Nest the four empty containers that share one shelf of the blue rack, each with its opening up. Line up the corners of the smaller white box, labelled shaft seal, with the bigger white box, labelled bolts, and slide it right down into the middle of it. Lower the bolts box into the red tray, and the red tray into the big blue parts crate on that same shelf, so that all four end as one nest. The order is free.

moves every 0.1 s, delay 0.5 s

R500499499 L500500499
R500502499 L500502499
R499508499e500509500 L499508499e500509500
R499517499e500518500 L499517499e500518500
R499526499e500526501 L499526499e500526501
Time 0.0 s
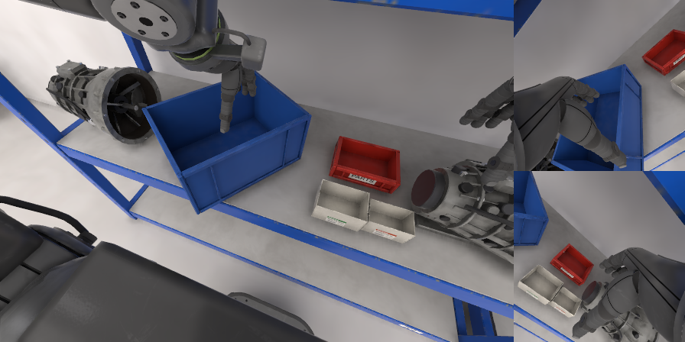C554 R566548294500600500536500593081t513490603i518589604m503590605r489590602l476588586e611505217 L493556323500600500464500407081t513510603i518411604m503411605r489410602l476412586e412495285

R500532499e501528501 L500531499e501527502
R500531499e501528501 L500531499e501526502
R500528499e501527501 L500528499e501526501
R499525499e500526501 L499526499e500526500
R499525499e500526500 L499524499e500526500
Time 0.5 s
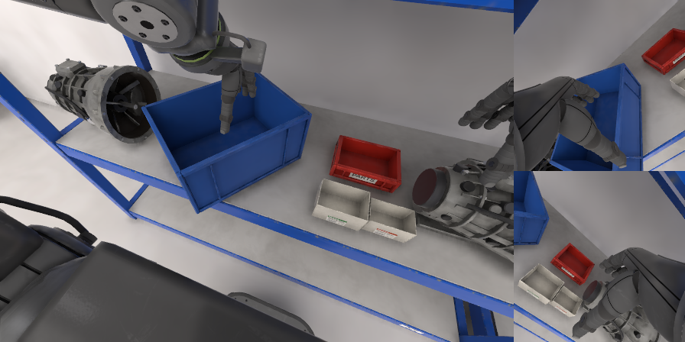C554 R566548294500600500537500593081t513490603i518589604m503590605r489590602l476588586e611505217 L493556323500600500464500407081t513510603i518411604m503411605r489410602l476412586e412495285

R499522499e499525500 L499522499e499526499
R500515499e498521499 L500515499e499523498
R500507499
hold
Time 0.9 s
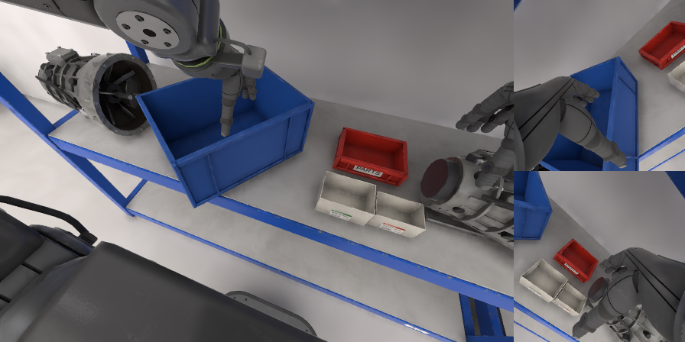C554 R566550294500600500537500593081t513490603i518589604m503590605r489590602l476588586e611506217 L493557323500600500464500407081t513510603i518411604m503411605r489410602l476412586e412495286

hold
hold
hold
hold
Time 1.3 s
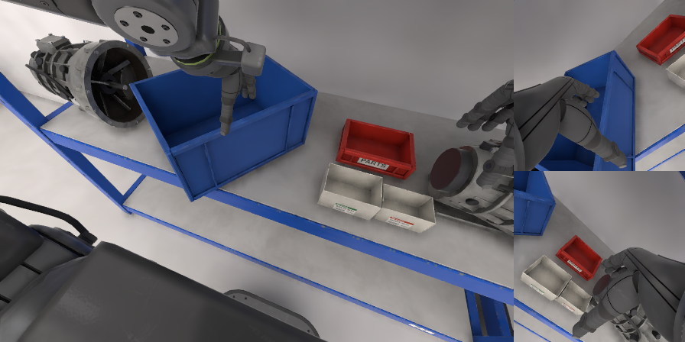C554 R566549294500600500537500593081t513490603i518589604m503590605r489590602l476588586e611505217 L493556323500600500464500407081t513510603i518411604m503411605r489410602l476412586e412495285

L498499501500499499500
L493495505501497497500
L486490511501494494500
L478485517501490490500e475515490
L470481523501486486500e468522487
L462479527500483482500e461531485
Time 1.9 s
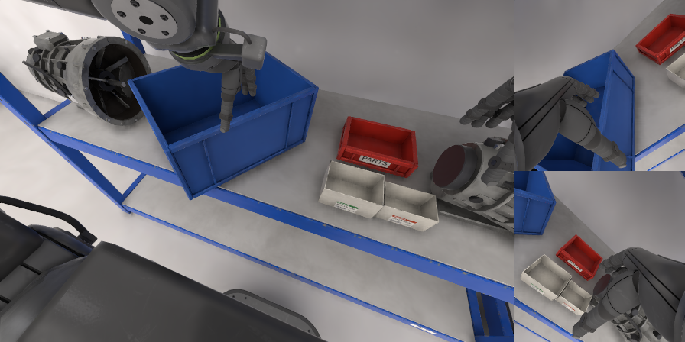C554 R566548294500600500537500593081t513490603i518589604m503590605r489590602l476588586e611505217 L493555323500600500464500407081t513510603i518411604m503411605r489410602l476412586e412495285

L456481529499482478500e456543486
L453486530497482475500e455554489
L455493530495483472500e457565495
L462502530493486470500e464575504
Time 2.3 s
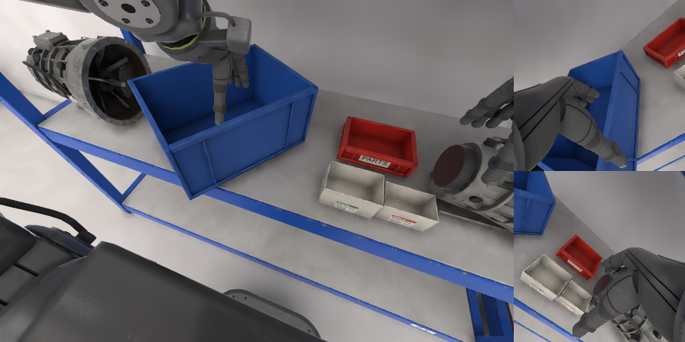C554 R566548294500600500537500593081t513490603i518589604m503590605r489590602l476588586e611505217 L489553326506600501469502405081t513510603i518411604m503411605r489410602l476412586e407498284

L476512529490491469500e475583517
L497520527488496470500e488585530
L522525523487503473500e506582545
L549525518488509478500e526577560
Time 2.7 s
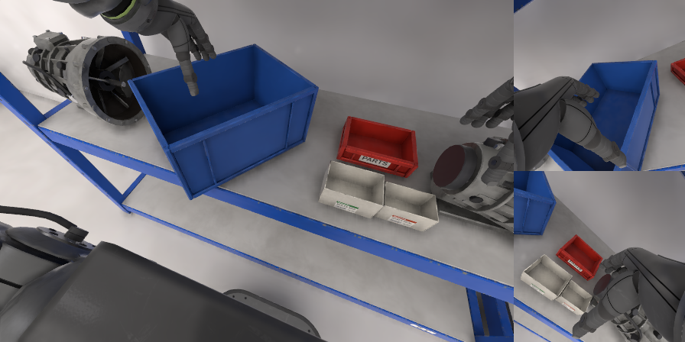C554 R566548294500600500536500593081t513490603i518589604m503590605r489590602l476588586e611505217 L476546337530595503490506401081t513510603i518411604m503411605r489410602l476412586e392512279

L574523510489516484500e542560568
L596517499493521491500e559540574
L610513486499525499500e571518573
L616510473506527505500e581498568
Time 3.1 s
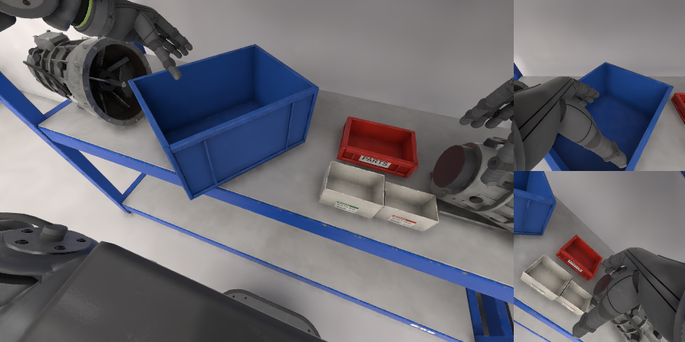C554 R566548294500600500536500593081t513490603i518589604m503590605r489590602l476588586e611505217 L468548347563578498503495400081t513510603i518411604m503411605r489410602l476412586e382539284

L614510462512528511500e586481559
L605512455517526516500e586464547
Re501500501 L592514452521524519500e584454534
L577517455525521521500e577448521
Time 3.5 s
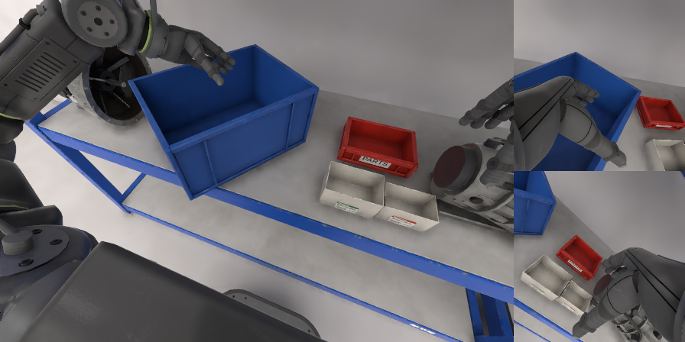C554 R566548294500600500537500593081t513490603i518589604m503590605r489590602l476588586e611505217 L490556351576561477485482403081t513510603i518411604m503410605r489410602l476412586e395562305

L561520461527518521500e571446509
L546520470527514520500e562449500
L533518478525511517500e553453493
L523515486522508515500e542460490
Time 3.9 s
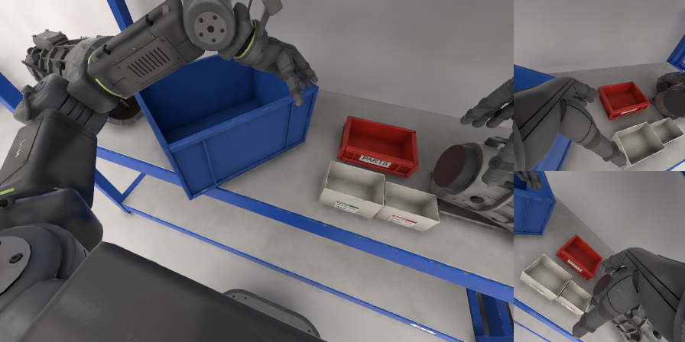C554 R566548294500600500537500593081t513490603i518589604m503590605r489590602l476588586e610505217 L528560339559571461456488411081t513510603i518411604m503410605r489410602l476412586e423558326

L516511492519506512500e532469490
L509508496514504508500e523479491
L505504498508502505500e514487494
L501502499504501502500
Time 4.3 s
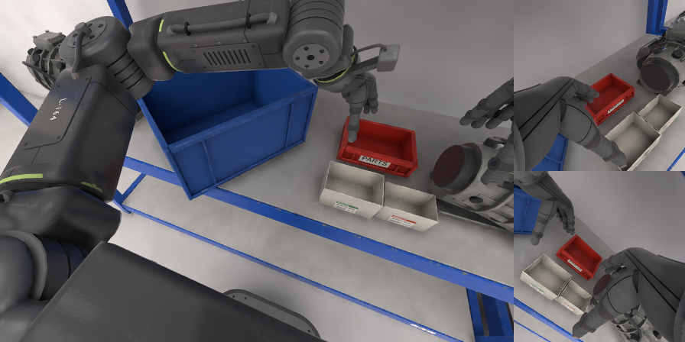C554 R566548294500600500537500593081t513490603i518589604m503590605r489590602l476588586e610505217 L550568326530592475438499422081t513510603i518411604m503410605r489410602l476412586e448540331

hold
hold
hold
hold
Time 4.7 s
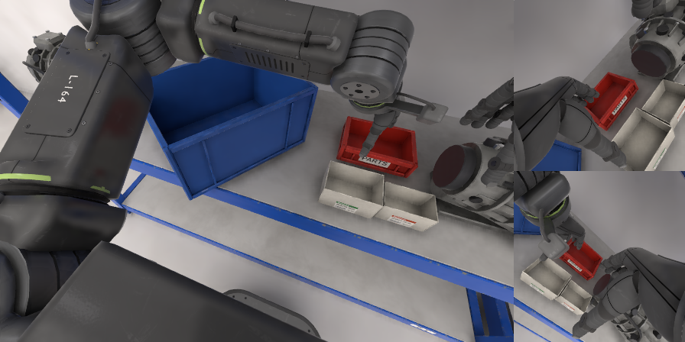C554 R566548294500600500537500593081t513490603i518589604m503590605r489590602l476588586e610505217 L557573323514599496431507428081t513510603i518411604m503410605r489410602l476412586e461528328

L499499499
L498498499
L498498498
hold
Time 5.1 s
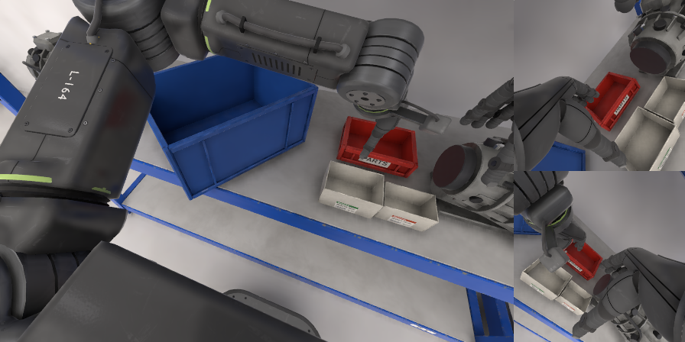C554 R566548294500600500537500593081t513490603i518589604m503590605r489590602l476588586e610505217 L557574323512599500430508429081t513510603i518411604m503410605r489410602l476412586e462527327

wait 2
R509501496503498500500 L503507505500499500500t500497501i500504501m500504500r500504500l500503502
R520503493506496500500 L507515512501497500500t500491501i500509501m500509500r500510500l500507504
R534506489509494501500 L513526522502494501500t500488501i500513501m500512500r500512500l500509504
R544507486511492502500e533570465 L518534529502491501500t500488500i500512500m500512500r500512500l501510504
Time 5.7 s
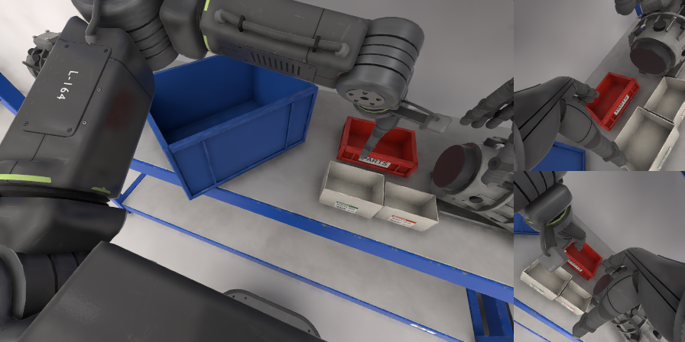C554 R566548294500600500537500593081t513490603i518589604m503590605r489590602l476588586e610505217 L557573323512599500430508429081t513510603i518411604m503410605r489410602l476412586e462526327

R550508485512491502500e531586461 L524539534503488502500t500489500i500511500m500512500r500512500l501509503
R552509484513491502500e521591459 L529540535503485502500t500489500i500511500m500512500r500512500l500509501
R553510484513491502500 L534539533503483502500t500495500i500501500m500501500r500506500
R552509483513490503500 L537536530503482501500t501483498i500507499m500503499r500505500l500506500
R550509484512490503500e489565462 L537533524504484501500t500497500i500503500m500504500r500503500l500502500e552534482
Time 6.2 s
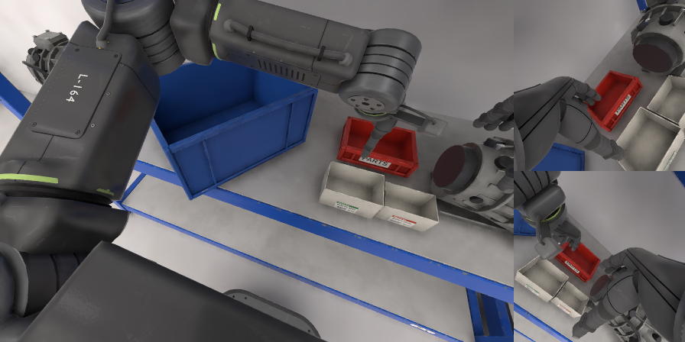C554 R572549292499600506533495594081t513490603i518589604m503590605r489590602l476588586e616513211 L560578326512599501432508427070t513502605i518420606m503419605r490419602l476419589e465529328

R546508485511491503500 L535528518505486500500t500498500i500504500m500505500l500502500e547540481
R537507488509493502500 L528523511505489500500t500499500i500502500m500501500e537539482
R527504491507495501500 L520517506504491500500t500501500i500501500m500502500l500501500e528530484
R515502495 L510510502e517518489
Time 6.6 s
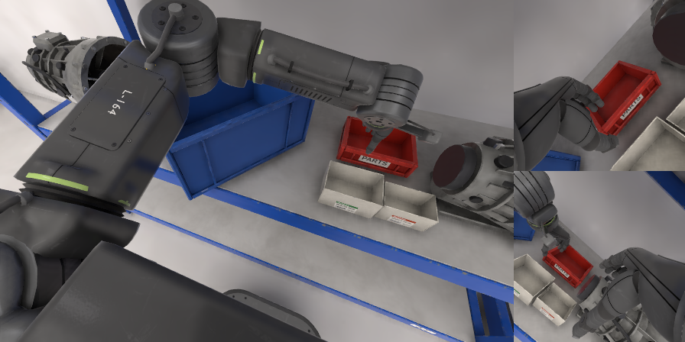C554 R589552288495598520523481596081t513490603i518589604m503590605r489590602l476588586e624543197 L569591338508600505445508417045t513490605i518432606m503432605r490433602l477430592e477537327

R506500498502499500500 L504504500i500499500e508511493
Le502504498
L499499500501500499500
hold
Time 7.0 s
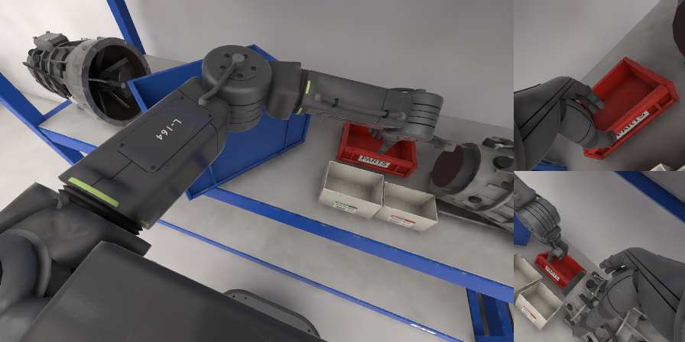C554 R606556283488594532513469594081t513490603i518589604m503590605r489590602l476588586e619563186 L581602346505599510460511409037t513484604i518436605m503434605r490435602l477433592e493550321

hold
hold
R498499499
L499505499t500495500i500505500m500505500r500505500l500505500
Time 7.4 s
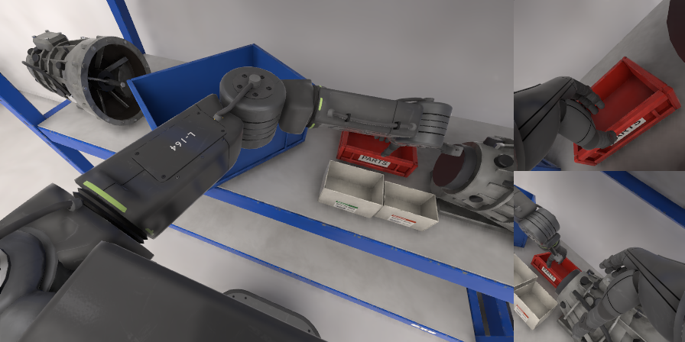C554 R610555282486592536511466593081t513490603i518589604m503590605r489590602l476588586e618566184 L584604346505599512464513408036t513485604i518436605m503436605r490435602l477434592e497554318

L499515499e503516498
L499525499i500505500m500505500r500505500l500505500e502523497
L499530499t500496500i500505500m500505500r500505500l500505500e502527496
L499529499t500496500i500505500m500505500r500505500l500505500e503527495
L499524499i500505500m500505500r500505500l500505500e502523495
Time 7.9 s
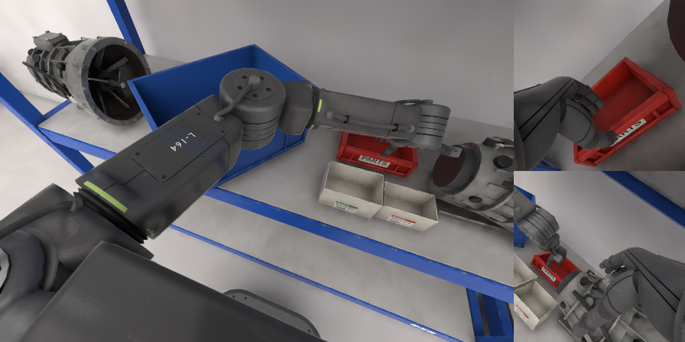C554 R610556282486592536511466593081t513490603i518589604m503590605r489590602l476588586e618566184 L584605347505599513464514408037t513485604i518436605m503436605r490435602l477434592e497554318

L499517500t500496500i500505500m500505500r500505500l500505500e502515496
Lt499496500i500505500m500505500r500505500l500505500e501509497
Lt499496500i500505500m500505500r500505500l500505500
Lt500496500i500505500m500505500r500505500l500505500
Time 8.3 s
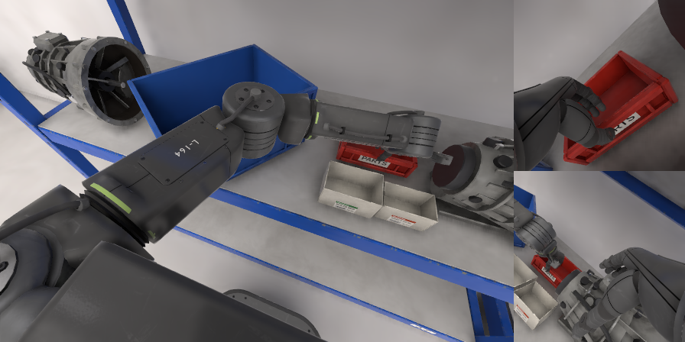C554 R610556282486592536511466593081t513490603i518589604m503590605r489590602l476588586e618566184 L584612347505599513464514408026t513480604i518442605m504442605r490441602l477440592e497560318

Lt500495500i500506500m500499500r500505500l500505500
Lt500495500i500506500m500498500r500506500l500505500
Lt500495500i500506500r500506500l501505500
Lt500497500
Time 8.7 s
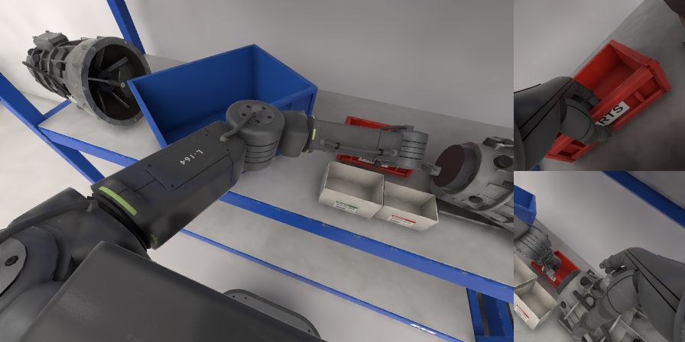C554 R610556282486592536511466593081t513490603i518589604m503590605r489590602l476588586e618566184 L584619346505599513464514408015t513476604i518448605m504448605r490448602l477446592e498566316

Lt501488496i499507497m500504499r500503499
Lt503476489i499512494m500507497r501505498
L498495499501500499500t504468482i499517491m500509496r501506497l500502499
L498486499504500498500t504470484
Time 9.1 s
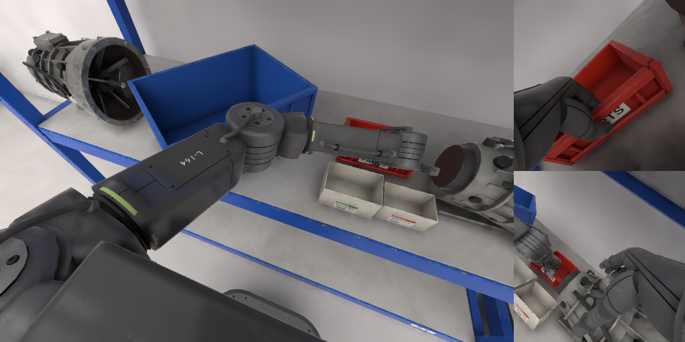C554 R610556282486592536511466593081t513490603i518589604m503590605r489590602l476588586e618566184 L584619347505599513464514408006t513470605i518454606m503450605r489454603l476452592e498567316

L498475499507500497500i498520491m500505498
L498464498511500496500t503473485i499521490
L499462497512500495500i499522489m501505498l501501500
L499465498511500496500i498522489e498484504
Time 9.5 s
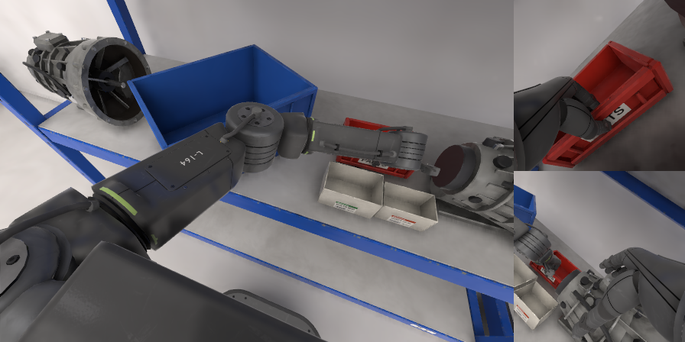C554 R610556282486592536511466593081t513490603i518589604m503590605r489590602l476588586e618566184 L584619346505599513464514408002t513469604i518456606m503453604r489456603l477455592e498567316

L499475499508499497500e498487502
Le501493500
L499494499
hold
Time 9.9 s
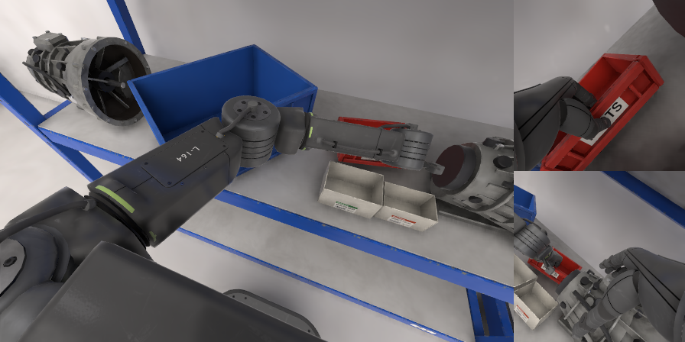C554 R610556282486592536511466593081t513490603i518589604m503590605r489590602l476588586e618566184 L584612346508598520464521409000t514466603i518454606m503455604r489458602l477456591e496564318

hold
L495489499502502500500t501472485
L490478499503504499500
L483462500504507499500e478476515
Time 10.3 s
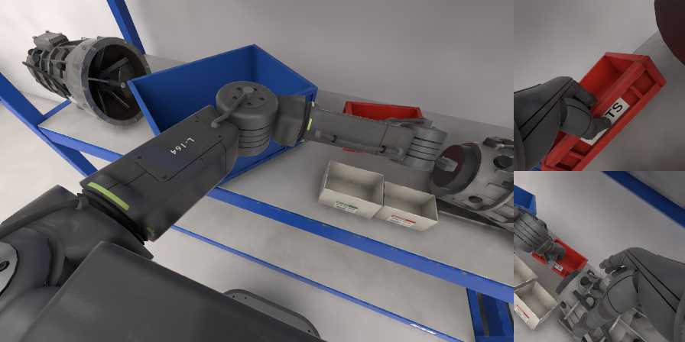C554 R610556282486592536511466593081t513490603i518589604m503590605r489590602l476588586e618566184 L584603347512595530466532412000t514467604i518454606m504455604r489458602l477456592e495559319

L477452501505509499500e469466517
L473444503506511499500e464462517
L469442503506512499500t500473485l500501500e458465516
L466442505506512498500e454468514
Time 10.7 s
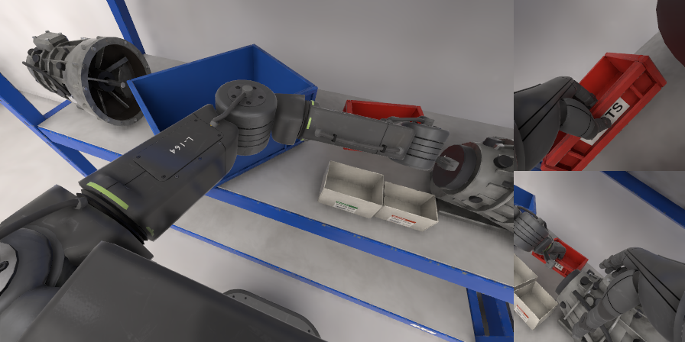C554 R610556282486592536511466593081t513490603i518589604m503590605r489590602l476588586e618566184 L584601346512594531465533412000t514467604i518454606m504455604r489458602l477456592e495559320

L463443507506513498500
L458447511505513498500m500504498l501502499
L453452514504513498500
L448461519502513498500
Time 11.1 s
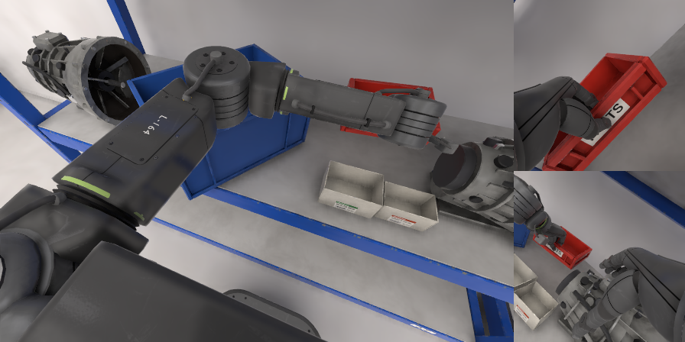C554 R610555282486592536511466593081t513490603i518589604m503590605r489590602l476588586e618566184 L577585347517592534456538419000t514467604i518454606m504455604r489458602l477456592e485549325

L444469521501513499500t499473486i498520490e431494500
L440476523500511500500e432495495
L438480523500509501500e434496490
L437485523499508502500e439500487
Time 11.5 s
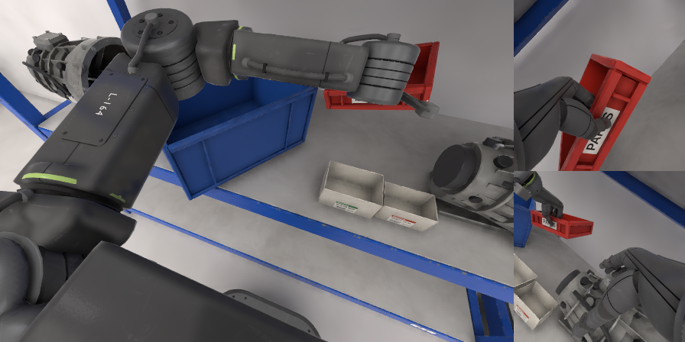C554 R610556282486592536511466593081t513490603i518589604m503590605r489590602l476588586e618566184 L564566350524590537445544429000t514467604i518455606m504455604r489458602l477457591e468539330

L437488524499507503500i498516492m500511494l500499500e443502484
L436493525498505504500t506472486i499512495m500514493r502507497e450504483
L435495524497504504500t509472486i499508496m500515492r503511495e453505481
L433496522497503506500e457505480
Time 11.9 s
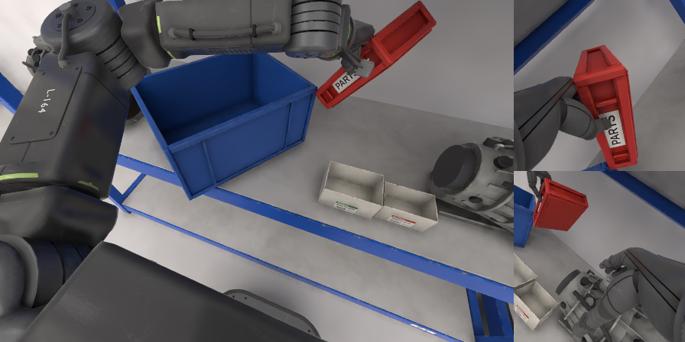C554 R610556282486592536511466593081t513490603i518589604m503590605r489590602l476588586e618566184 L546556357530589533436545438001t513468604i518457605m504453605r489456603l478458591e445537331

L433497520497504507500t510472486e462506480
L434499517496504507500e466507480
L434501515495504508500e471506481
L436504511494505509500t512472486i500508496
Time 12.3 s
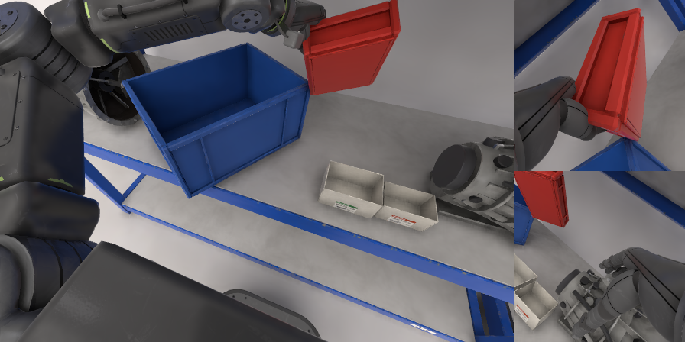C554 R610556282486592536511466593081t513490603i518589604m503590605r489590602l476588586e618566184 L525553365531590530430542443000t507468603i517461604m504448607r488453604l478458591e424537326

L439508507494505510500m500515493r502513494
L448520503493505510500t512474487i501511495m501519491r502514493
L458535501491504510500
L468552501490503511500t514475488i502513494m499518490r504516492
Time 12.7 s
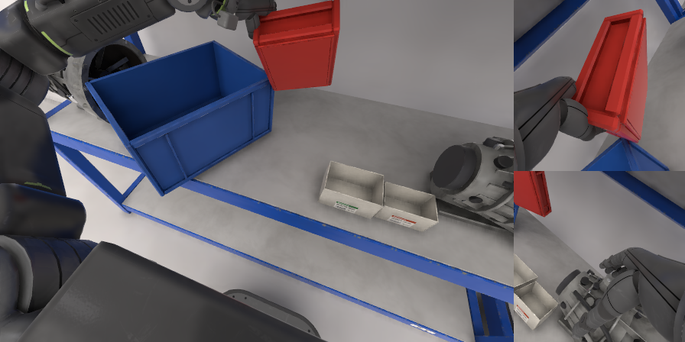C554 R610556282486592536511466593081t513490603i518589604m503590605r489590602l476588586e618566184 L506552371527593526425537446001t507468603i516461604m504448607r489453604l478457591e410539319

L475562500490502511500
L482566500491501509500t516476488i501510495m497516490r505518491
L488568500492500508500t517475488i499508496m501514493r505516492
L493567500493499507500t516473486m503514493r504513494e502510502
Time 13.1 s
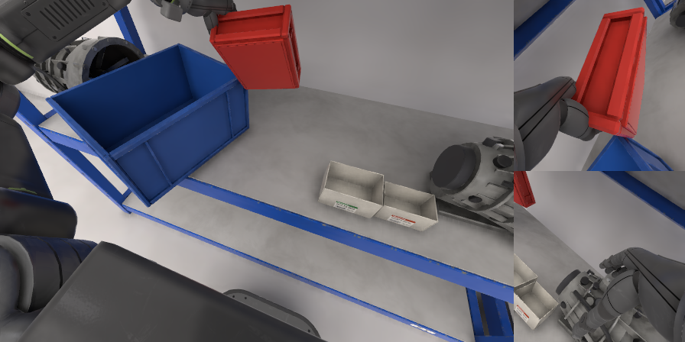C554 R610556282486592536511465593081t513490603i518589604m503590605r489590602l476588586e618566184 L485554374521596519418528451000t506465602i514458605m507449606r486449605l478457591e401542313

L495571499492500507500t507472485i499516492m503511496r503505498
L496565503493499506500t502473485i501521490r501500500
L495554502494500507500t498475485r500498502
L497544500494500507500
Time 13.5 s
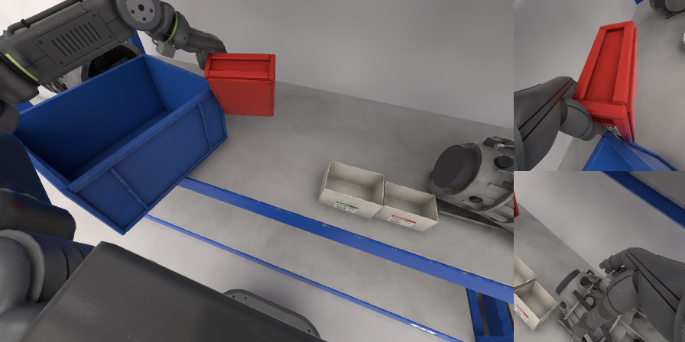C554 R610556282486592536511466593081t513490603i518589604m503590605r489590602l476588586e618566184 L477571374512599511414516452000t507467603i518460604m501449606r487452603l478457591e398547310

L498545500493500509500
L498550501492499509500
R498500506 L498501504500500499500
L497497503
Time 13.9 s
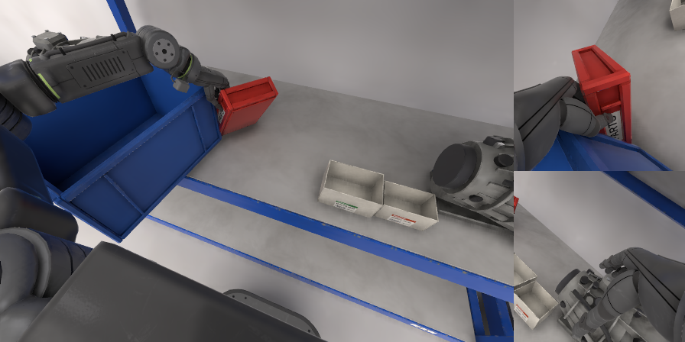C554 R610555282486592536511466593081t513490603i518589604m503590605r489590602l476588586e618566184 L476594374504600503413505450000t521464603i517452607m502452605r490461599l478457591e399551311

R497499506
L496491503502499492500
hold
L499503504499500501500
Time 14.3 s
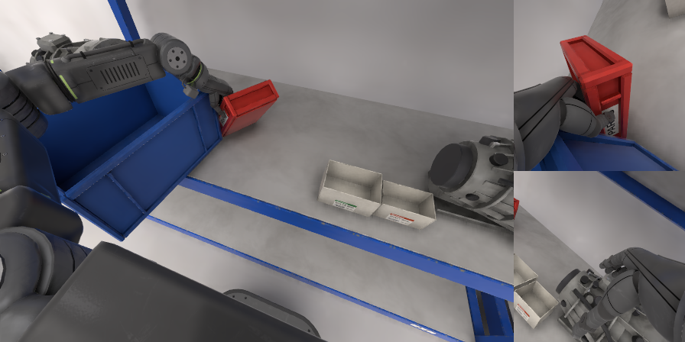C553 R610556283486592536511465593081t513490603i518589604m503590605r489590602l476588586e618566186 L476600376494600500413495451000t524463601i518451607m502452605r491467595l476458591e402552317

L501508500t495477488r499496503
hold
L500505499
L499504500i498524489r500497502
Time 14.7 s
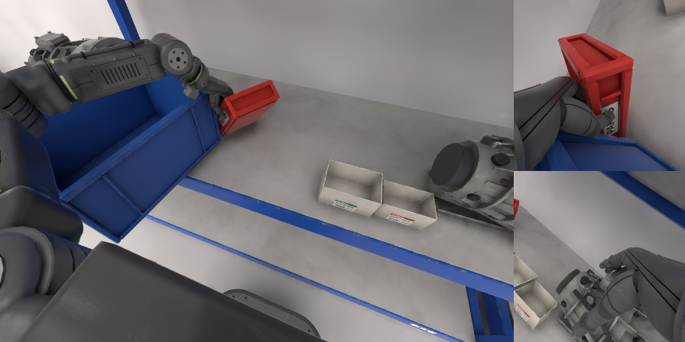C553 R610555283486592536511466593081t513490603i518589604m503590605r489590602l476588586e618565185 L476598376496600502413498451000t523462601i518451607m502452605r491466597l477457591e403552316

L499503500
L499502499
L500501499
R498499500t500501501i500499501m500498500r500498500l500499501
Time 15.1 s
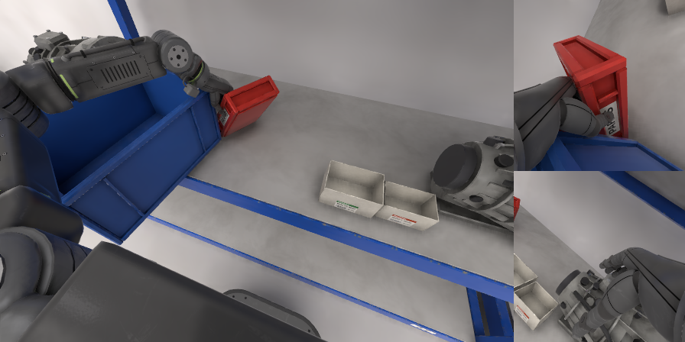C554 R610555282486592536511465593081t513490603i518589604m503590605r489590602l476588586e619566185 L477598376494600502412496452000t523462602i518451607m502452605r491465597l478457591e403552316

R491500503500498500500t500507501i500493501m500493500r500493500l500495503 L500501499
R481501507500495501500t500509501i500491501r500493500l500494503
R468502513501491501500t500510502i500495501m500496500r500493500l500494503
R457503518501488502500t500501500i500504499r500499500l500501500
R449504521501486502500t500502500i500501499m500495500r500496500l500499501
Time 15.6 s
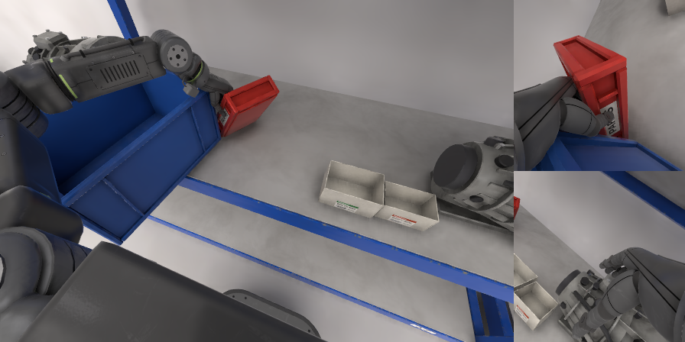C554 R610555282486592536511466593081t513490603i518589604m503590605r489590602l476588586e619566184 L477598375494600501412496452000t523462602i518450607m502452605r491465598l478457591e403551315

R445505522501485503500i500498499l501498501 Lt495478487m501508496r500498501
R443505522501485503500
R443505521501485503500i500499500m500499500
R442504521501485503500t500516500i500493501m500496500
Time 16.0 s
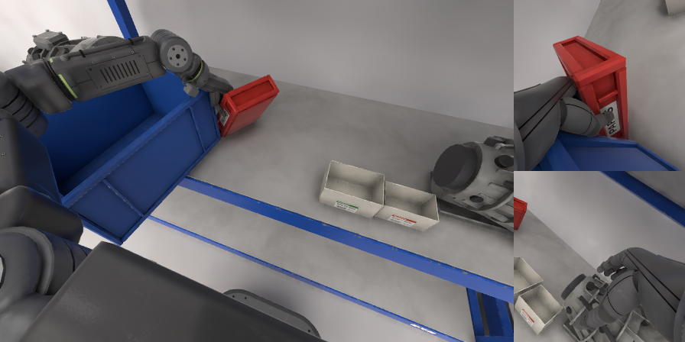C554 R605555285484592535507466594071t513498605i518580606m503583605r490582602l476582589e620564185 L477598375494600501413496452000t523462602i518450607m502452605r491465598l478457591e403551315

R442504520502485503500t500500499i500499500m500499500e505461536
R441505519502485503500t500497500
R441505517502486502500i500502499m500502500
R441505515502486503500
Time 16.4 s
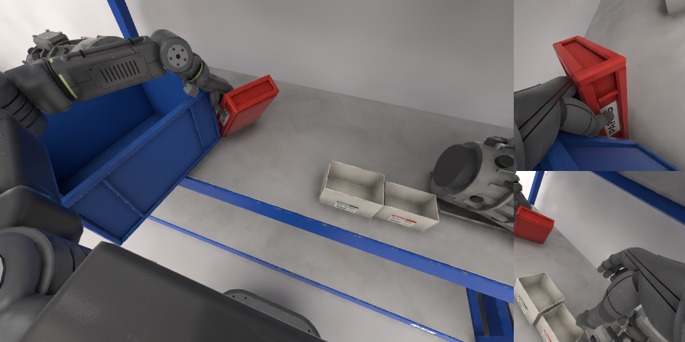C554 R587557292476592532492465593066t513500605i518580605m503579605r490579602l477580590e623554192 L477598375494600501413496452000t523462601i518450607m502452605r491465597l478457591e403551315

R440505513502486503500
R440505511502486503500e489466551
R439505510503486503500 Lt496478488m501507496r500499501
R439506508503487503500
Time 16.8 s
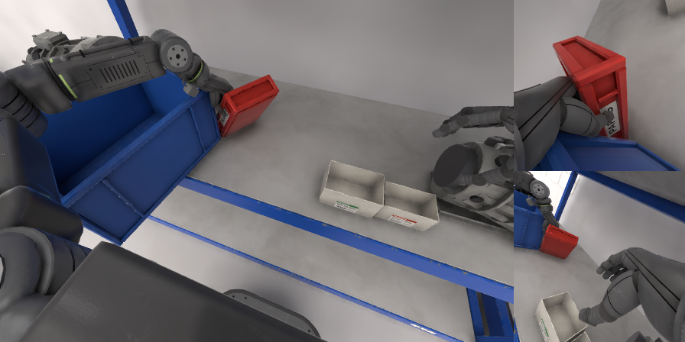C554 R567558299468590529476463590061t513504605i518578606m503577605r490579602l477580590e625541203 L477598375494600501413496452000t523462601i518450607m502452605r491465597l478457591e403551315

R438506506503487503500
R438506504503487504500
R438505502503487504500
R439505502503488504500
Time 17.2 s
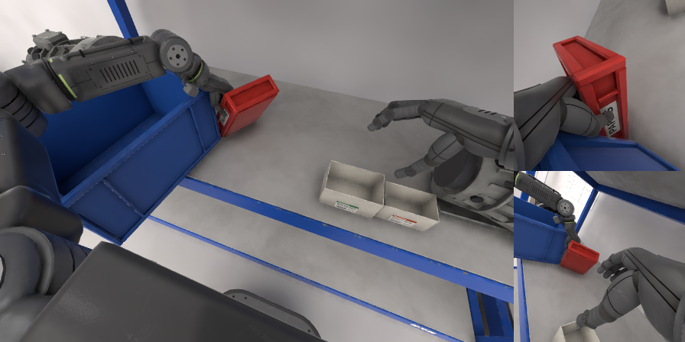C554 R546560304462589524463461584065t513500605i518578605m503578605r490579602l477580590e623529220 L477598375494600501413496452000t523462601i518450607m502452605r491465597l478457591e403551315

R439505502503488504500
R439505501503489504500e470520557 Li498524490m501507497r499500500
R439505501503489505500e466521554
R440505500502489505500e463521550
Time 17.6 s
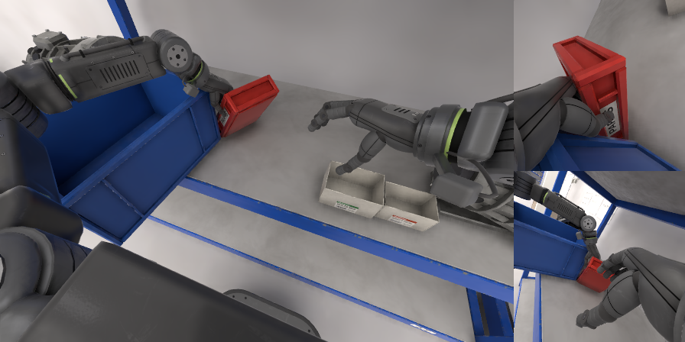C554 R525562307456587520451458576065t513500605i518578605m503578605r490579602l477580590e618523240 L477598375495600501413496452000t524462601i518450607m502452605r491465597l478457591e403551315

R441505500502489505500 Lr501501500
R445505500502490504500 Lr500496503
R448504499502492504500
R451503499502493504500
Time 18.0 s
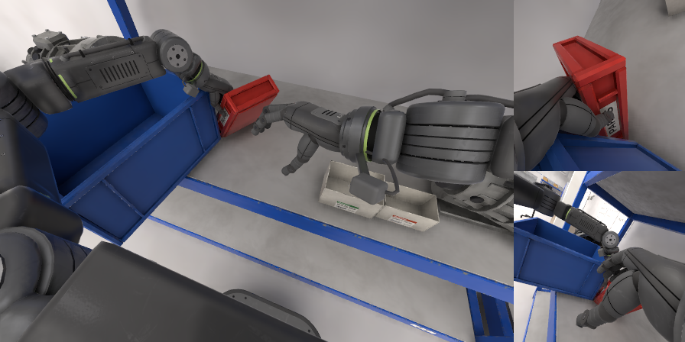C554 R504564308450585516443454568065t513500605i518578605m503578605r490579602l477580590e609528260 L477598375495600501412496452000t523462601i518450607m502452605r491465597l478457591e403551315

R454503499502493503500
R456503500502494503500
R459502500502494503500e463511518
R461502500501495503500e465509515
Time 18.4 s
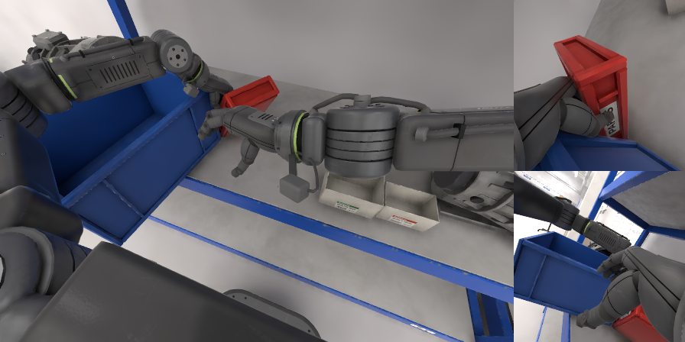C554 R484567308444582510437450559065t513500605i518578605m503578605r490579602l477580590e596534276 L477598375495600501413496452000t524462601i518450607m503452605r491465598l478457591e403551315

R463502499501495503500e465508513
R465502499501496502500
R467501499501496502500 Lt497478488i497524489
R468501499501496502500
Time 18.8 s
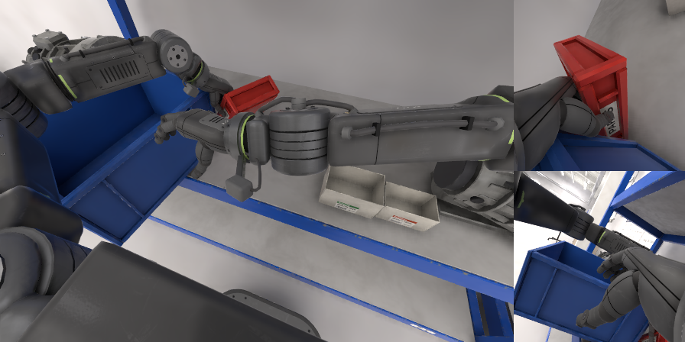C554 R467568308441580506433447552065t513500605i518578605m503578605r490579602l477580590e583540286 L477598375494600501413496452000t523462601i519450607m503452605r491465598l478457591e404551315

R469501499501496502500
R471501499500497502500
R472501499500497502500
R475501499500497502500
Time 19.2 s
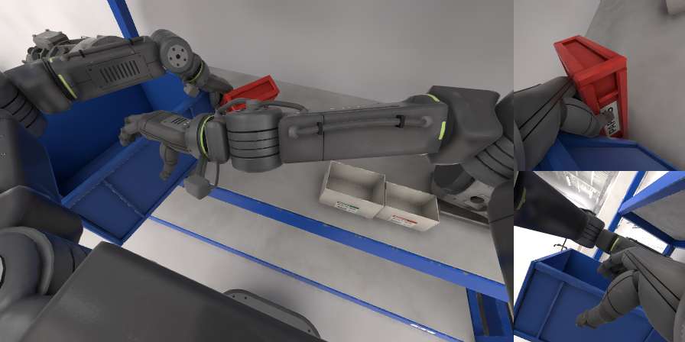C554 R454569308438579503432444547065t513500605i518578605m503578605r490579602l477580590e571542290 L477598375494600501413496452000t523462601i519450607m503452605r491465598l478457591e404551315

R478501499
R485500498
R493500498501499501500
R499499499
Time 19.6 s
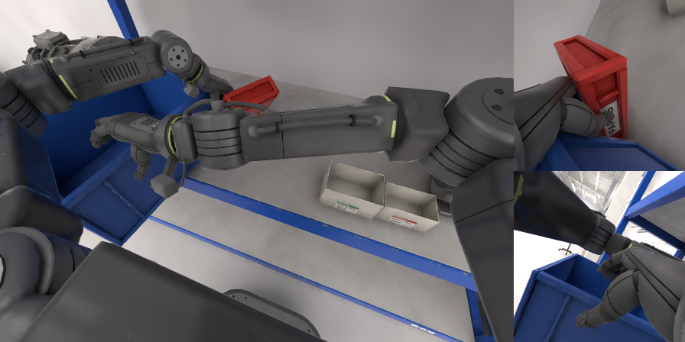C554 R443570308437577501430443544065t513500605i518578605m503578605r490579602l477580590e561544293 L477598375495600501413496452000t524462601i519450607m503452605r491465598l478457591e404551315

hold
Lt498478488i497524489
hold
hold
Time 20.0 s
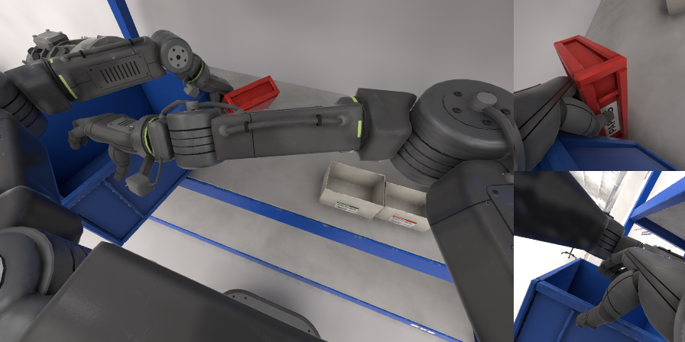C554 R435570308436577499430442542065t513500605i518578605m503578605r490579602l477580590e554545293 L477598375495600501413496452000t524462601i519450607m503452605r491465598l478457591e404551315

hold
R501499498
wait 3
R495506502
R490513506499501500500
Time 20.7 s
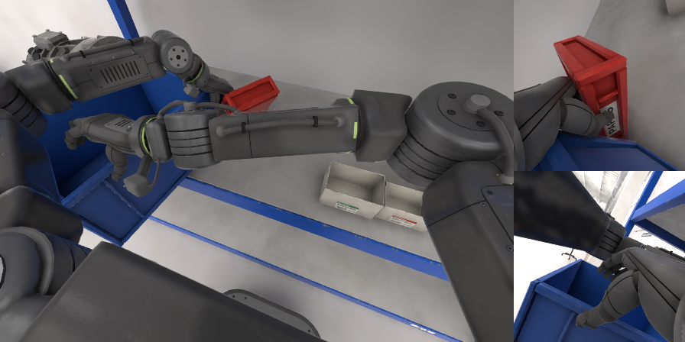C554 R434570308435576499430441541065t513500605i518578605m503578605r490579602l477580590e553545294 L477598375495600501412496452000t524462601i517450607m503452605r491465598l478457591e404551315

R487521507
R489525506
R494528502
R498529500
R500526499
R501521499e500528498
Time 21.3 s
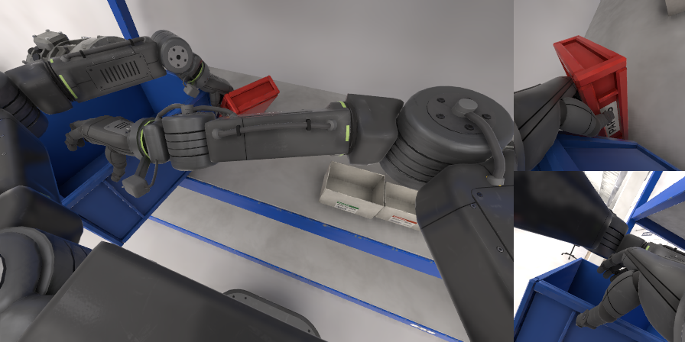C554 R432573309435576499430441542065t513500605i518578605m503578605r490579602l477580590e552547294 L477598375495600501412496452000t524462601i517450607m503452605r491465598l478457591e404551315

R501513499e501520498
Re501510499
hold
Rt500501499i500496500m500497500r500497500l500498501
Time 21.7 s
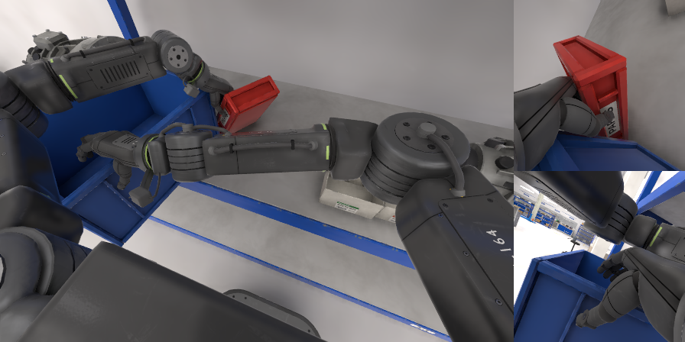C554 R430582310435576499431442542065t513500605i518578605m503578605r490579602l477580590e549555294 L477598375495600501412496452000t524462601i517450607m503452605r491465598l478457591e404551315

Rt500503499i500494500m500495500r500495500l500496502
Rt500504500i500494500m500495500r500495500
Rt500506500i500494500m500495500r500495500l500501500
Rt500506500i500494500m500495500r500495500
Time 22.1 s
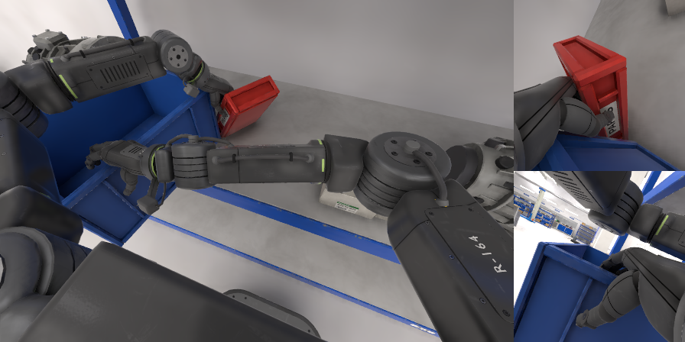C554 R430587310435576499431442542065t513500605i518578605m503578605r490579602l477580590e549563293 L477598375495600501412496452000t524462601i517450607m503452605r491465598l478457591e404551315

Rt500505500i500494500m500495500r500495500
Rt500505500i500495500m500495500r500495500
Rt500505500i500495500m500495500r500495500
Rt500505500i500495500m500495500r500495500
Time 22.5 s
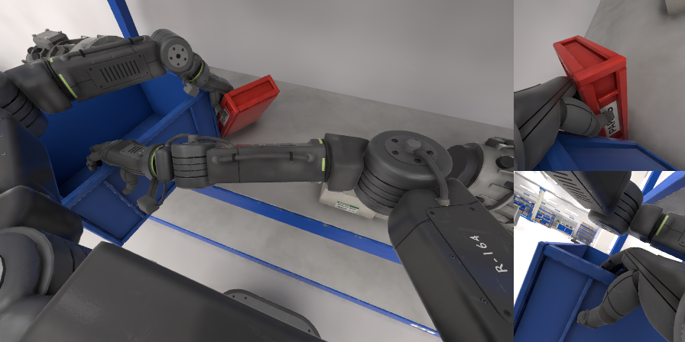C554 R430587310435576499431442542057t513503604i518572605m503574605r490574602l477577591e549562293 L477598375494600501412496452000t524462601i517450607m503452605r491465598l478457591e404551315

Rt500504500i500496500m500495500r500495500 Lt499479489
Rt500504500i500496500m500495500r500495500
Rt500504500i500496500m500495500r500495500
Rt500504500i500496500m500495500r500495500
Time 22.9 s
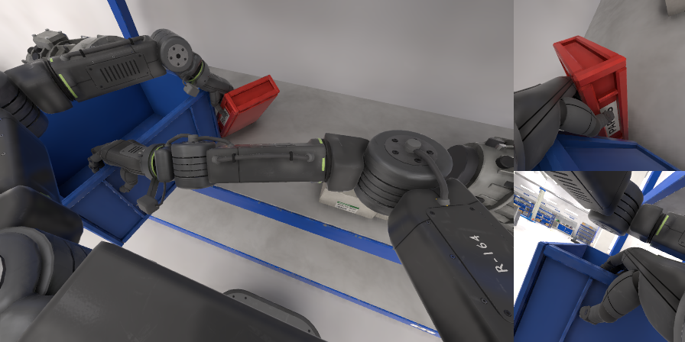C554 R430587310435576499431442542044t513510604i517565605m504568605r490568602l477578591e549562293 L477598375494600501412496452000t524462601i517450607m503452605r491465598l478457591e404551315

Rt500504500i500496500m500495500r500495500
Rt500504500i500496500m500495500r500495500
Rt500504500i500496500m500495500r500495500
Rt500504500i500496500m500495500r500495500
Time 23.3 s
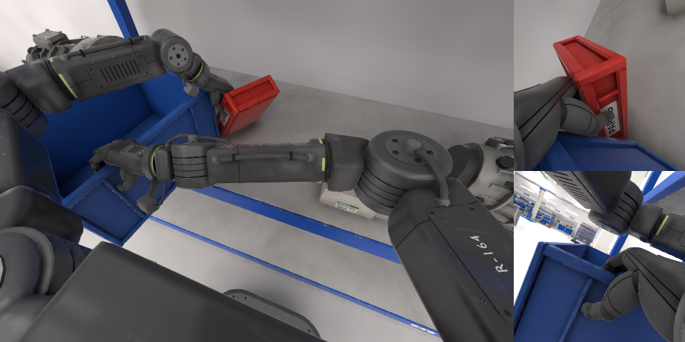C554 R430586310435576499431442542033t513515604i517560605m504561605r490561602l477578591e549562293 L477598375494600501412496452000t524462602i517450607m503452605r491465598l478457591e404551315

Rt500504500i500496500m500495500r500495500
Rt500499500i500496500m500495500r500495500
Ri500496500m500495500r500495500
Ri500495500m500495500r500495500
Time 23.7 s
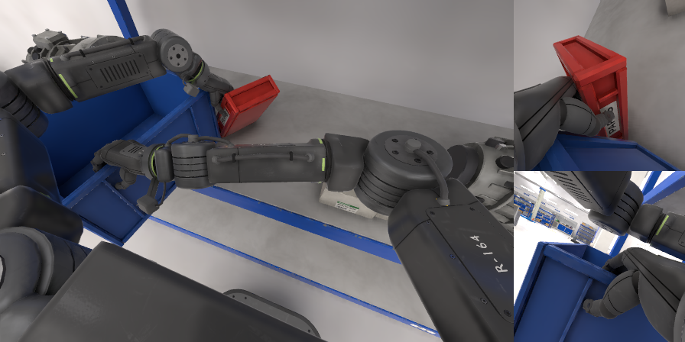C554 R430586310435576499431442542023t513519604i517555605m504555605r490555602l477578591e549562293 L477598375495600501412496452000t524462602i517450607m503452605r491465598l478457591e404551315

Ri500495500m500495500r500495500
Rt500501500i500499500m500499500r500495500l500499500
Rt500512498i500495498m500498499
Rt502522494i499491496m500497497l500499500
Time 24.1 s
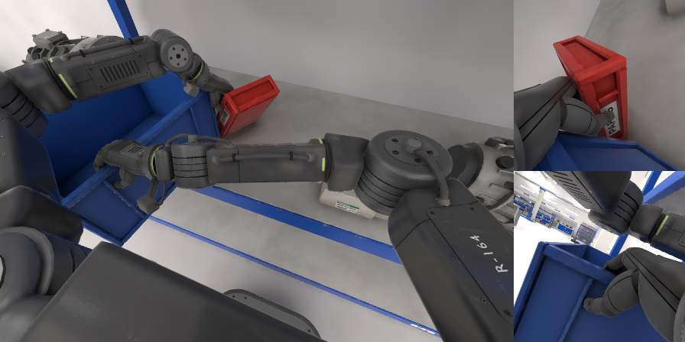C554 R430586310435576499431442542016t513521605i517550605m504549605r490549602l477578591e549562293 L477598375495600501412496452000t524462602i517450607m503452605r491465598l478457591e404551315

Rt503527490i499488494m500495496l500499501
hold
Rt502525490i500491497m500496499r500496498l500499500
Rl500498501
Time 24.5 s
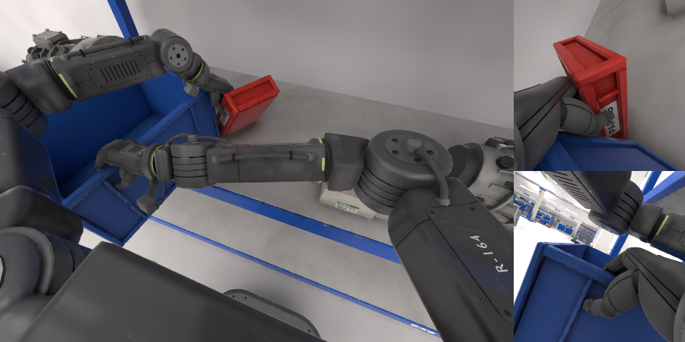C554 R430586310435576499430442542014t513519605i518547606m504545606r490543602l477576591e549562293 L477598375494600501412495452000t524462602i517450607m503452605r491465598l478457591e404551315

hold
Ri499490496
hold
Rr500500501l501500500 L501501499t499479488i499523490r499497502
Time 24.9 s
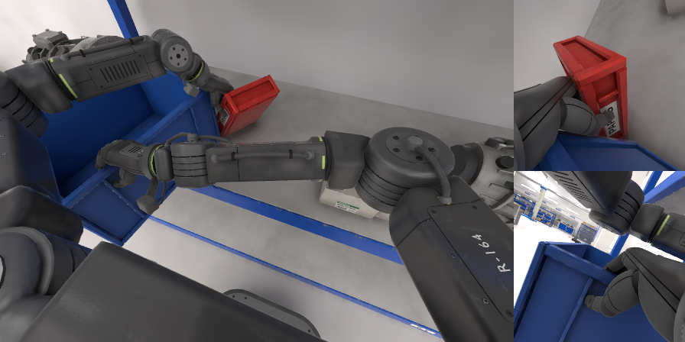C554 R430587310436577498430442542004t514525604i517543603m503541602r490542602l477575592e549561294 L477598375494600501412496452000t524462602i517450607m503452605r491465598l478457591e404551315

R501499501 L503501502
R502498503 L505500506
R505497506t501524491i501492497m501497498r500498499e505509499 L507499511
R507497509 L508497514
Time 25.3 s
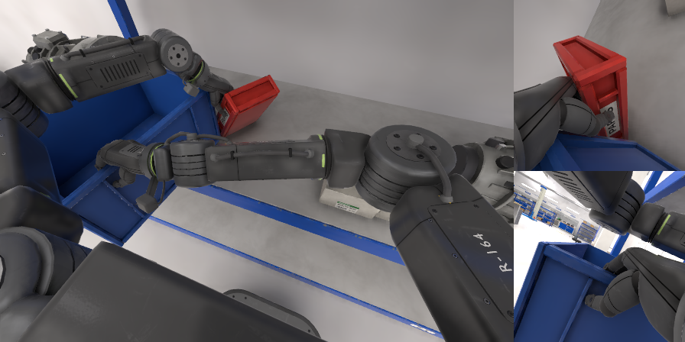C554 R430587310436577498429443542004t513525604i517543604m503540603r490539601l477574592e549560294 L477598375494600501412495452000t524462602i517450607m503452605r491465598l478457591e404551315

R509497512 L510497515
R510497514 L511496516
R511497516 L512496518
R511497517t499525490i499493498e508497500 L512496519
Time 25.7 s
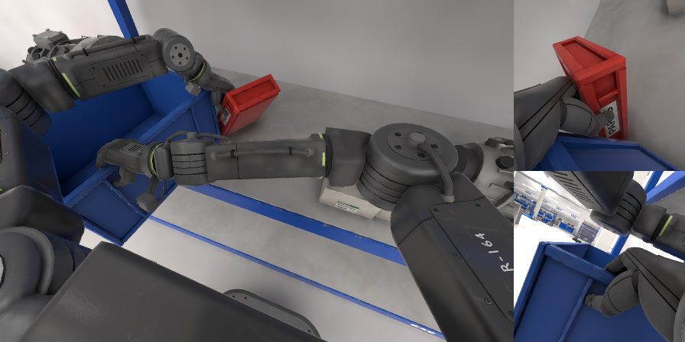C554 R430586311437577498429443542004t513525604i516543603m503540603r490540602l477574592e549559294 L478598376495600501412496452000t524462601i517450607m503452605r491465598l478457591e405551316

R511498518e507497500 L511497519
R510498519 L511497519
R510498518 L510496518
R509499518 L510496517
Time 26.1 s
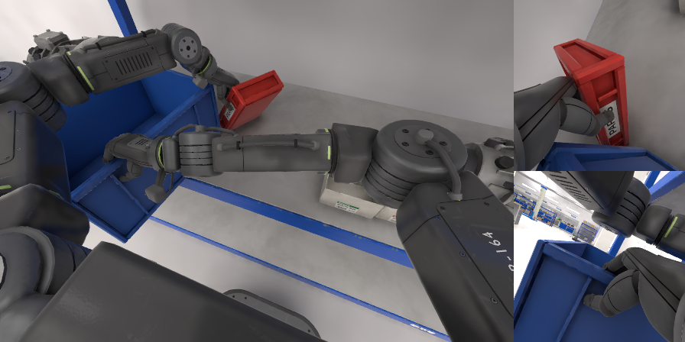C554 R433586314436577498429443542004t515524604i518542603m504539602r489539601l477574592e550558294 L481597382494600500412495452000t524461601i517450607m503452605r491465598l478457591e410551319

R508499517t497527490i499495498 L509497515e519497509
R507499515 L509497513e517495507
R506499513 L507497511e514496505
R505499511 L506498509
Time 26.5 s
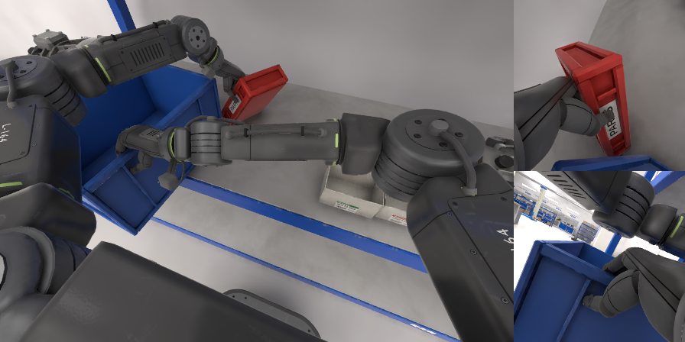C554 R436585319436577498429443542005t515523604i518542604m504539602r490539601l477574592e552554294 L485596389494600500413495452000t524461601i517450607m503452605r491466598l478457591e416551323

R503499508t497527489 L503499505
Ri500496498
Rt496527489m500497498 Lt498481490i499523490m501505497
Ri500496499
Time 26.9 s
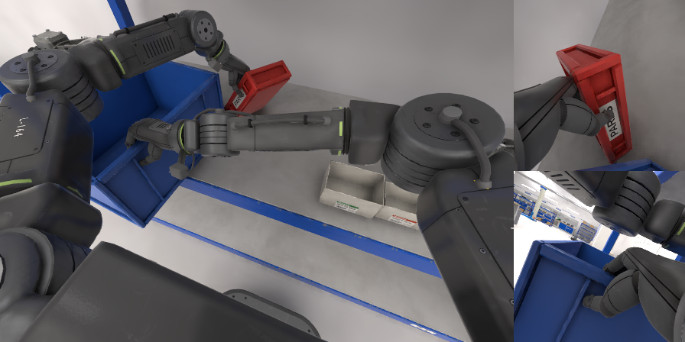C554 R439585324436577498429443542005t515522605i517542604m504538602r489539601l477574592e552549294 L488595394494600500413495452000t524460601i517450607m503453605r491466598l478457591e422550326

Ri500497500
Rt497520493i500498499m500498498l499500500 Li497522491r500498501
Rt499507499i500498499m500499500r500499500l500499500
Rt500499500i500498499m500501500r500501500l500501500
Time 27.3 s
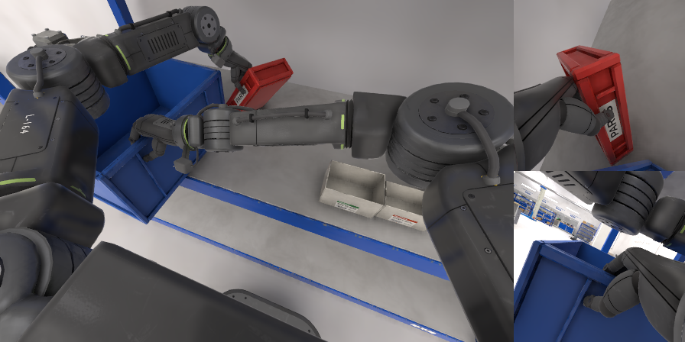C554 R440585326436577498429443542005t515522604i517542603m504539602r489539601l477574592e552546294 L489594395494600500413495452000t524460601i517450607m503453605r491466598l478457591e425549327

Rt500499500i500500499m500501500r500502500l501502499 L501499499500500500500i496521491m500505498r500499500
Rt500499499i500501499m500502500r500503500l501503499
Rt499499499i500503499m500503500r500504500l501503499
Rt499496499i500509501m500509501r499506501
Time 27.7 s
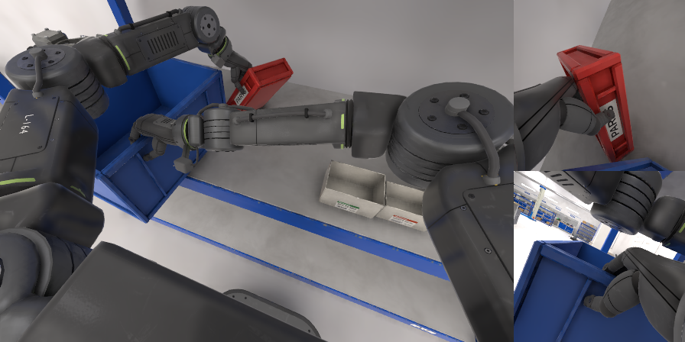C554 R440585326436577498429443542006t514523604i518543604m505539602r489539601l476574592e552545294 L489594395494600500413495452000t525461601i520451607m503453605r491464598l478457591e425549327

Rt498491500i500516502m500517502r498519502l500506497
Rt498487500i500520502m500519502r499524501l500510496
Rt499485500i500521501m499520502r499524500l500508496 Lm500504498
Rt499490500i500516500m499519501r501514500l501506497
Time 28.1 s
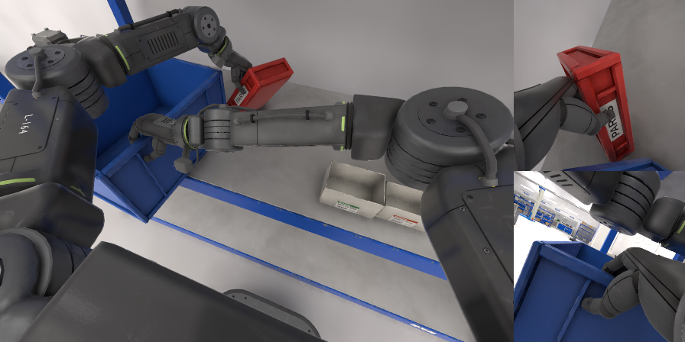C554 R440585326435576498430442542010t515519604i518543603m505540602r490541601l477575592e553547294 L489594395494600501413495452000t526461601i519451607m503453605r491464598l478457591e425549327

Rt500496500i500509500r501507500
Rt500501500i500504500r501506500
Rl499504498
R501499498l499504498 L500499499
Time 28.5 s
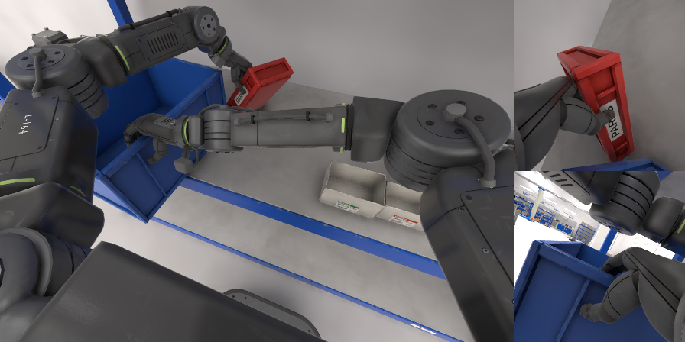C554 R440585326435576499431442542038t513509604i518562605m505558604r488561603l476581589e553548294 L489594395494600501413495452000t526461601i519451607m503453605r491464598l478457591e425549327

R502495498502500502500 L500497499
R503490497504500504500 L500493499m501503499
R504486497505501506500l500499500 L501486499
R504484496506501507500l500498501 L501480498
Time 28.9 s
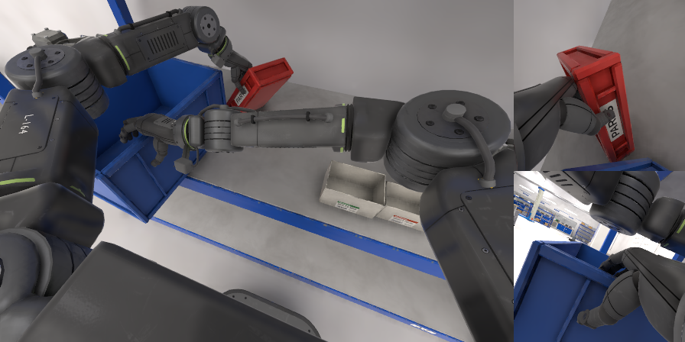C554 R440585326435576499431442542058t513503604i518574605m504574605r489573603l477584588e553548294 L489594395494600501413495452000t526461601i519451607m503453605r491464598l478457591e425549327

R505484496506501507500l500498501 L501477498
R507484496506501507500l500498501 L500478498t496481489r500501500
R512485495505502506500l500497502 L500483498
R518486493504503505500 L500487499
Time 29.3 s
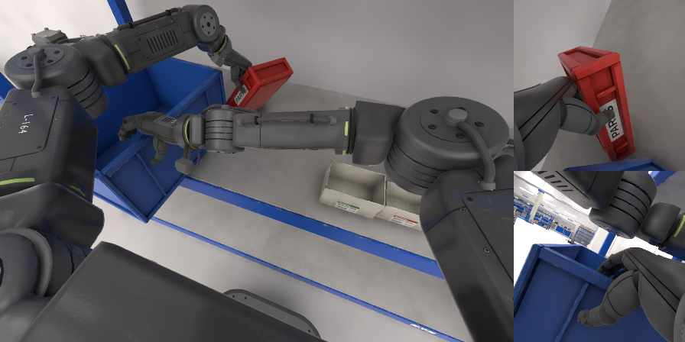C554 R441583326433574501432439541058t513504604i518574605m504574605r489575603l476588586e554550293 L489593395494600501413495452000t525461601i519451607m503453605r491464598l478457591e425549327

R524488491504503504500l500497502
R529490490503503503500l501496502
R532492490502503501500l501496502
R534492490501504500500l500496502
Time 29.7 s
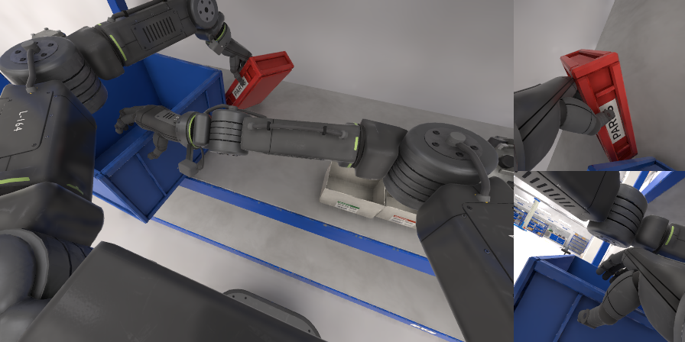C554 R442577325428569507438431537058t513504604i518574605m504574605r489575603l476585587e559559293 L489586395494600500413495452000t525461601i519451607m503454605r491464598l478457591e426547327

R537493491500505498500l500496501
R539493492499506497500e535495488
R543494492498507496500
R545494492497507495500l500499501
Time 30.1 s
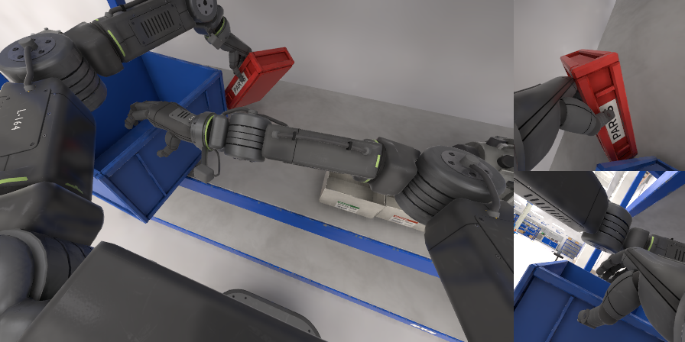C554 R450573323425565512442427536058t513504604i518574605m504574605r489575603l477581589e567567291 L489584395494600500413495452000t525461601i519451607m503454605r491465598l478457591e426545327

R549494492497508495500
R552493492496509494500
R556493491496510494500l500501500 L501498498r500501499
R559492490496510494500
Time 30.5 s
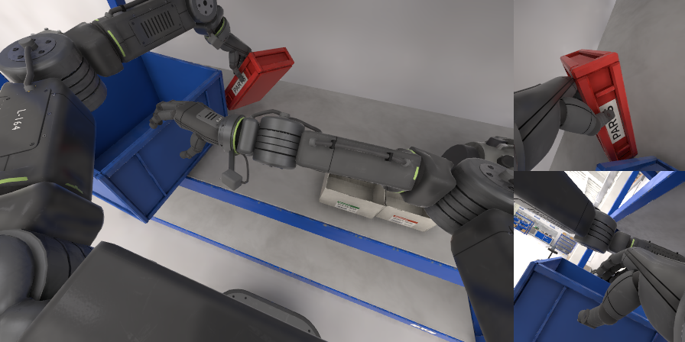C554 R463571320428567517443428540058t513504604i518574605m504574605r489575603l477576591e578570287 L489584395494600500413495452000t525461601i519451607m503454605r491465598l478457591e426546327

R561492490496511494500e545473463 Lt496479488i497522490m500505497r499496503
R562492490495511494500
R562492489495511495500 Lt496479489i497521491m500504498r500498502
R563492488495511495500
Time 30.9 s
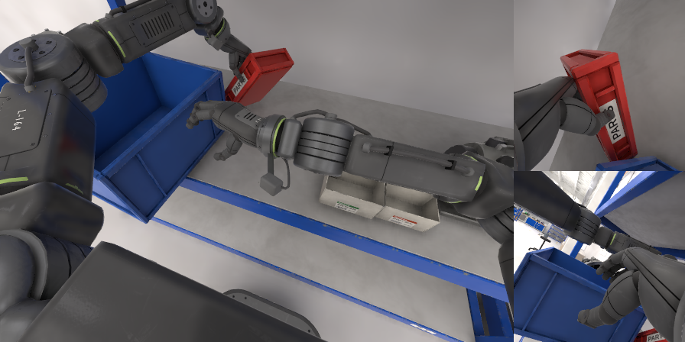C554 R480570318434572522444433549058t513504604i518574605m504574605r489575603l477575592e592566280 L489585395494600500413495452000t525461601i519451607m503454605r491465598l478457591e426546327

R563492488495512495500
R563492487495512496500 Lm500503498r500499500
R562492487495512496500e526480438
R562492486495512496500e520482437
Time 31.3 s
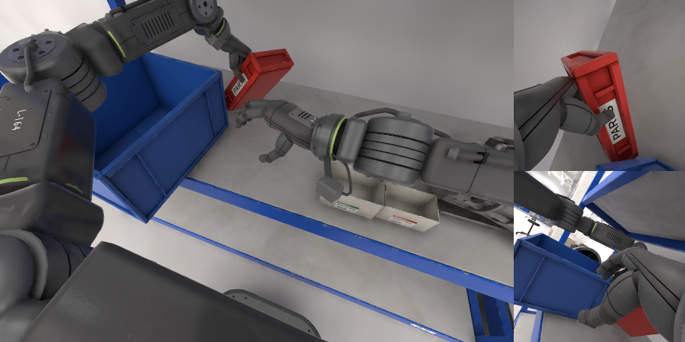C554 R501567315442577526447440559058t513504604i518574605m504574605r489575603l477576591e608558268 L489584395494600500413495452000t525461601i518451607m503454605r491465598l478457591e425546327

R562492486495513496500
R562492485495513497500
R562493484495514497500
R561493483496514497500 Lt496479488m501502499
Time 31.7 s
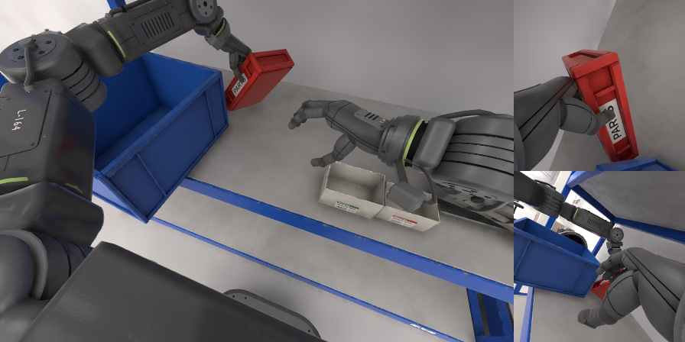C554 R523565311450581530453446569058t513504604i518574605m504574605r489575603l477576591e620551249 L489584395494600500413495452000t525461602i520451607m503454605r491464599l478457591e425546327

R561493481496514497500
R560493479496514497500
R560494478496515497500
R560495476496516498500
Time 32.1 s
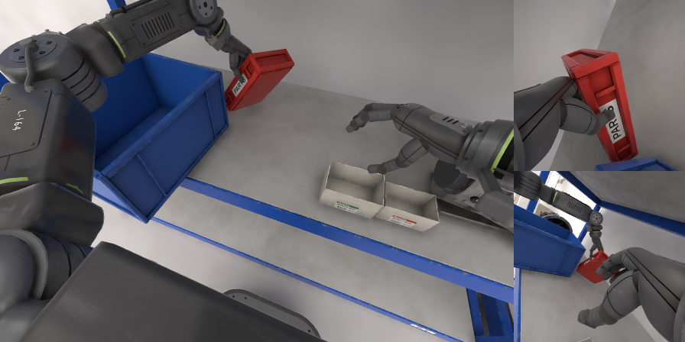C554 R545563307458585532462451579058t513504604i518574605m504574605r489575603l477576591e627547227 L489585395494600500413495452000t525461602i520451607m503454605r491464599l478457591e425546327

R560495475496516498500 Lm500503499r500501499
R559495474496516498500
R558495473497516498500e485511461
R558495473497517498500e485512467 Li496522490m500504498r499496503e501502501
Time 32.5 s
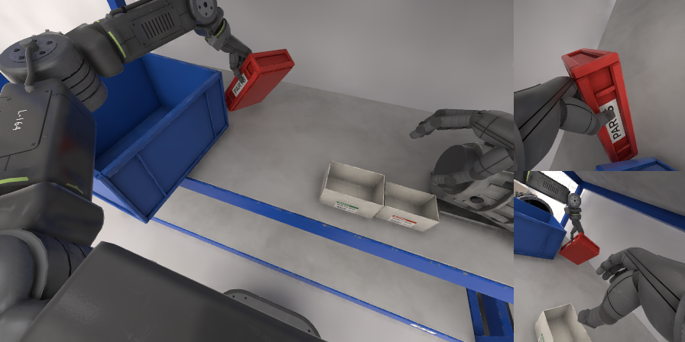C554 R566561300466588534475456586058t513504604i518574605m504574605r489575603l477576591e626549206 L489585395494600500413495452000t525461602i520451607m503453605r491464599l478457591e425546327

R554496475497516499500
R548496477497514499500 Lr500499501
R537498482497511499500
R527498486498508499500 Lm500503499r500501500
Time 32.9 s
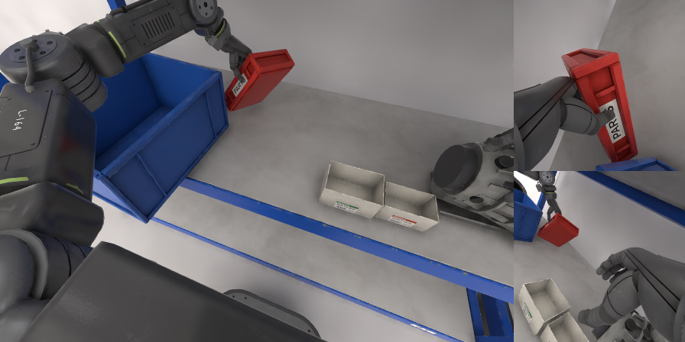C554 R586560292475590536490461591058t513504604i518574605m504574605r489575603l477576591e622552189 L489585396494600500413495452000t525461602i520451607m503453605r491464598l478457591e425546327

R516498492
hold
hold
hold
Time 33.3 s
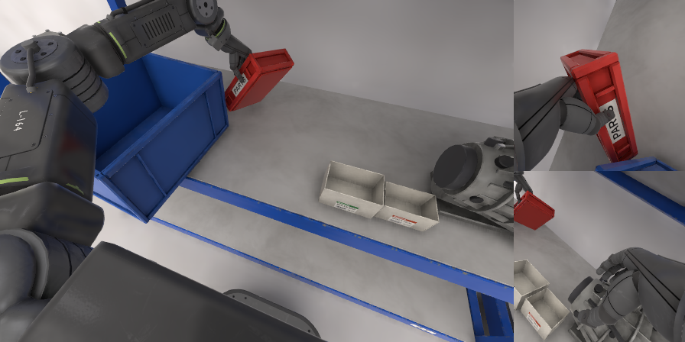C554 R605559284482591537507464593058t513504604i518574605m504574605r489575603l477576591e616555178 L489585396494600500413494452000t525461601i518451607m503454605r491464599l478457591e425546327

hold
hold
hold
R498499499
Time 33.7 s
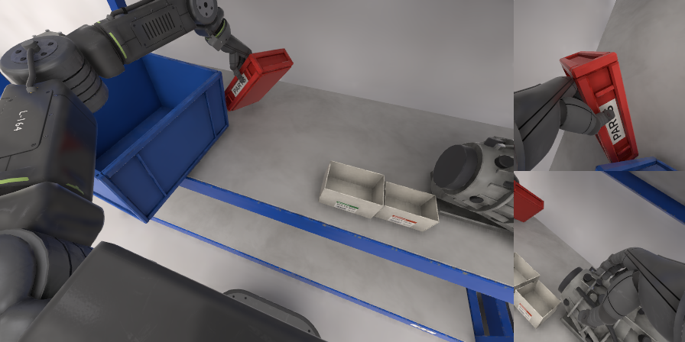C554 R610558281485592536511465593058t513504604i518574605m504574605r489575603l477576591e615556175 L489585396494600500413494452000t525461601i518451607m503454605r490465599l478457591e426546327

hold
hold
hold
L508498500502501498500
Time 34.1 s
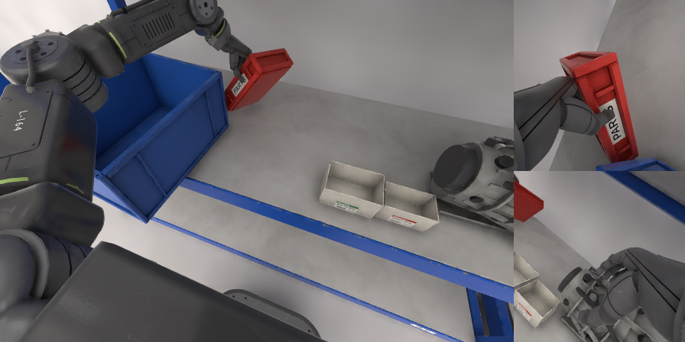C554 R610558281485592536511465593058t513504604i518574605m504574605r489575603l477576591e615556175 L489585396494600500413494452000t525461601i518451607m503454605r491465599l478457591e426546327

L517496501504501496500
L528495502505502494500
L533495502506503493500t495479488m500501499
L538496501507504493500
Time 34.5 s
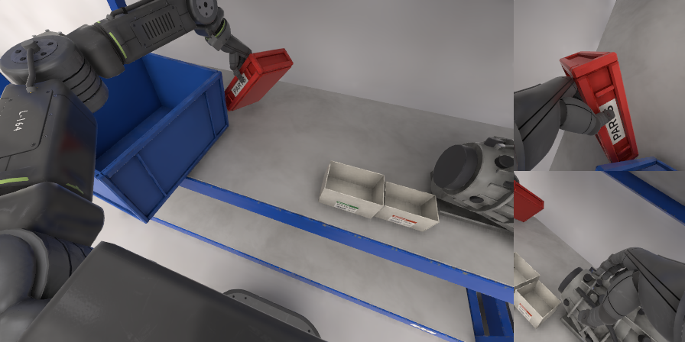C554 R610558281485592536511465593058t513504604i518574605m504574605r489575603l477576591e615556175 L489585396494600500413494452000t525461601i518451607m503454605r491465598l478457591e426546327

L541496498507504493500e518501506
L542499493506503494500e518500506
L542502488505502495500e517498505
L542504485504502496500e518500505
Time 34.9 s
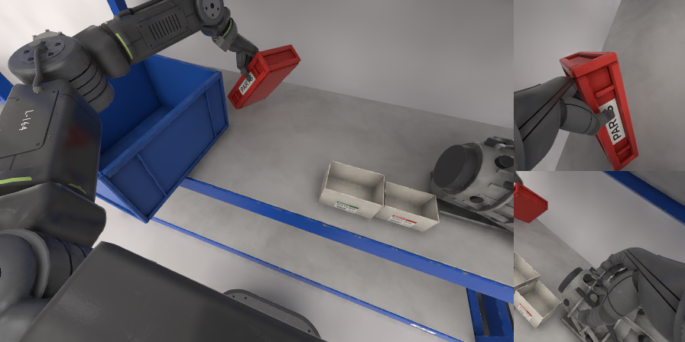C554 R610558281485592536511465593058t513504604i518574605m504574605r489575603l477576591e615556175 L495584396498600504412500453000t525461601i518451607m503454605r491465598l478457591e427547328

L542505483503502497500
L541505482502502498500
L541506482502502498500
L540507482502502497500
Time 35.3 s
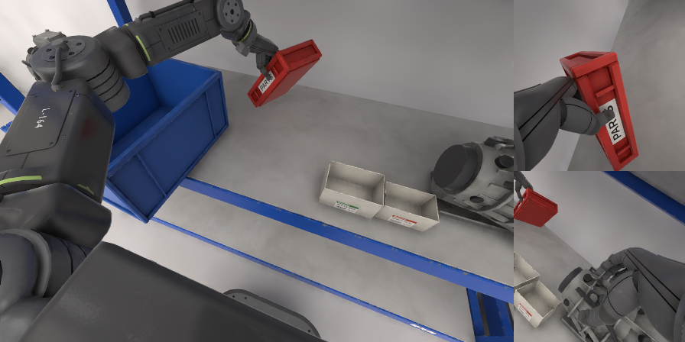C554 R610558281485592536511465593058t513504604i518574605m504574605r489575603l477576591e615556175 L510583396505599511410509457000t525461601i518451607m503454605r490465599l478457591e433547330

L540508483502502497500m501501500r500501500
L537510483502502498500
L535512483
L531513484e523501501
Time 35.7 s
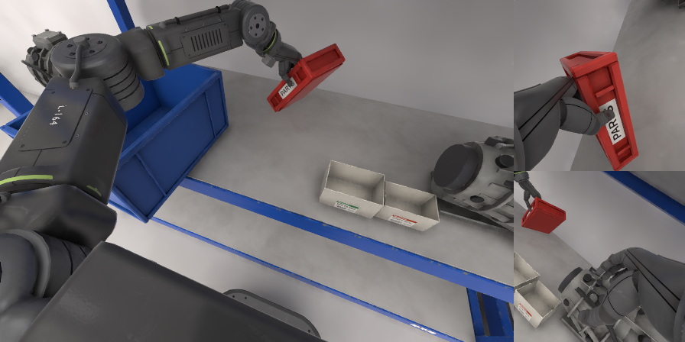C554 R610558281485592536511465593058t513504604i518574605m504574605r489575603l477576591e615556175 L525585390508599514409513459000t525461601i518451607m503454605r490465599l478457591e439547331

L527513485
L523512486501500500500
L521511485502500500500
L519509484503500501500
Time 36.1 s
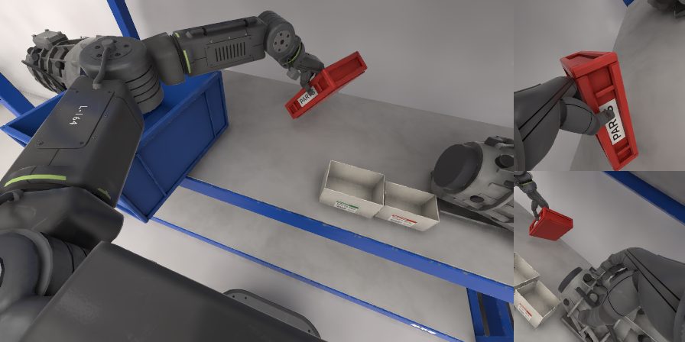C554 R610558281485592536511465593058t513504604i518574605m504574605r489575603l477576591e615556175 L538589385510598515409515462000t525461601i518451607m503453605r490465599l478457591e447548332

L517508482504500502500
L516507481505500503500
L516508481506500504500
L516509481506500504500
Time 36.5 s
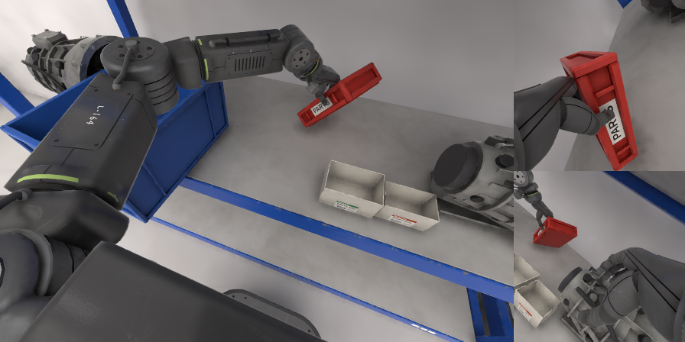C554 R610558281485592536511465593058t513504604i518574605m504574605r489575603l477576591e615556175 L548593380510598516409515462000t525461601i518451607m503453605r490465599l478457591e454549332

L515509481506500504500
L514510481505500504500
L514511481505500504500e519498497
L514514482505500504500
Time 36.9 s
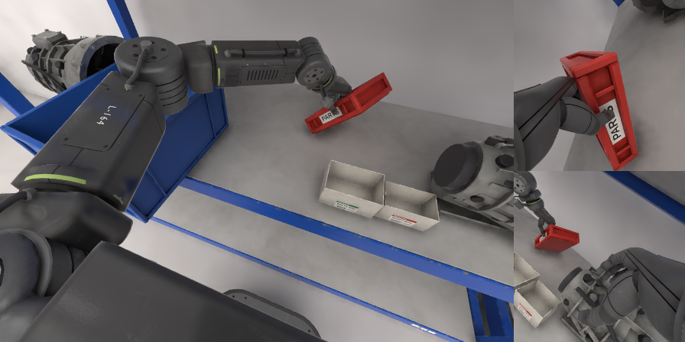C554 R610558281485592536511465593058t513504604i518574605m504574605r489575603l477576591e615556175 L554597374507598520408514463000t525461601i518451607m503453605r490465599l478457591e459549332

R499500500 L514516483506500505500
L512518484506500505500t494478487m500502499
L510519485505500504500r499496504
L508520488504500504500r499494505
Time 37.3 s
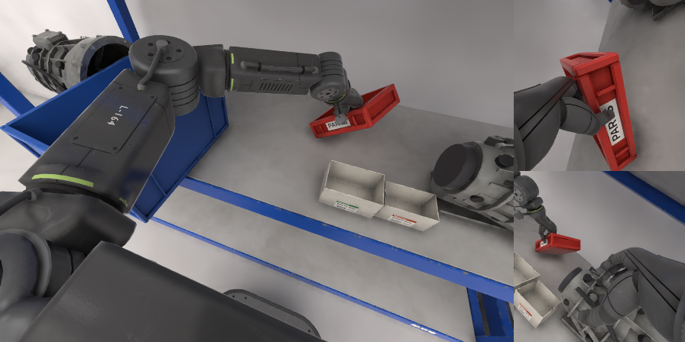C554 R610558281485592536511465593058t513504604i518574605m504574605r489575603l477576591e615556175 L560600368501596527408511464000t525461601i518451607m503454605r491467597l477457591e465548332

L507520490504500503500t491478487i498522490r498492506
L505519492503499503500m500502499r498489508
L504519493503499503500r498487509
L502518494502499503500i498523489r498486511
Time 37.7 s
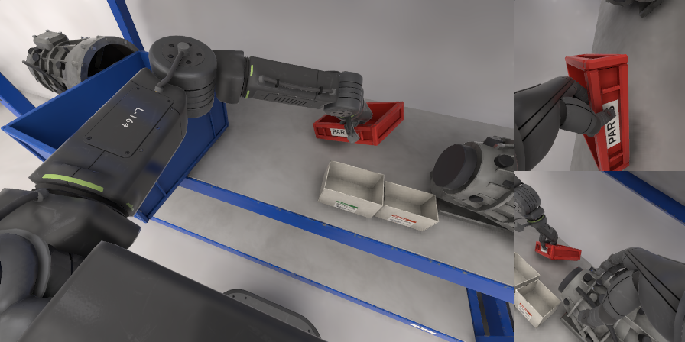C554 R610558281485592536511465593058t513504604i518574605m504574605r489575603l477576591e615556175 L564604364495594534407508464000t527461601i518452607m504454605r492469595l477457591e472548330

L501517495501499502500r498484511
Lt490477487i498522490r498483512
L498509499498499499500t490476486i497521490r498481513
Lr497480514
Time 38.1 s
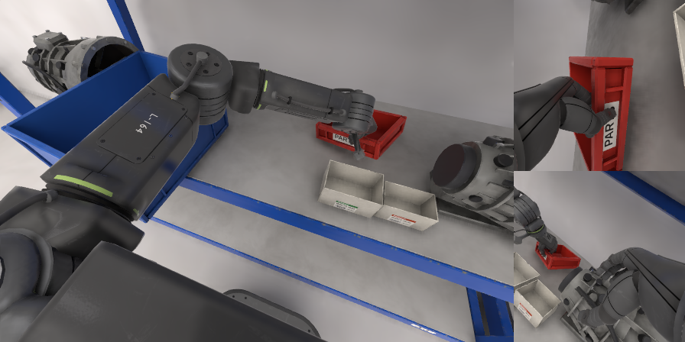C554 R610558281485592536511465593058t513504604i518574605m504574605r489575603l477576591e614556176 L568610360490590542406505465000t528461601i517452607m503455604r492471591l478457591e477550329

L497505501t489475485r497479514
Lm500502499r497478514
Lt493480490i498516494r498484512
Lt497493498i499506499m500501500r500496503
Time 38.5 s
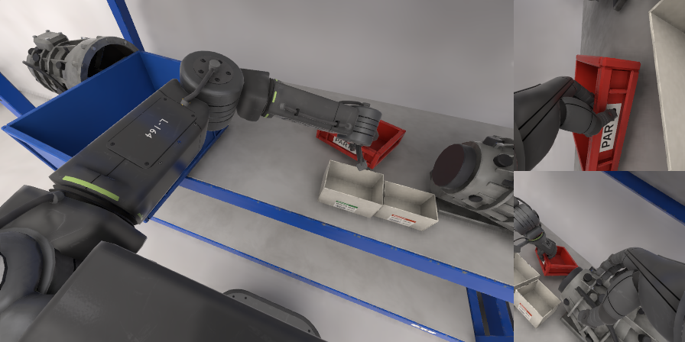C554 R610558282485592536511465593058t513504604i518574605m504574605r489575603l477576591e615556176 L569614358486588546406503466000t528462602i519453607m503455604r492470590l478457591e481552328

Lt500501500i499500500m500499500r500500501
Lt499501500i498499500m500498500r500499501l500498500
Lt499500499i499498499m500497500r500498501l500497500
L498499500t499500499i500497499m500497500r500496501l500497500
Lt495505500i500490499m500494500r500493504l498491501
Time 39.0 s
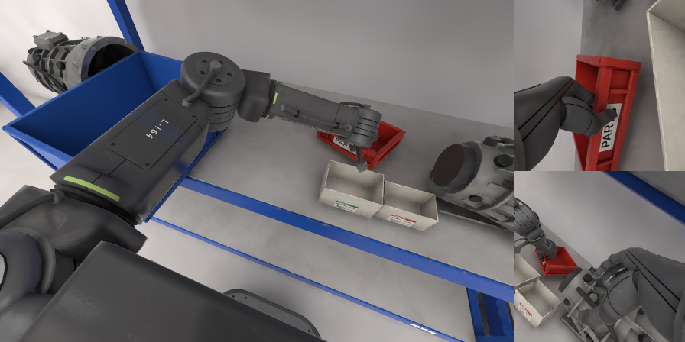C554 R610558282485592536511465593058t513504604i518574605m504574605r489575603l477576591e615556176 L569614358486587547406503465000t528463602i521452607m503455604r492470590l478457591e481552328

Lt492515502i500488498m500489501r499477510l499486501
Lt489524502i499486499m500488501r499473510l499483501
Lt488523501i499487499m500485501r499463509l499483501
Lt491519500i499486500m500484500r497462505l499481499
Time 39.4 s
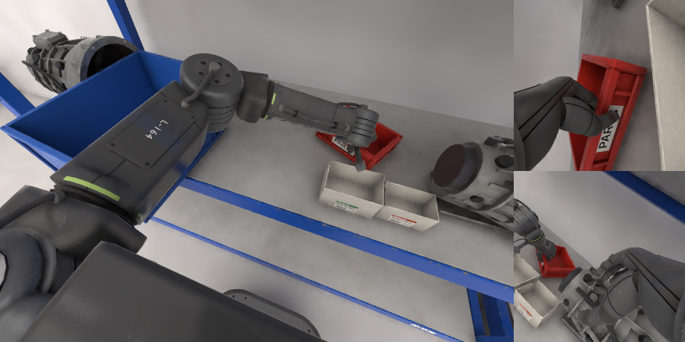C554 R610558281485592536511465593058t513504604i518574605m504574605r489575603l477576591e614556175 L568615358486589544406503465003t529466602i519450607m503453604r491469590l478455591e481553327

Lt495510500m500486500r499482501l501487499
Lr499495500
Ll502498499
L499499499r500502500
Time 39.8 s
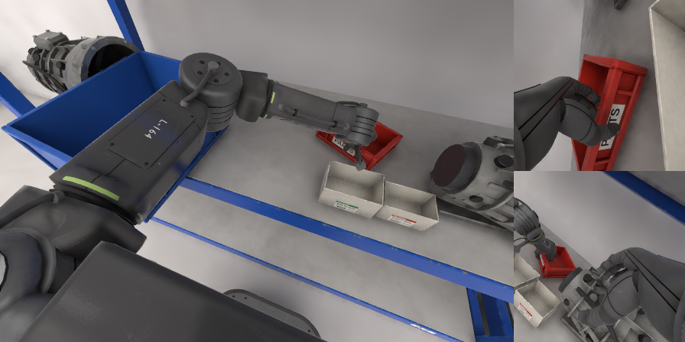C554 R610558281485592536511465593058t513504604i518574605m504574605r489575603l477576591e615556176 L568615358487589544406504465032t520484604i519436605m503441605r491448599l476439592e481553328

hold
L499498499
L499490500498500498500l499497499
L497481500497500496500e493490503
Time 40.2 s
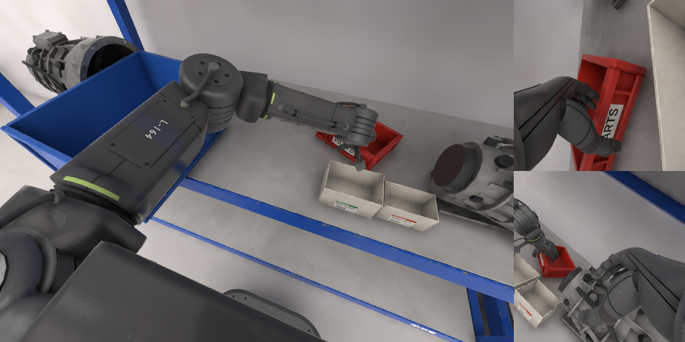C554 R610558281485592536511465593058t513504604i518574605m504574605r489575603l477576591e614556175 L568615358487589544406503465060t513497604i518425605m503425605r489423602l476423591e480553327

Re501501501 L494472502495500494500e487485505
L489469503495499494500e482482505
L481470506495496495500
L472471509495494496500
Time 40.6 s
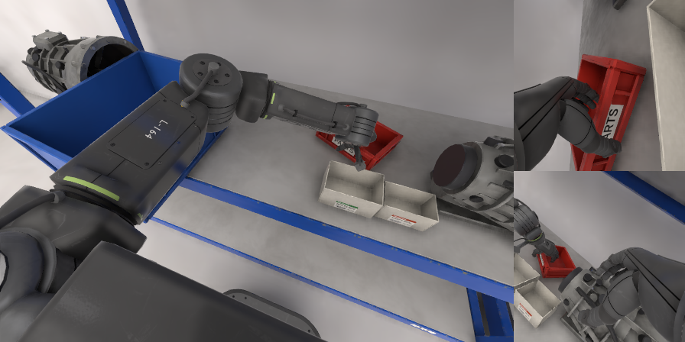C554 R610558281485592536511465593058t513504604i518574605m504574605r489575603l477576591e614556175 L568615358487589544406503465060t513497604i518425605m503425605r489424602l478426592e480553327

L463473513495492496500
L456473516496491496500
L451473517496490496500
L449471517495489497500e457486502
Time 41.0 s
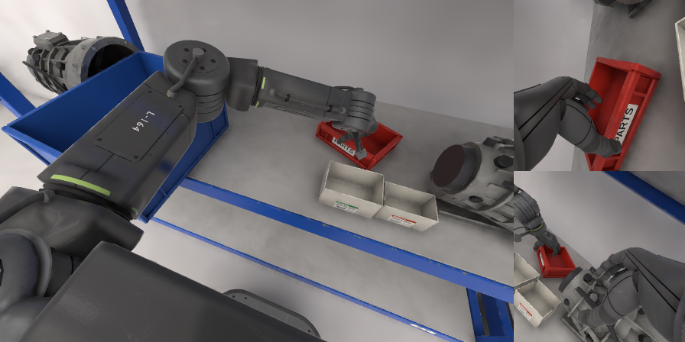C554 R610558281485592536511465593058t513504604i518574605m504574605r489575603l477576591e614556175 L567606359492592539407507464060t513497604i518425605m503425605r489424602l477425592e476549329

L448472516495489497500e456485499
L449471516495489496500e457486497
L449472516496490496500e456487494
L448471517496490496500
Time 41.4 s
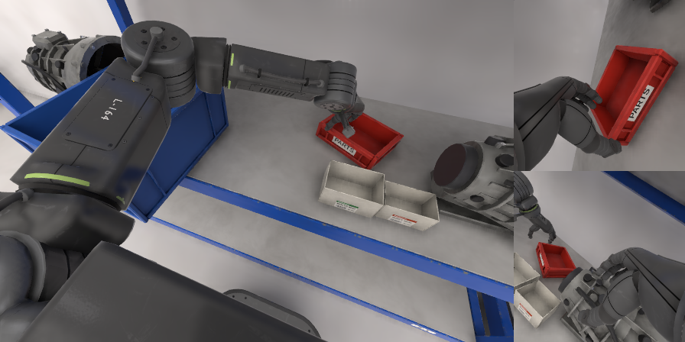C554 R610558281485592536511465593058t513504604i518574605m504574605r489575603l477576591e615556176 L554597363494594533411510455060t513497604i518425605m503425605r489424602l477425592e464544331

L448471517497490496500
L448471517497490496500
L449471517497491496500
L449471516497491496500
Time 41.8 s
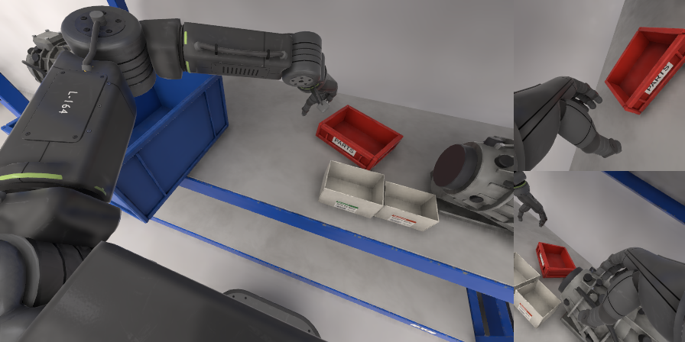C554 R610558281485592536511465593058t513504604i518574605m504574605r489575603l477576591e615557175 L537587369494596527418511443060t513497604i518425605m503425605r489424602l477425592e448539331

L449471517497491496500
L448473517497491496500e468496485
L447476517498492496500e469498484
L445479517498491496500e470500484
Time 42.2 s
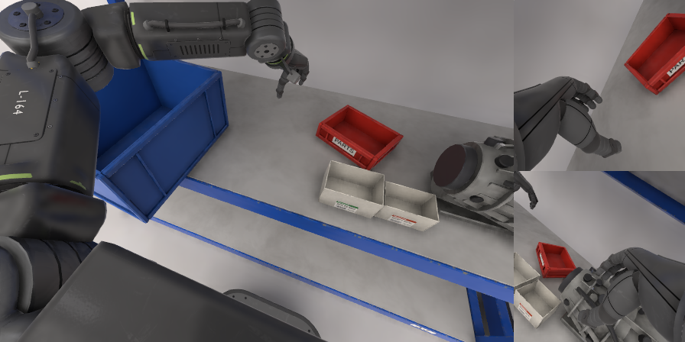C554 R610558281485592536511465593058t513504604i518574605m504574605r489575603l477576591e615556175 L520578375496597523426513434060t513497604i518425605m503425605r489424602l477425592e433536328

L444483518499491495500e471504484
L443487519499491495500
L443494519500491494500
L444499520500490494500
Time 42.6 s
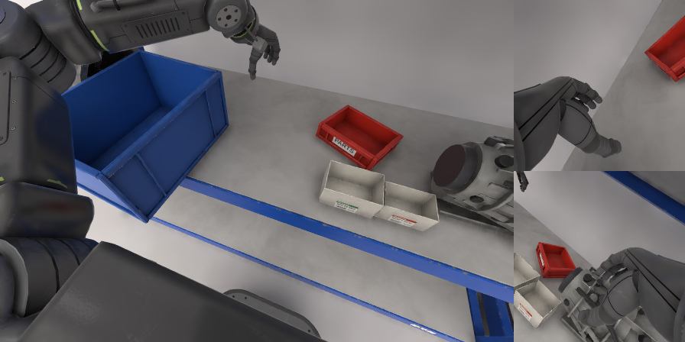C554 R610558281485592536511465593058t513504604i518574605m504574605r489575603l477576591e615557175 L502568381499598519434514426060t513497604i518425605m503425605r489424602l477425592e421536324

L448504519500491494500
L453506517500492495500
L463507513501493496500
L473506509501495497500
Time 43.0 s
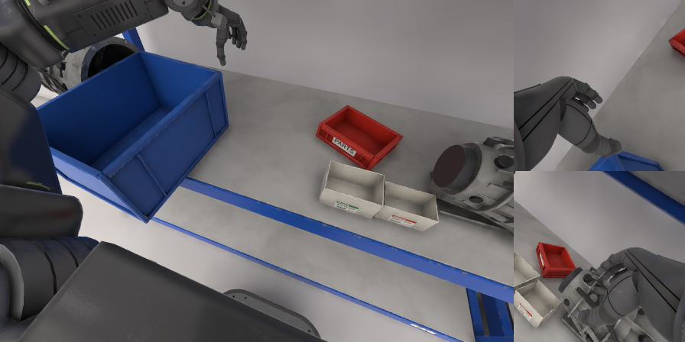C554 R610558281485592536511465593058t513504604i518574605m504574605r489575603l477576591e615557175 L483563388503598518443516419060t513497604i518425605m503425605r489424602l477425592e410537318

L485503505
L493501502
hold
hold
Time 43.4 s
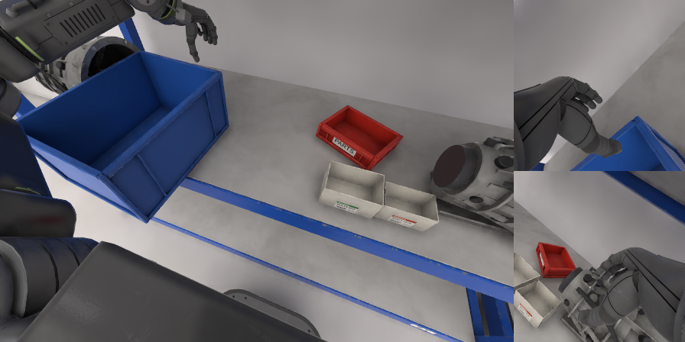C554 R610558281485592536511465593058t513504604i518574605m504574605r489575603l477576591e615557175 L466564394508598518453520414060t513497604i518425605m503425605r489424602l477425592e402541313

hold
hold
hold
L501499499
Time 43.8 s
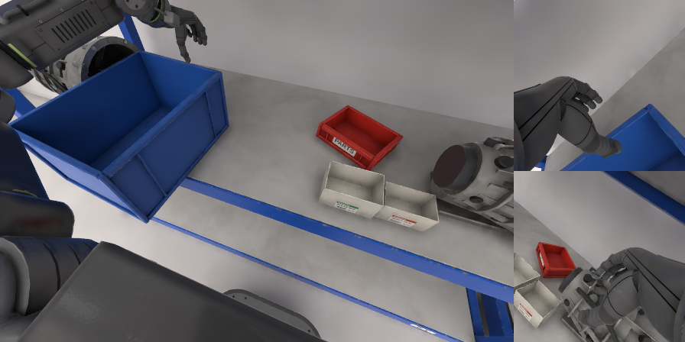C554 R610558281485592536511465593058t513504604i518574605m504574605r489575603l477576591e615556175 L461565396510598519456521413060t513497604i518425605m503425605r489424602l477425592e400543311

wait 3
L500508499498500501500t500498500i500501500r500502500l500499500
L501518500496499502500t500493500i500504500m500502500
L501527500495499502500t500498500i500501500m501500500e504501504
L501531500t500497500i500503500m500503500r500503500l500503500
L501531499498500501500t500495500i500506500m500505500r500505500l500505500
L500530499r500505500l500505500
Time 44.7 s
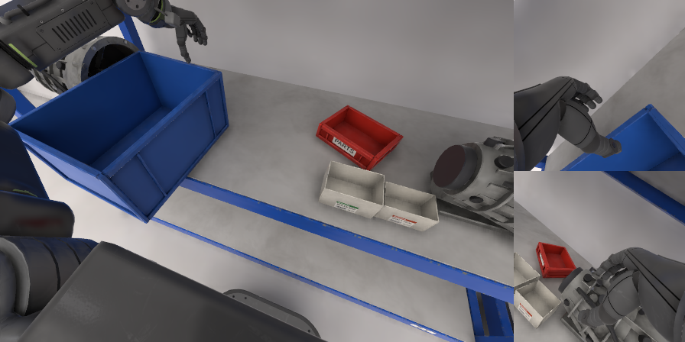C554 R610558281485592536511465593058t513504604i518574605m504574605r489575603l477576591e615556175 L461565396510598519456521413060t513497604i518425605m503425605r489424602l477425592e400543311

L500525499t500495500i500505500m500505500r500505500l500505500
L499520499t499496500i500505500m500505500r500505500l500505500
L499512499t499496500i500505500m500505500r500505500l500505500
Lt500496500i500505500m500505500r500505500l500505500
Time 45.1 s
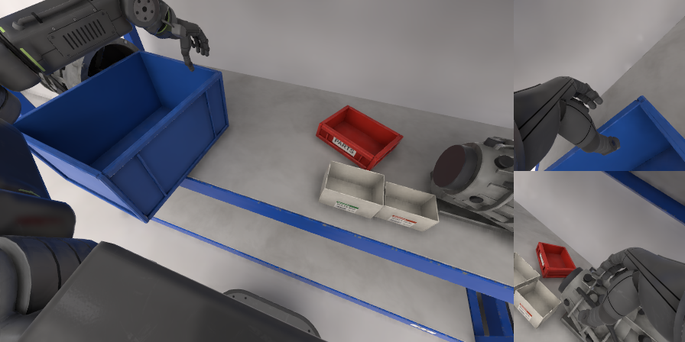C554 R610558281485592536511465593058t513504604i518574605m504574605r489575603l477576591e615556175 L462573397508599514457516411055t513494604i518427605m504426605r489426602l477425592e401543312

Lt500496500i500505500m500505500r500505500l500505500
L500499499t500496500i500505500m500505500r500505500l500505500
Lt500496500i500505500m500505500r500505500l500505500
Lt500496500i500505500m500505500r500505500l500505500
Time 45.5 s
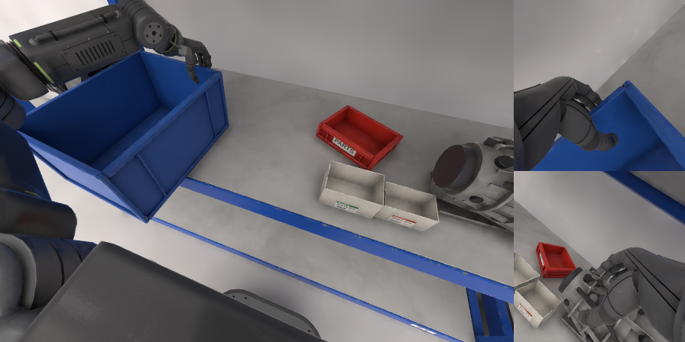C554 R610558281485592536511465593058t513504604i518574605m504574605r489575603l477576591e615556175 L462583396507599513456515411042t513488604i518434605m503432605r489433602l477432592e401546312

Lt500496500i500504500m500505500r500505500l500505500
Lt500496500i500505500m500505500r500505500l500499500
Lt500496500i500505500m500505500r500505500l500499500
Lt500495500i500505500m500505500r500505500
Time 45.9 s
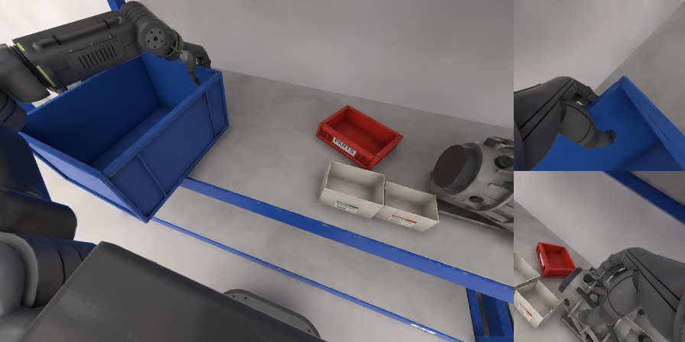C554 R610558281485592536511465593058t513504604i518574605m504574605r489575603l477576591e615556175 L462584396507599514456515411031t513483604i518440605m503439605r489439602l477438592e400546312

Li499500500m500505500r500505500
Lt500495500i500500499m500506500r500505500
Lt500495500m500506500r500505500
Lt500495500m500501500r500499500
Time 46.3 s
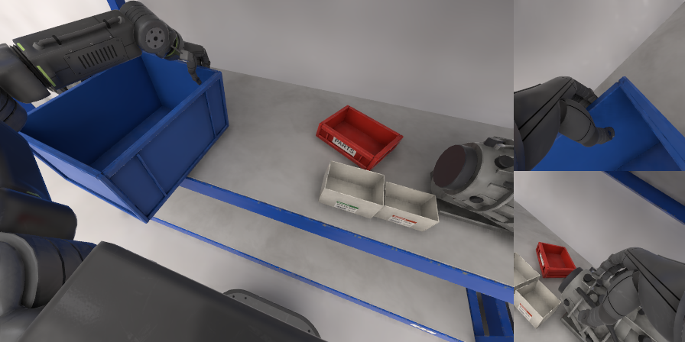C554 R610558281485592536511465593058t513504604i518574605m504574605r489575603l477576591e615556175 L462584396507599513456515411021t513479604i518446605m503445605r489445602l477441592e400546312

Lt500495500i500499500m500500499r500499500
Lt500495500i500498501
Lt500495500
Lt500495500
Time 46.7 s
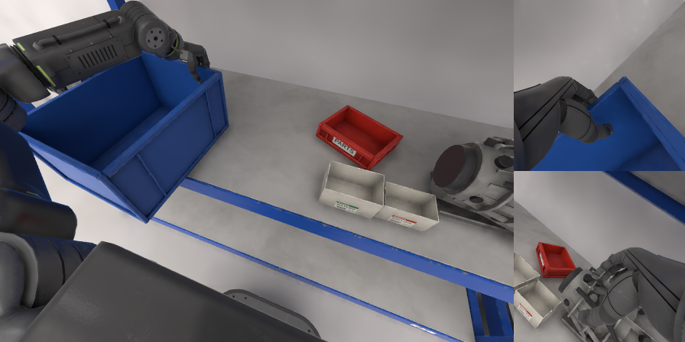C554 R610558281485592536511465593058t513504604i518574605m504574605r489575603l477576591e615556175 L462584396507599513456515411012t513474605i517447605m503451606r489450602l477440592e400546312

Lt501491496i500505498m500504498r501502499l500501500
Lt502480490i499512496m500507497r501504498
Lt504471482i499516493m501510495r501505498l500502500
Li499512495m501510495
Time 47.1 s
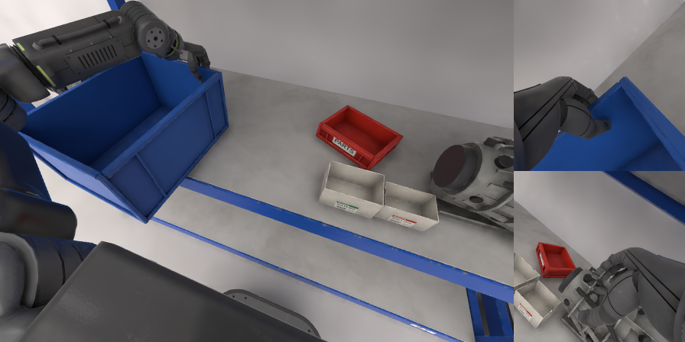C554 R610558281485592536511465593058t513504604i518574605m504574605r489575603l477576591e615556175 L462584396507599514456515411006t513468605i518447605m503451606r489450603l477440592e400546312

Lt504473484i500511496m501510495l501503500
L504498500
L509499501501501500500
L514499502501502500500
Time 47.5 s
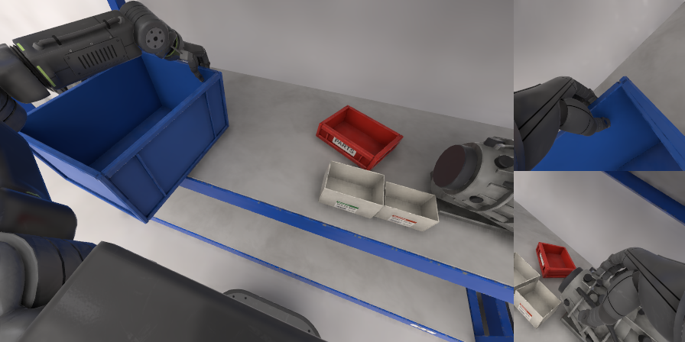C554 R610558281485592536511465593058t513504604i518574605m504574605r489575603l477576591e615556175 L462584396507599513456515411002t513465604i518450604m503451605r490450602l477441592e400546312

L518498503
L521498504500502499500
L524499504500502499500
L526499504501503500500i499509497
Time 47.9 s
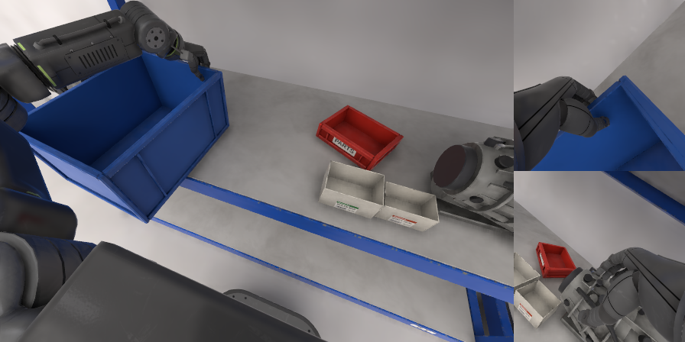C554 R610558281485592536511465593058t513504604i518574605m504574605r489575603l477576591e615556175 L462584397507599513456515411000t513464603i518451604m504452605r490451602l477442592e401546312

L529499504501503500500
L531499504501503500500e520494513
L532499504501503499500
L532498503501503499500
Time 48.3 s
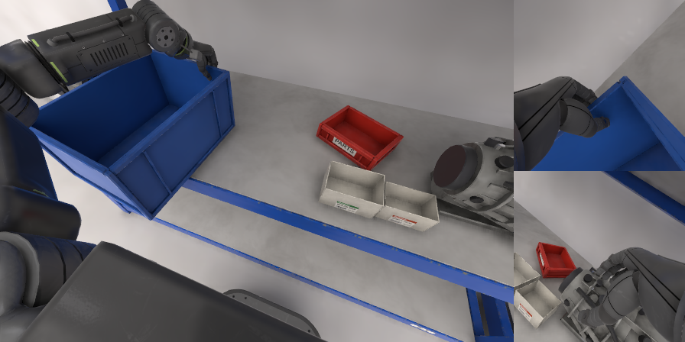C554 R610558281485592536511465593058t513504604i518574605m504574605r489575603l477576591e615556175 L468584398507599513454515413000t513465604i518452603m504452605r490451602l477442592e404546315

L532499502501503499500
L531499501500503500500
L531499500501503500500
L532499500501503500500
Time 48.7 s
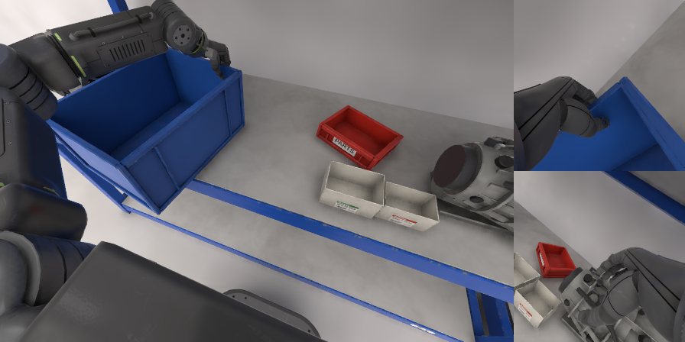C554 R610558281485592536511465593058t513504604i518574605m504574605r489575603l477576591e615556175 L477584400507599513451515414000t513465604i517452604m504452605r490451602l477442592e410545319

L532499499501503499500
L532499499500503499500
L532499498500503499500t506472484i500507497m500509496l500503499
L531499498501503500500
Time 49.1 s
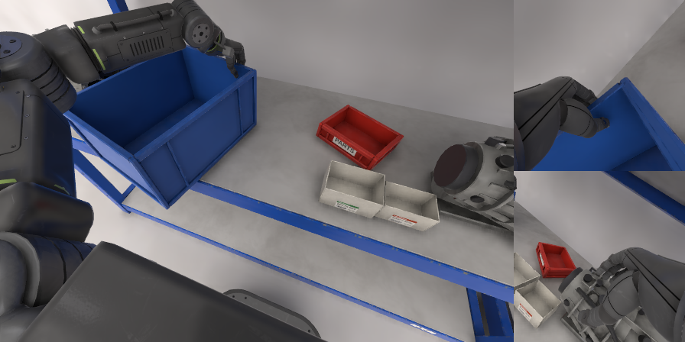C554 R610558281485592536511465593058t513504604i518574605m504574605r489575603l477576591e615556176 L488584400508599512447515416000t512465604i517452604m504452605r490451602l477441592e417544323

L532499497501503500500e522498507
L531498498501503499500e523496507
L531498498501503499500
L528499498501503499500
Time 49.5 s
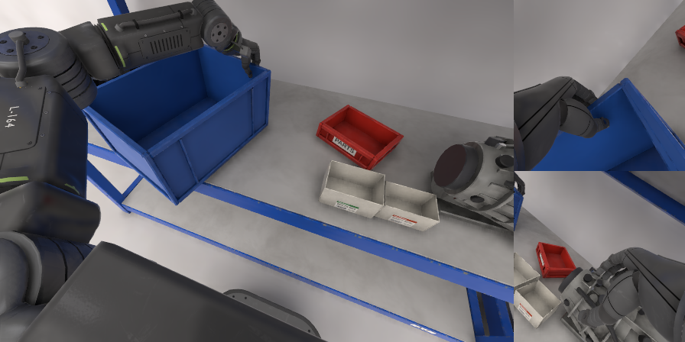C554 R610558281485592536511465593058t513504604i518574605m504574605r489575603l477576591e615556175 L498584400509599512444515419000t512465604i517452604m504452605r490451602l477441592e424543326

L526499497
L522499498501502499500
L520499498500502500500
L517499499t506472484i499506498r500505498l499503500
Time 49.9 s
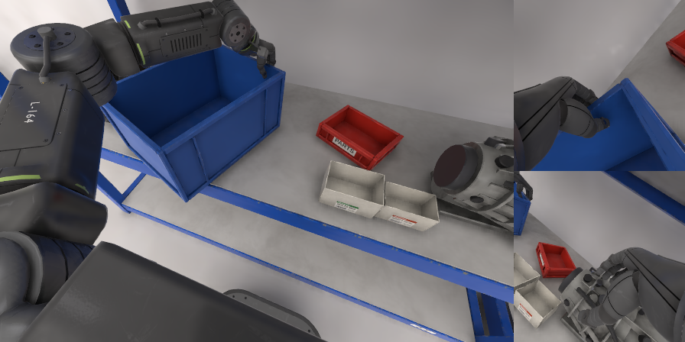C554 R610558281485592536511465593058t513504604i518574605m504574605r489575603l477576591e615556175 L509584400509599512440515421000t512465604i518452603m504452605r490450602l477440592e431543329

L515499499501501500500
L510499499
L506499499501500499500
hold
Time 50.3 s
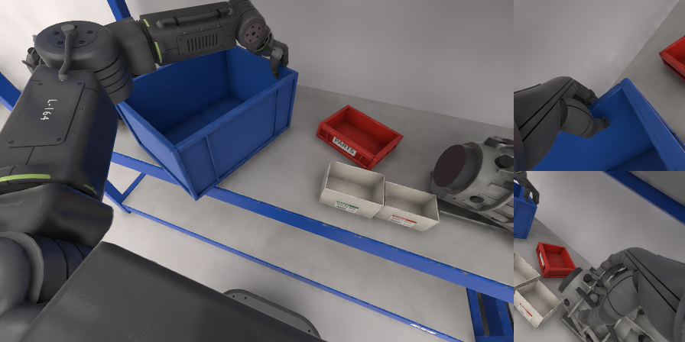C554 R610558281485592536511465593058t513504604i518574605m504574605r489575603l477576591e615556175 L517584399510599512437515424000t512465604i518452603m504452605r490450602l477440591e438543331

hold
hold
Lt506476487i500506498m500508496r500504498l500503500
Lt502489496i500502499m500504498r500502499l500501500
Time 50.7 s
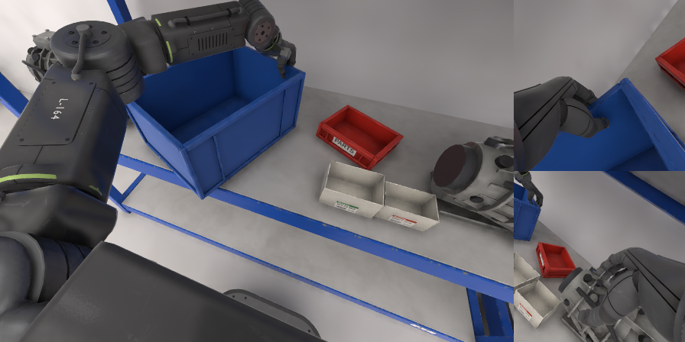C554 R610558281485592536511465593058t513504604i518574605m504574605r489575603l477576591e615556175 L521584399509599512436515425000t512465604i517452604m504452605r489451602l476440592e442543331

Lt500501500i500499500m500499500r500499500l500499500
Lt500501500l500499500
Lt500502500i500499500m500498500r500498500l500498500
L498499499t500502500i500498500m500498500r500498500l500498500
Lt500505500i500495500m500495500r500496500l500495500
Lt500513500i500487501m500490500r500491500l500491500
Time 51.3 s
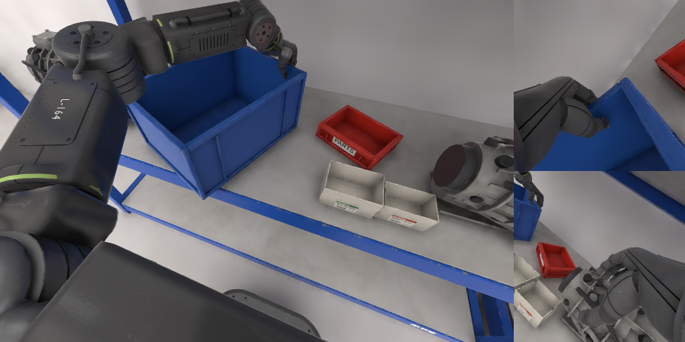C554 R610558281485592536511465593058t513504604i518574605m504574605r489575603l477576591e615556175 L522584399510599511436515425001t512465604i517451604m504452605r489450602l477440592e442543331

Lt500517501i500482502m500487500r500488500l500487500
Lt500520500i500480501m500483500r500485500l500486498
Li500488500m499488500r500489500l500492498
Li500496500r500493500l500498499
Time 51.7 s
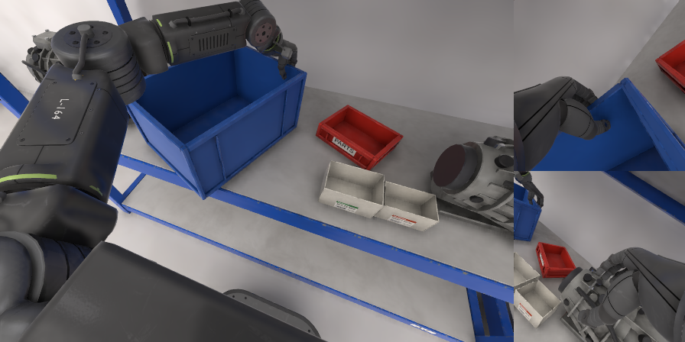C554 R610558281485592536511465593058t513504604i518574605m504574605r489575603l477576591e615556175 L522584399510599512436515425007t512468604i517449604m504449605r489448602l477438592e442543331

Li500501500l500502501
Li500503500l500503501
Li500502500l500504501
hold
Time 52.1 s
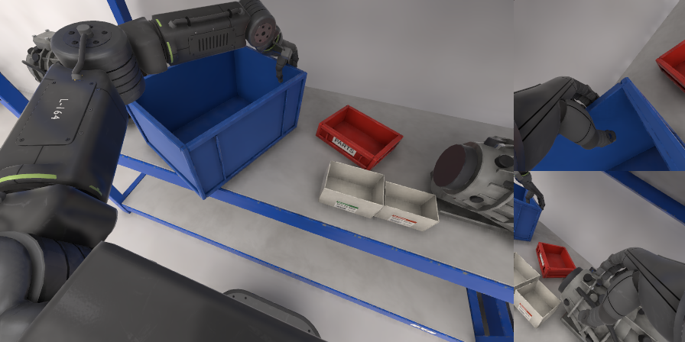C554 R610558281485592536511465593058t513504604i518574605m504574605r489575603l477576591e615556175 L522584399510599512436516425044t512487605i517429606m504433606r489433602l476422591e442543331

Ll500502500
hold
hold
R499497499 L499497499
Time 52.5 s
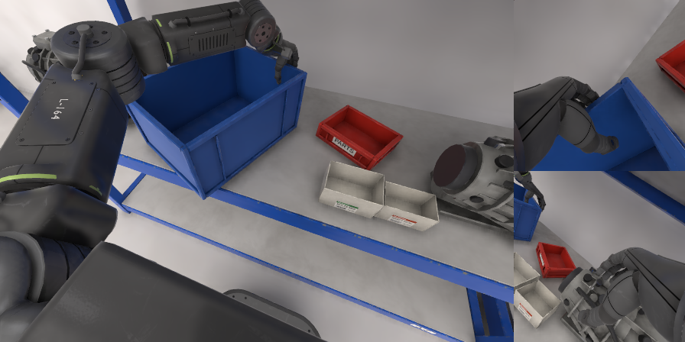C554 R610558281485592536511465593058t513504604i518574605m504574605r489575603l477576591e615556175 L522584399510599512436516425051t512492604i517429605m503429605r489429602l477425591e442543331

R499492499e501492501 L499492499e502492501
R499483500e501482501 L499483499e501482500
R499474500e501475501 L499474499e502475500
R499470499e502474503 L499470499e502475500
R499473499e502478503 L499473500e502478500
R499478499e501479501 L499478500e502479501
R499487500e499481499 L499486500e501483501
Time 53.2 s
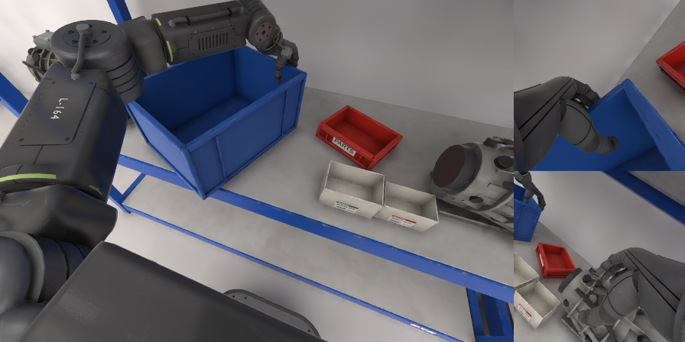C554 R610558281485592536511465593058t513504604i518574605m504574605r489575603l477576591e615557175 L522584399510599512436515424051t512492604i517429605m503429605r489429602l477427591e442544331

L499493499
R499498499
hold
hold
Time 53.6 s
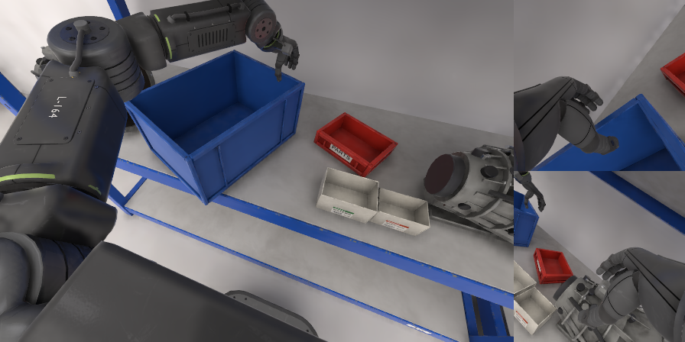C554 R610556281485592536511465593058t513504604i518574605m504574605r489575603l477576591e615556176 L522582399510599512436516425051t512492604i517429605m503429605r489429602l477427591e442543331

hold
L507494493500501500500t501497501i500501500m500502500r500502500l500503500
L516490487499502501500t501494501i500505500m500505500r500505500l500506500
L528486477498504501500m500505500l500506500
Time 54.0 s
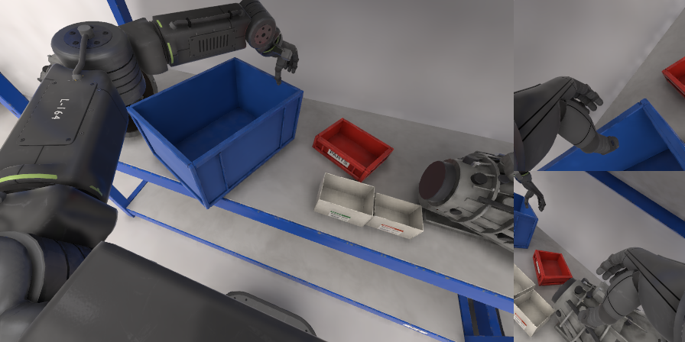C554 R610559281485592536511465593058t513504604i518574605m504574605r489575603l477576591e615557175 L522585399510599512436516425051t512492604i517429605m503429605r489429602l477427591e442543331

L536486471498505502500t500496500i500505500m500505500r500505500
L541490466498506502500t500497500i500502500m500501500
L542497463497506503500t500486497i500507499m500504499e527492499
L541507463497508503500t500496499i500503499m500502499e528495499
L540514465497508503500t500502500i501500500m500501500
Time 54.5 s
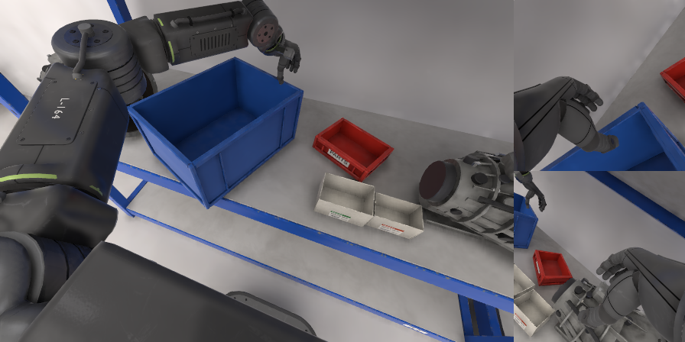C554 R610559281485592536511465593058t513504604i518574605m504574605r489575603l477576591e615557175 L524583397510599512435515425047t513490605i517430605m503431605r489431602l477430591e443543331

L538522468497508503500i500497501
L535529470497506502500
L530537473498504501500
L525543476
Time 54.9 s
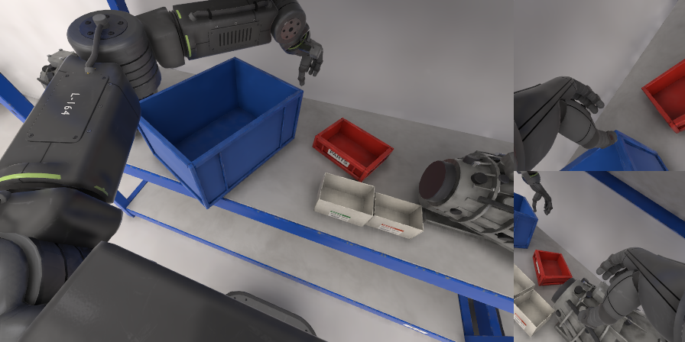C554 R610559281485592536511465593058t513504604i518574605m504574605r489575603l477576591e615557175 L537580387508599508430511429035t513483605i517436605m503435605r489435602l477433591e451540332

L522547478e521520499
L521548479e522521498
L519546480e521521497
L517543481e521522497
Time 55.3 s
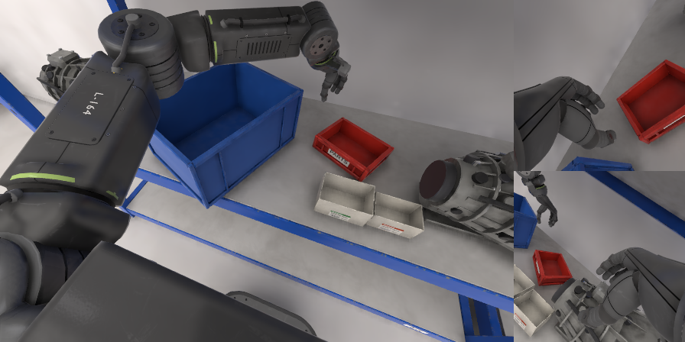C554 R610558281485592536511465593058t513504604i518574605m504574605r489575603l477576591e615557176 L551586375504600504424506435036t513484604i517436606m503436605r489435602l477433591e461541331

L514535485e517520496
L511526488e514513496
L505515493e509510498
Re500498500 Le503503499
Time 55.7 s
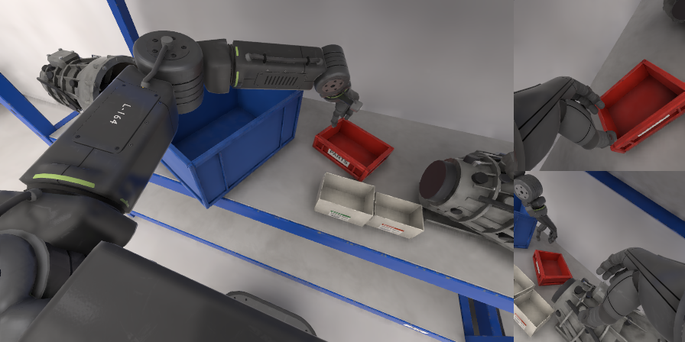C554 R610558281485592536511465593058t513504604i518574605m504574605r489575603l477576591e615557175 L560602367504600503423505437037t513485605i517435606m503436605r489435602l477433591e468547331

hold
hold
hold
hold
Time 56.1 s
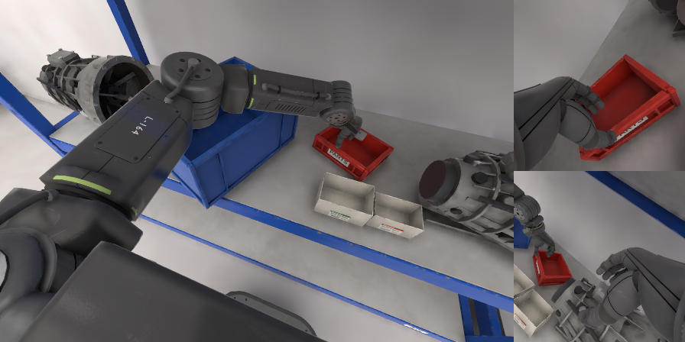C554 R610558281485592536511465593058t513504604i518574605m504574605r489575603l477576591e615557175 L565615362504600503423505437037t513485605i517435606m503436605r489435602l477433591e474554330

hold
hold
hold
hold
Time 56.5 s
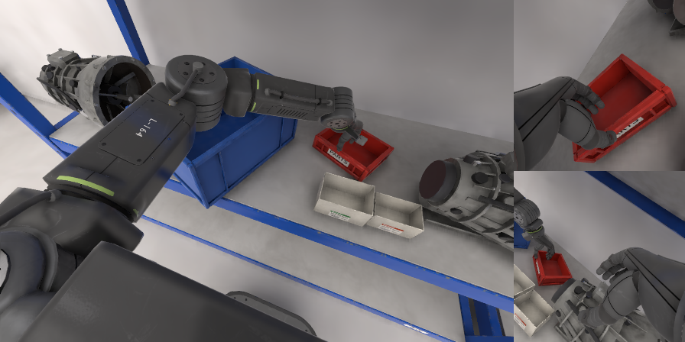C554 R610558281485592536511465593058t513504604i518574605m504574605r489575603l477576591e614556175 L566617361504600503423505437037t513485605i517435606m503436605r489435602l477433591e474555329

L499509500t500495500i500506500m500505500r500506500l500506500
L499520500
L499530500t500495500i500506500m500505500r500506500l500506500
L499531500t500496500i500507500m500505500r500506500l500506500
L499528499t500496500i500507500m500505500r500506500l500505500
L499522499t500496500i500507500m500505500r500506500l500505500
R498499499 L498513499t500496500i500507500m500505500r500506500l500505500
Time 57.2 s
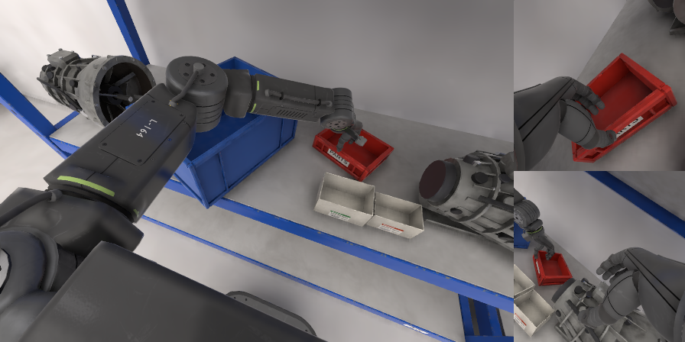C554 R610558281485592536511465593058t513504604i518574605m504574605r489575603l477576591e614556175 L566619361504600503423505437032t513483605i517438606m503438605r489438602l477436591e475555329

Lt500496500i500507500m500505500r500506500l500505500
Lt500495500i500504499m500505500r500506500l500505500
L499499500t499495500i500501499m500505500r500506500l500505500
Lt499495500m500505500r500506500l500505500
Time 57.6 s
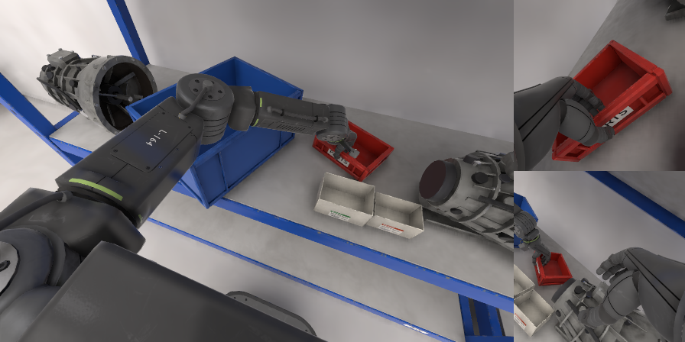C554 R610558281485592536511465593058t513504604i518574605m504574605r489575603l477576591e614556175 L566629361504600503423505437020t513478605i517447606m503445605r489446602l477443591e476561328

Lt500495500m500506500r500502499l500505500
Lt500498500m500504500r501502499l500505500
Lt501487495i500506498m500502498r501504498
Lt503475489i499513495m501505496l501501500
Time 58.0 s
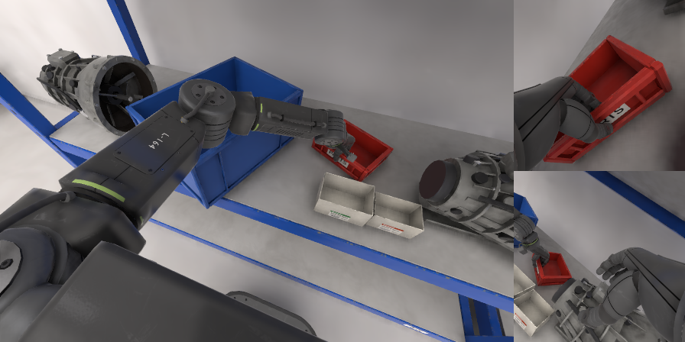C554 R610558281485592536511465593058t513504604i518574605m504574605r489575603l477576591e614556175 L566632361504600503423505437008t513473605i517453606m503451605r489453603l476449591e476564328

L499498499t504468483i499516493m501508495r501505498l501502499
L498495499502500499500t503471485r501506497
L498490499503500497500m500509495
L498485499504499495500t503473486i499516492
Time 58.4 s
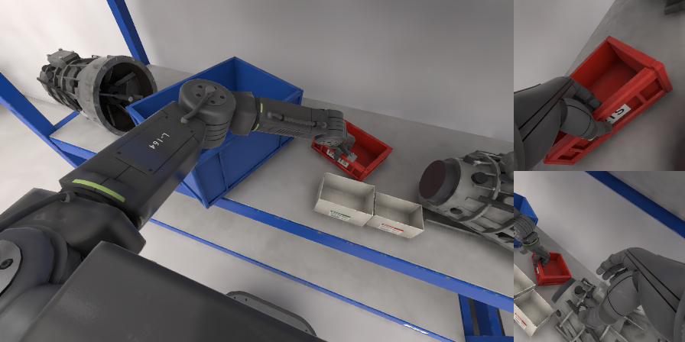C554 R610558281485592536511465593058t513504604i518574605m504574605r489575603l477576591e614556175 L566631361504600503423505437006t513472605i517452605m503455606r489455603l476455592e477564328

L498481499505499493500r501505498l501502500e488491504
L498477498507500492500t502474486
L497474498508500490500
L498469498509500489500
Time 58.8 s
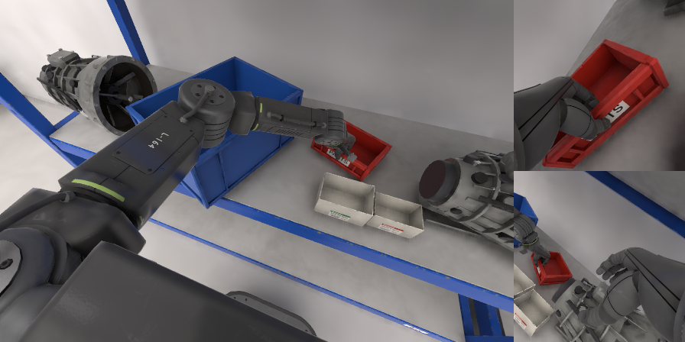C554 R610558281485592536511465593058t513504604i518574605m504574605r489575603l477576591e614556175 L566631361505600505423507437000t514467603i517454605m504455605r489456602l476456591e476563328

L498464498509500489500t500475487i498519491l501502499
L499459498507500491500
L499456498e489482503
L500454498502500497500e494474503
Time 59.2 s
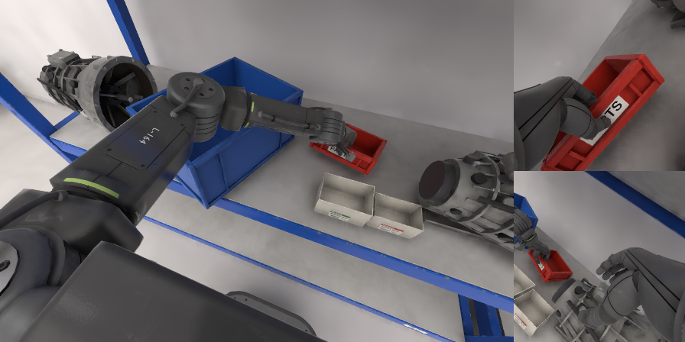C554 R610559281485592536511465593058t513504604i518574605m504574605r489575603l477576591e614556175 L566625361513599511424517438000t515466603i518453605m502456604r490458602l477457592e472561330

L499454499502500498500t499476487i500520490r500501500l500499500e495471501
Re501501501 L500454499
L500453499
L500452499501500499500
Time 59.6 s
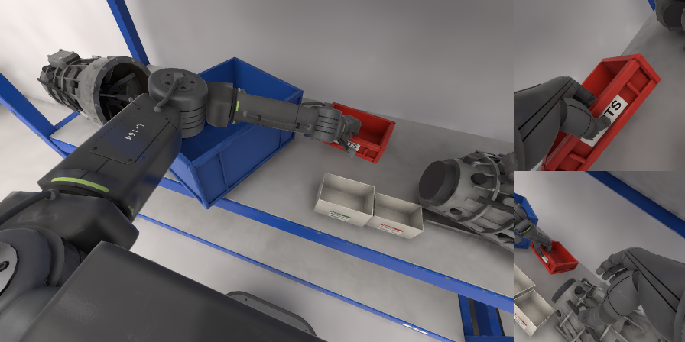C554 R610559281485592536511465593058t513504604i518574605m504574605r489575603l477576591e614556175 L566613361524595520427531440000t515465603i517452605m502456604r490458601l478458591e465560331

L499454499501500498500
L500454498
L500454499501500498500t498476488r500502499
L500455499502500499500
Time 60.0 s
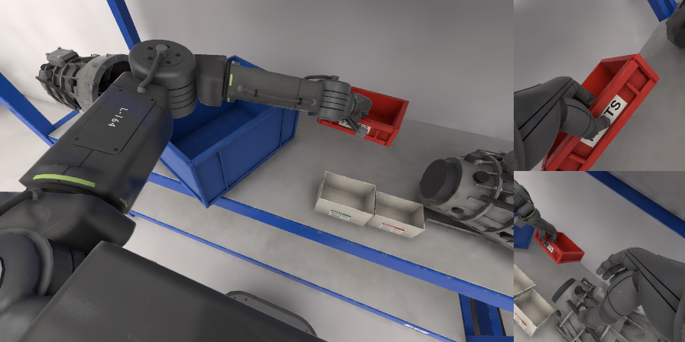C554 R610558281485592536511465593058t513504604i518574605m504574605r489575603l477576591e615556175 L566596361526594522427534440000t514465603i516453605m502456604r490458602l478457591e463550332

L500456499
L499463498e500480495
L499472499501500499500e500485496
L499483499
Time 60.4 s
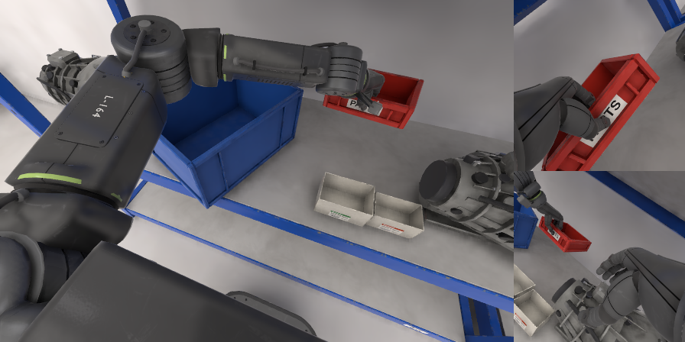C554 R610558281485592536511465593058t513504604i518574605m504574605r489575603l477576591e614556175 L567581361527594522428535440000t514465603i516453605m502456604r490458602l478457591e462542331

Li500521490
hold
Lt497476488
hold
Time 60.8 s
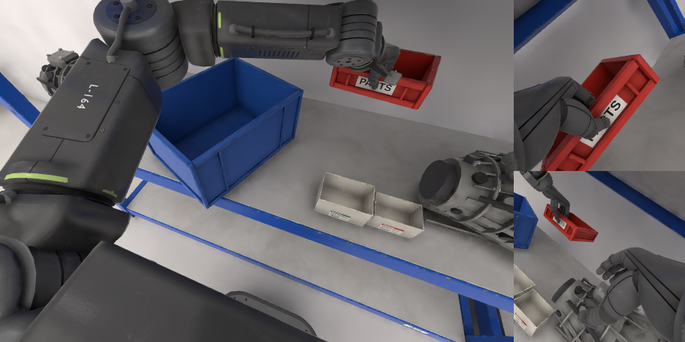C554 R610558281485592536511465593058t513504604i518574605m504574605r489575603l477576591e614556175 L567567360528593523428536441000t514465603i516453605m502456604r489458602l478457591e462535330

L497499499t497475487i498519490
L490499500
L482498502501501499500
L473498504
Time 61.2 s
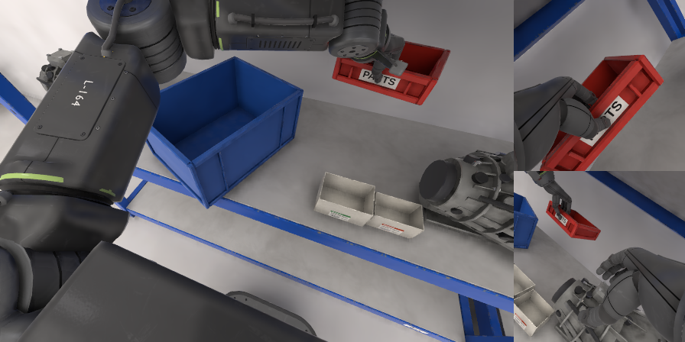C554 R610558281485592536511465593058t513504604i518574605m504574605r489575603l477576591e614556175 L567564360528593524428537441000t514466604i518453605m502456604r489458602l477457591e462532329

L467498504500502499500
L460499505500502500500e464500500
L455499505500502500500e459500498
L450499506500502500500e454501496
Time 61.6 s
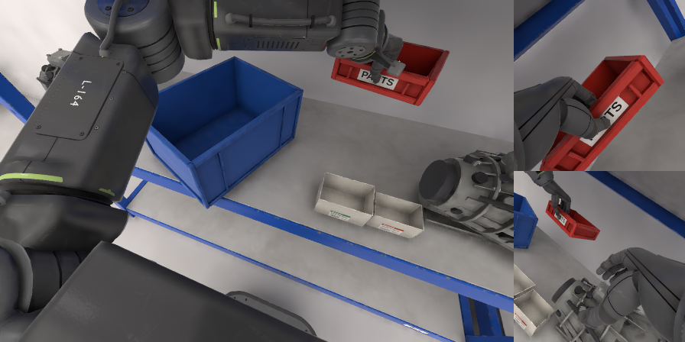C554 R610558281485592536511465593058t513504604i518574605m504574605r489575603l477576591e614556175 L566564361528593524428537441000t513466604i517453605m502456604r489458602l477456591e461532329

L447498506500502500500t497476487i499520489r501502500l501501500e451503493
L444498507500502500500e450503490
L443498507500502500500
L443498508500502500500
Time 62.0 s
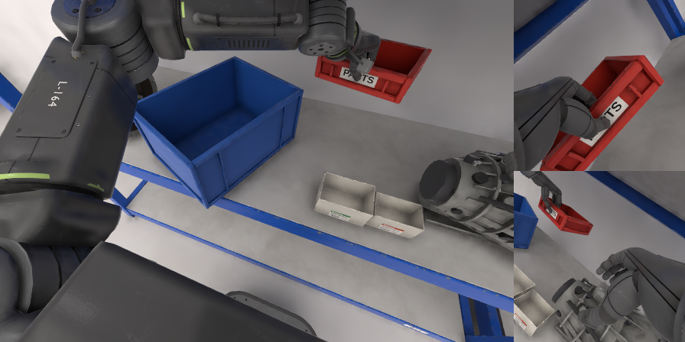C554 R610558281485592536511465593058t513504604i518574605m504574605r489575603l477576591e615556175 L557564362529593523427538442000t513466604i517453605m502456604r489458602l477457591e451533330

L444499508500503500500i498519490m502507496r500504498l501503499
L444499508
L444499507500503500500
L443499507t496476488m500506497r500502499l502502499
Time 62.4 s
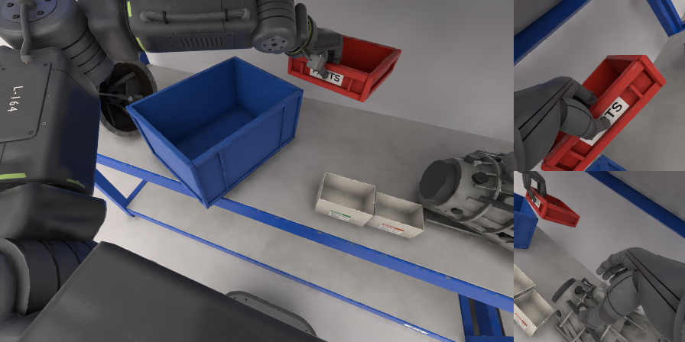C554 R610558281485592536511465593058t513504604i518574605m504574605r489575603l477576591e615556175 L537564365530593523426537444000t513467604i518454605m502456604r490457603l477456592e434533328

L443500507500503500500
L443501508e465511475
L444501508500503500500
L445501507
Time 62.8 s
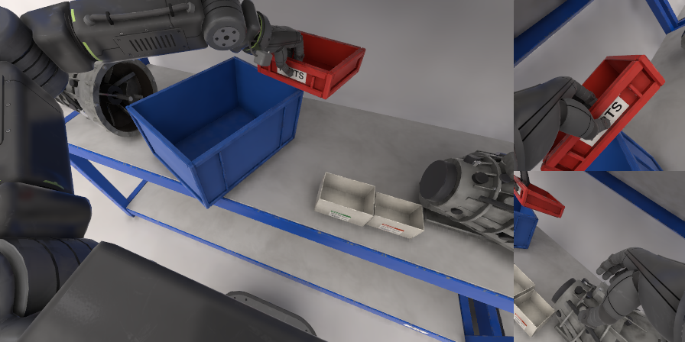C554 R610558281485592536511465593058t513504604i518574605m504574605r489575603l477576591e615556175 L518564368530593522424537446000t513467603i517454605m504456604r489458603l477457592e418537322

L448502507500502500500r501501500
L452502506500502500500
L457501505
L463501504500502500500
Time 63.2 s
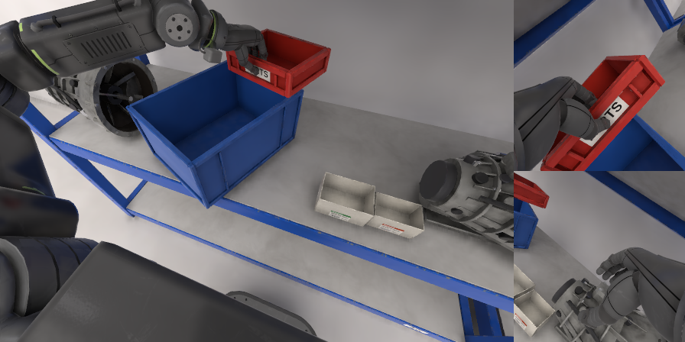C554 R610558281485592536511465593058t513504604i518574605m504574605r489575603l477576591e615556175 L499565371531593521423537449000t513467604i517454605m504456605r489458603l478457591e404541314

L468500504
L473500503
L478500502500501500500
L486499501
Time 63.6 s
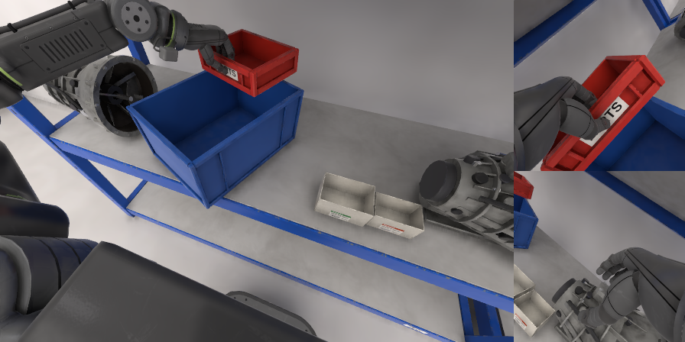C554 R610558281485592536511465593058t513504604i518574605m504574605r489575603l477576591e615556175 L481566373531593519421537451000t513467604i517454605m503456605r489457603l478457591e395546306

hold
hold
hold
hold
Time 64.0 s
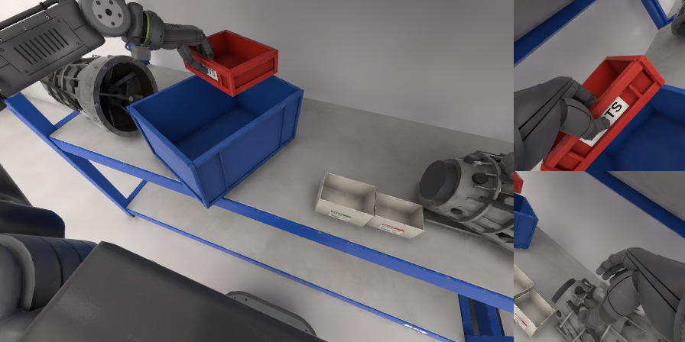C554 R610558281485592536511465593058t513504604i518574605m504574605r489575603l477576591e615556175 L471566375532593519421537452000t513467604i517454605m503456605r489457603l478457591e391548302

hold
hold
L501499498t496477488i499520489r500502499
hold
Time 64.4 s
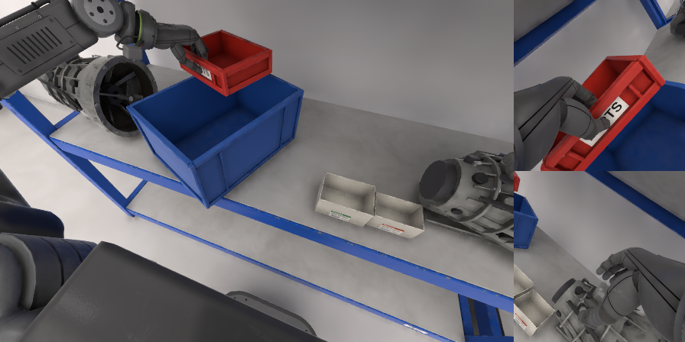C554 R610558281485592536511465593058t513504604i518574605m504574605r489575603l477576591e615556175 L468567375531593518420536452000t513467604i517454605m503456605r489457603l478457591e390548300

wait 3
L500508499500499501500
L500519499
L500531498499498502500t496477489m500505498r500501499
L500537498499498503500
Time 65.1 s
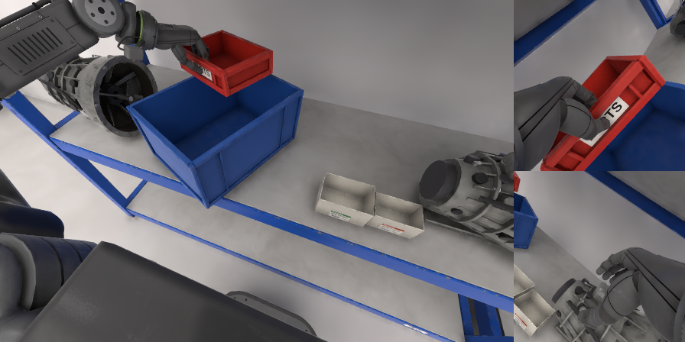C554 R610558281485592536511465593058t513504604i518574605m504574605r489575603l477576591e615556175 L468567375531593518420536452000t513467604i517454605m503456605r489458603l478457591e390548301

L500541498498498504500
L500541499498498504500t497477489r501503499l502503498
L501542499498498504500
Re501500500 L501541499497498506500e505501507
L501542499495499508500
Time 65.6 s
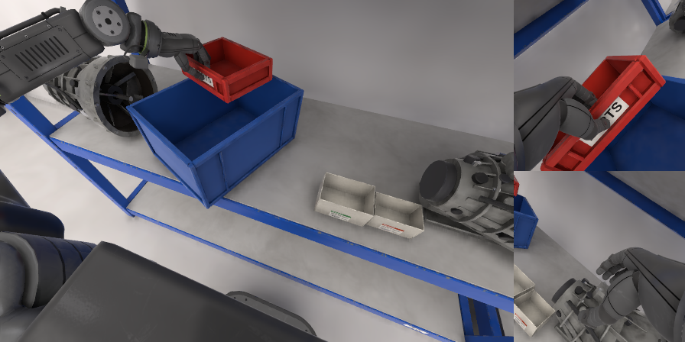C554 R610558281485592536511465593058t513504604i518574605m504574605r489575603l477576591e615556175 L468572375530594518420535451000t513467604i517454605m503456605r489457603l478457591e390549300

L500540500494499509500m501505497r500501500l502501499
L501541500494500510500
L501541500494500510500
L501540500493500511500
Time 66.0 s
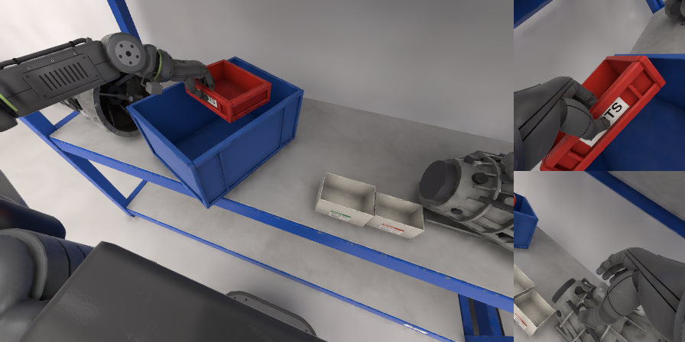C554 R610558281485592536511465593058t513504604i518574605m504574605r489575603l477576591e615556175 L468587375525596516420530448000t513467604i517454605m503456605r489458603l478457591e390552301

L501537500493500510500m500505498r500500499l501501499
L501534500494500510500
L501530500495500509500r500501499e516501516
L501526500495500508500r501504498
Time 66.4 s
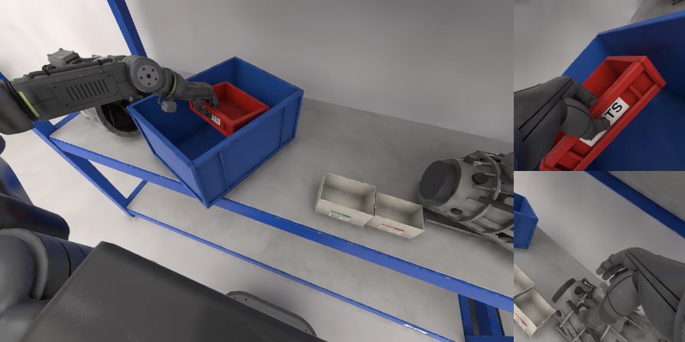C554 R610558281485592536511465593058t513504604i518574605m504574605r489575603l477576591e615556175 L468602375515598510418518446000t513467604i517454605m503456605r489457603l478456591e393552305

L501523500496500507500
L500520499496500506500
L500518499497500506500
L500516500497500506500m501506497l498497501
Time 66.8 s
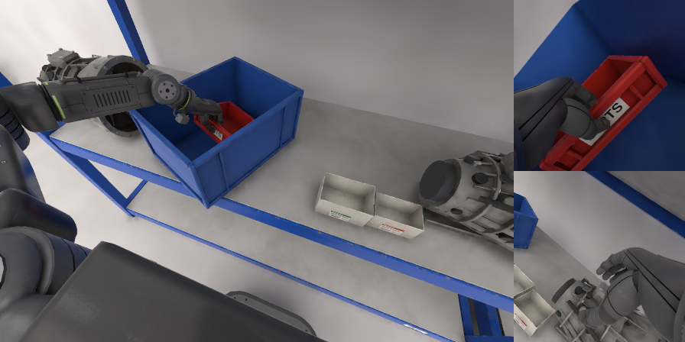C554 R610558281485592536511465593058t513504604i518574605m504574605r489575603l477576591e615556175 L468616375502600501417502445000t512467604i517454605m503455605r489457603l478455591e399554311

L500515500497500505500
Lt499474488r501503499
L500505499
Lt500472487m500504498r501502499
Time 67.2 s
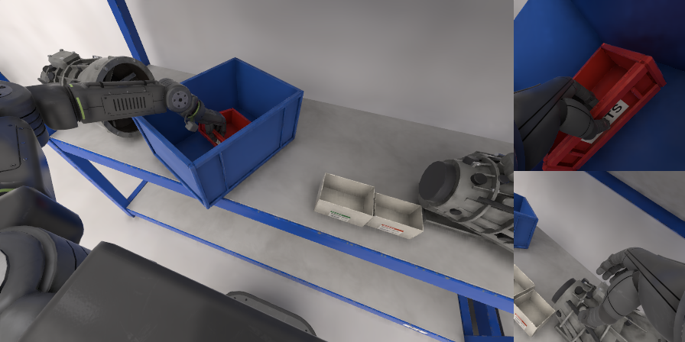C554 R610559281485592536511465593058t513504604i518574605m504574605r489575603l477576591e615556175 L469625375493600496417492445000t512467604i517455604m503456605r489457603l479456590e403555315

hold
hold
L500501499498500502500t500478491i499511495m500504498
Lt500492499i500494501m500493501r499498501l500499501
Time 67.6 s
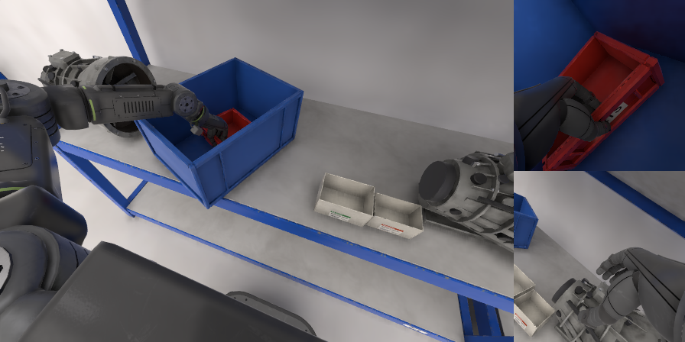C554 R610559281485592536511465593058t513504604i518574605m504574605r489575603l477576591e615556175 L468630376488599493417486445002t511471604i517455604m504456605r489457602l477454591e406556317

Lt498521503i501463500m499469502r498478503l498490502
Lt500547495i502443490m499446493r496455498l495468498
Lt502557485i501447485m500445485r498446489l496452487
Lt501539485m500465486r501457485l499456480
Lt499521487i500487491r504477488l500474482
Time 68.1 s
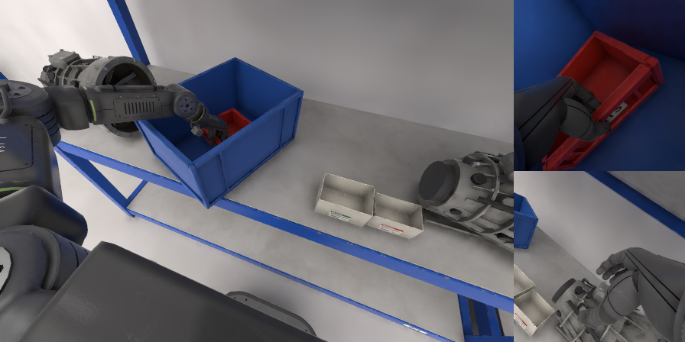C554 R610559281485592536511465593058t513504604i518574605m504574605r489575603l477576591e615556175 L469631375488599493418486445003t511470604i517455604m504455605r490457602l477453591e406556317

Lt501509493m500494496l502490490
Lt501504496r502494495l502496496
L499494499t502497503i500505505m500507505r500506505l503505504
L499485499t500490508i500512509m500512509r500511508l502508507
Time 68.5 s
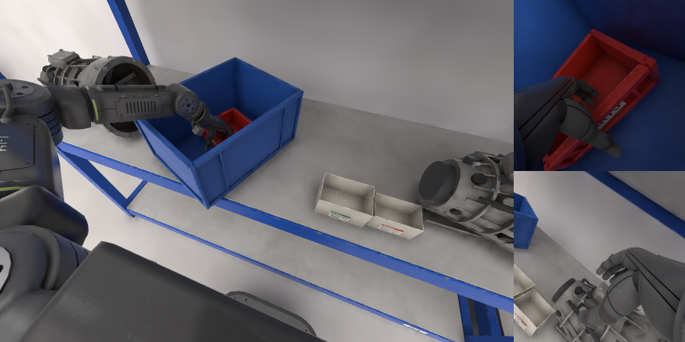C554 R610559281485592536511465593058t513504604i518574605m504574605r489575603l477576591e615556175 L469631375487599492418484445081t511510603i518403598m503406601r486416602l472423590e407556318

L499473499t500489509i500511509m500512509l502509508
L500465499501500499500t500491506i500511507m500505503r500505503l501503503
Re501500501 L501457498501500498500t500494503i500505503m500506503r500504503l500503502e493485494
L504449497501499497500t500495502i500504502m500504502
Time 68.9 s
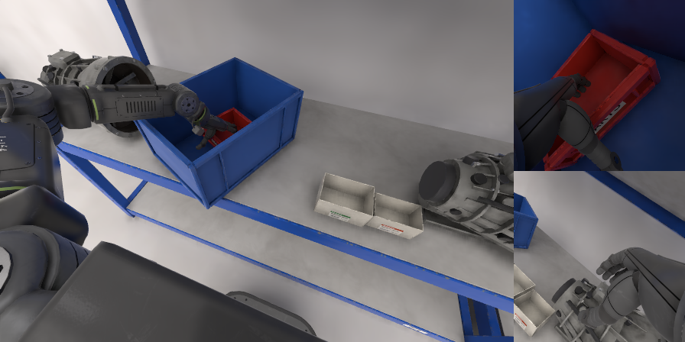C554 R610559281485592536511465593058t513504604i518574605m504574605r489575603l477576591e615556175 L469631375487599491418484445081t512531590i518390590m503390592r490392590l474398574e407556318

L509442495501499496500t500498501i500504501m500503501
L514439493501498495500t500505497i500501501m500501501
L519439490501498494500t500499501i500500501
L525441487501497494500t500492502i500502501m500502501
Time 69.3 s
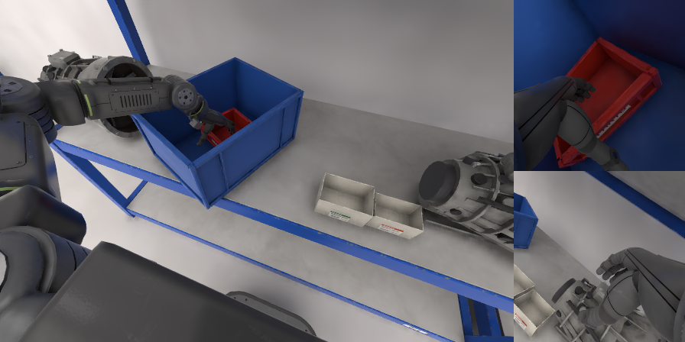C554 R610559281485592536511465593058t513504604i518574605m504574605r489575603l477576591e615556175 L468624375487599492418485445081t512520598i518402599m503402601r490402597l476406582e405554316

L531446484501496494500t501500500i500501500m500501500e506480502
L538451482500495495500t500498500e511480506
L544459479500494494500t500502500m500499500e514481508
L550467476500494494500i500499500e518484511
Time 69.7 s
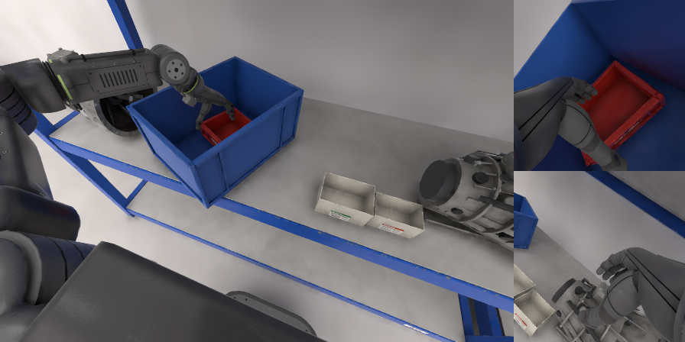C554 R610558281485592536511465593058t513504604i518574605m504574605r489575603l477576591e615556175 L471604374491599493418489444081t513517600i518407601m503406602r490405600l476408583e402548314

L553477473500493494500e522485513
L556485472500493494500e526484514
L557494471500493494500e529485515
L558502470500494494500e534488517
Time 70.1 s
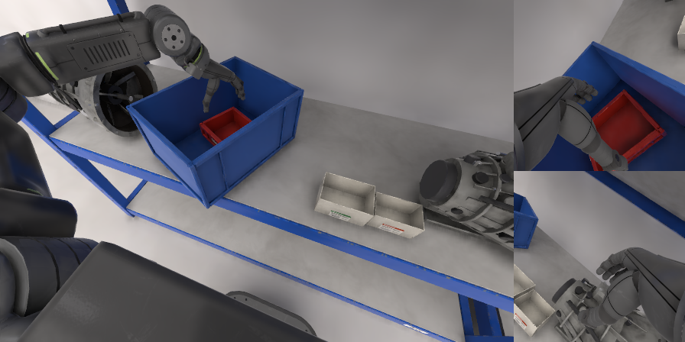C554 R610558281485592536511465593058t513504604i518574605m504574605r489575603l477576591e615556175 L482585369498600494420495440081t513515600i518407602m503407603r490405600l476408583e404542314

L557509470500494494500e537490517
L556515470500494495500
L554520471500493496500
L553523471500493496500
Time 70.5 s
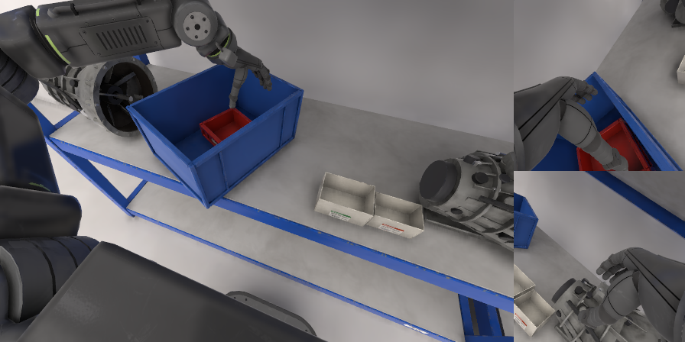C554 R610558281485592536511465593058t513504604i518574605m504574605r489575603l477576591e615556175 L500576361505600495425500434081t513515601i518406602m503406603r490405600l476408583e411536318

L552525471500494496500
L552527471500494497500e556508513
L551529472499494498500e560511510
L550530472499493499500e562512506
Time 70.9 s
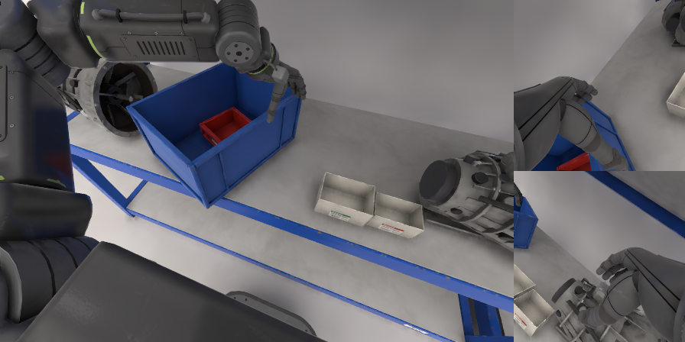C554 R610558281485592536511465593058t513504604i518574605m504574605r489575603l477576591e615556175 L520578351512599495430505428081t513515601i518406602m503406603r490405600l476408583e423532324

L550530471499492499500e563515502
L549530471499492499500e565518497
L549530470498491499500e566520492
L549530470498491500500e565521487
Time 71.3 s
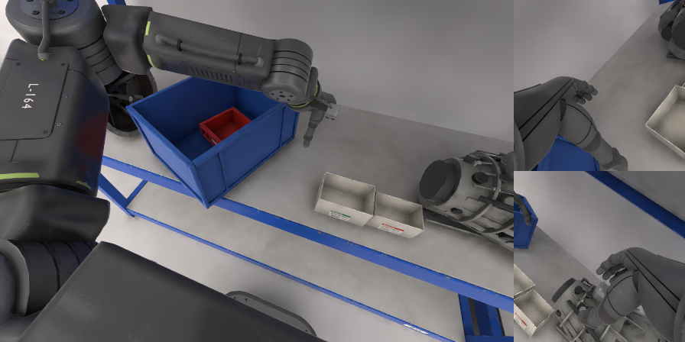C554 R610558281485592536511465593058t513504604i518574605m504574605r489575603l477576591e615556175 L538587341515599496436507423081t513515601i518406602m503406603r490405600l476408583e441533329

L550529469498490500500e564524482
L550527469498490500500e561532478
L548525470498490500500e555541476
L544523472498491500500e547548473
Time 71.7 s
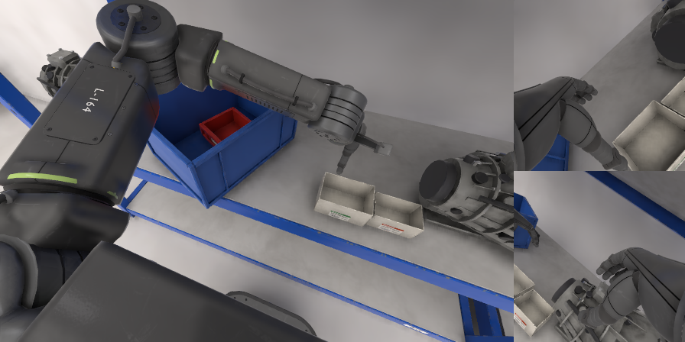C554 R610558281485592536511465593058t513504604i518574605m504574605r489575603l477576591e614556175 L556597331516599496443506418081t513515601i518406602m503406603r490405600l476408583e463538330

Re501502501 L536520477498492500500e539543473
L527515482498494500500e530533476
L517510489499496500500e519520483
L508504494499498500500
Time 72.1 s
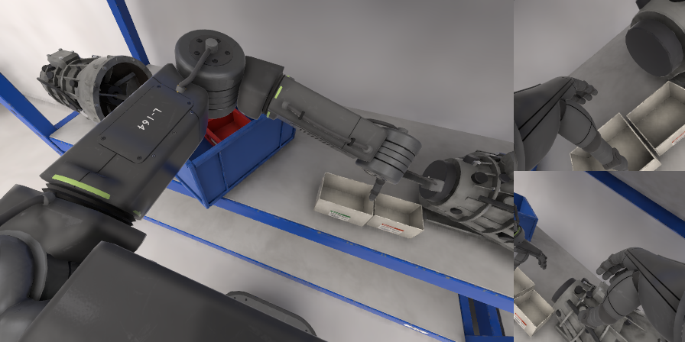C554 R610558281485592536511465593058t513504604i518574605m504574605r489575603l477576591e614556175 L574608321516599495453503412081t513515601i518406602m503406603r490405600l476408583e485546325

L502501498
hold
hold
hold
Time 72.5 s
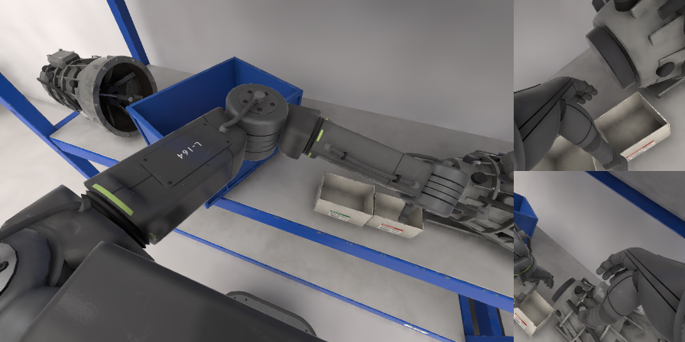C554 R609558281485592536511465593058t513504604i518574605m504574605r489575603l477576591e614556176 L588615312516599494462501407081t513515601i518406602m503406603r490405600l476408583e499560316

hold
L498499500
L498499501
hold
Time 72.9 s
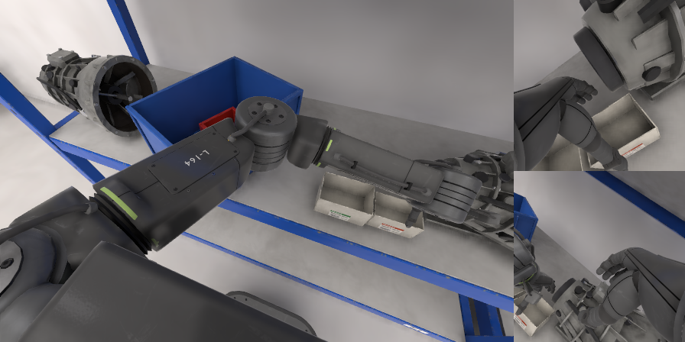C554 R609558281485592536511465593058t513504604i518574605m504574605r489575603l477576591e614556176 L590616311516599494464500407081t513515601i518406602m503406603r490405600l476408583e502562314

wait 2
L499507499
L499515499
L499521500e502518495
L499521500t500497502i500503502m500503502r500503502l500503503e499522495
L499519500t500494502i500505502m500505502r500505502l500505504
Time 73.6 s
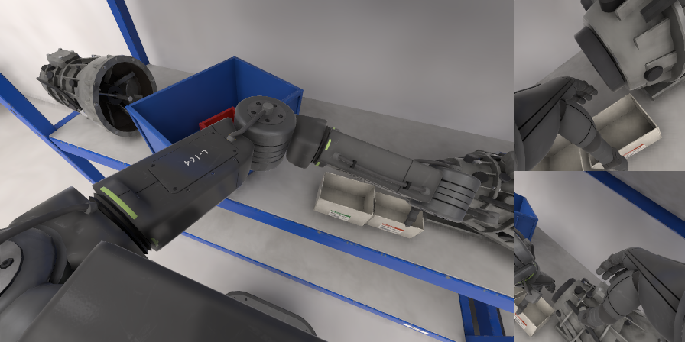C554 R609558281485592536511465593058t513504604i518574605m504574605r489575603l477576591e614556176 L590616311516599494464500407081t513515601i518406602m503406603r490405600l476408583e501562314

L499516499t500493503i500506503m500505502r500506502
Lt500494502i500505502m500505501r500506501l501504503
L499504499t500497501m500504500r500505500
Lt500498501i500503501m500505500r500505500l500503502
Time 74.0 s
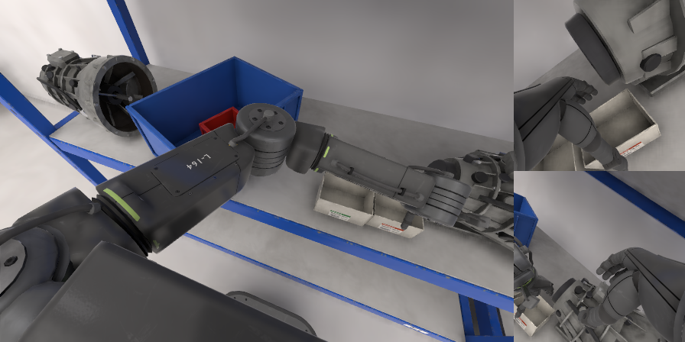C554 R609558281485592536511465593058t513504604i518574605m504574605r489575603l477576591e614556176 L590621311516599493464500407081t513515601i518406602m503406603r490405600l476408583e502565314

Lt500494500i500505500m500505500r500505500l500504502
Li500504500m500506500r500506500l500504502
Lt500498500i500504500m500505500r500505500
L499499500t500503500i500499500m500501500r500501500l500503501
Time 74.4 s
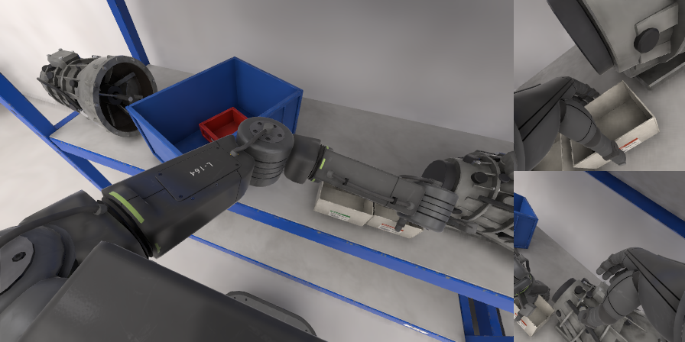C554 R609558281485592536511465593058t513504604i518574605m504574605r489575603l477576591e614556176 L590627311516599494464500407081t513508604i518412605m503412605r490413602l476414587e501571312

Lt499498501i500502500r500501500l500503501
Lt499493502i500504501m500502501r500502500
Lt500487502i500509501m500505500l500502501
Lt500488502r500503501
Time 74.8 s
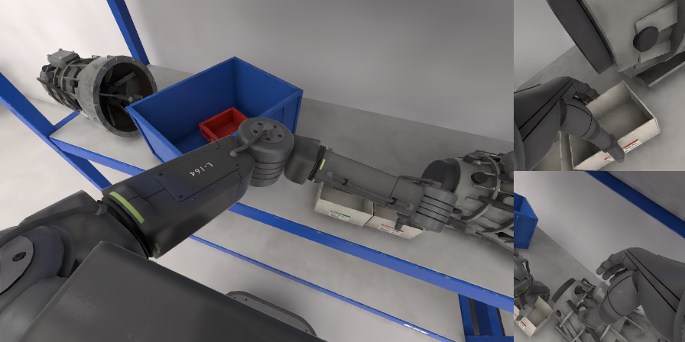C554 R609558281485592536511465593058t513504604i518574605m504574605r489575603l477576591e614556176 L590627311516599494464500407076t513506604i518417605m503418605r490418602l477419589e501571312

L499499498
L498496493m500503500l501500500
L496492487r500501500l500501500
L493488481
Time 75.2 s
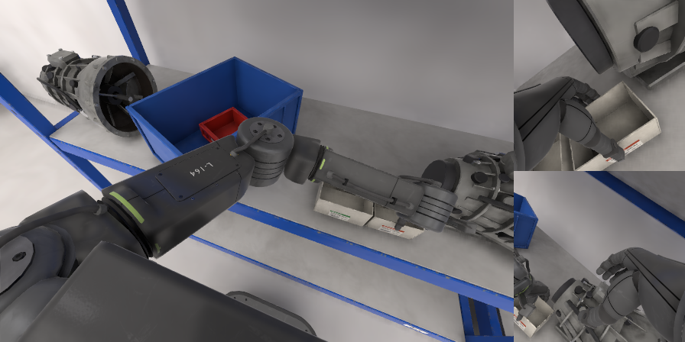C554 R609558281485592536511465593058t513504604i518574605m504574605r489575603l477576591e614556176 L590627311516599494464500407073t513505605i518419606m503419605r490420602l477421590e501571312

L492486476e501492501
L491483474e505480501
L490479473e506465502
L489473476500500500500e506455502
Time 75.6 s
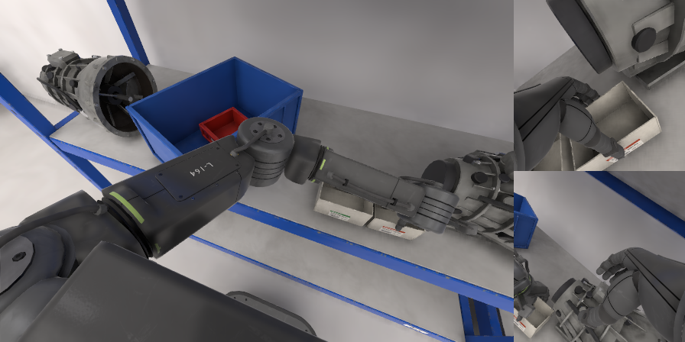C554 R609558281485592536511465593058t513504604i518574605m504574605r489575603l477576591e614556176 L590626310516599494464500407071t513503605i518421606m503420605r490421603l477422591e501571312

L488467480e505452501
L488462490500500500500t498490501e498454503
L486462500e492461506
L483470513e483472512
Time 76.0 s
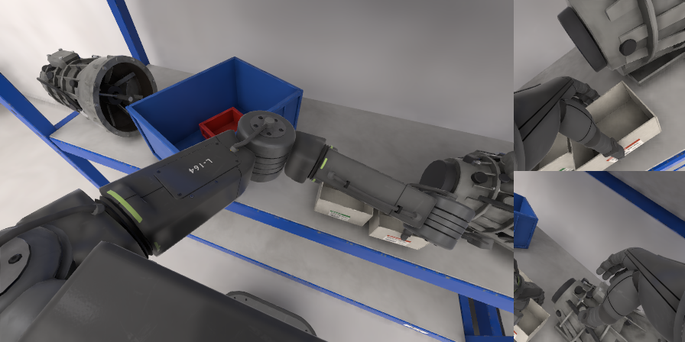C554 R609558281485592536511465593058t513504604i518574605m504574605r489575603l477576591e614556176 L587621302516598494464500407071t513503605i518421606m503420605r490421602l477422590e502568313

L479480523500501500500
L475490532
L471495536500501500500e467494521
L469498537500501500500e464485519
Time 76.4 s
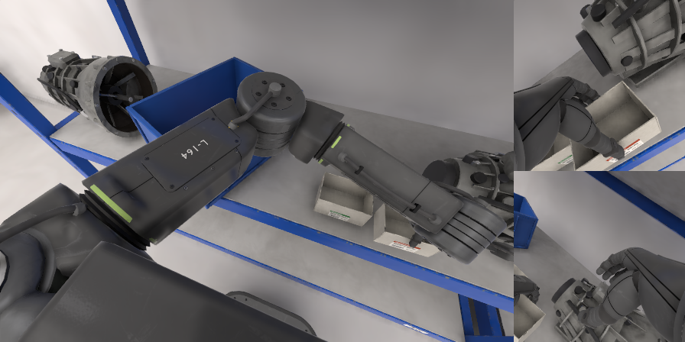C554 R609559281485592536511465593058t513504604i518574605m504574605r489575603l477576591e614556176 L584610296517598494464501407070t513503605i518421606m503420605r490421602l477422590e503553314

L468500537500501500500e466475514
L468502535500501500500e467474511
L468502532500501500500e468482510
L473502525t500490502l501502501
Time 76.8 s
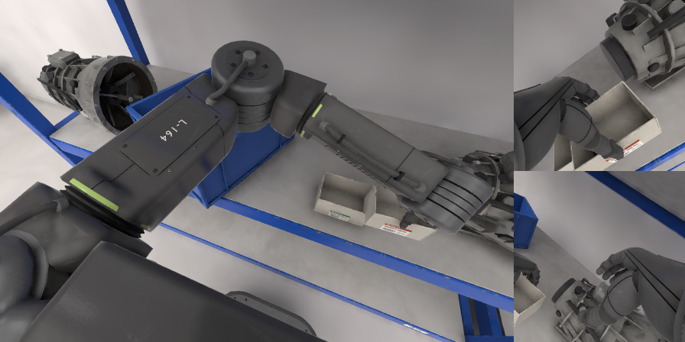C554 R609559281485592536511465593058t513504604i518574605m504574605r489575603l477576591e614556176 L577604304517598494463501407070t512503605i518421606m503420605r490421602l476422590e496545319

L479502519
L487501511
hold
Ll499500500
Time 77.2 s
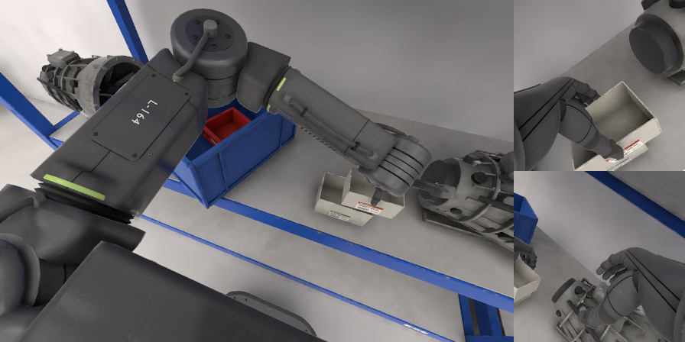C554 R610558281485592536511465593058t513504604i518574605m504574605r489575603l477576591e614556175 L566604317517598494462501408070t512503605i518421606m503420605r490421602l476422590e484539325

hold
hold
L500506500501500502500
L501513500502501503500
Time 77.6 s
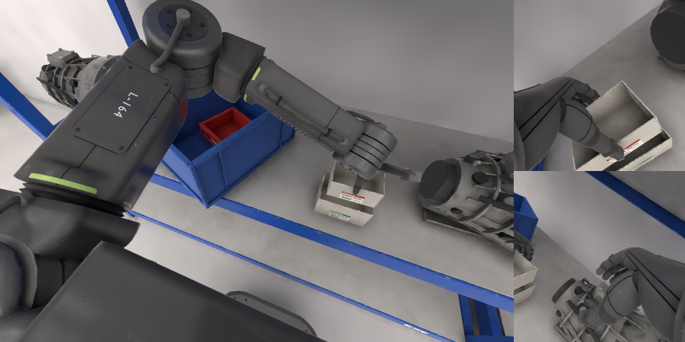C554 R610558281485592536511465593058t513504604i518574605m504574605r489575603l477576591e615556175 L560605323517598493461500408071t512504605i518421606m503420605r490421602l477423591e475537327

L501520500502501503500
L500523500
L499524499e507513500
L499523499e506513500
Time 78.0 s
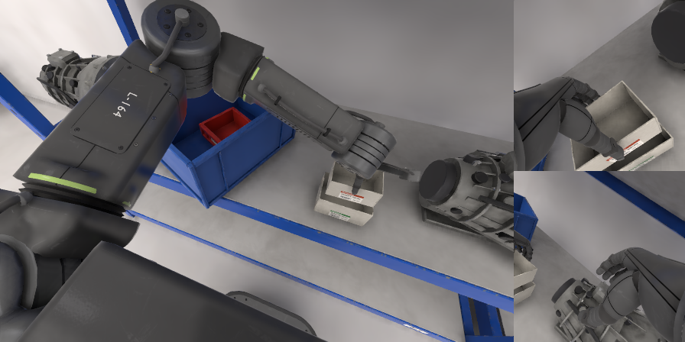C554 R610558281485592536511465593058t513504604i518574605m504574605r489575603l477576591e615556176 L560605324517598493461501408071t512504605i518421606m503420605r490421602l476422591e475537328

L499521499t501490502l501501501e507511499
L499517499
L499510499l501500500
Lt499489502l499500500
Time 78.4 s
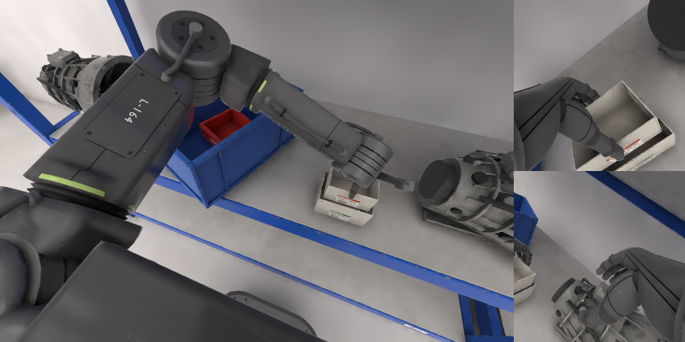C554 R610558281485592536511465593058t513504604i518574605m504574605r489575603l477576591e614556176 L560612324514599495461501408071t512504605i518421606m503420605r490421602l476422591e477540327

hold
hold
L499499500t499492501i500504500m500502500l500501500
Lt500497501i500501500m500501500r500501500l501500500
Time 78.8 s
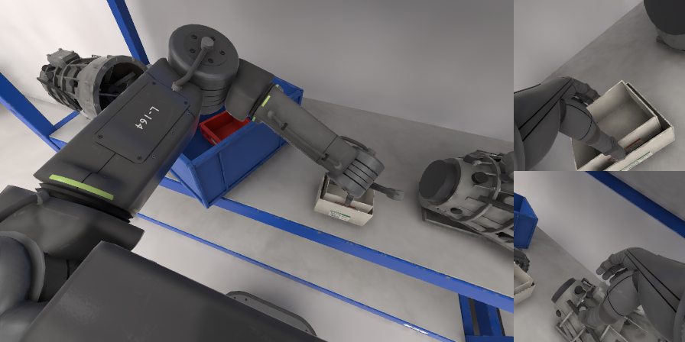C554 R610558281485592536511465593058t513504604i518574605m504574605r489575603l477576591e614556175 L560619324514599495461501408071t514504605i518421606m503420605r490421602l477423591e479544327

Lt500501500i500499500m500499500r500499500l500499500
Li500499500r500498500
Lt500501500m500498500r500497500l500498499
Lt500502499i500501501m500497500r500497500l500498499
Lt500506498i500493499m500493500r500493500l500494497
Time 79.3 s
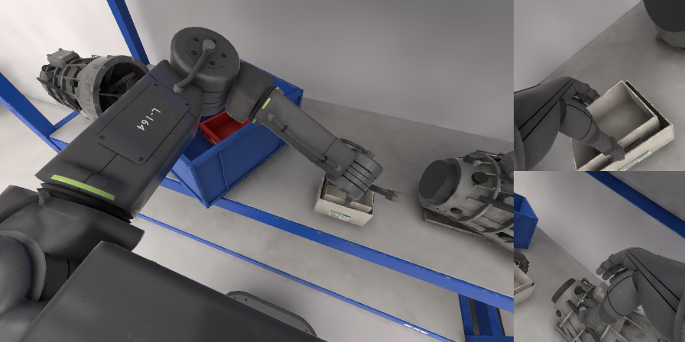C554 R610558281485592536511465593058t513504604i518574605m504574605r489575603l477576591e615556176 L560620324514599495461501408071t513504605i518420606m503420605r490421602l476423591e480545327

Lt500512494i500486495m500488497r500488497l499488493
Lt501515492i500485493m500486494r500482493l499480487
Lt499516490i500481489m500482490r500484491l498480484
Lt498514489i500484489m500484489r500486491l497483484
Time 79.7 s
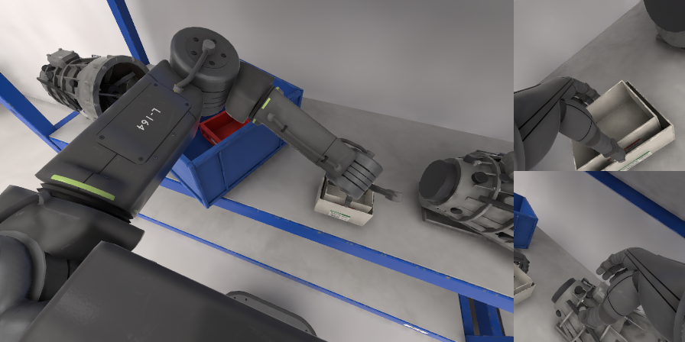C554 R610558281485592536511465593058t513504604i518574605m504574605r489575603l477576591e615556176 L560620324514599495461501408075t513506605i518419605m503419605r490419602l476422590e479545327

Lt499509492m500489492r500492494
Li500494495m500493495r500494495
Lr500495496l500498497
L499501499499499500500t500497504i500505504m500504504r500504503l501503503
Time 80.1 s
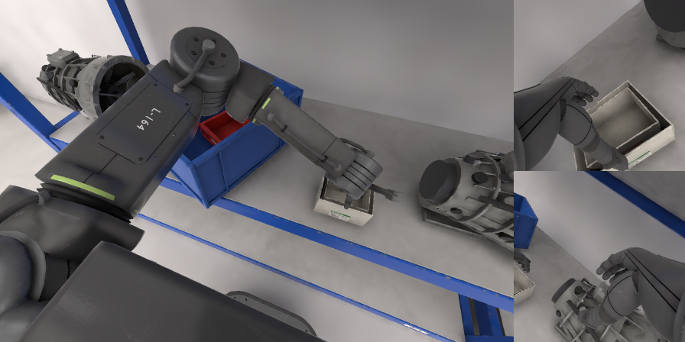C554 R610558281485592536511465593058t513504604i518574605m504574605r489575603l477576591e615556176 L560620324514599495461501408081t514517600i518407602m503407603r490406600l477412586e479545327

L498505497498498499500t500496504m500505504r500505504
L498510496498497498500t500496504i500506504m500506504l501505505
L497513497t500497502i500505504m500506504r500505504l500505504
L498513498i500505504m500505504r500505504l500505504
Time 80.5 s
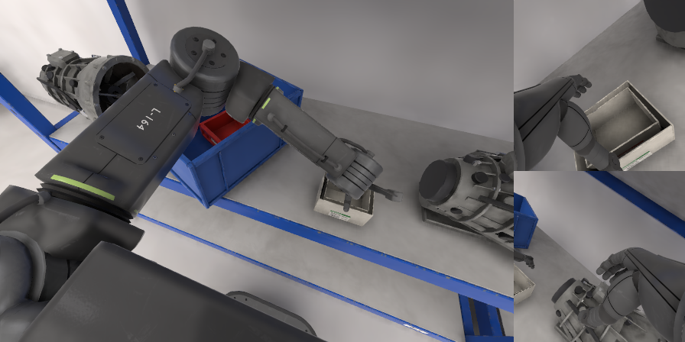C554 R610558281485592536511465593058t513504604i518574605m504574605r489575603l477576591e615556176 L560620324514599495461501408081t512530590i518391591m503391592r489392590l475397573e479545327

L499508499500499499500t500498501m500505503r500505504l500506504
Lt500496502i500506504m500505503r500506504l500507505
Lt500496503i500507504m500505503r500506503l499506504
Lt500496503i500507504m500504503r500506503l499504503
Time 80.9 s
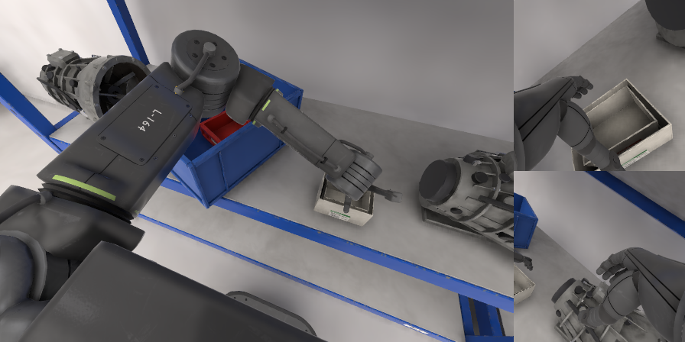C554 R610558281485592536511465593058t513504604i518574605m504574605r489575603l477576591e615556176 L560621323515599494462500407081t512527593i518396595m503395595r490395593l476402578e479546327

Lt500495503i500507504m500504503r500506503l500504502
Lt500495503i500501500m500505503
Lt500495503m500505503r500504502l499500500
Lt500495503m500505502r500505501l499499500
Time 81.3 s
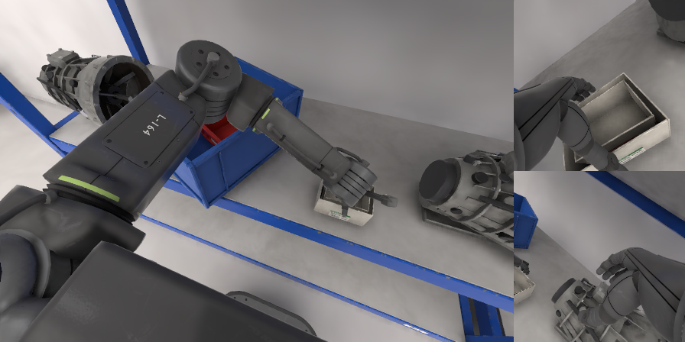C554 R610558281485592536511465593058t513504604i518574605m504574605r489575603l477576591e615556176 L560625323516598494464500407081t513524595i518401599m503401599r490401598l477412585e480549328

Lt500494503i500499499m500506501
Lt500498501m500506500r500499500
Lt500493502i500505502m500501500r500501500l500502501
L499498500t500488503i500507502r500502501
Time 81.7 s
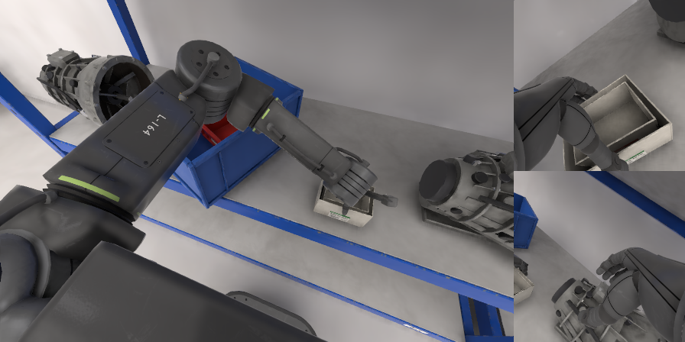C554 R610558281485592536511465593058t513504604i518574605m504574605r489575603l477576591e615556176 L560624323516598494464500407081t513518599i518407603m503406603r490408601l477415587e480549328

L499491502t500484504i500509503m500503501
L501482507499501500500m500504501r500503501
L505472517499504500500t499487503m500505501e493483501
L508465527498506500500l499499499e491479501
L511461535498507500500e492479500
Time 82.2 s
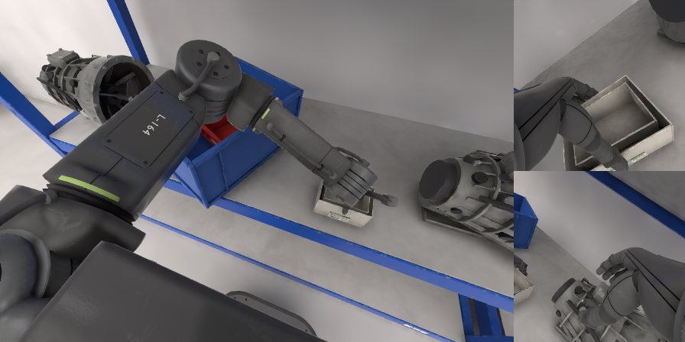C554 R610558281485592536511465593058t513504604i518574605m504574605r489575603l477576591e615556176 L560624323516598494464500407081t513516601i518408603m503411605r490410602l477415587e480549328

L512460539498507499500e492483500
L512461540498507499500e494485499
L511461540499508499500e497489499
L510460540499508499500
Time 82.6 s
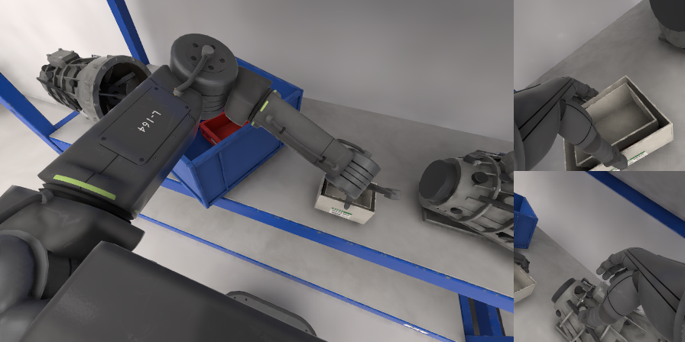C554 R610558281485592536511465593058t513504604i518574605m504574605r489575603l477576591e614556175 L561620325516598493462499407081t513513602i518410604m503411605r490411602l477417588e478546328

L509460540499508499500
L507459540499507499500
L506459540499508499500
L503460540500508499500
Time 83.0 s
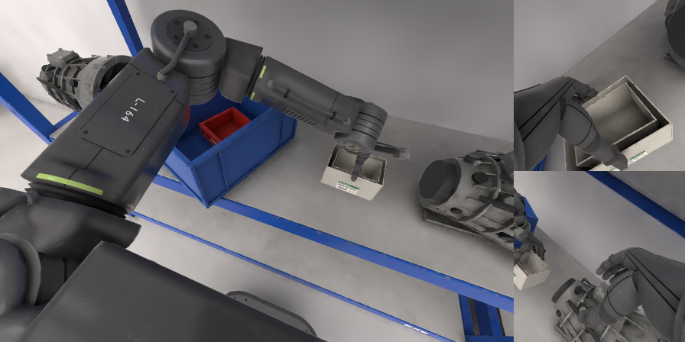C554 R610558281485592536511465593058t513504604i518574605m504574605r489575603l477576591e615556175 L565607338515598489455497411081t513513602i518410604m503411605r489411602l477418589e475539328

L499460540500508498500
L495460539500508498500
L489461539500508498500
L482463538500507498500
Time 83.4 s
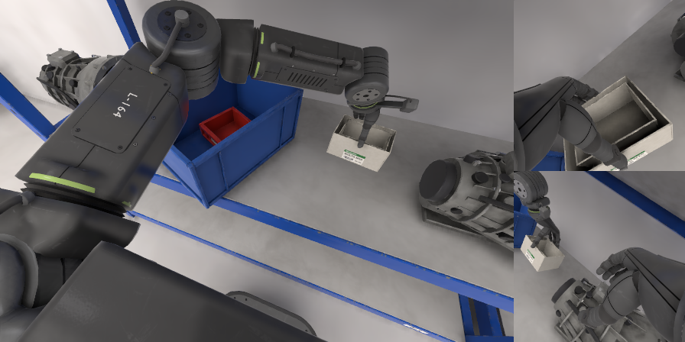C554 R610558281485592536511465593058t513504604i518574605m504574605r489575603l477576591e615556175 L569593352514598485447495416081t513513602i518410604m503411605r489411602l477418589e475537327

L474467537501507497500
L466471534501505497500t498488503r501503501l499497499
L459477532502505498500
L454482528502504498500e477495507
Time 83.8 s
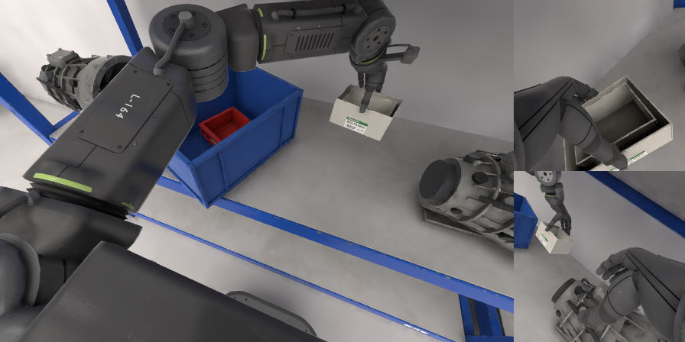C554 R610558281485592536511465593058t513504604i518574605m504574605r489575603l477576591e614556175 L570579365514598483439495421081t513513602i518410604m503411605r489411602l477418589e478538326

L450487524502503499500i500507502m501504501r500502501l500501500e469496509
L447491521502502499500e462497509
L446494519502502499500
L445497517503502500500
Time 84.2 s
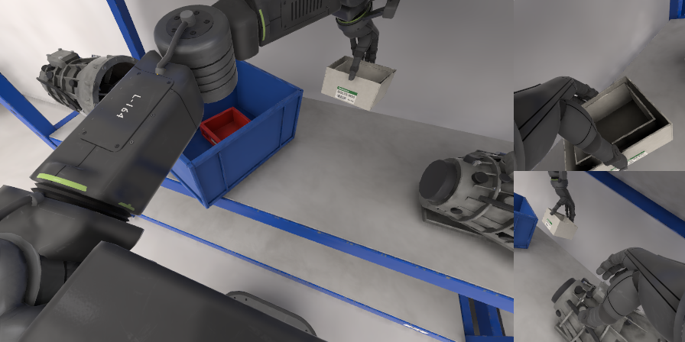C554 R610558281485592536511465593058t513504604i518574605m504574605r489575603l477576591e614556175 L562567379515597482432497427081t513513602i518410604m503411605r490411602l477417588e480537326

L444498513503501500500t501486504i499504502m500502500r500501500
L443501508
L442502504502500500500
L442503502502501501500e451505498
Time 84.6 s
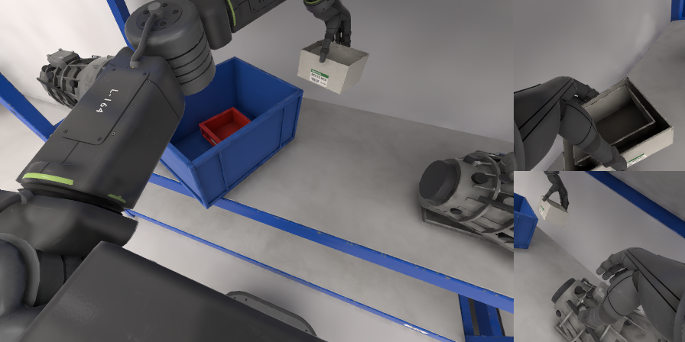C554 R610558281485592536511465593058t513504604i518574605m504574605r489575603l477576591e614556175 L547563388516597483429500429081t511515602i518411604m504412606r490411603l476416588e470536329

L443505500502501502500t501487503i500507502m500505500r500503501e453503495
L444508497501501502500e454504492
L445512493501501502500
L447516490500501502500
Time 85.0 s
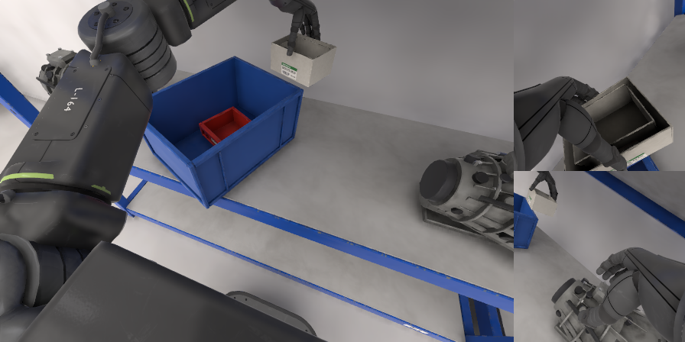C554 R610558281485592536511465593058t513504604i518574605m504574605r489575603l477576591e615556175 L528562394516598486428502431081t512514602i518410604m504411606r490410602l476416588e454537331

L450522488500502502500t498489503
L457531487499502502500
L465539487
L473544489499501502500
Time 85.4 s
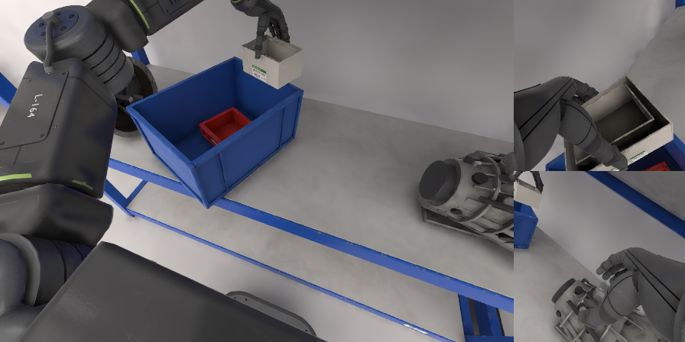C554 R610558281485592536511465593058t513504604i518574605m504574605r489575603l477576591e615556175 L509564394515598489428503431081t513513602i518410604m504411605r490410602l476416588e436539330

L480546492
L486544494e488515494
L491541495499501500500e492511495
L494539496499501499500
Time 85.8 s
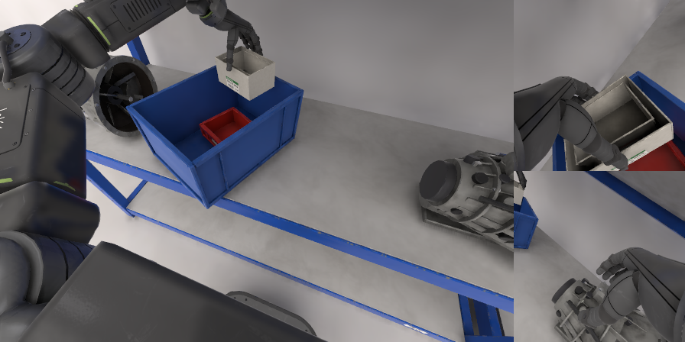C554 R610558281485592536511465593058t513504604i518574605m504574605r489575603l477576591e615556175 L491572391513599489426502432081t513514602i518410604m504411605r490410603l476416588e421544325

L495536498499500499500
L497532499499500499500
L498524499
L499514498
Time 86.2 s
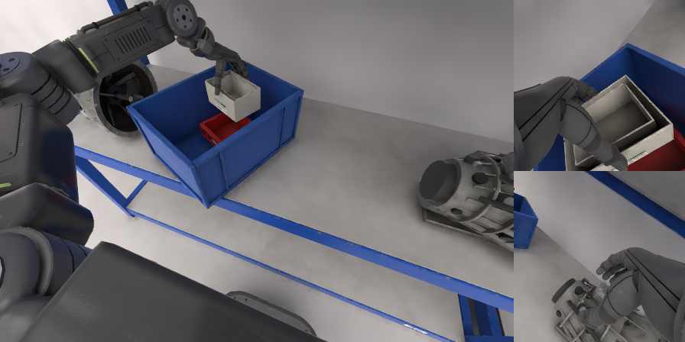C554 R610558281485592536511465593058t513504604i518574605m504574605r489575603l477576591e615556175 L483587388511599488426500433081t512514602i518410604m504411605r490410603l476416588e413550322

hold
hold
hold
hold
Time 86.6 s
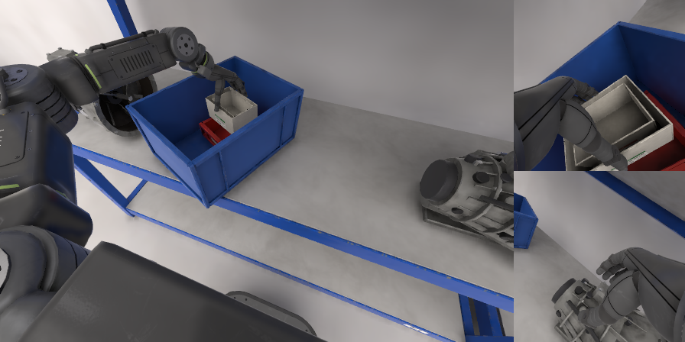C554 R610558281485592536511465593058t513504604i518574605m504574605r489575603l477576591e615556175 L482600387512598487425500433081t512514602i518410604m504411605r490410603l476416588e412554321

hold
hold
L500499499
hold
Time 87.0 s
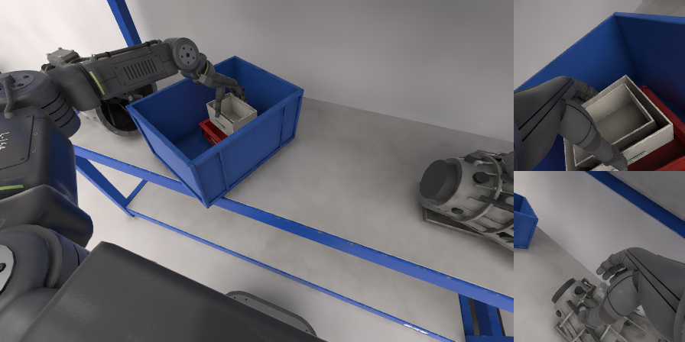C554 R610558281485592536511465593058t513504604i518574605m504574605r489575603l477576591e615556175 L482603387512598486425500434081t512514602i518410604m504411605r490410603l476416588e411555321

hold
L501507497501501500500
L501516496502502501500
L500525496502502501500
L500529498
L500530499
L500529499t500491502i500504501m500504501r500502500l500501501
L499525499t500497501i500501500m500501500r500501500l500500501
L499519499t500501500i500499500m500499500r500499500l500499500
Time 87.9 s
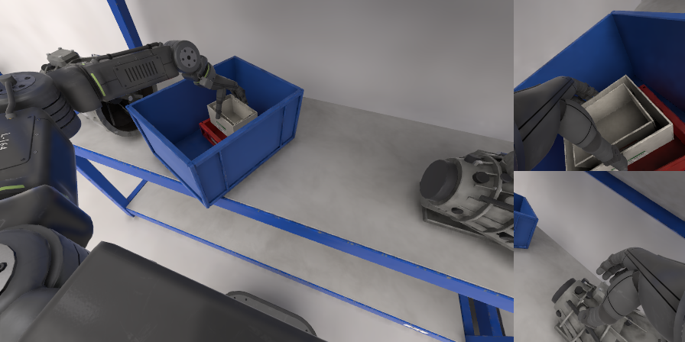C554 R610558281485592536511465593058t513504604i518574605m504574605r489575603l477576591e615556175 L482606387512598487425500434081t512514602i518410604m504411605r490410603l476416588e411556321

L500511499t500502499i500499499m500499500r500498500l500497498
Lt500501499i500498499m500498499r500498499l500496498
Lt500502499i500496498m500497499r500497498l500496497
L499500499t500504497i500494496m500493496r500494496l499491494
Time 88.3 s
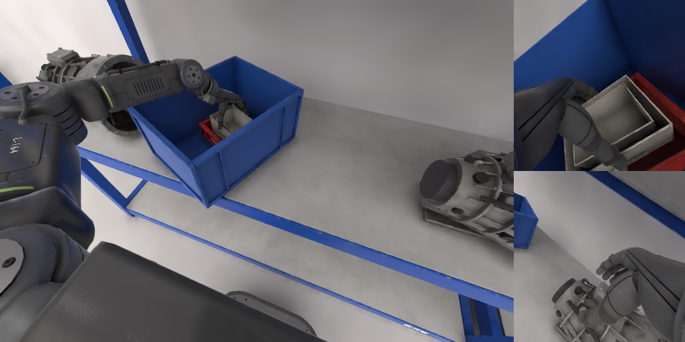C554 R610558281485592536511465593058t513504604i518574605m504574605r489575603l477576591e615556175 L482616386511599488424501435081t512514602i518410604m504411605r490411602l476416588e412560321

Lt499504497i500493495l499493495
Lt500502498
Lt500499500i500498498l500496497
Lt500498501l500496497
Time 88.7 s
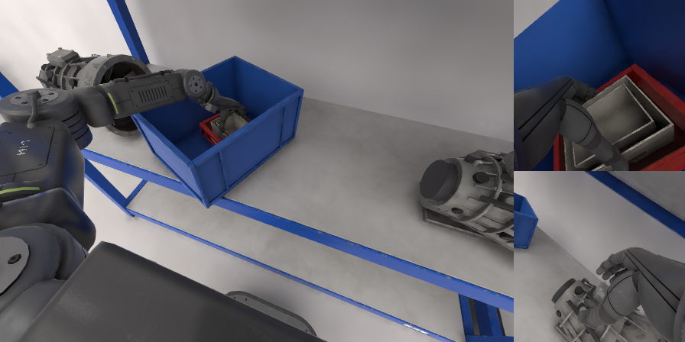C554 R610558281485592536511465593058t513504604i518574605m504574605r489575603l477576591e615556175 L482621386511599488424501435081t513517600i518409603m503409605r490409602l477415587e413562321

L500498499t500498500
L500491499l499497498
L500483500t500499500e499491500
L503481502502500500500l500499499
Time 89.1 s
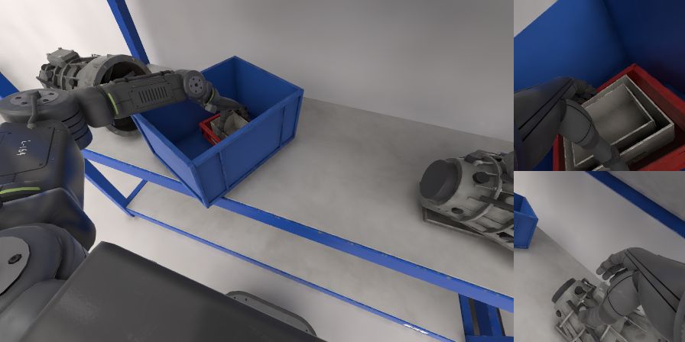C554 R610558281485592536511465593058t513504604i518574605m504574605r489575603l477576591e615556175 L482621386511599488424501435081t512521598i518404600m503403601r489403598l476410584e413562321

L507485504505500501500t500501500i500499500r500499499l500499499
L512492507507500501500
L515497509509500502500
L516499510509500502500
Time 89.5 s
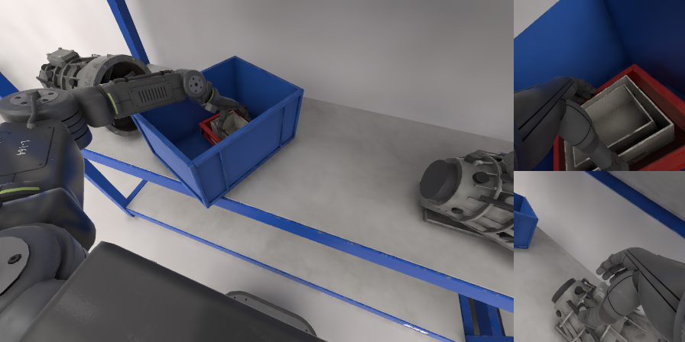C554 R610558281485592536511465593058t513504604i518574605m504574605r489575603l477576591e615556175 L482621386511599488424501435081t513518599i518403600m503402601r489403598l477406582e413562321

L515501510510500502500
L513504508508500502500
L509508505506499501500
L505512502
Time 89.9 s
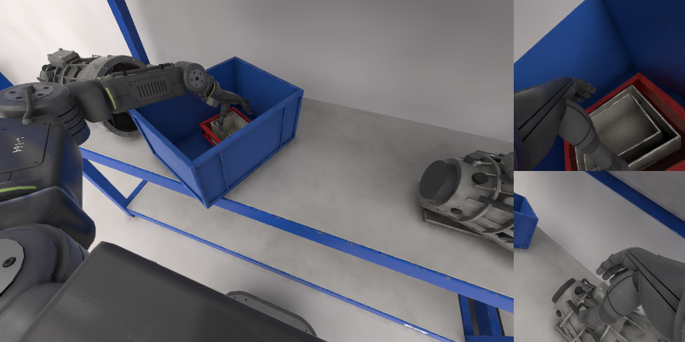C554 R610558281485592536511465593058t513504604i518574605m504574605r489575603l477576591e615556175 L484616388510599492424503435081t513518599i518402600m503402601r489402597l476405580e413560322

L501514500
L497515497
L495514494
L493509491
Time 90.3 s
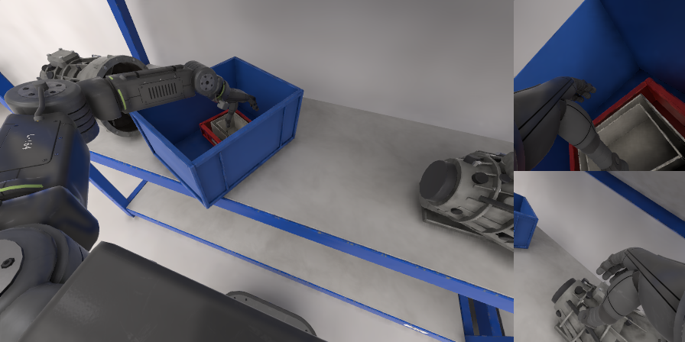C554 R610558281485592536511465593058t513504604i518574605m504574605r489575603l477576591e615556175 L489616392508600503424508436081t513519599i518402600m503402601r489402597l476405580e417560324

L492504489
L494501491
hold
L499499498
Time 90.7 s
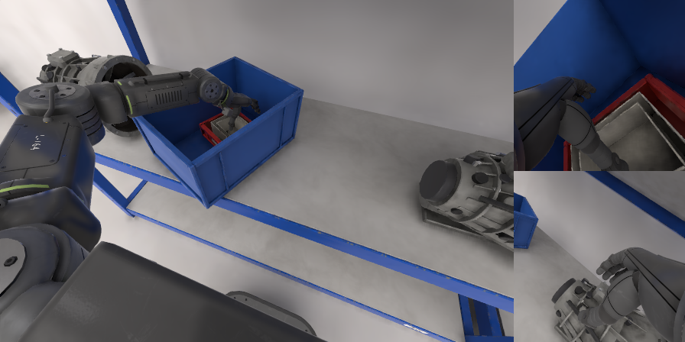C554 R610558281485592536511465593058t513504604i518574605m504574605r489575603l477576591e615556175 L491621392507600506424509435081t513519599i518402600m503402601r489402597l476405580e418562324

hold
hold
L502491503
L504483506e505490504
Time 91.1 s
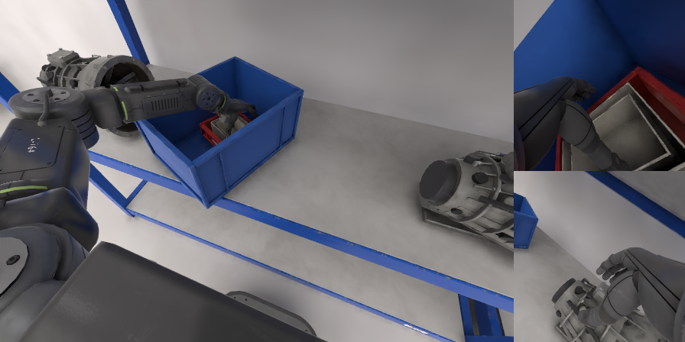C554 R610558281485592536511465593058t513504604i518574605m504574605r489575603l477576591e615556175 L488623389507600506424509435081t513519599i518402600m503402601r489402597l476405580e415562322

L505471506e504487504
L503462501501500500500e499485501
L498454490e489483495
L493451478501500499500e478481488
L489452466502501498500e470483481
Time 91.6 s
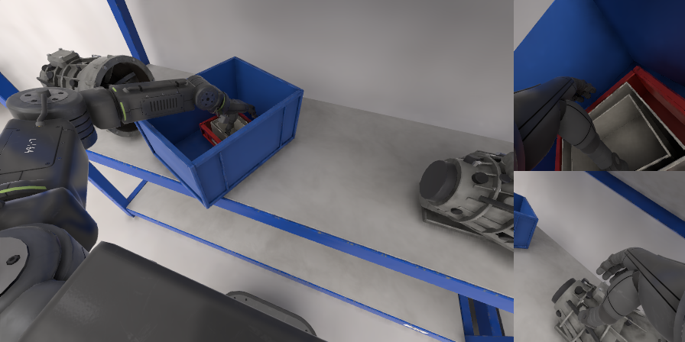C554 R610558281485592536511465593058t513504604i518574605m504574605r489575603l477576591e615556175 L488623389507600506424509435081t513519599i518402600m503402601r489402597l476405580e415562322

L487456458502501497500e466487476
L486457453e465488472
L485458451501500497500
L485458451502500497500
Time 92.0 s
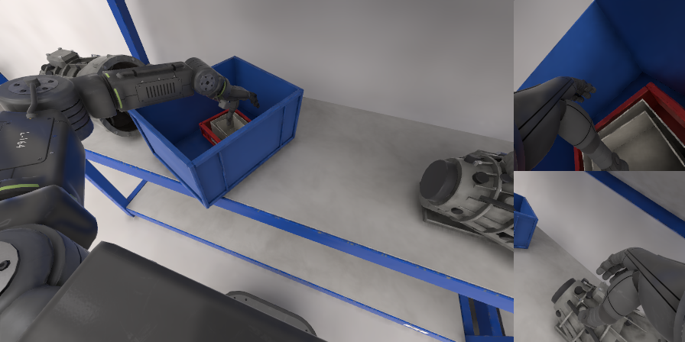C554 R610558281485592536511465593058t513504604i518574605m504574605r489575603l477576591e615556175 L489612390507600506424510435081t513519599i518402600m503402601r489402597l476405580e414557322

L486459452502500497500
L487463456502500497500
L489467461
L491475470501500498500
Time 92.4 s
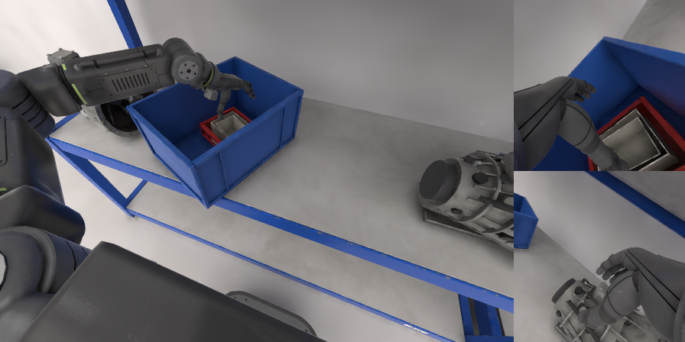C554 R610558281485592536511465593058t513504604i518574605m504574605r489575603l477576591e615556175 L486596378510599509424514436081t513519599i518402600m503402601r489402597l476405580e403552315

L494482478
L496490487
hold
hold
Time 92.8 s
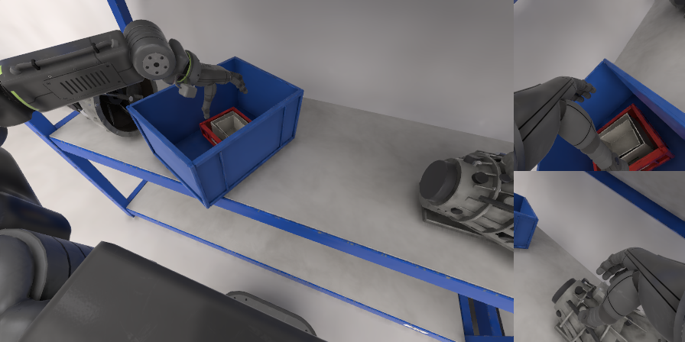C554 R610558281485592536511465593058t513504604i518574605m504574605r489575603l477576591e615556176 L482583364513598512425518436081t513519599i518402600m503402601r489402597l476405580e393550305

hold
hold
hold
hold
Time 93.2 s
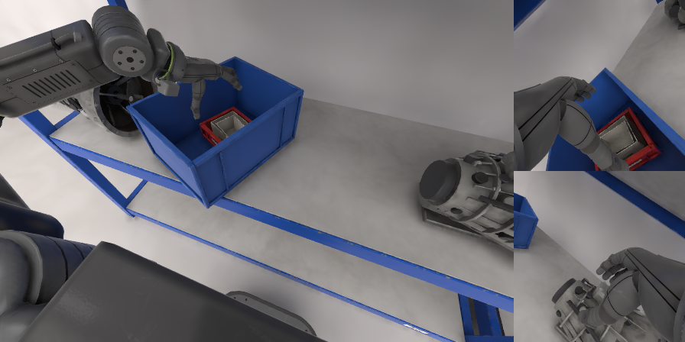C554 R610558281485592536511465593058t513504604i518574605m504574605r489575603l477576591e615556176 L479574353515598514426520436081t513519599i518402600m503402601r489402597l476405580e389549299

hold
hold
hold
hold
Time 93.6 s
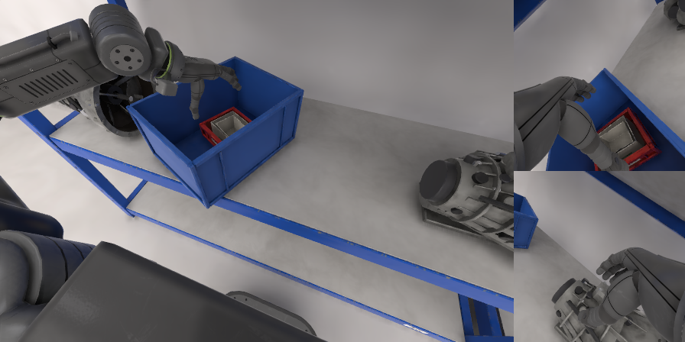C554 R610558281485592536511465593058t513504604i518574605m504574605r489575603l477576591e615556176 L479574353515598513426520436081t513519599i518402600m503402601r489402597l476405580e389549299

hold
hold
hold
hold
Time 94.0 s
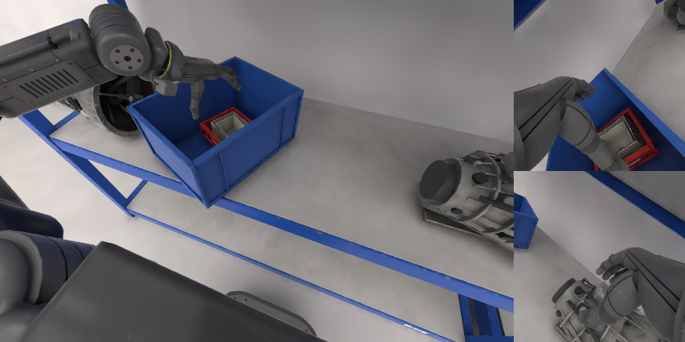C554 R610558281485592536511465593058t513504604i518574605m504574605r489575603l477576591e615556176 L479574353515598513426520436081t513519599i518402600m503402601r489402597l476405580e389549299

done
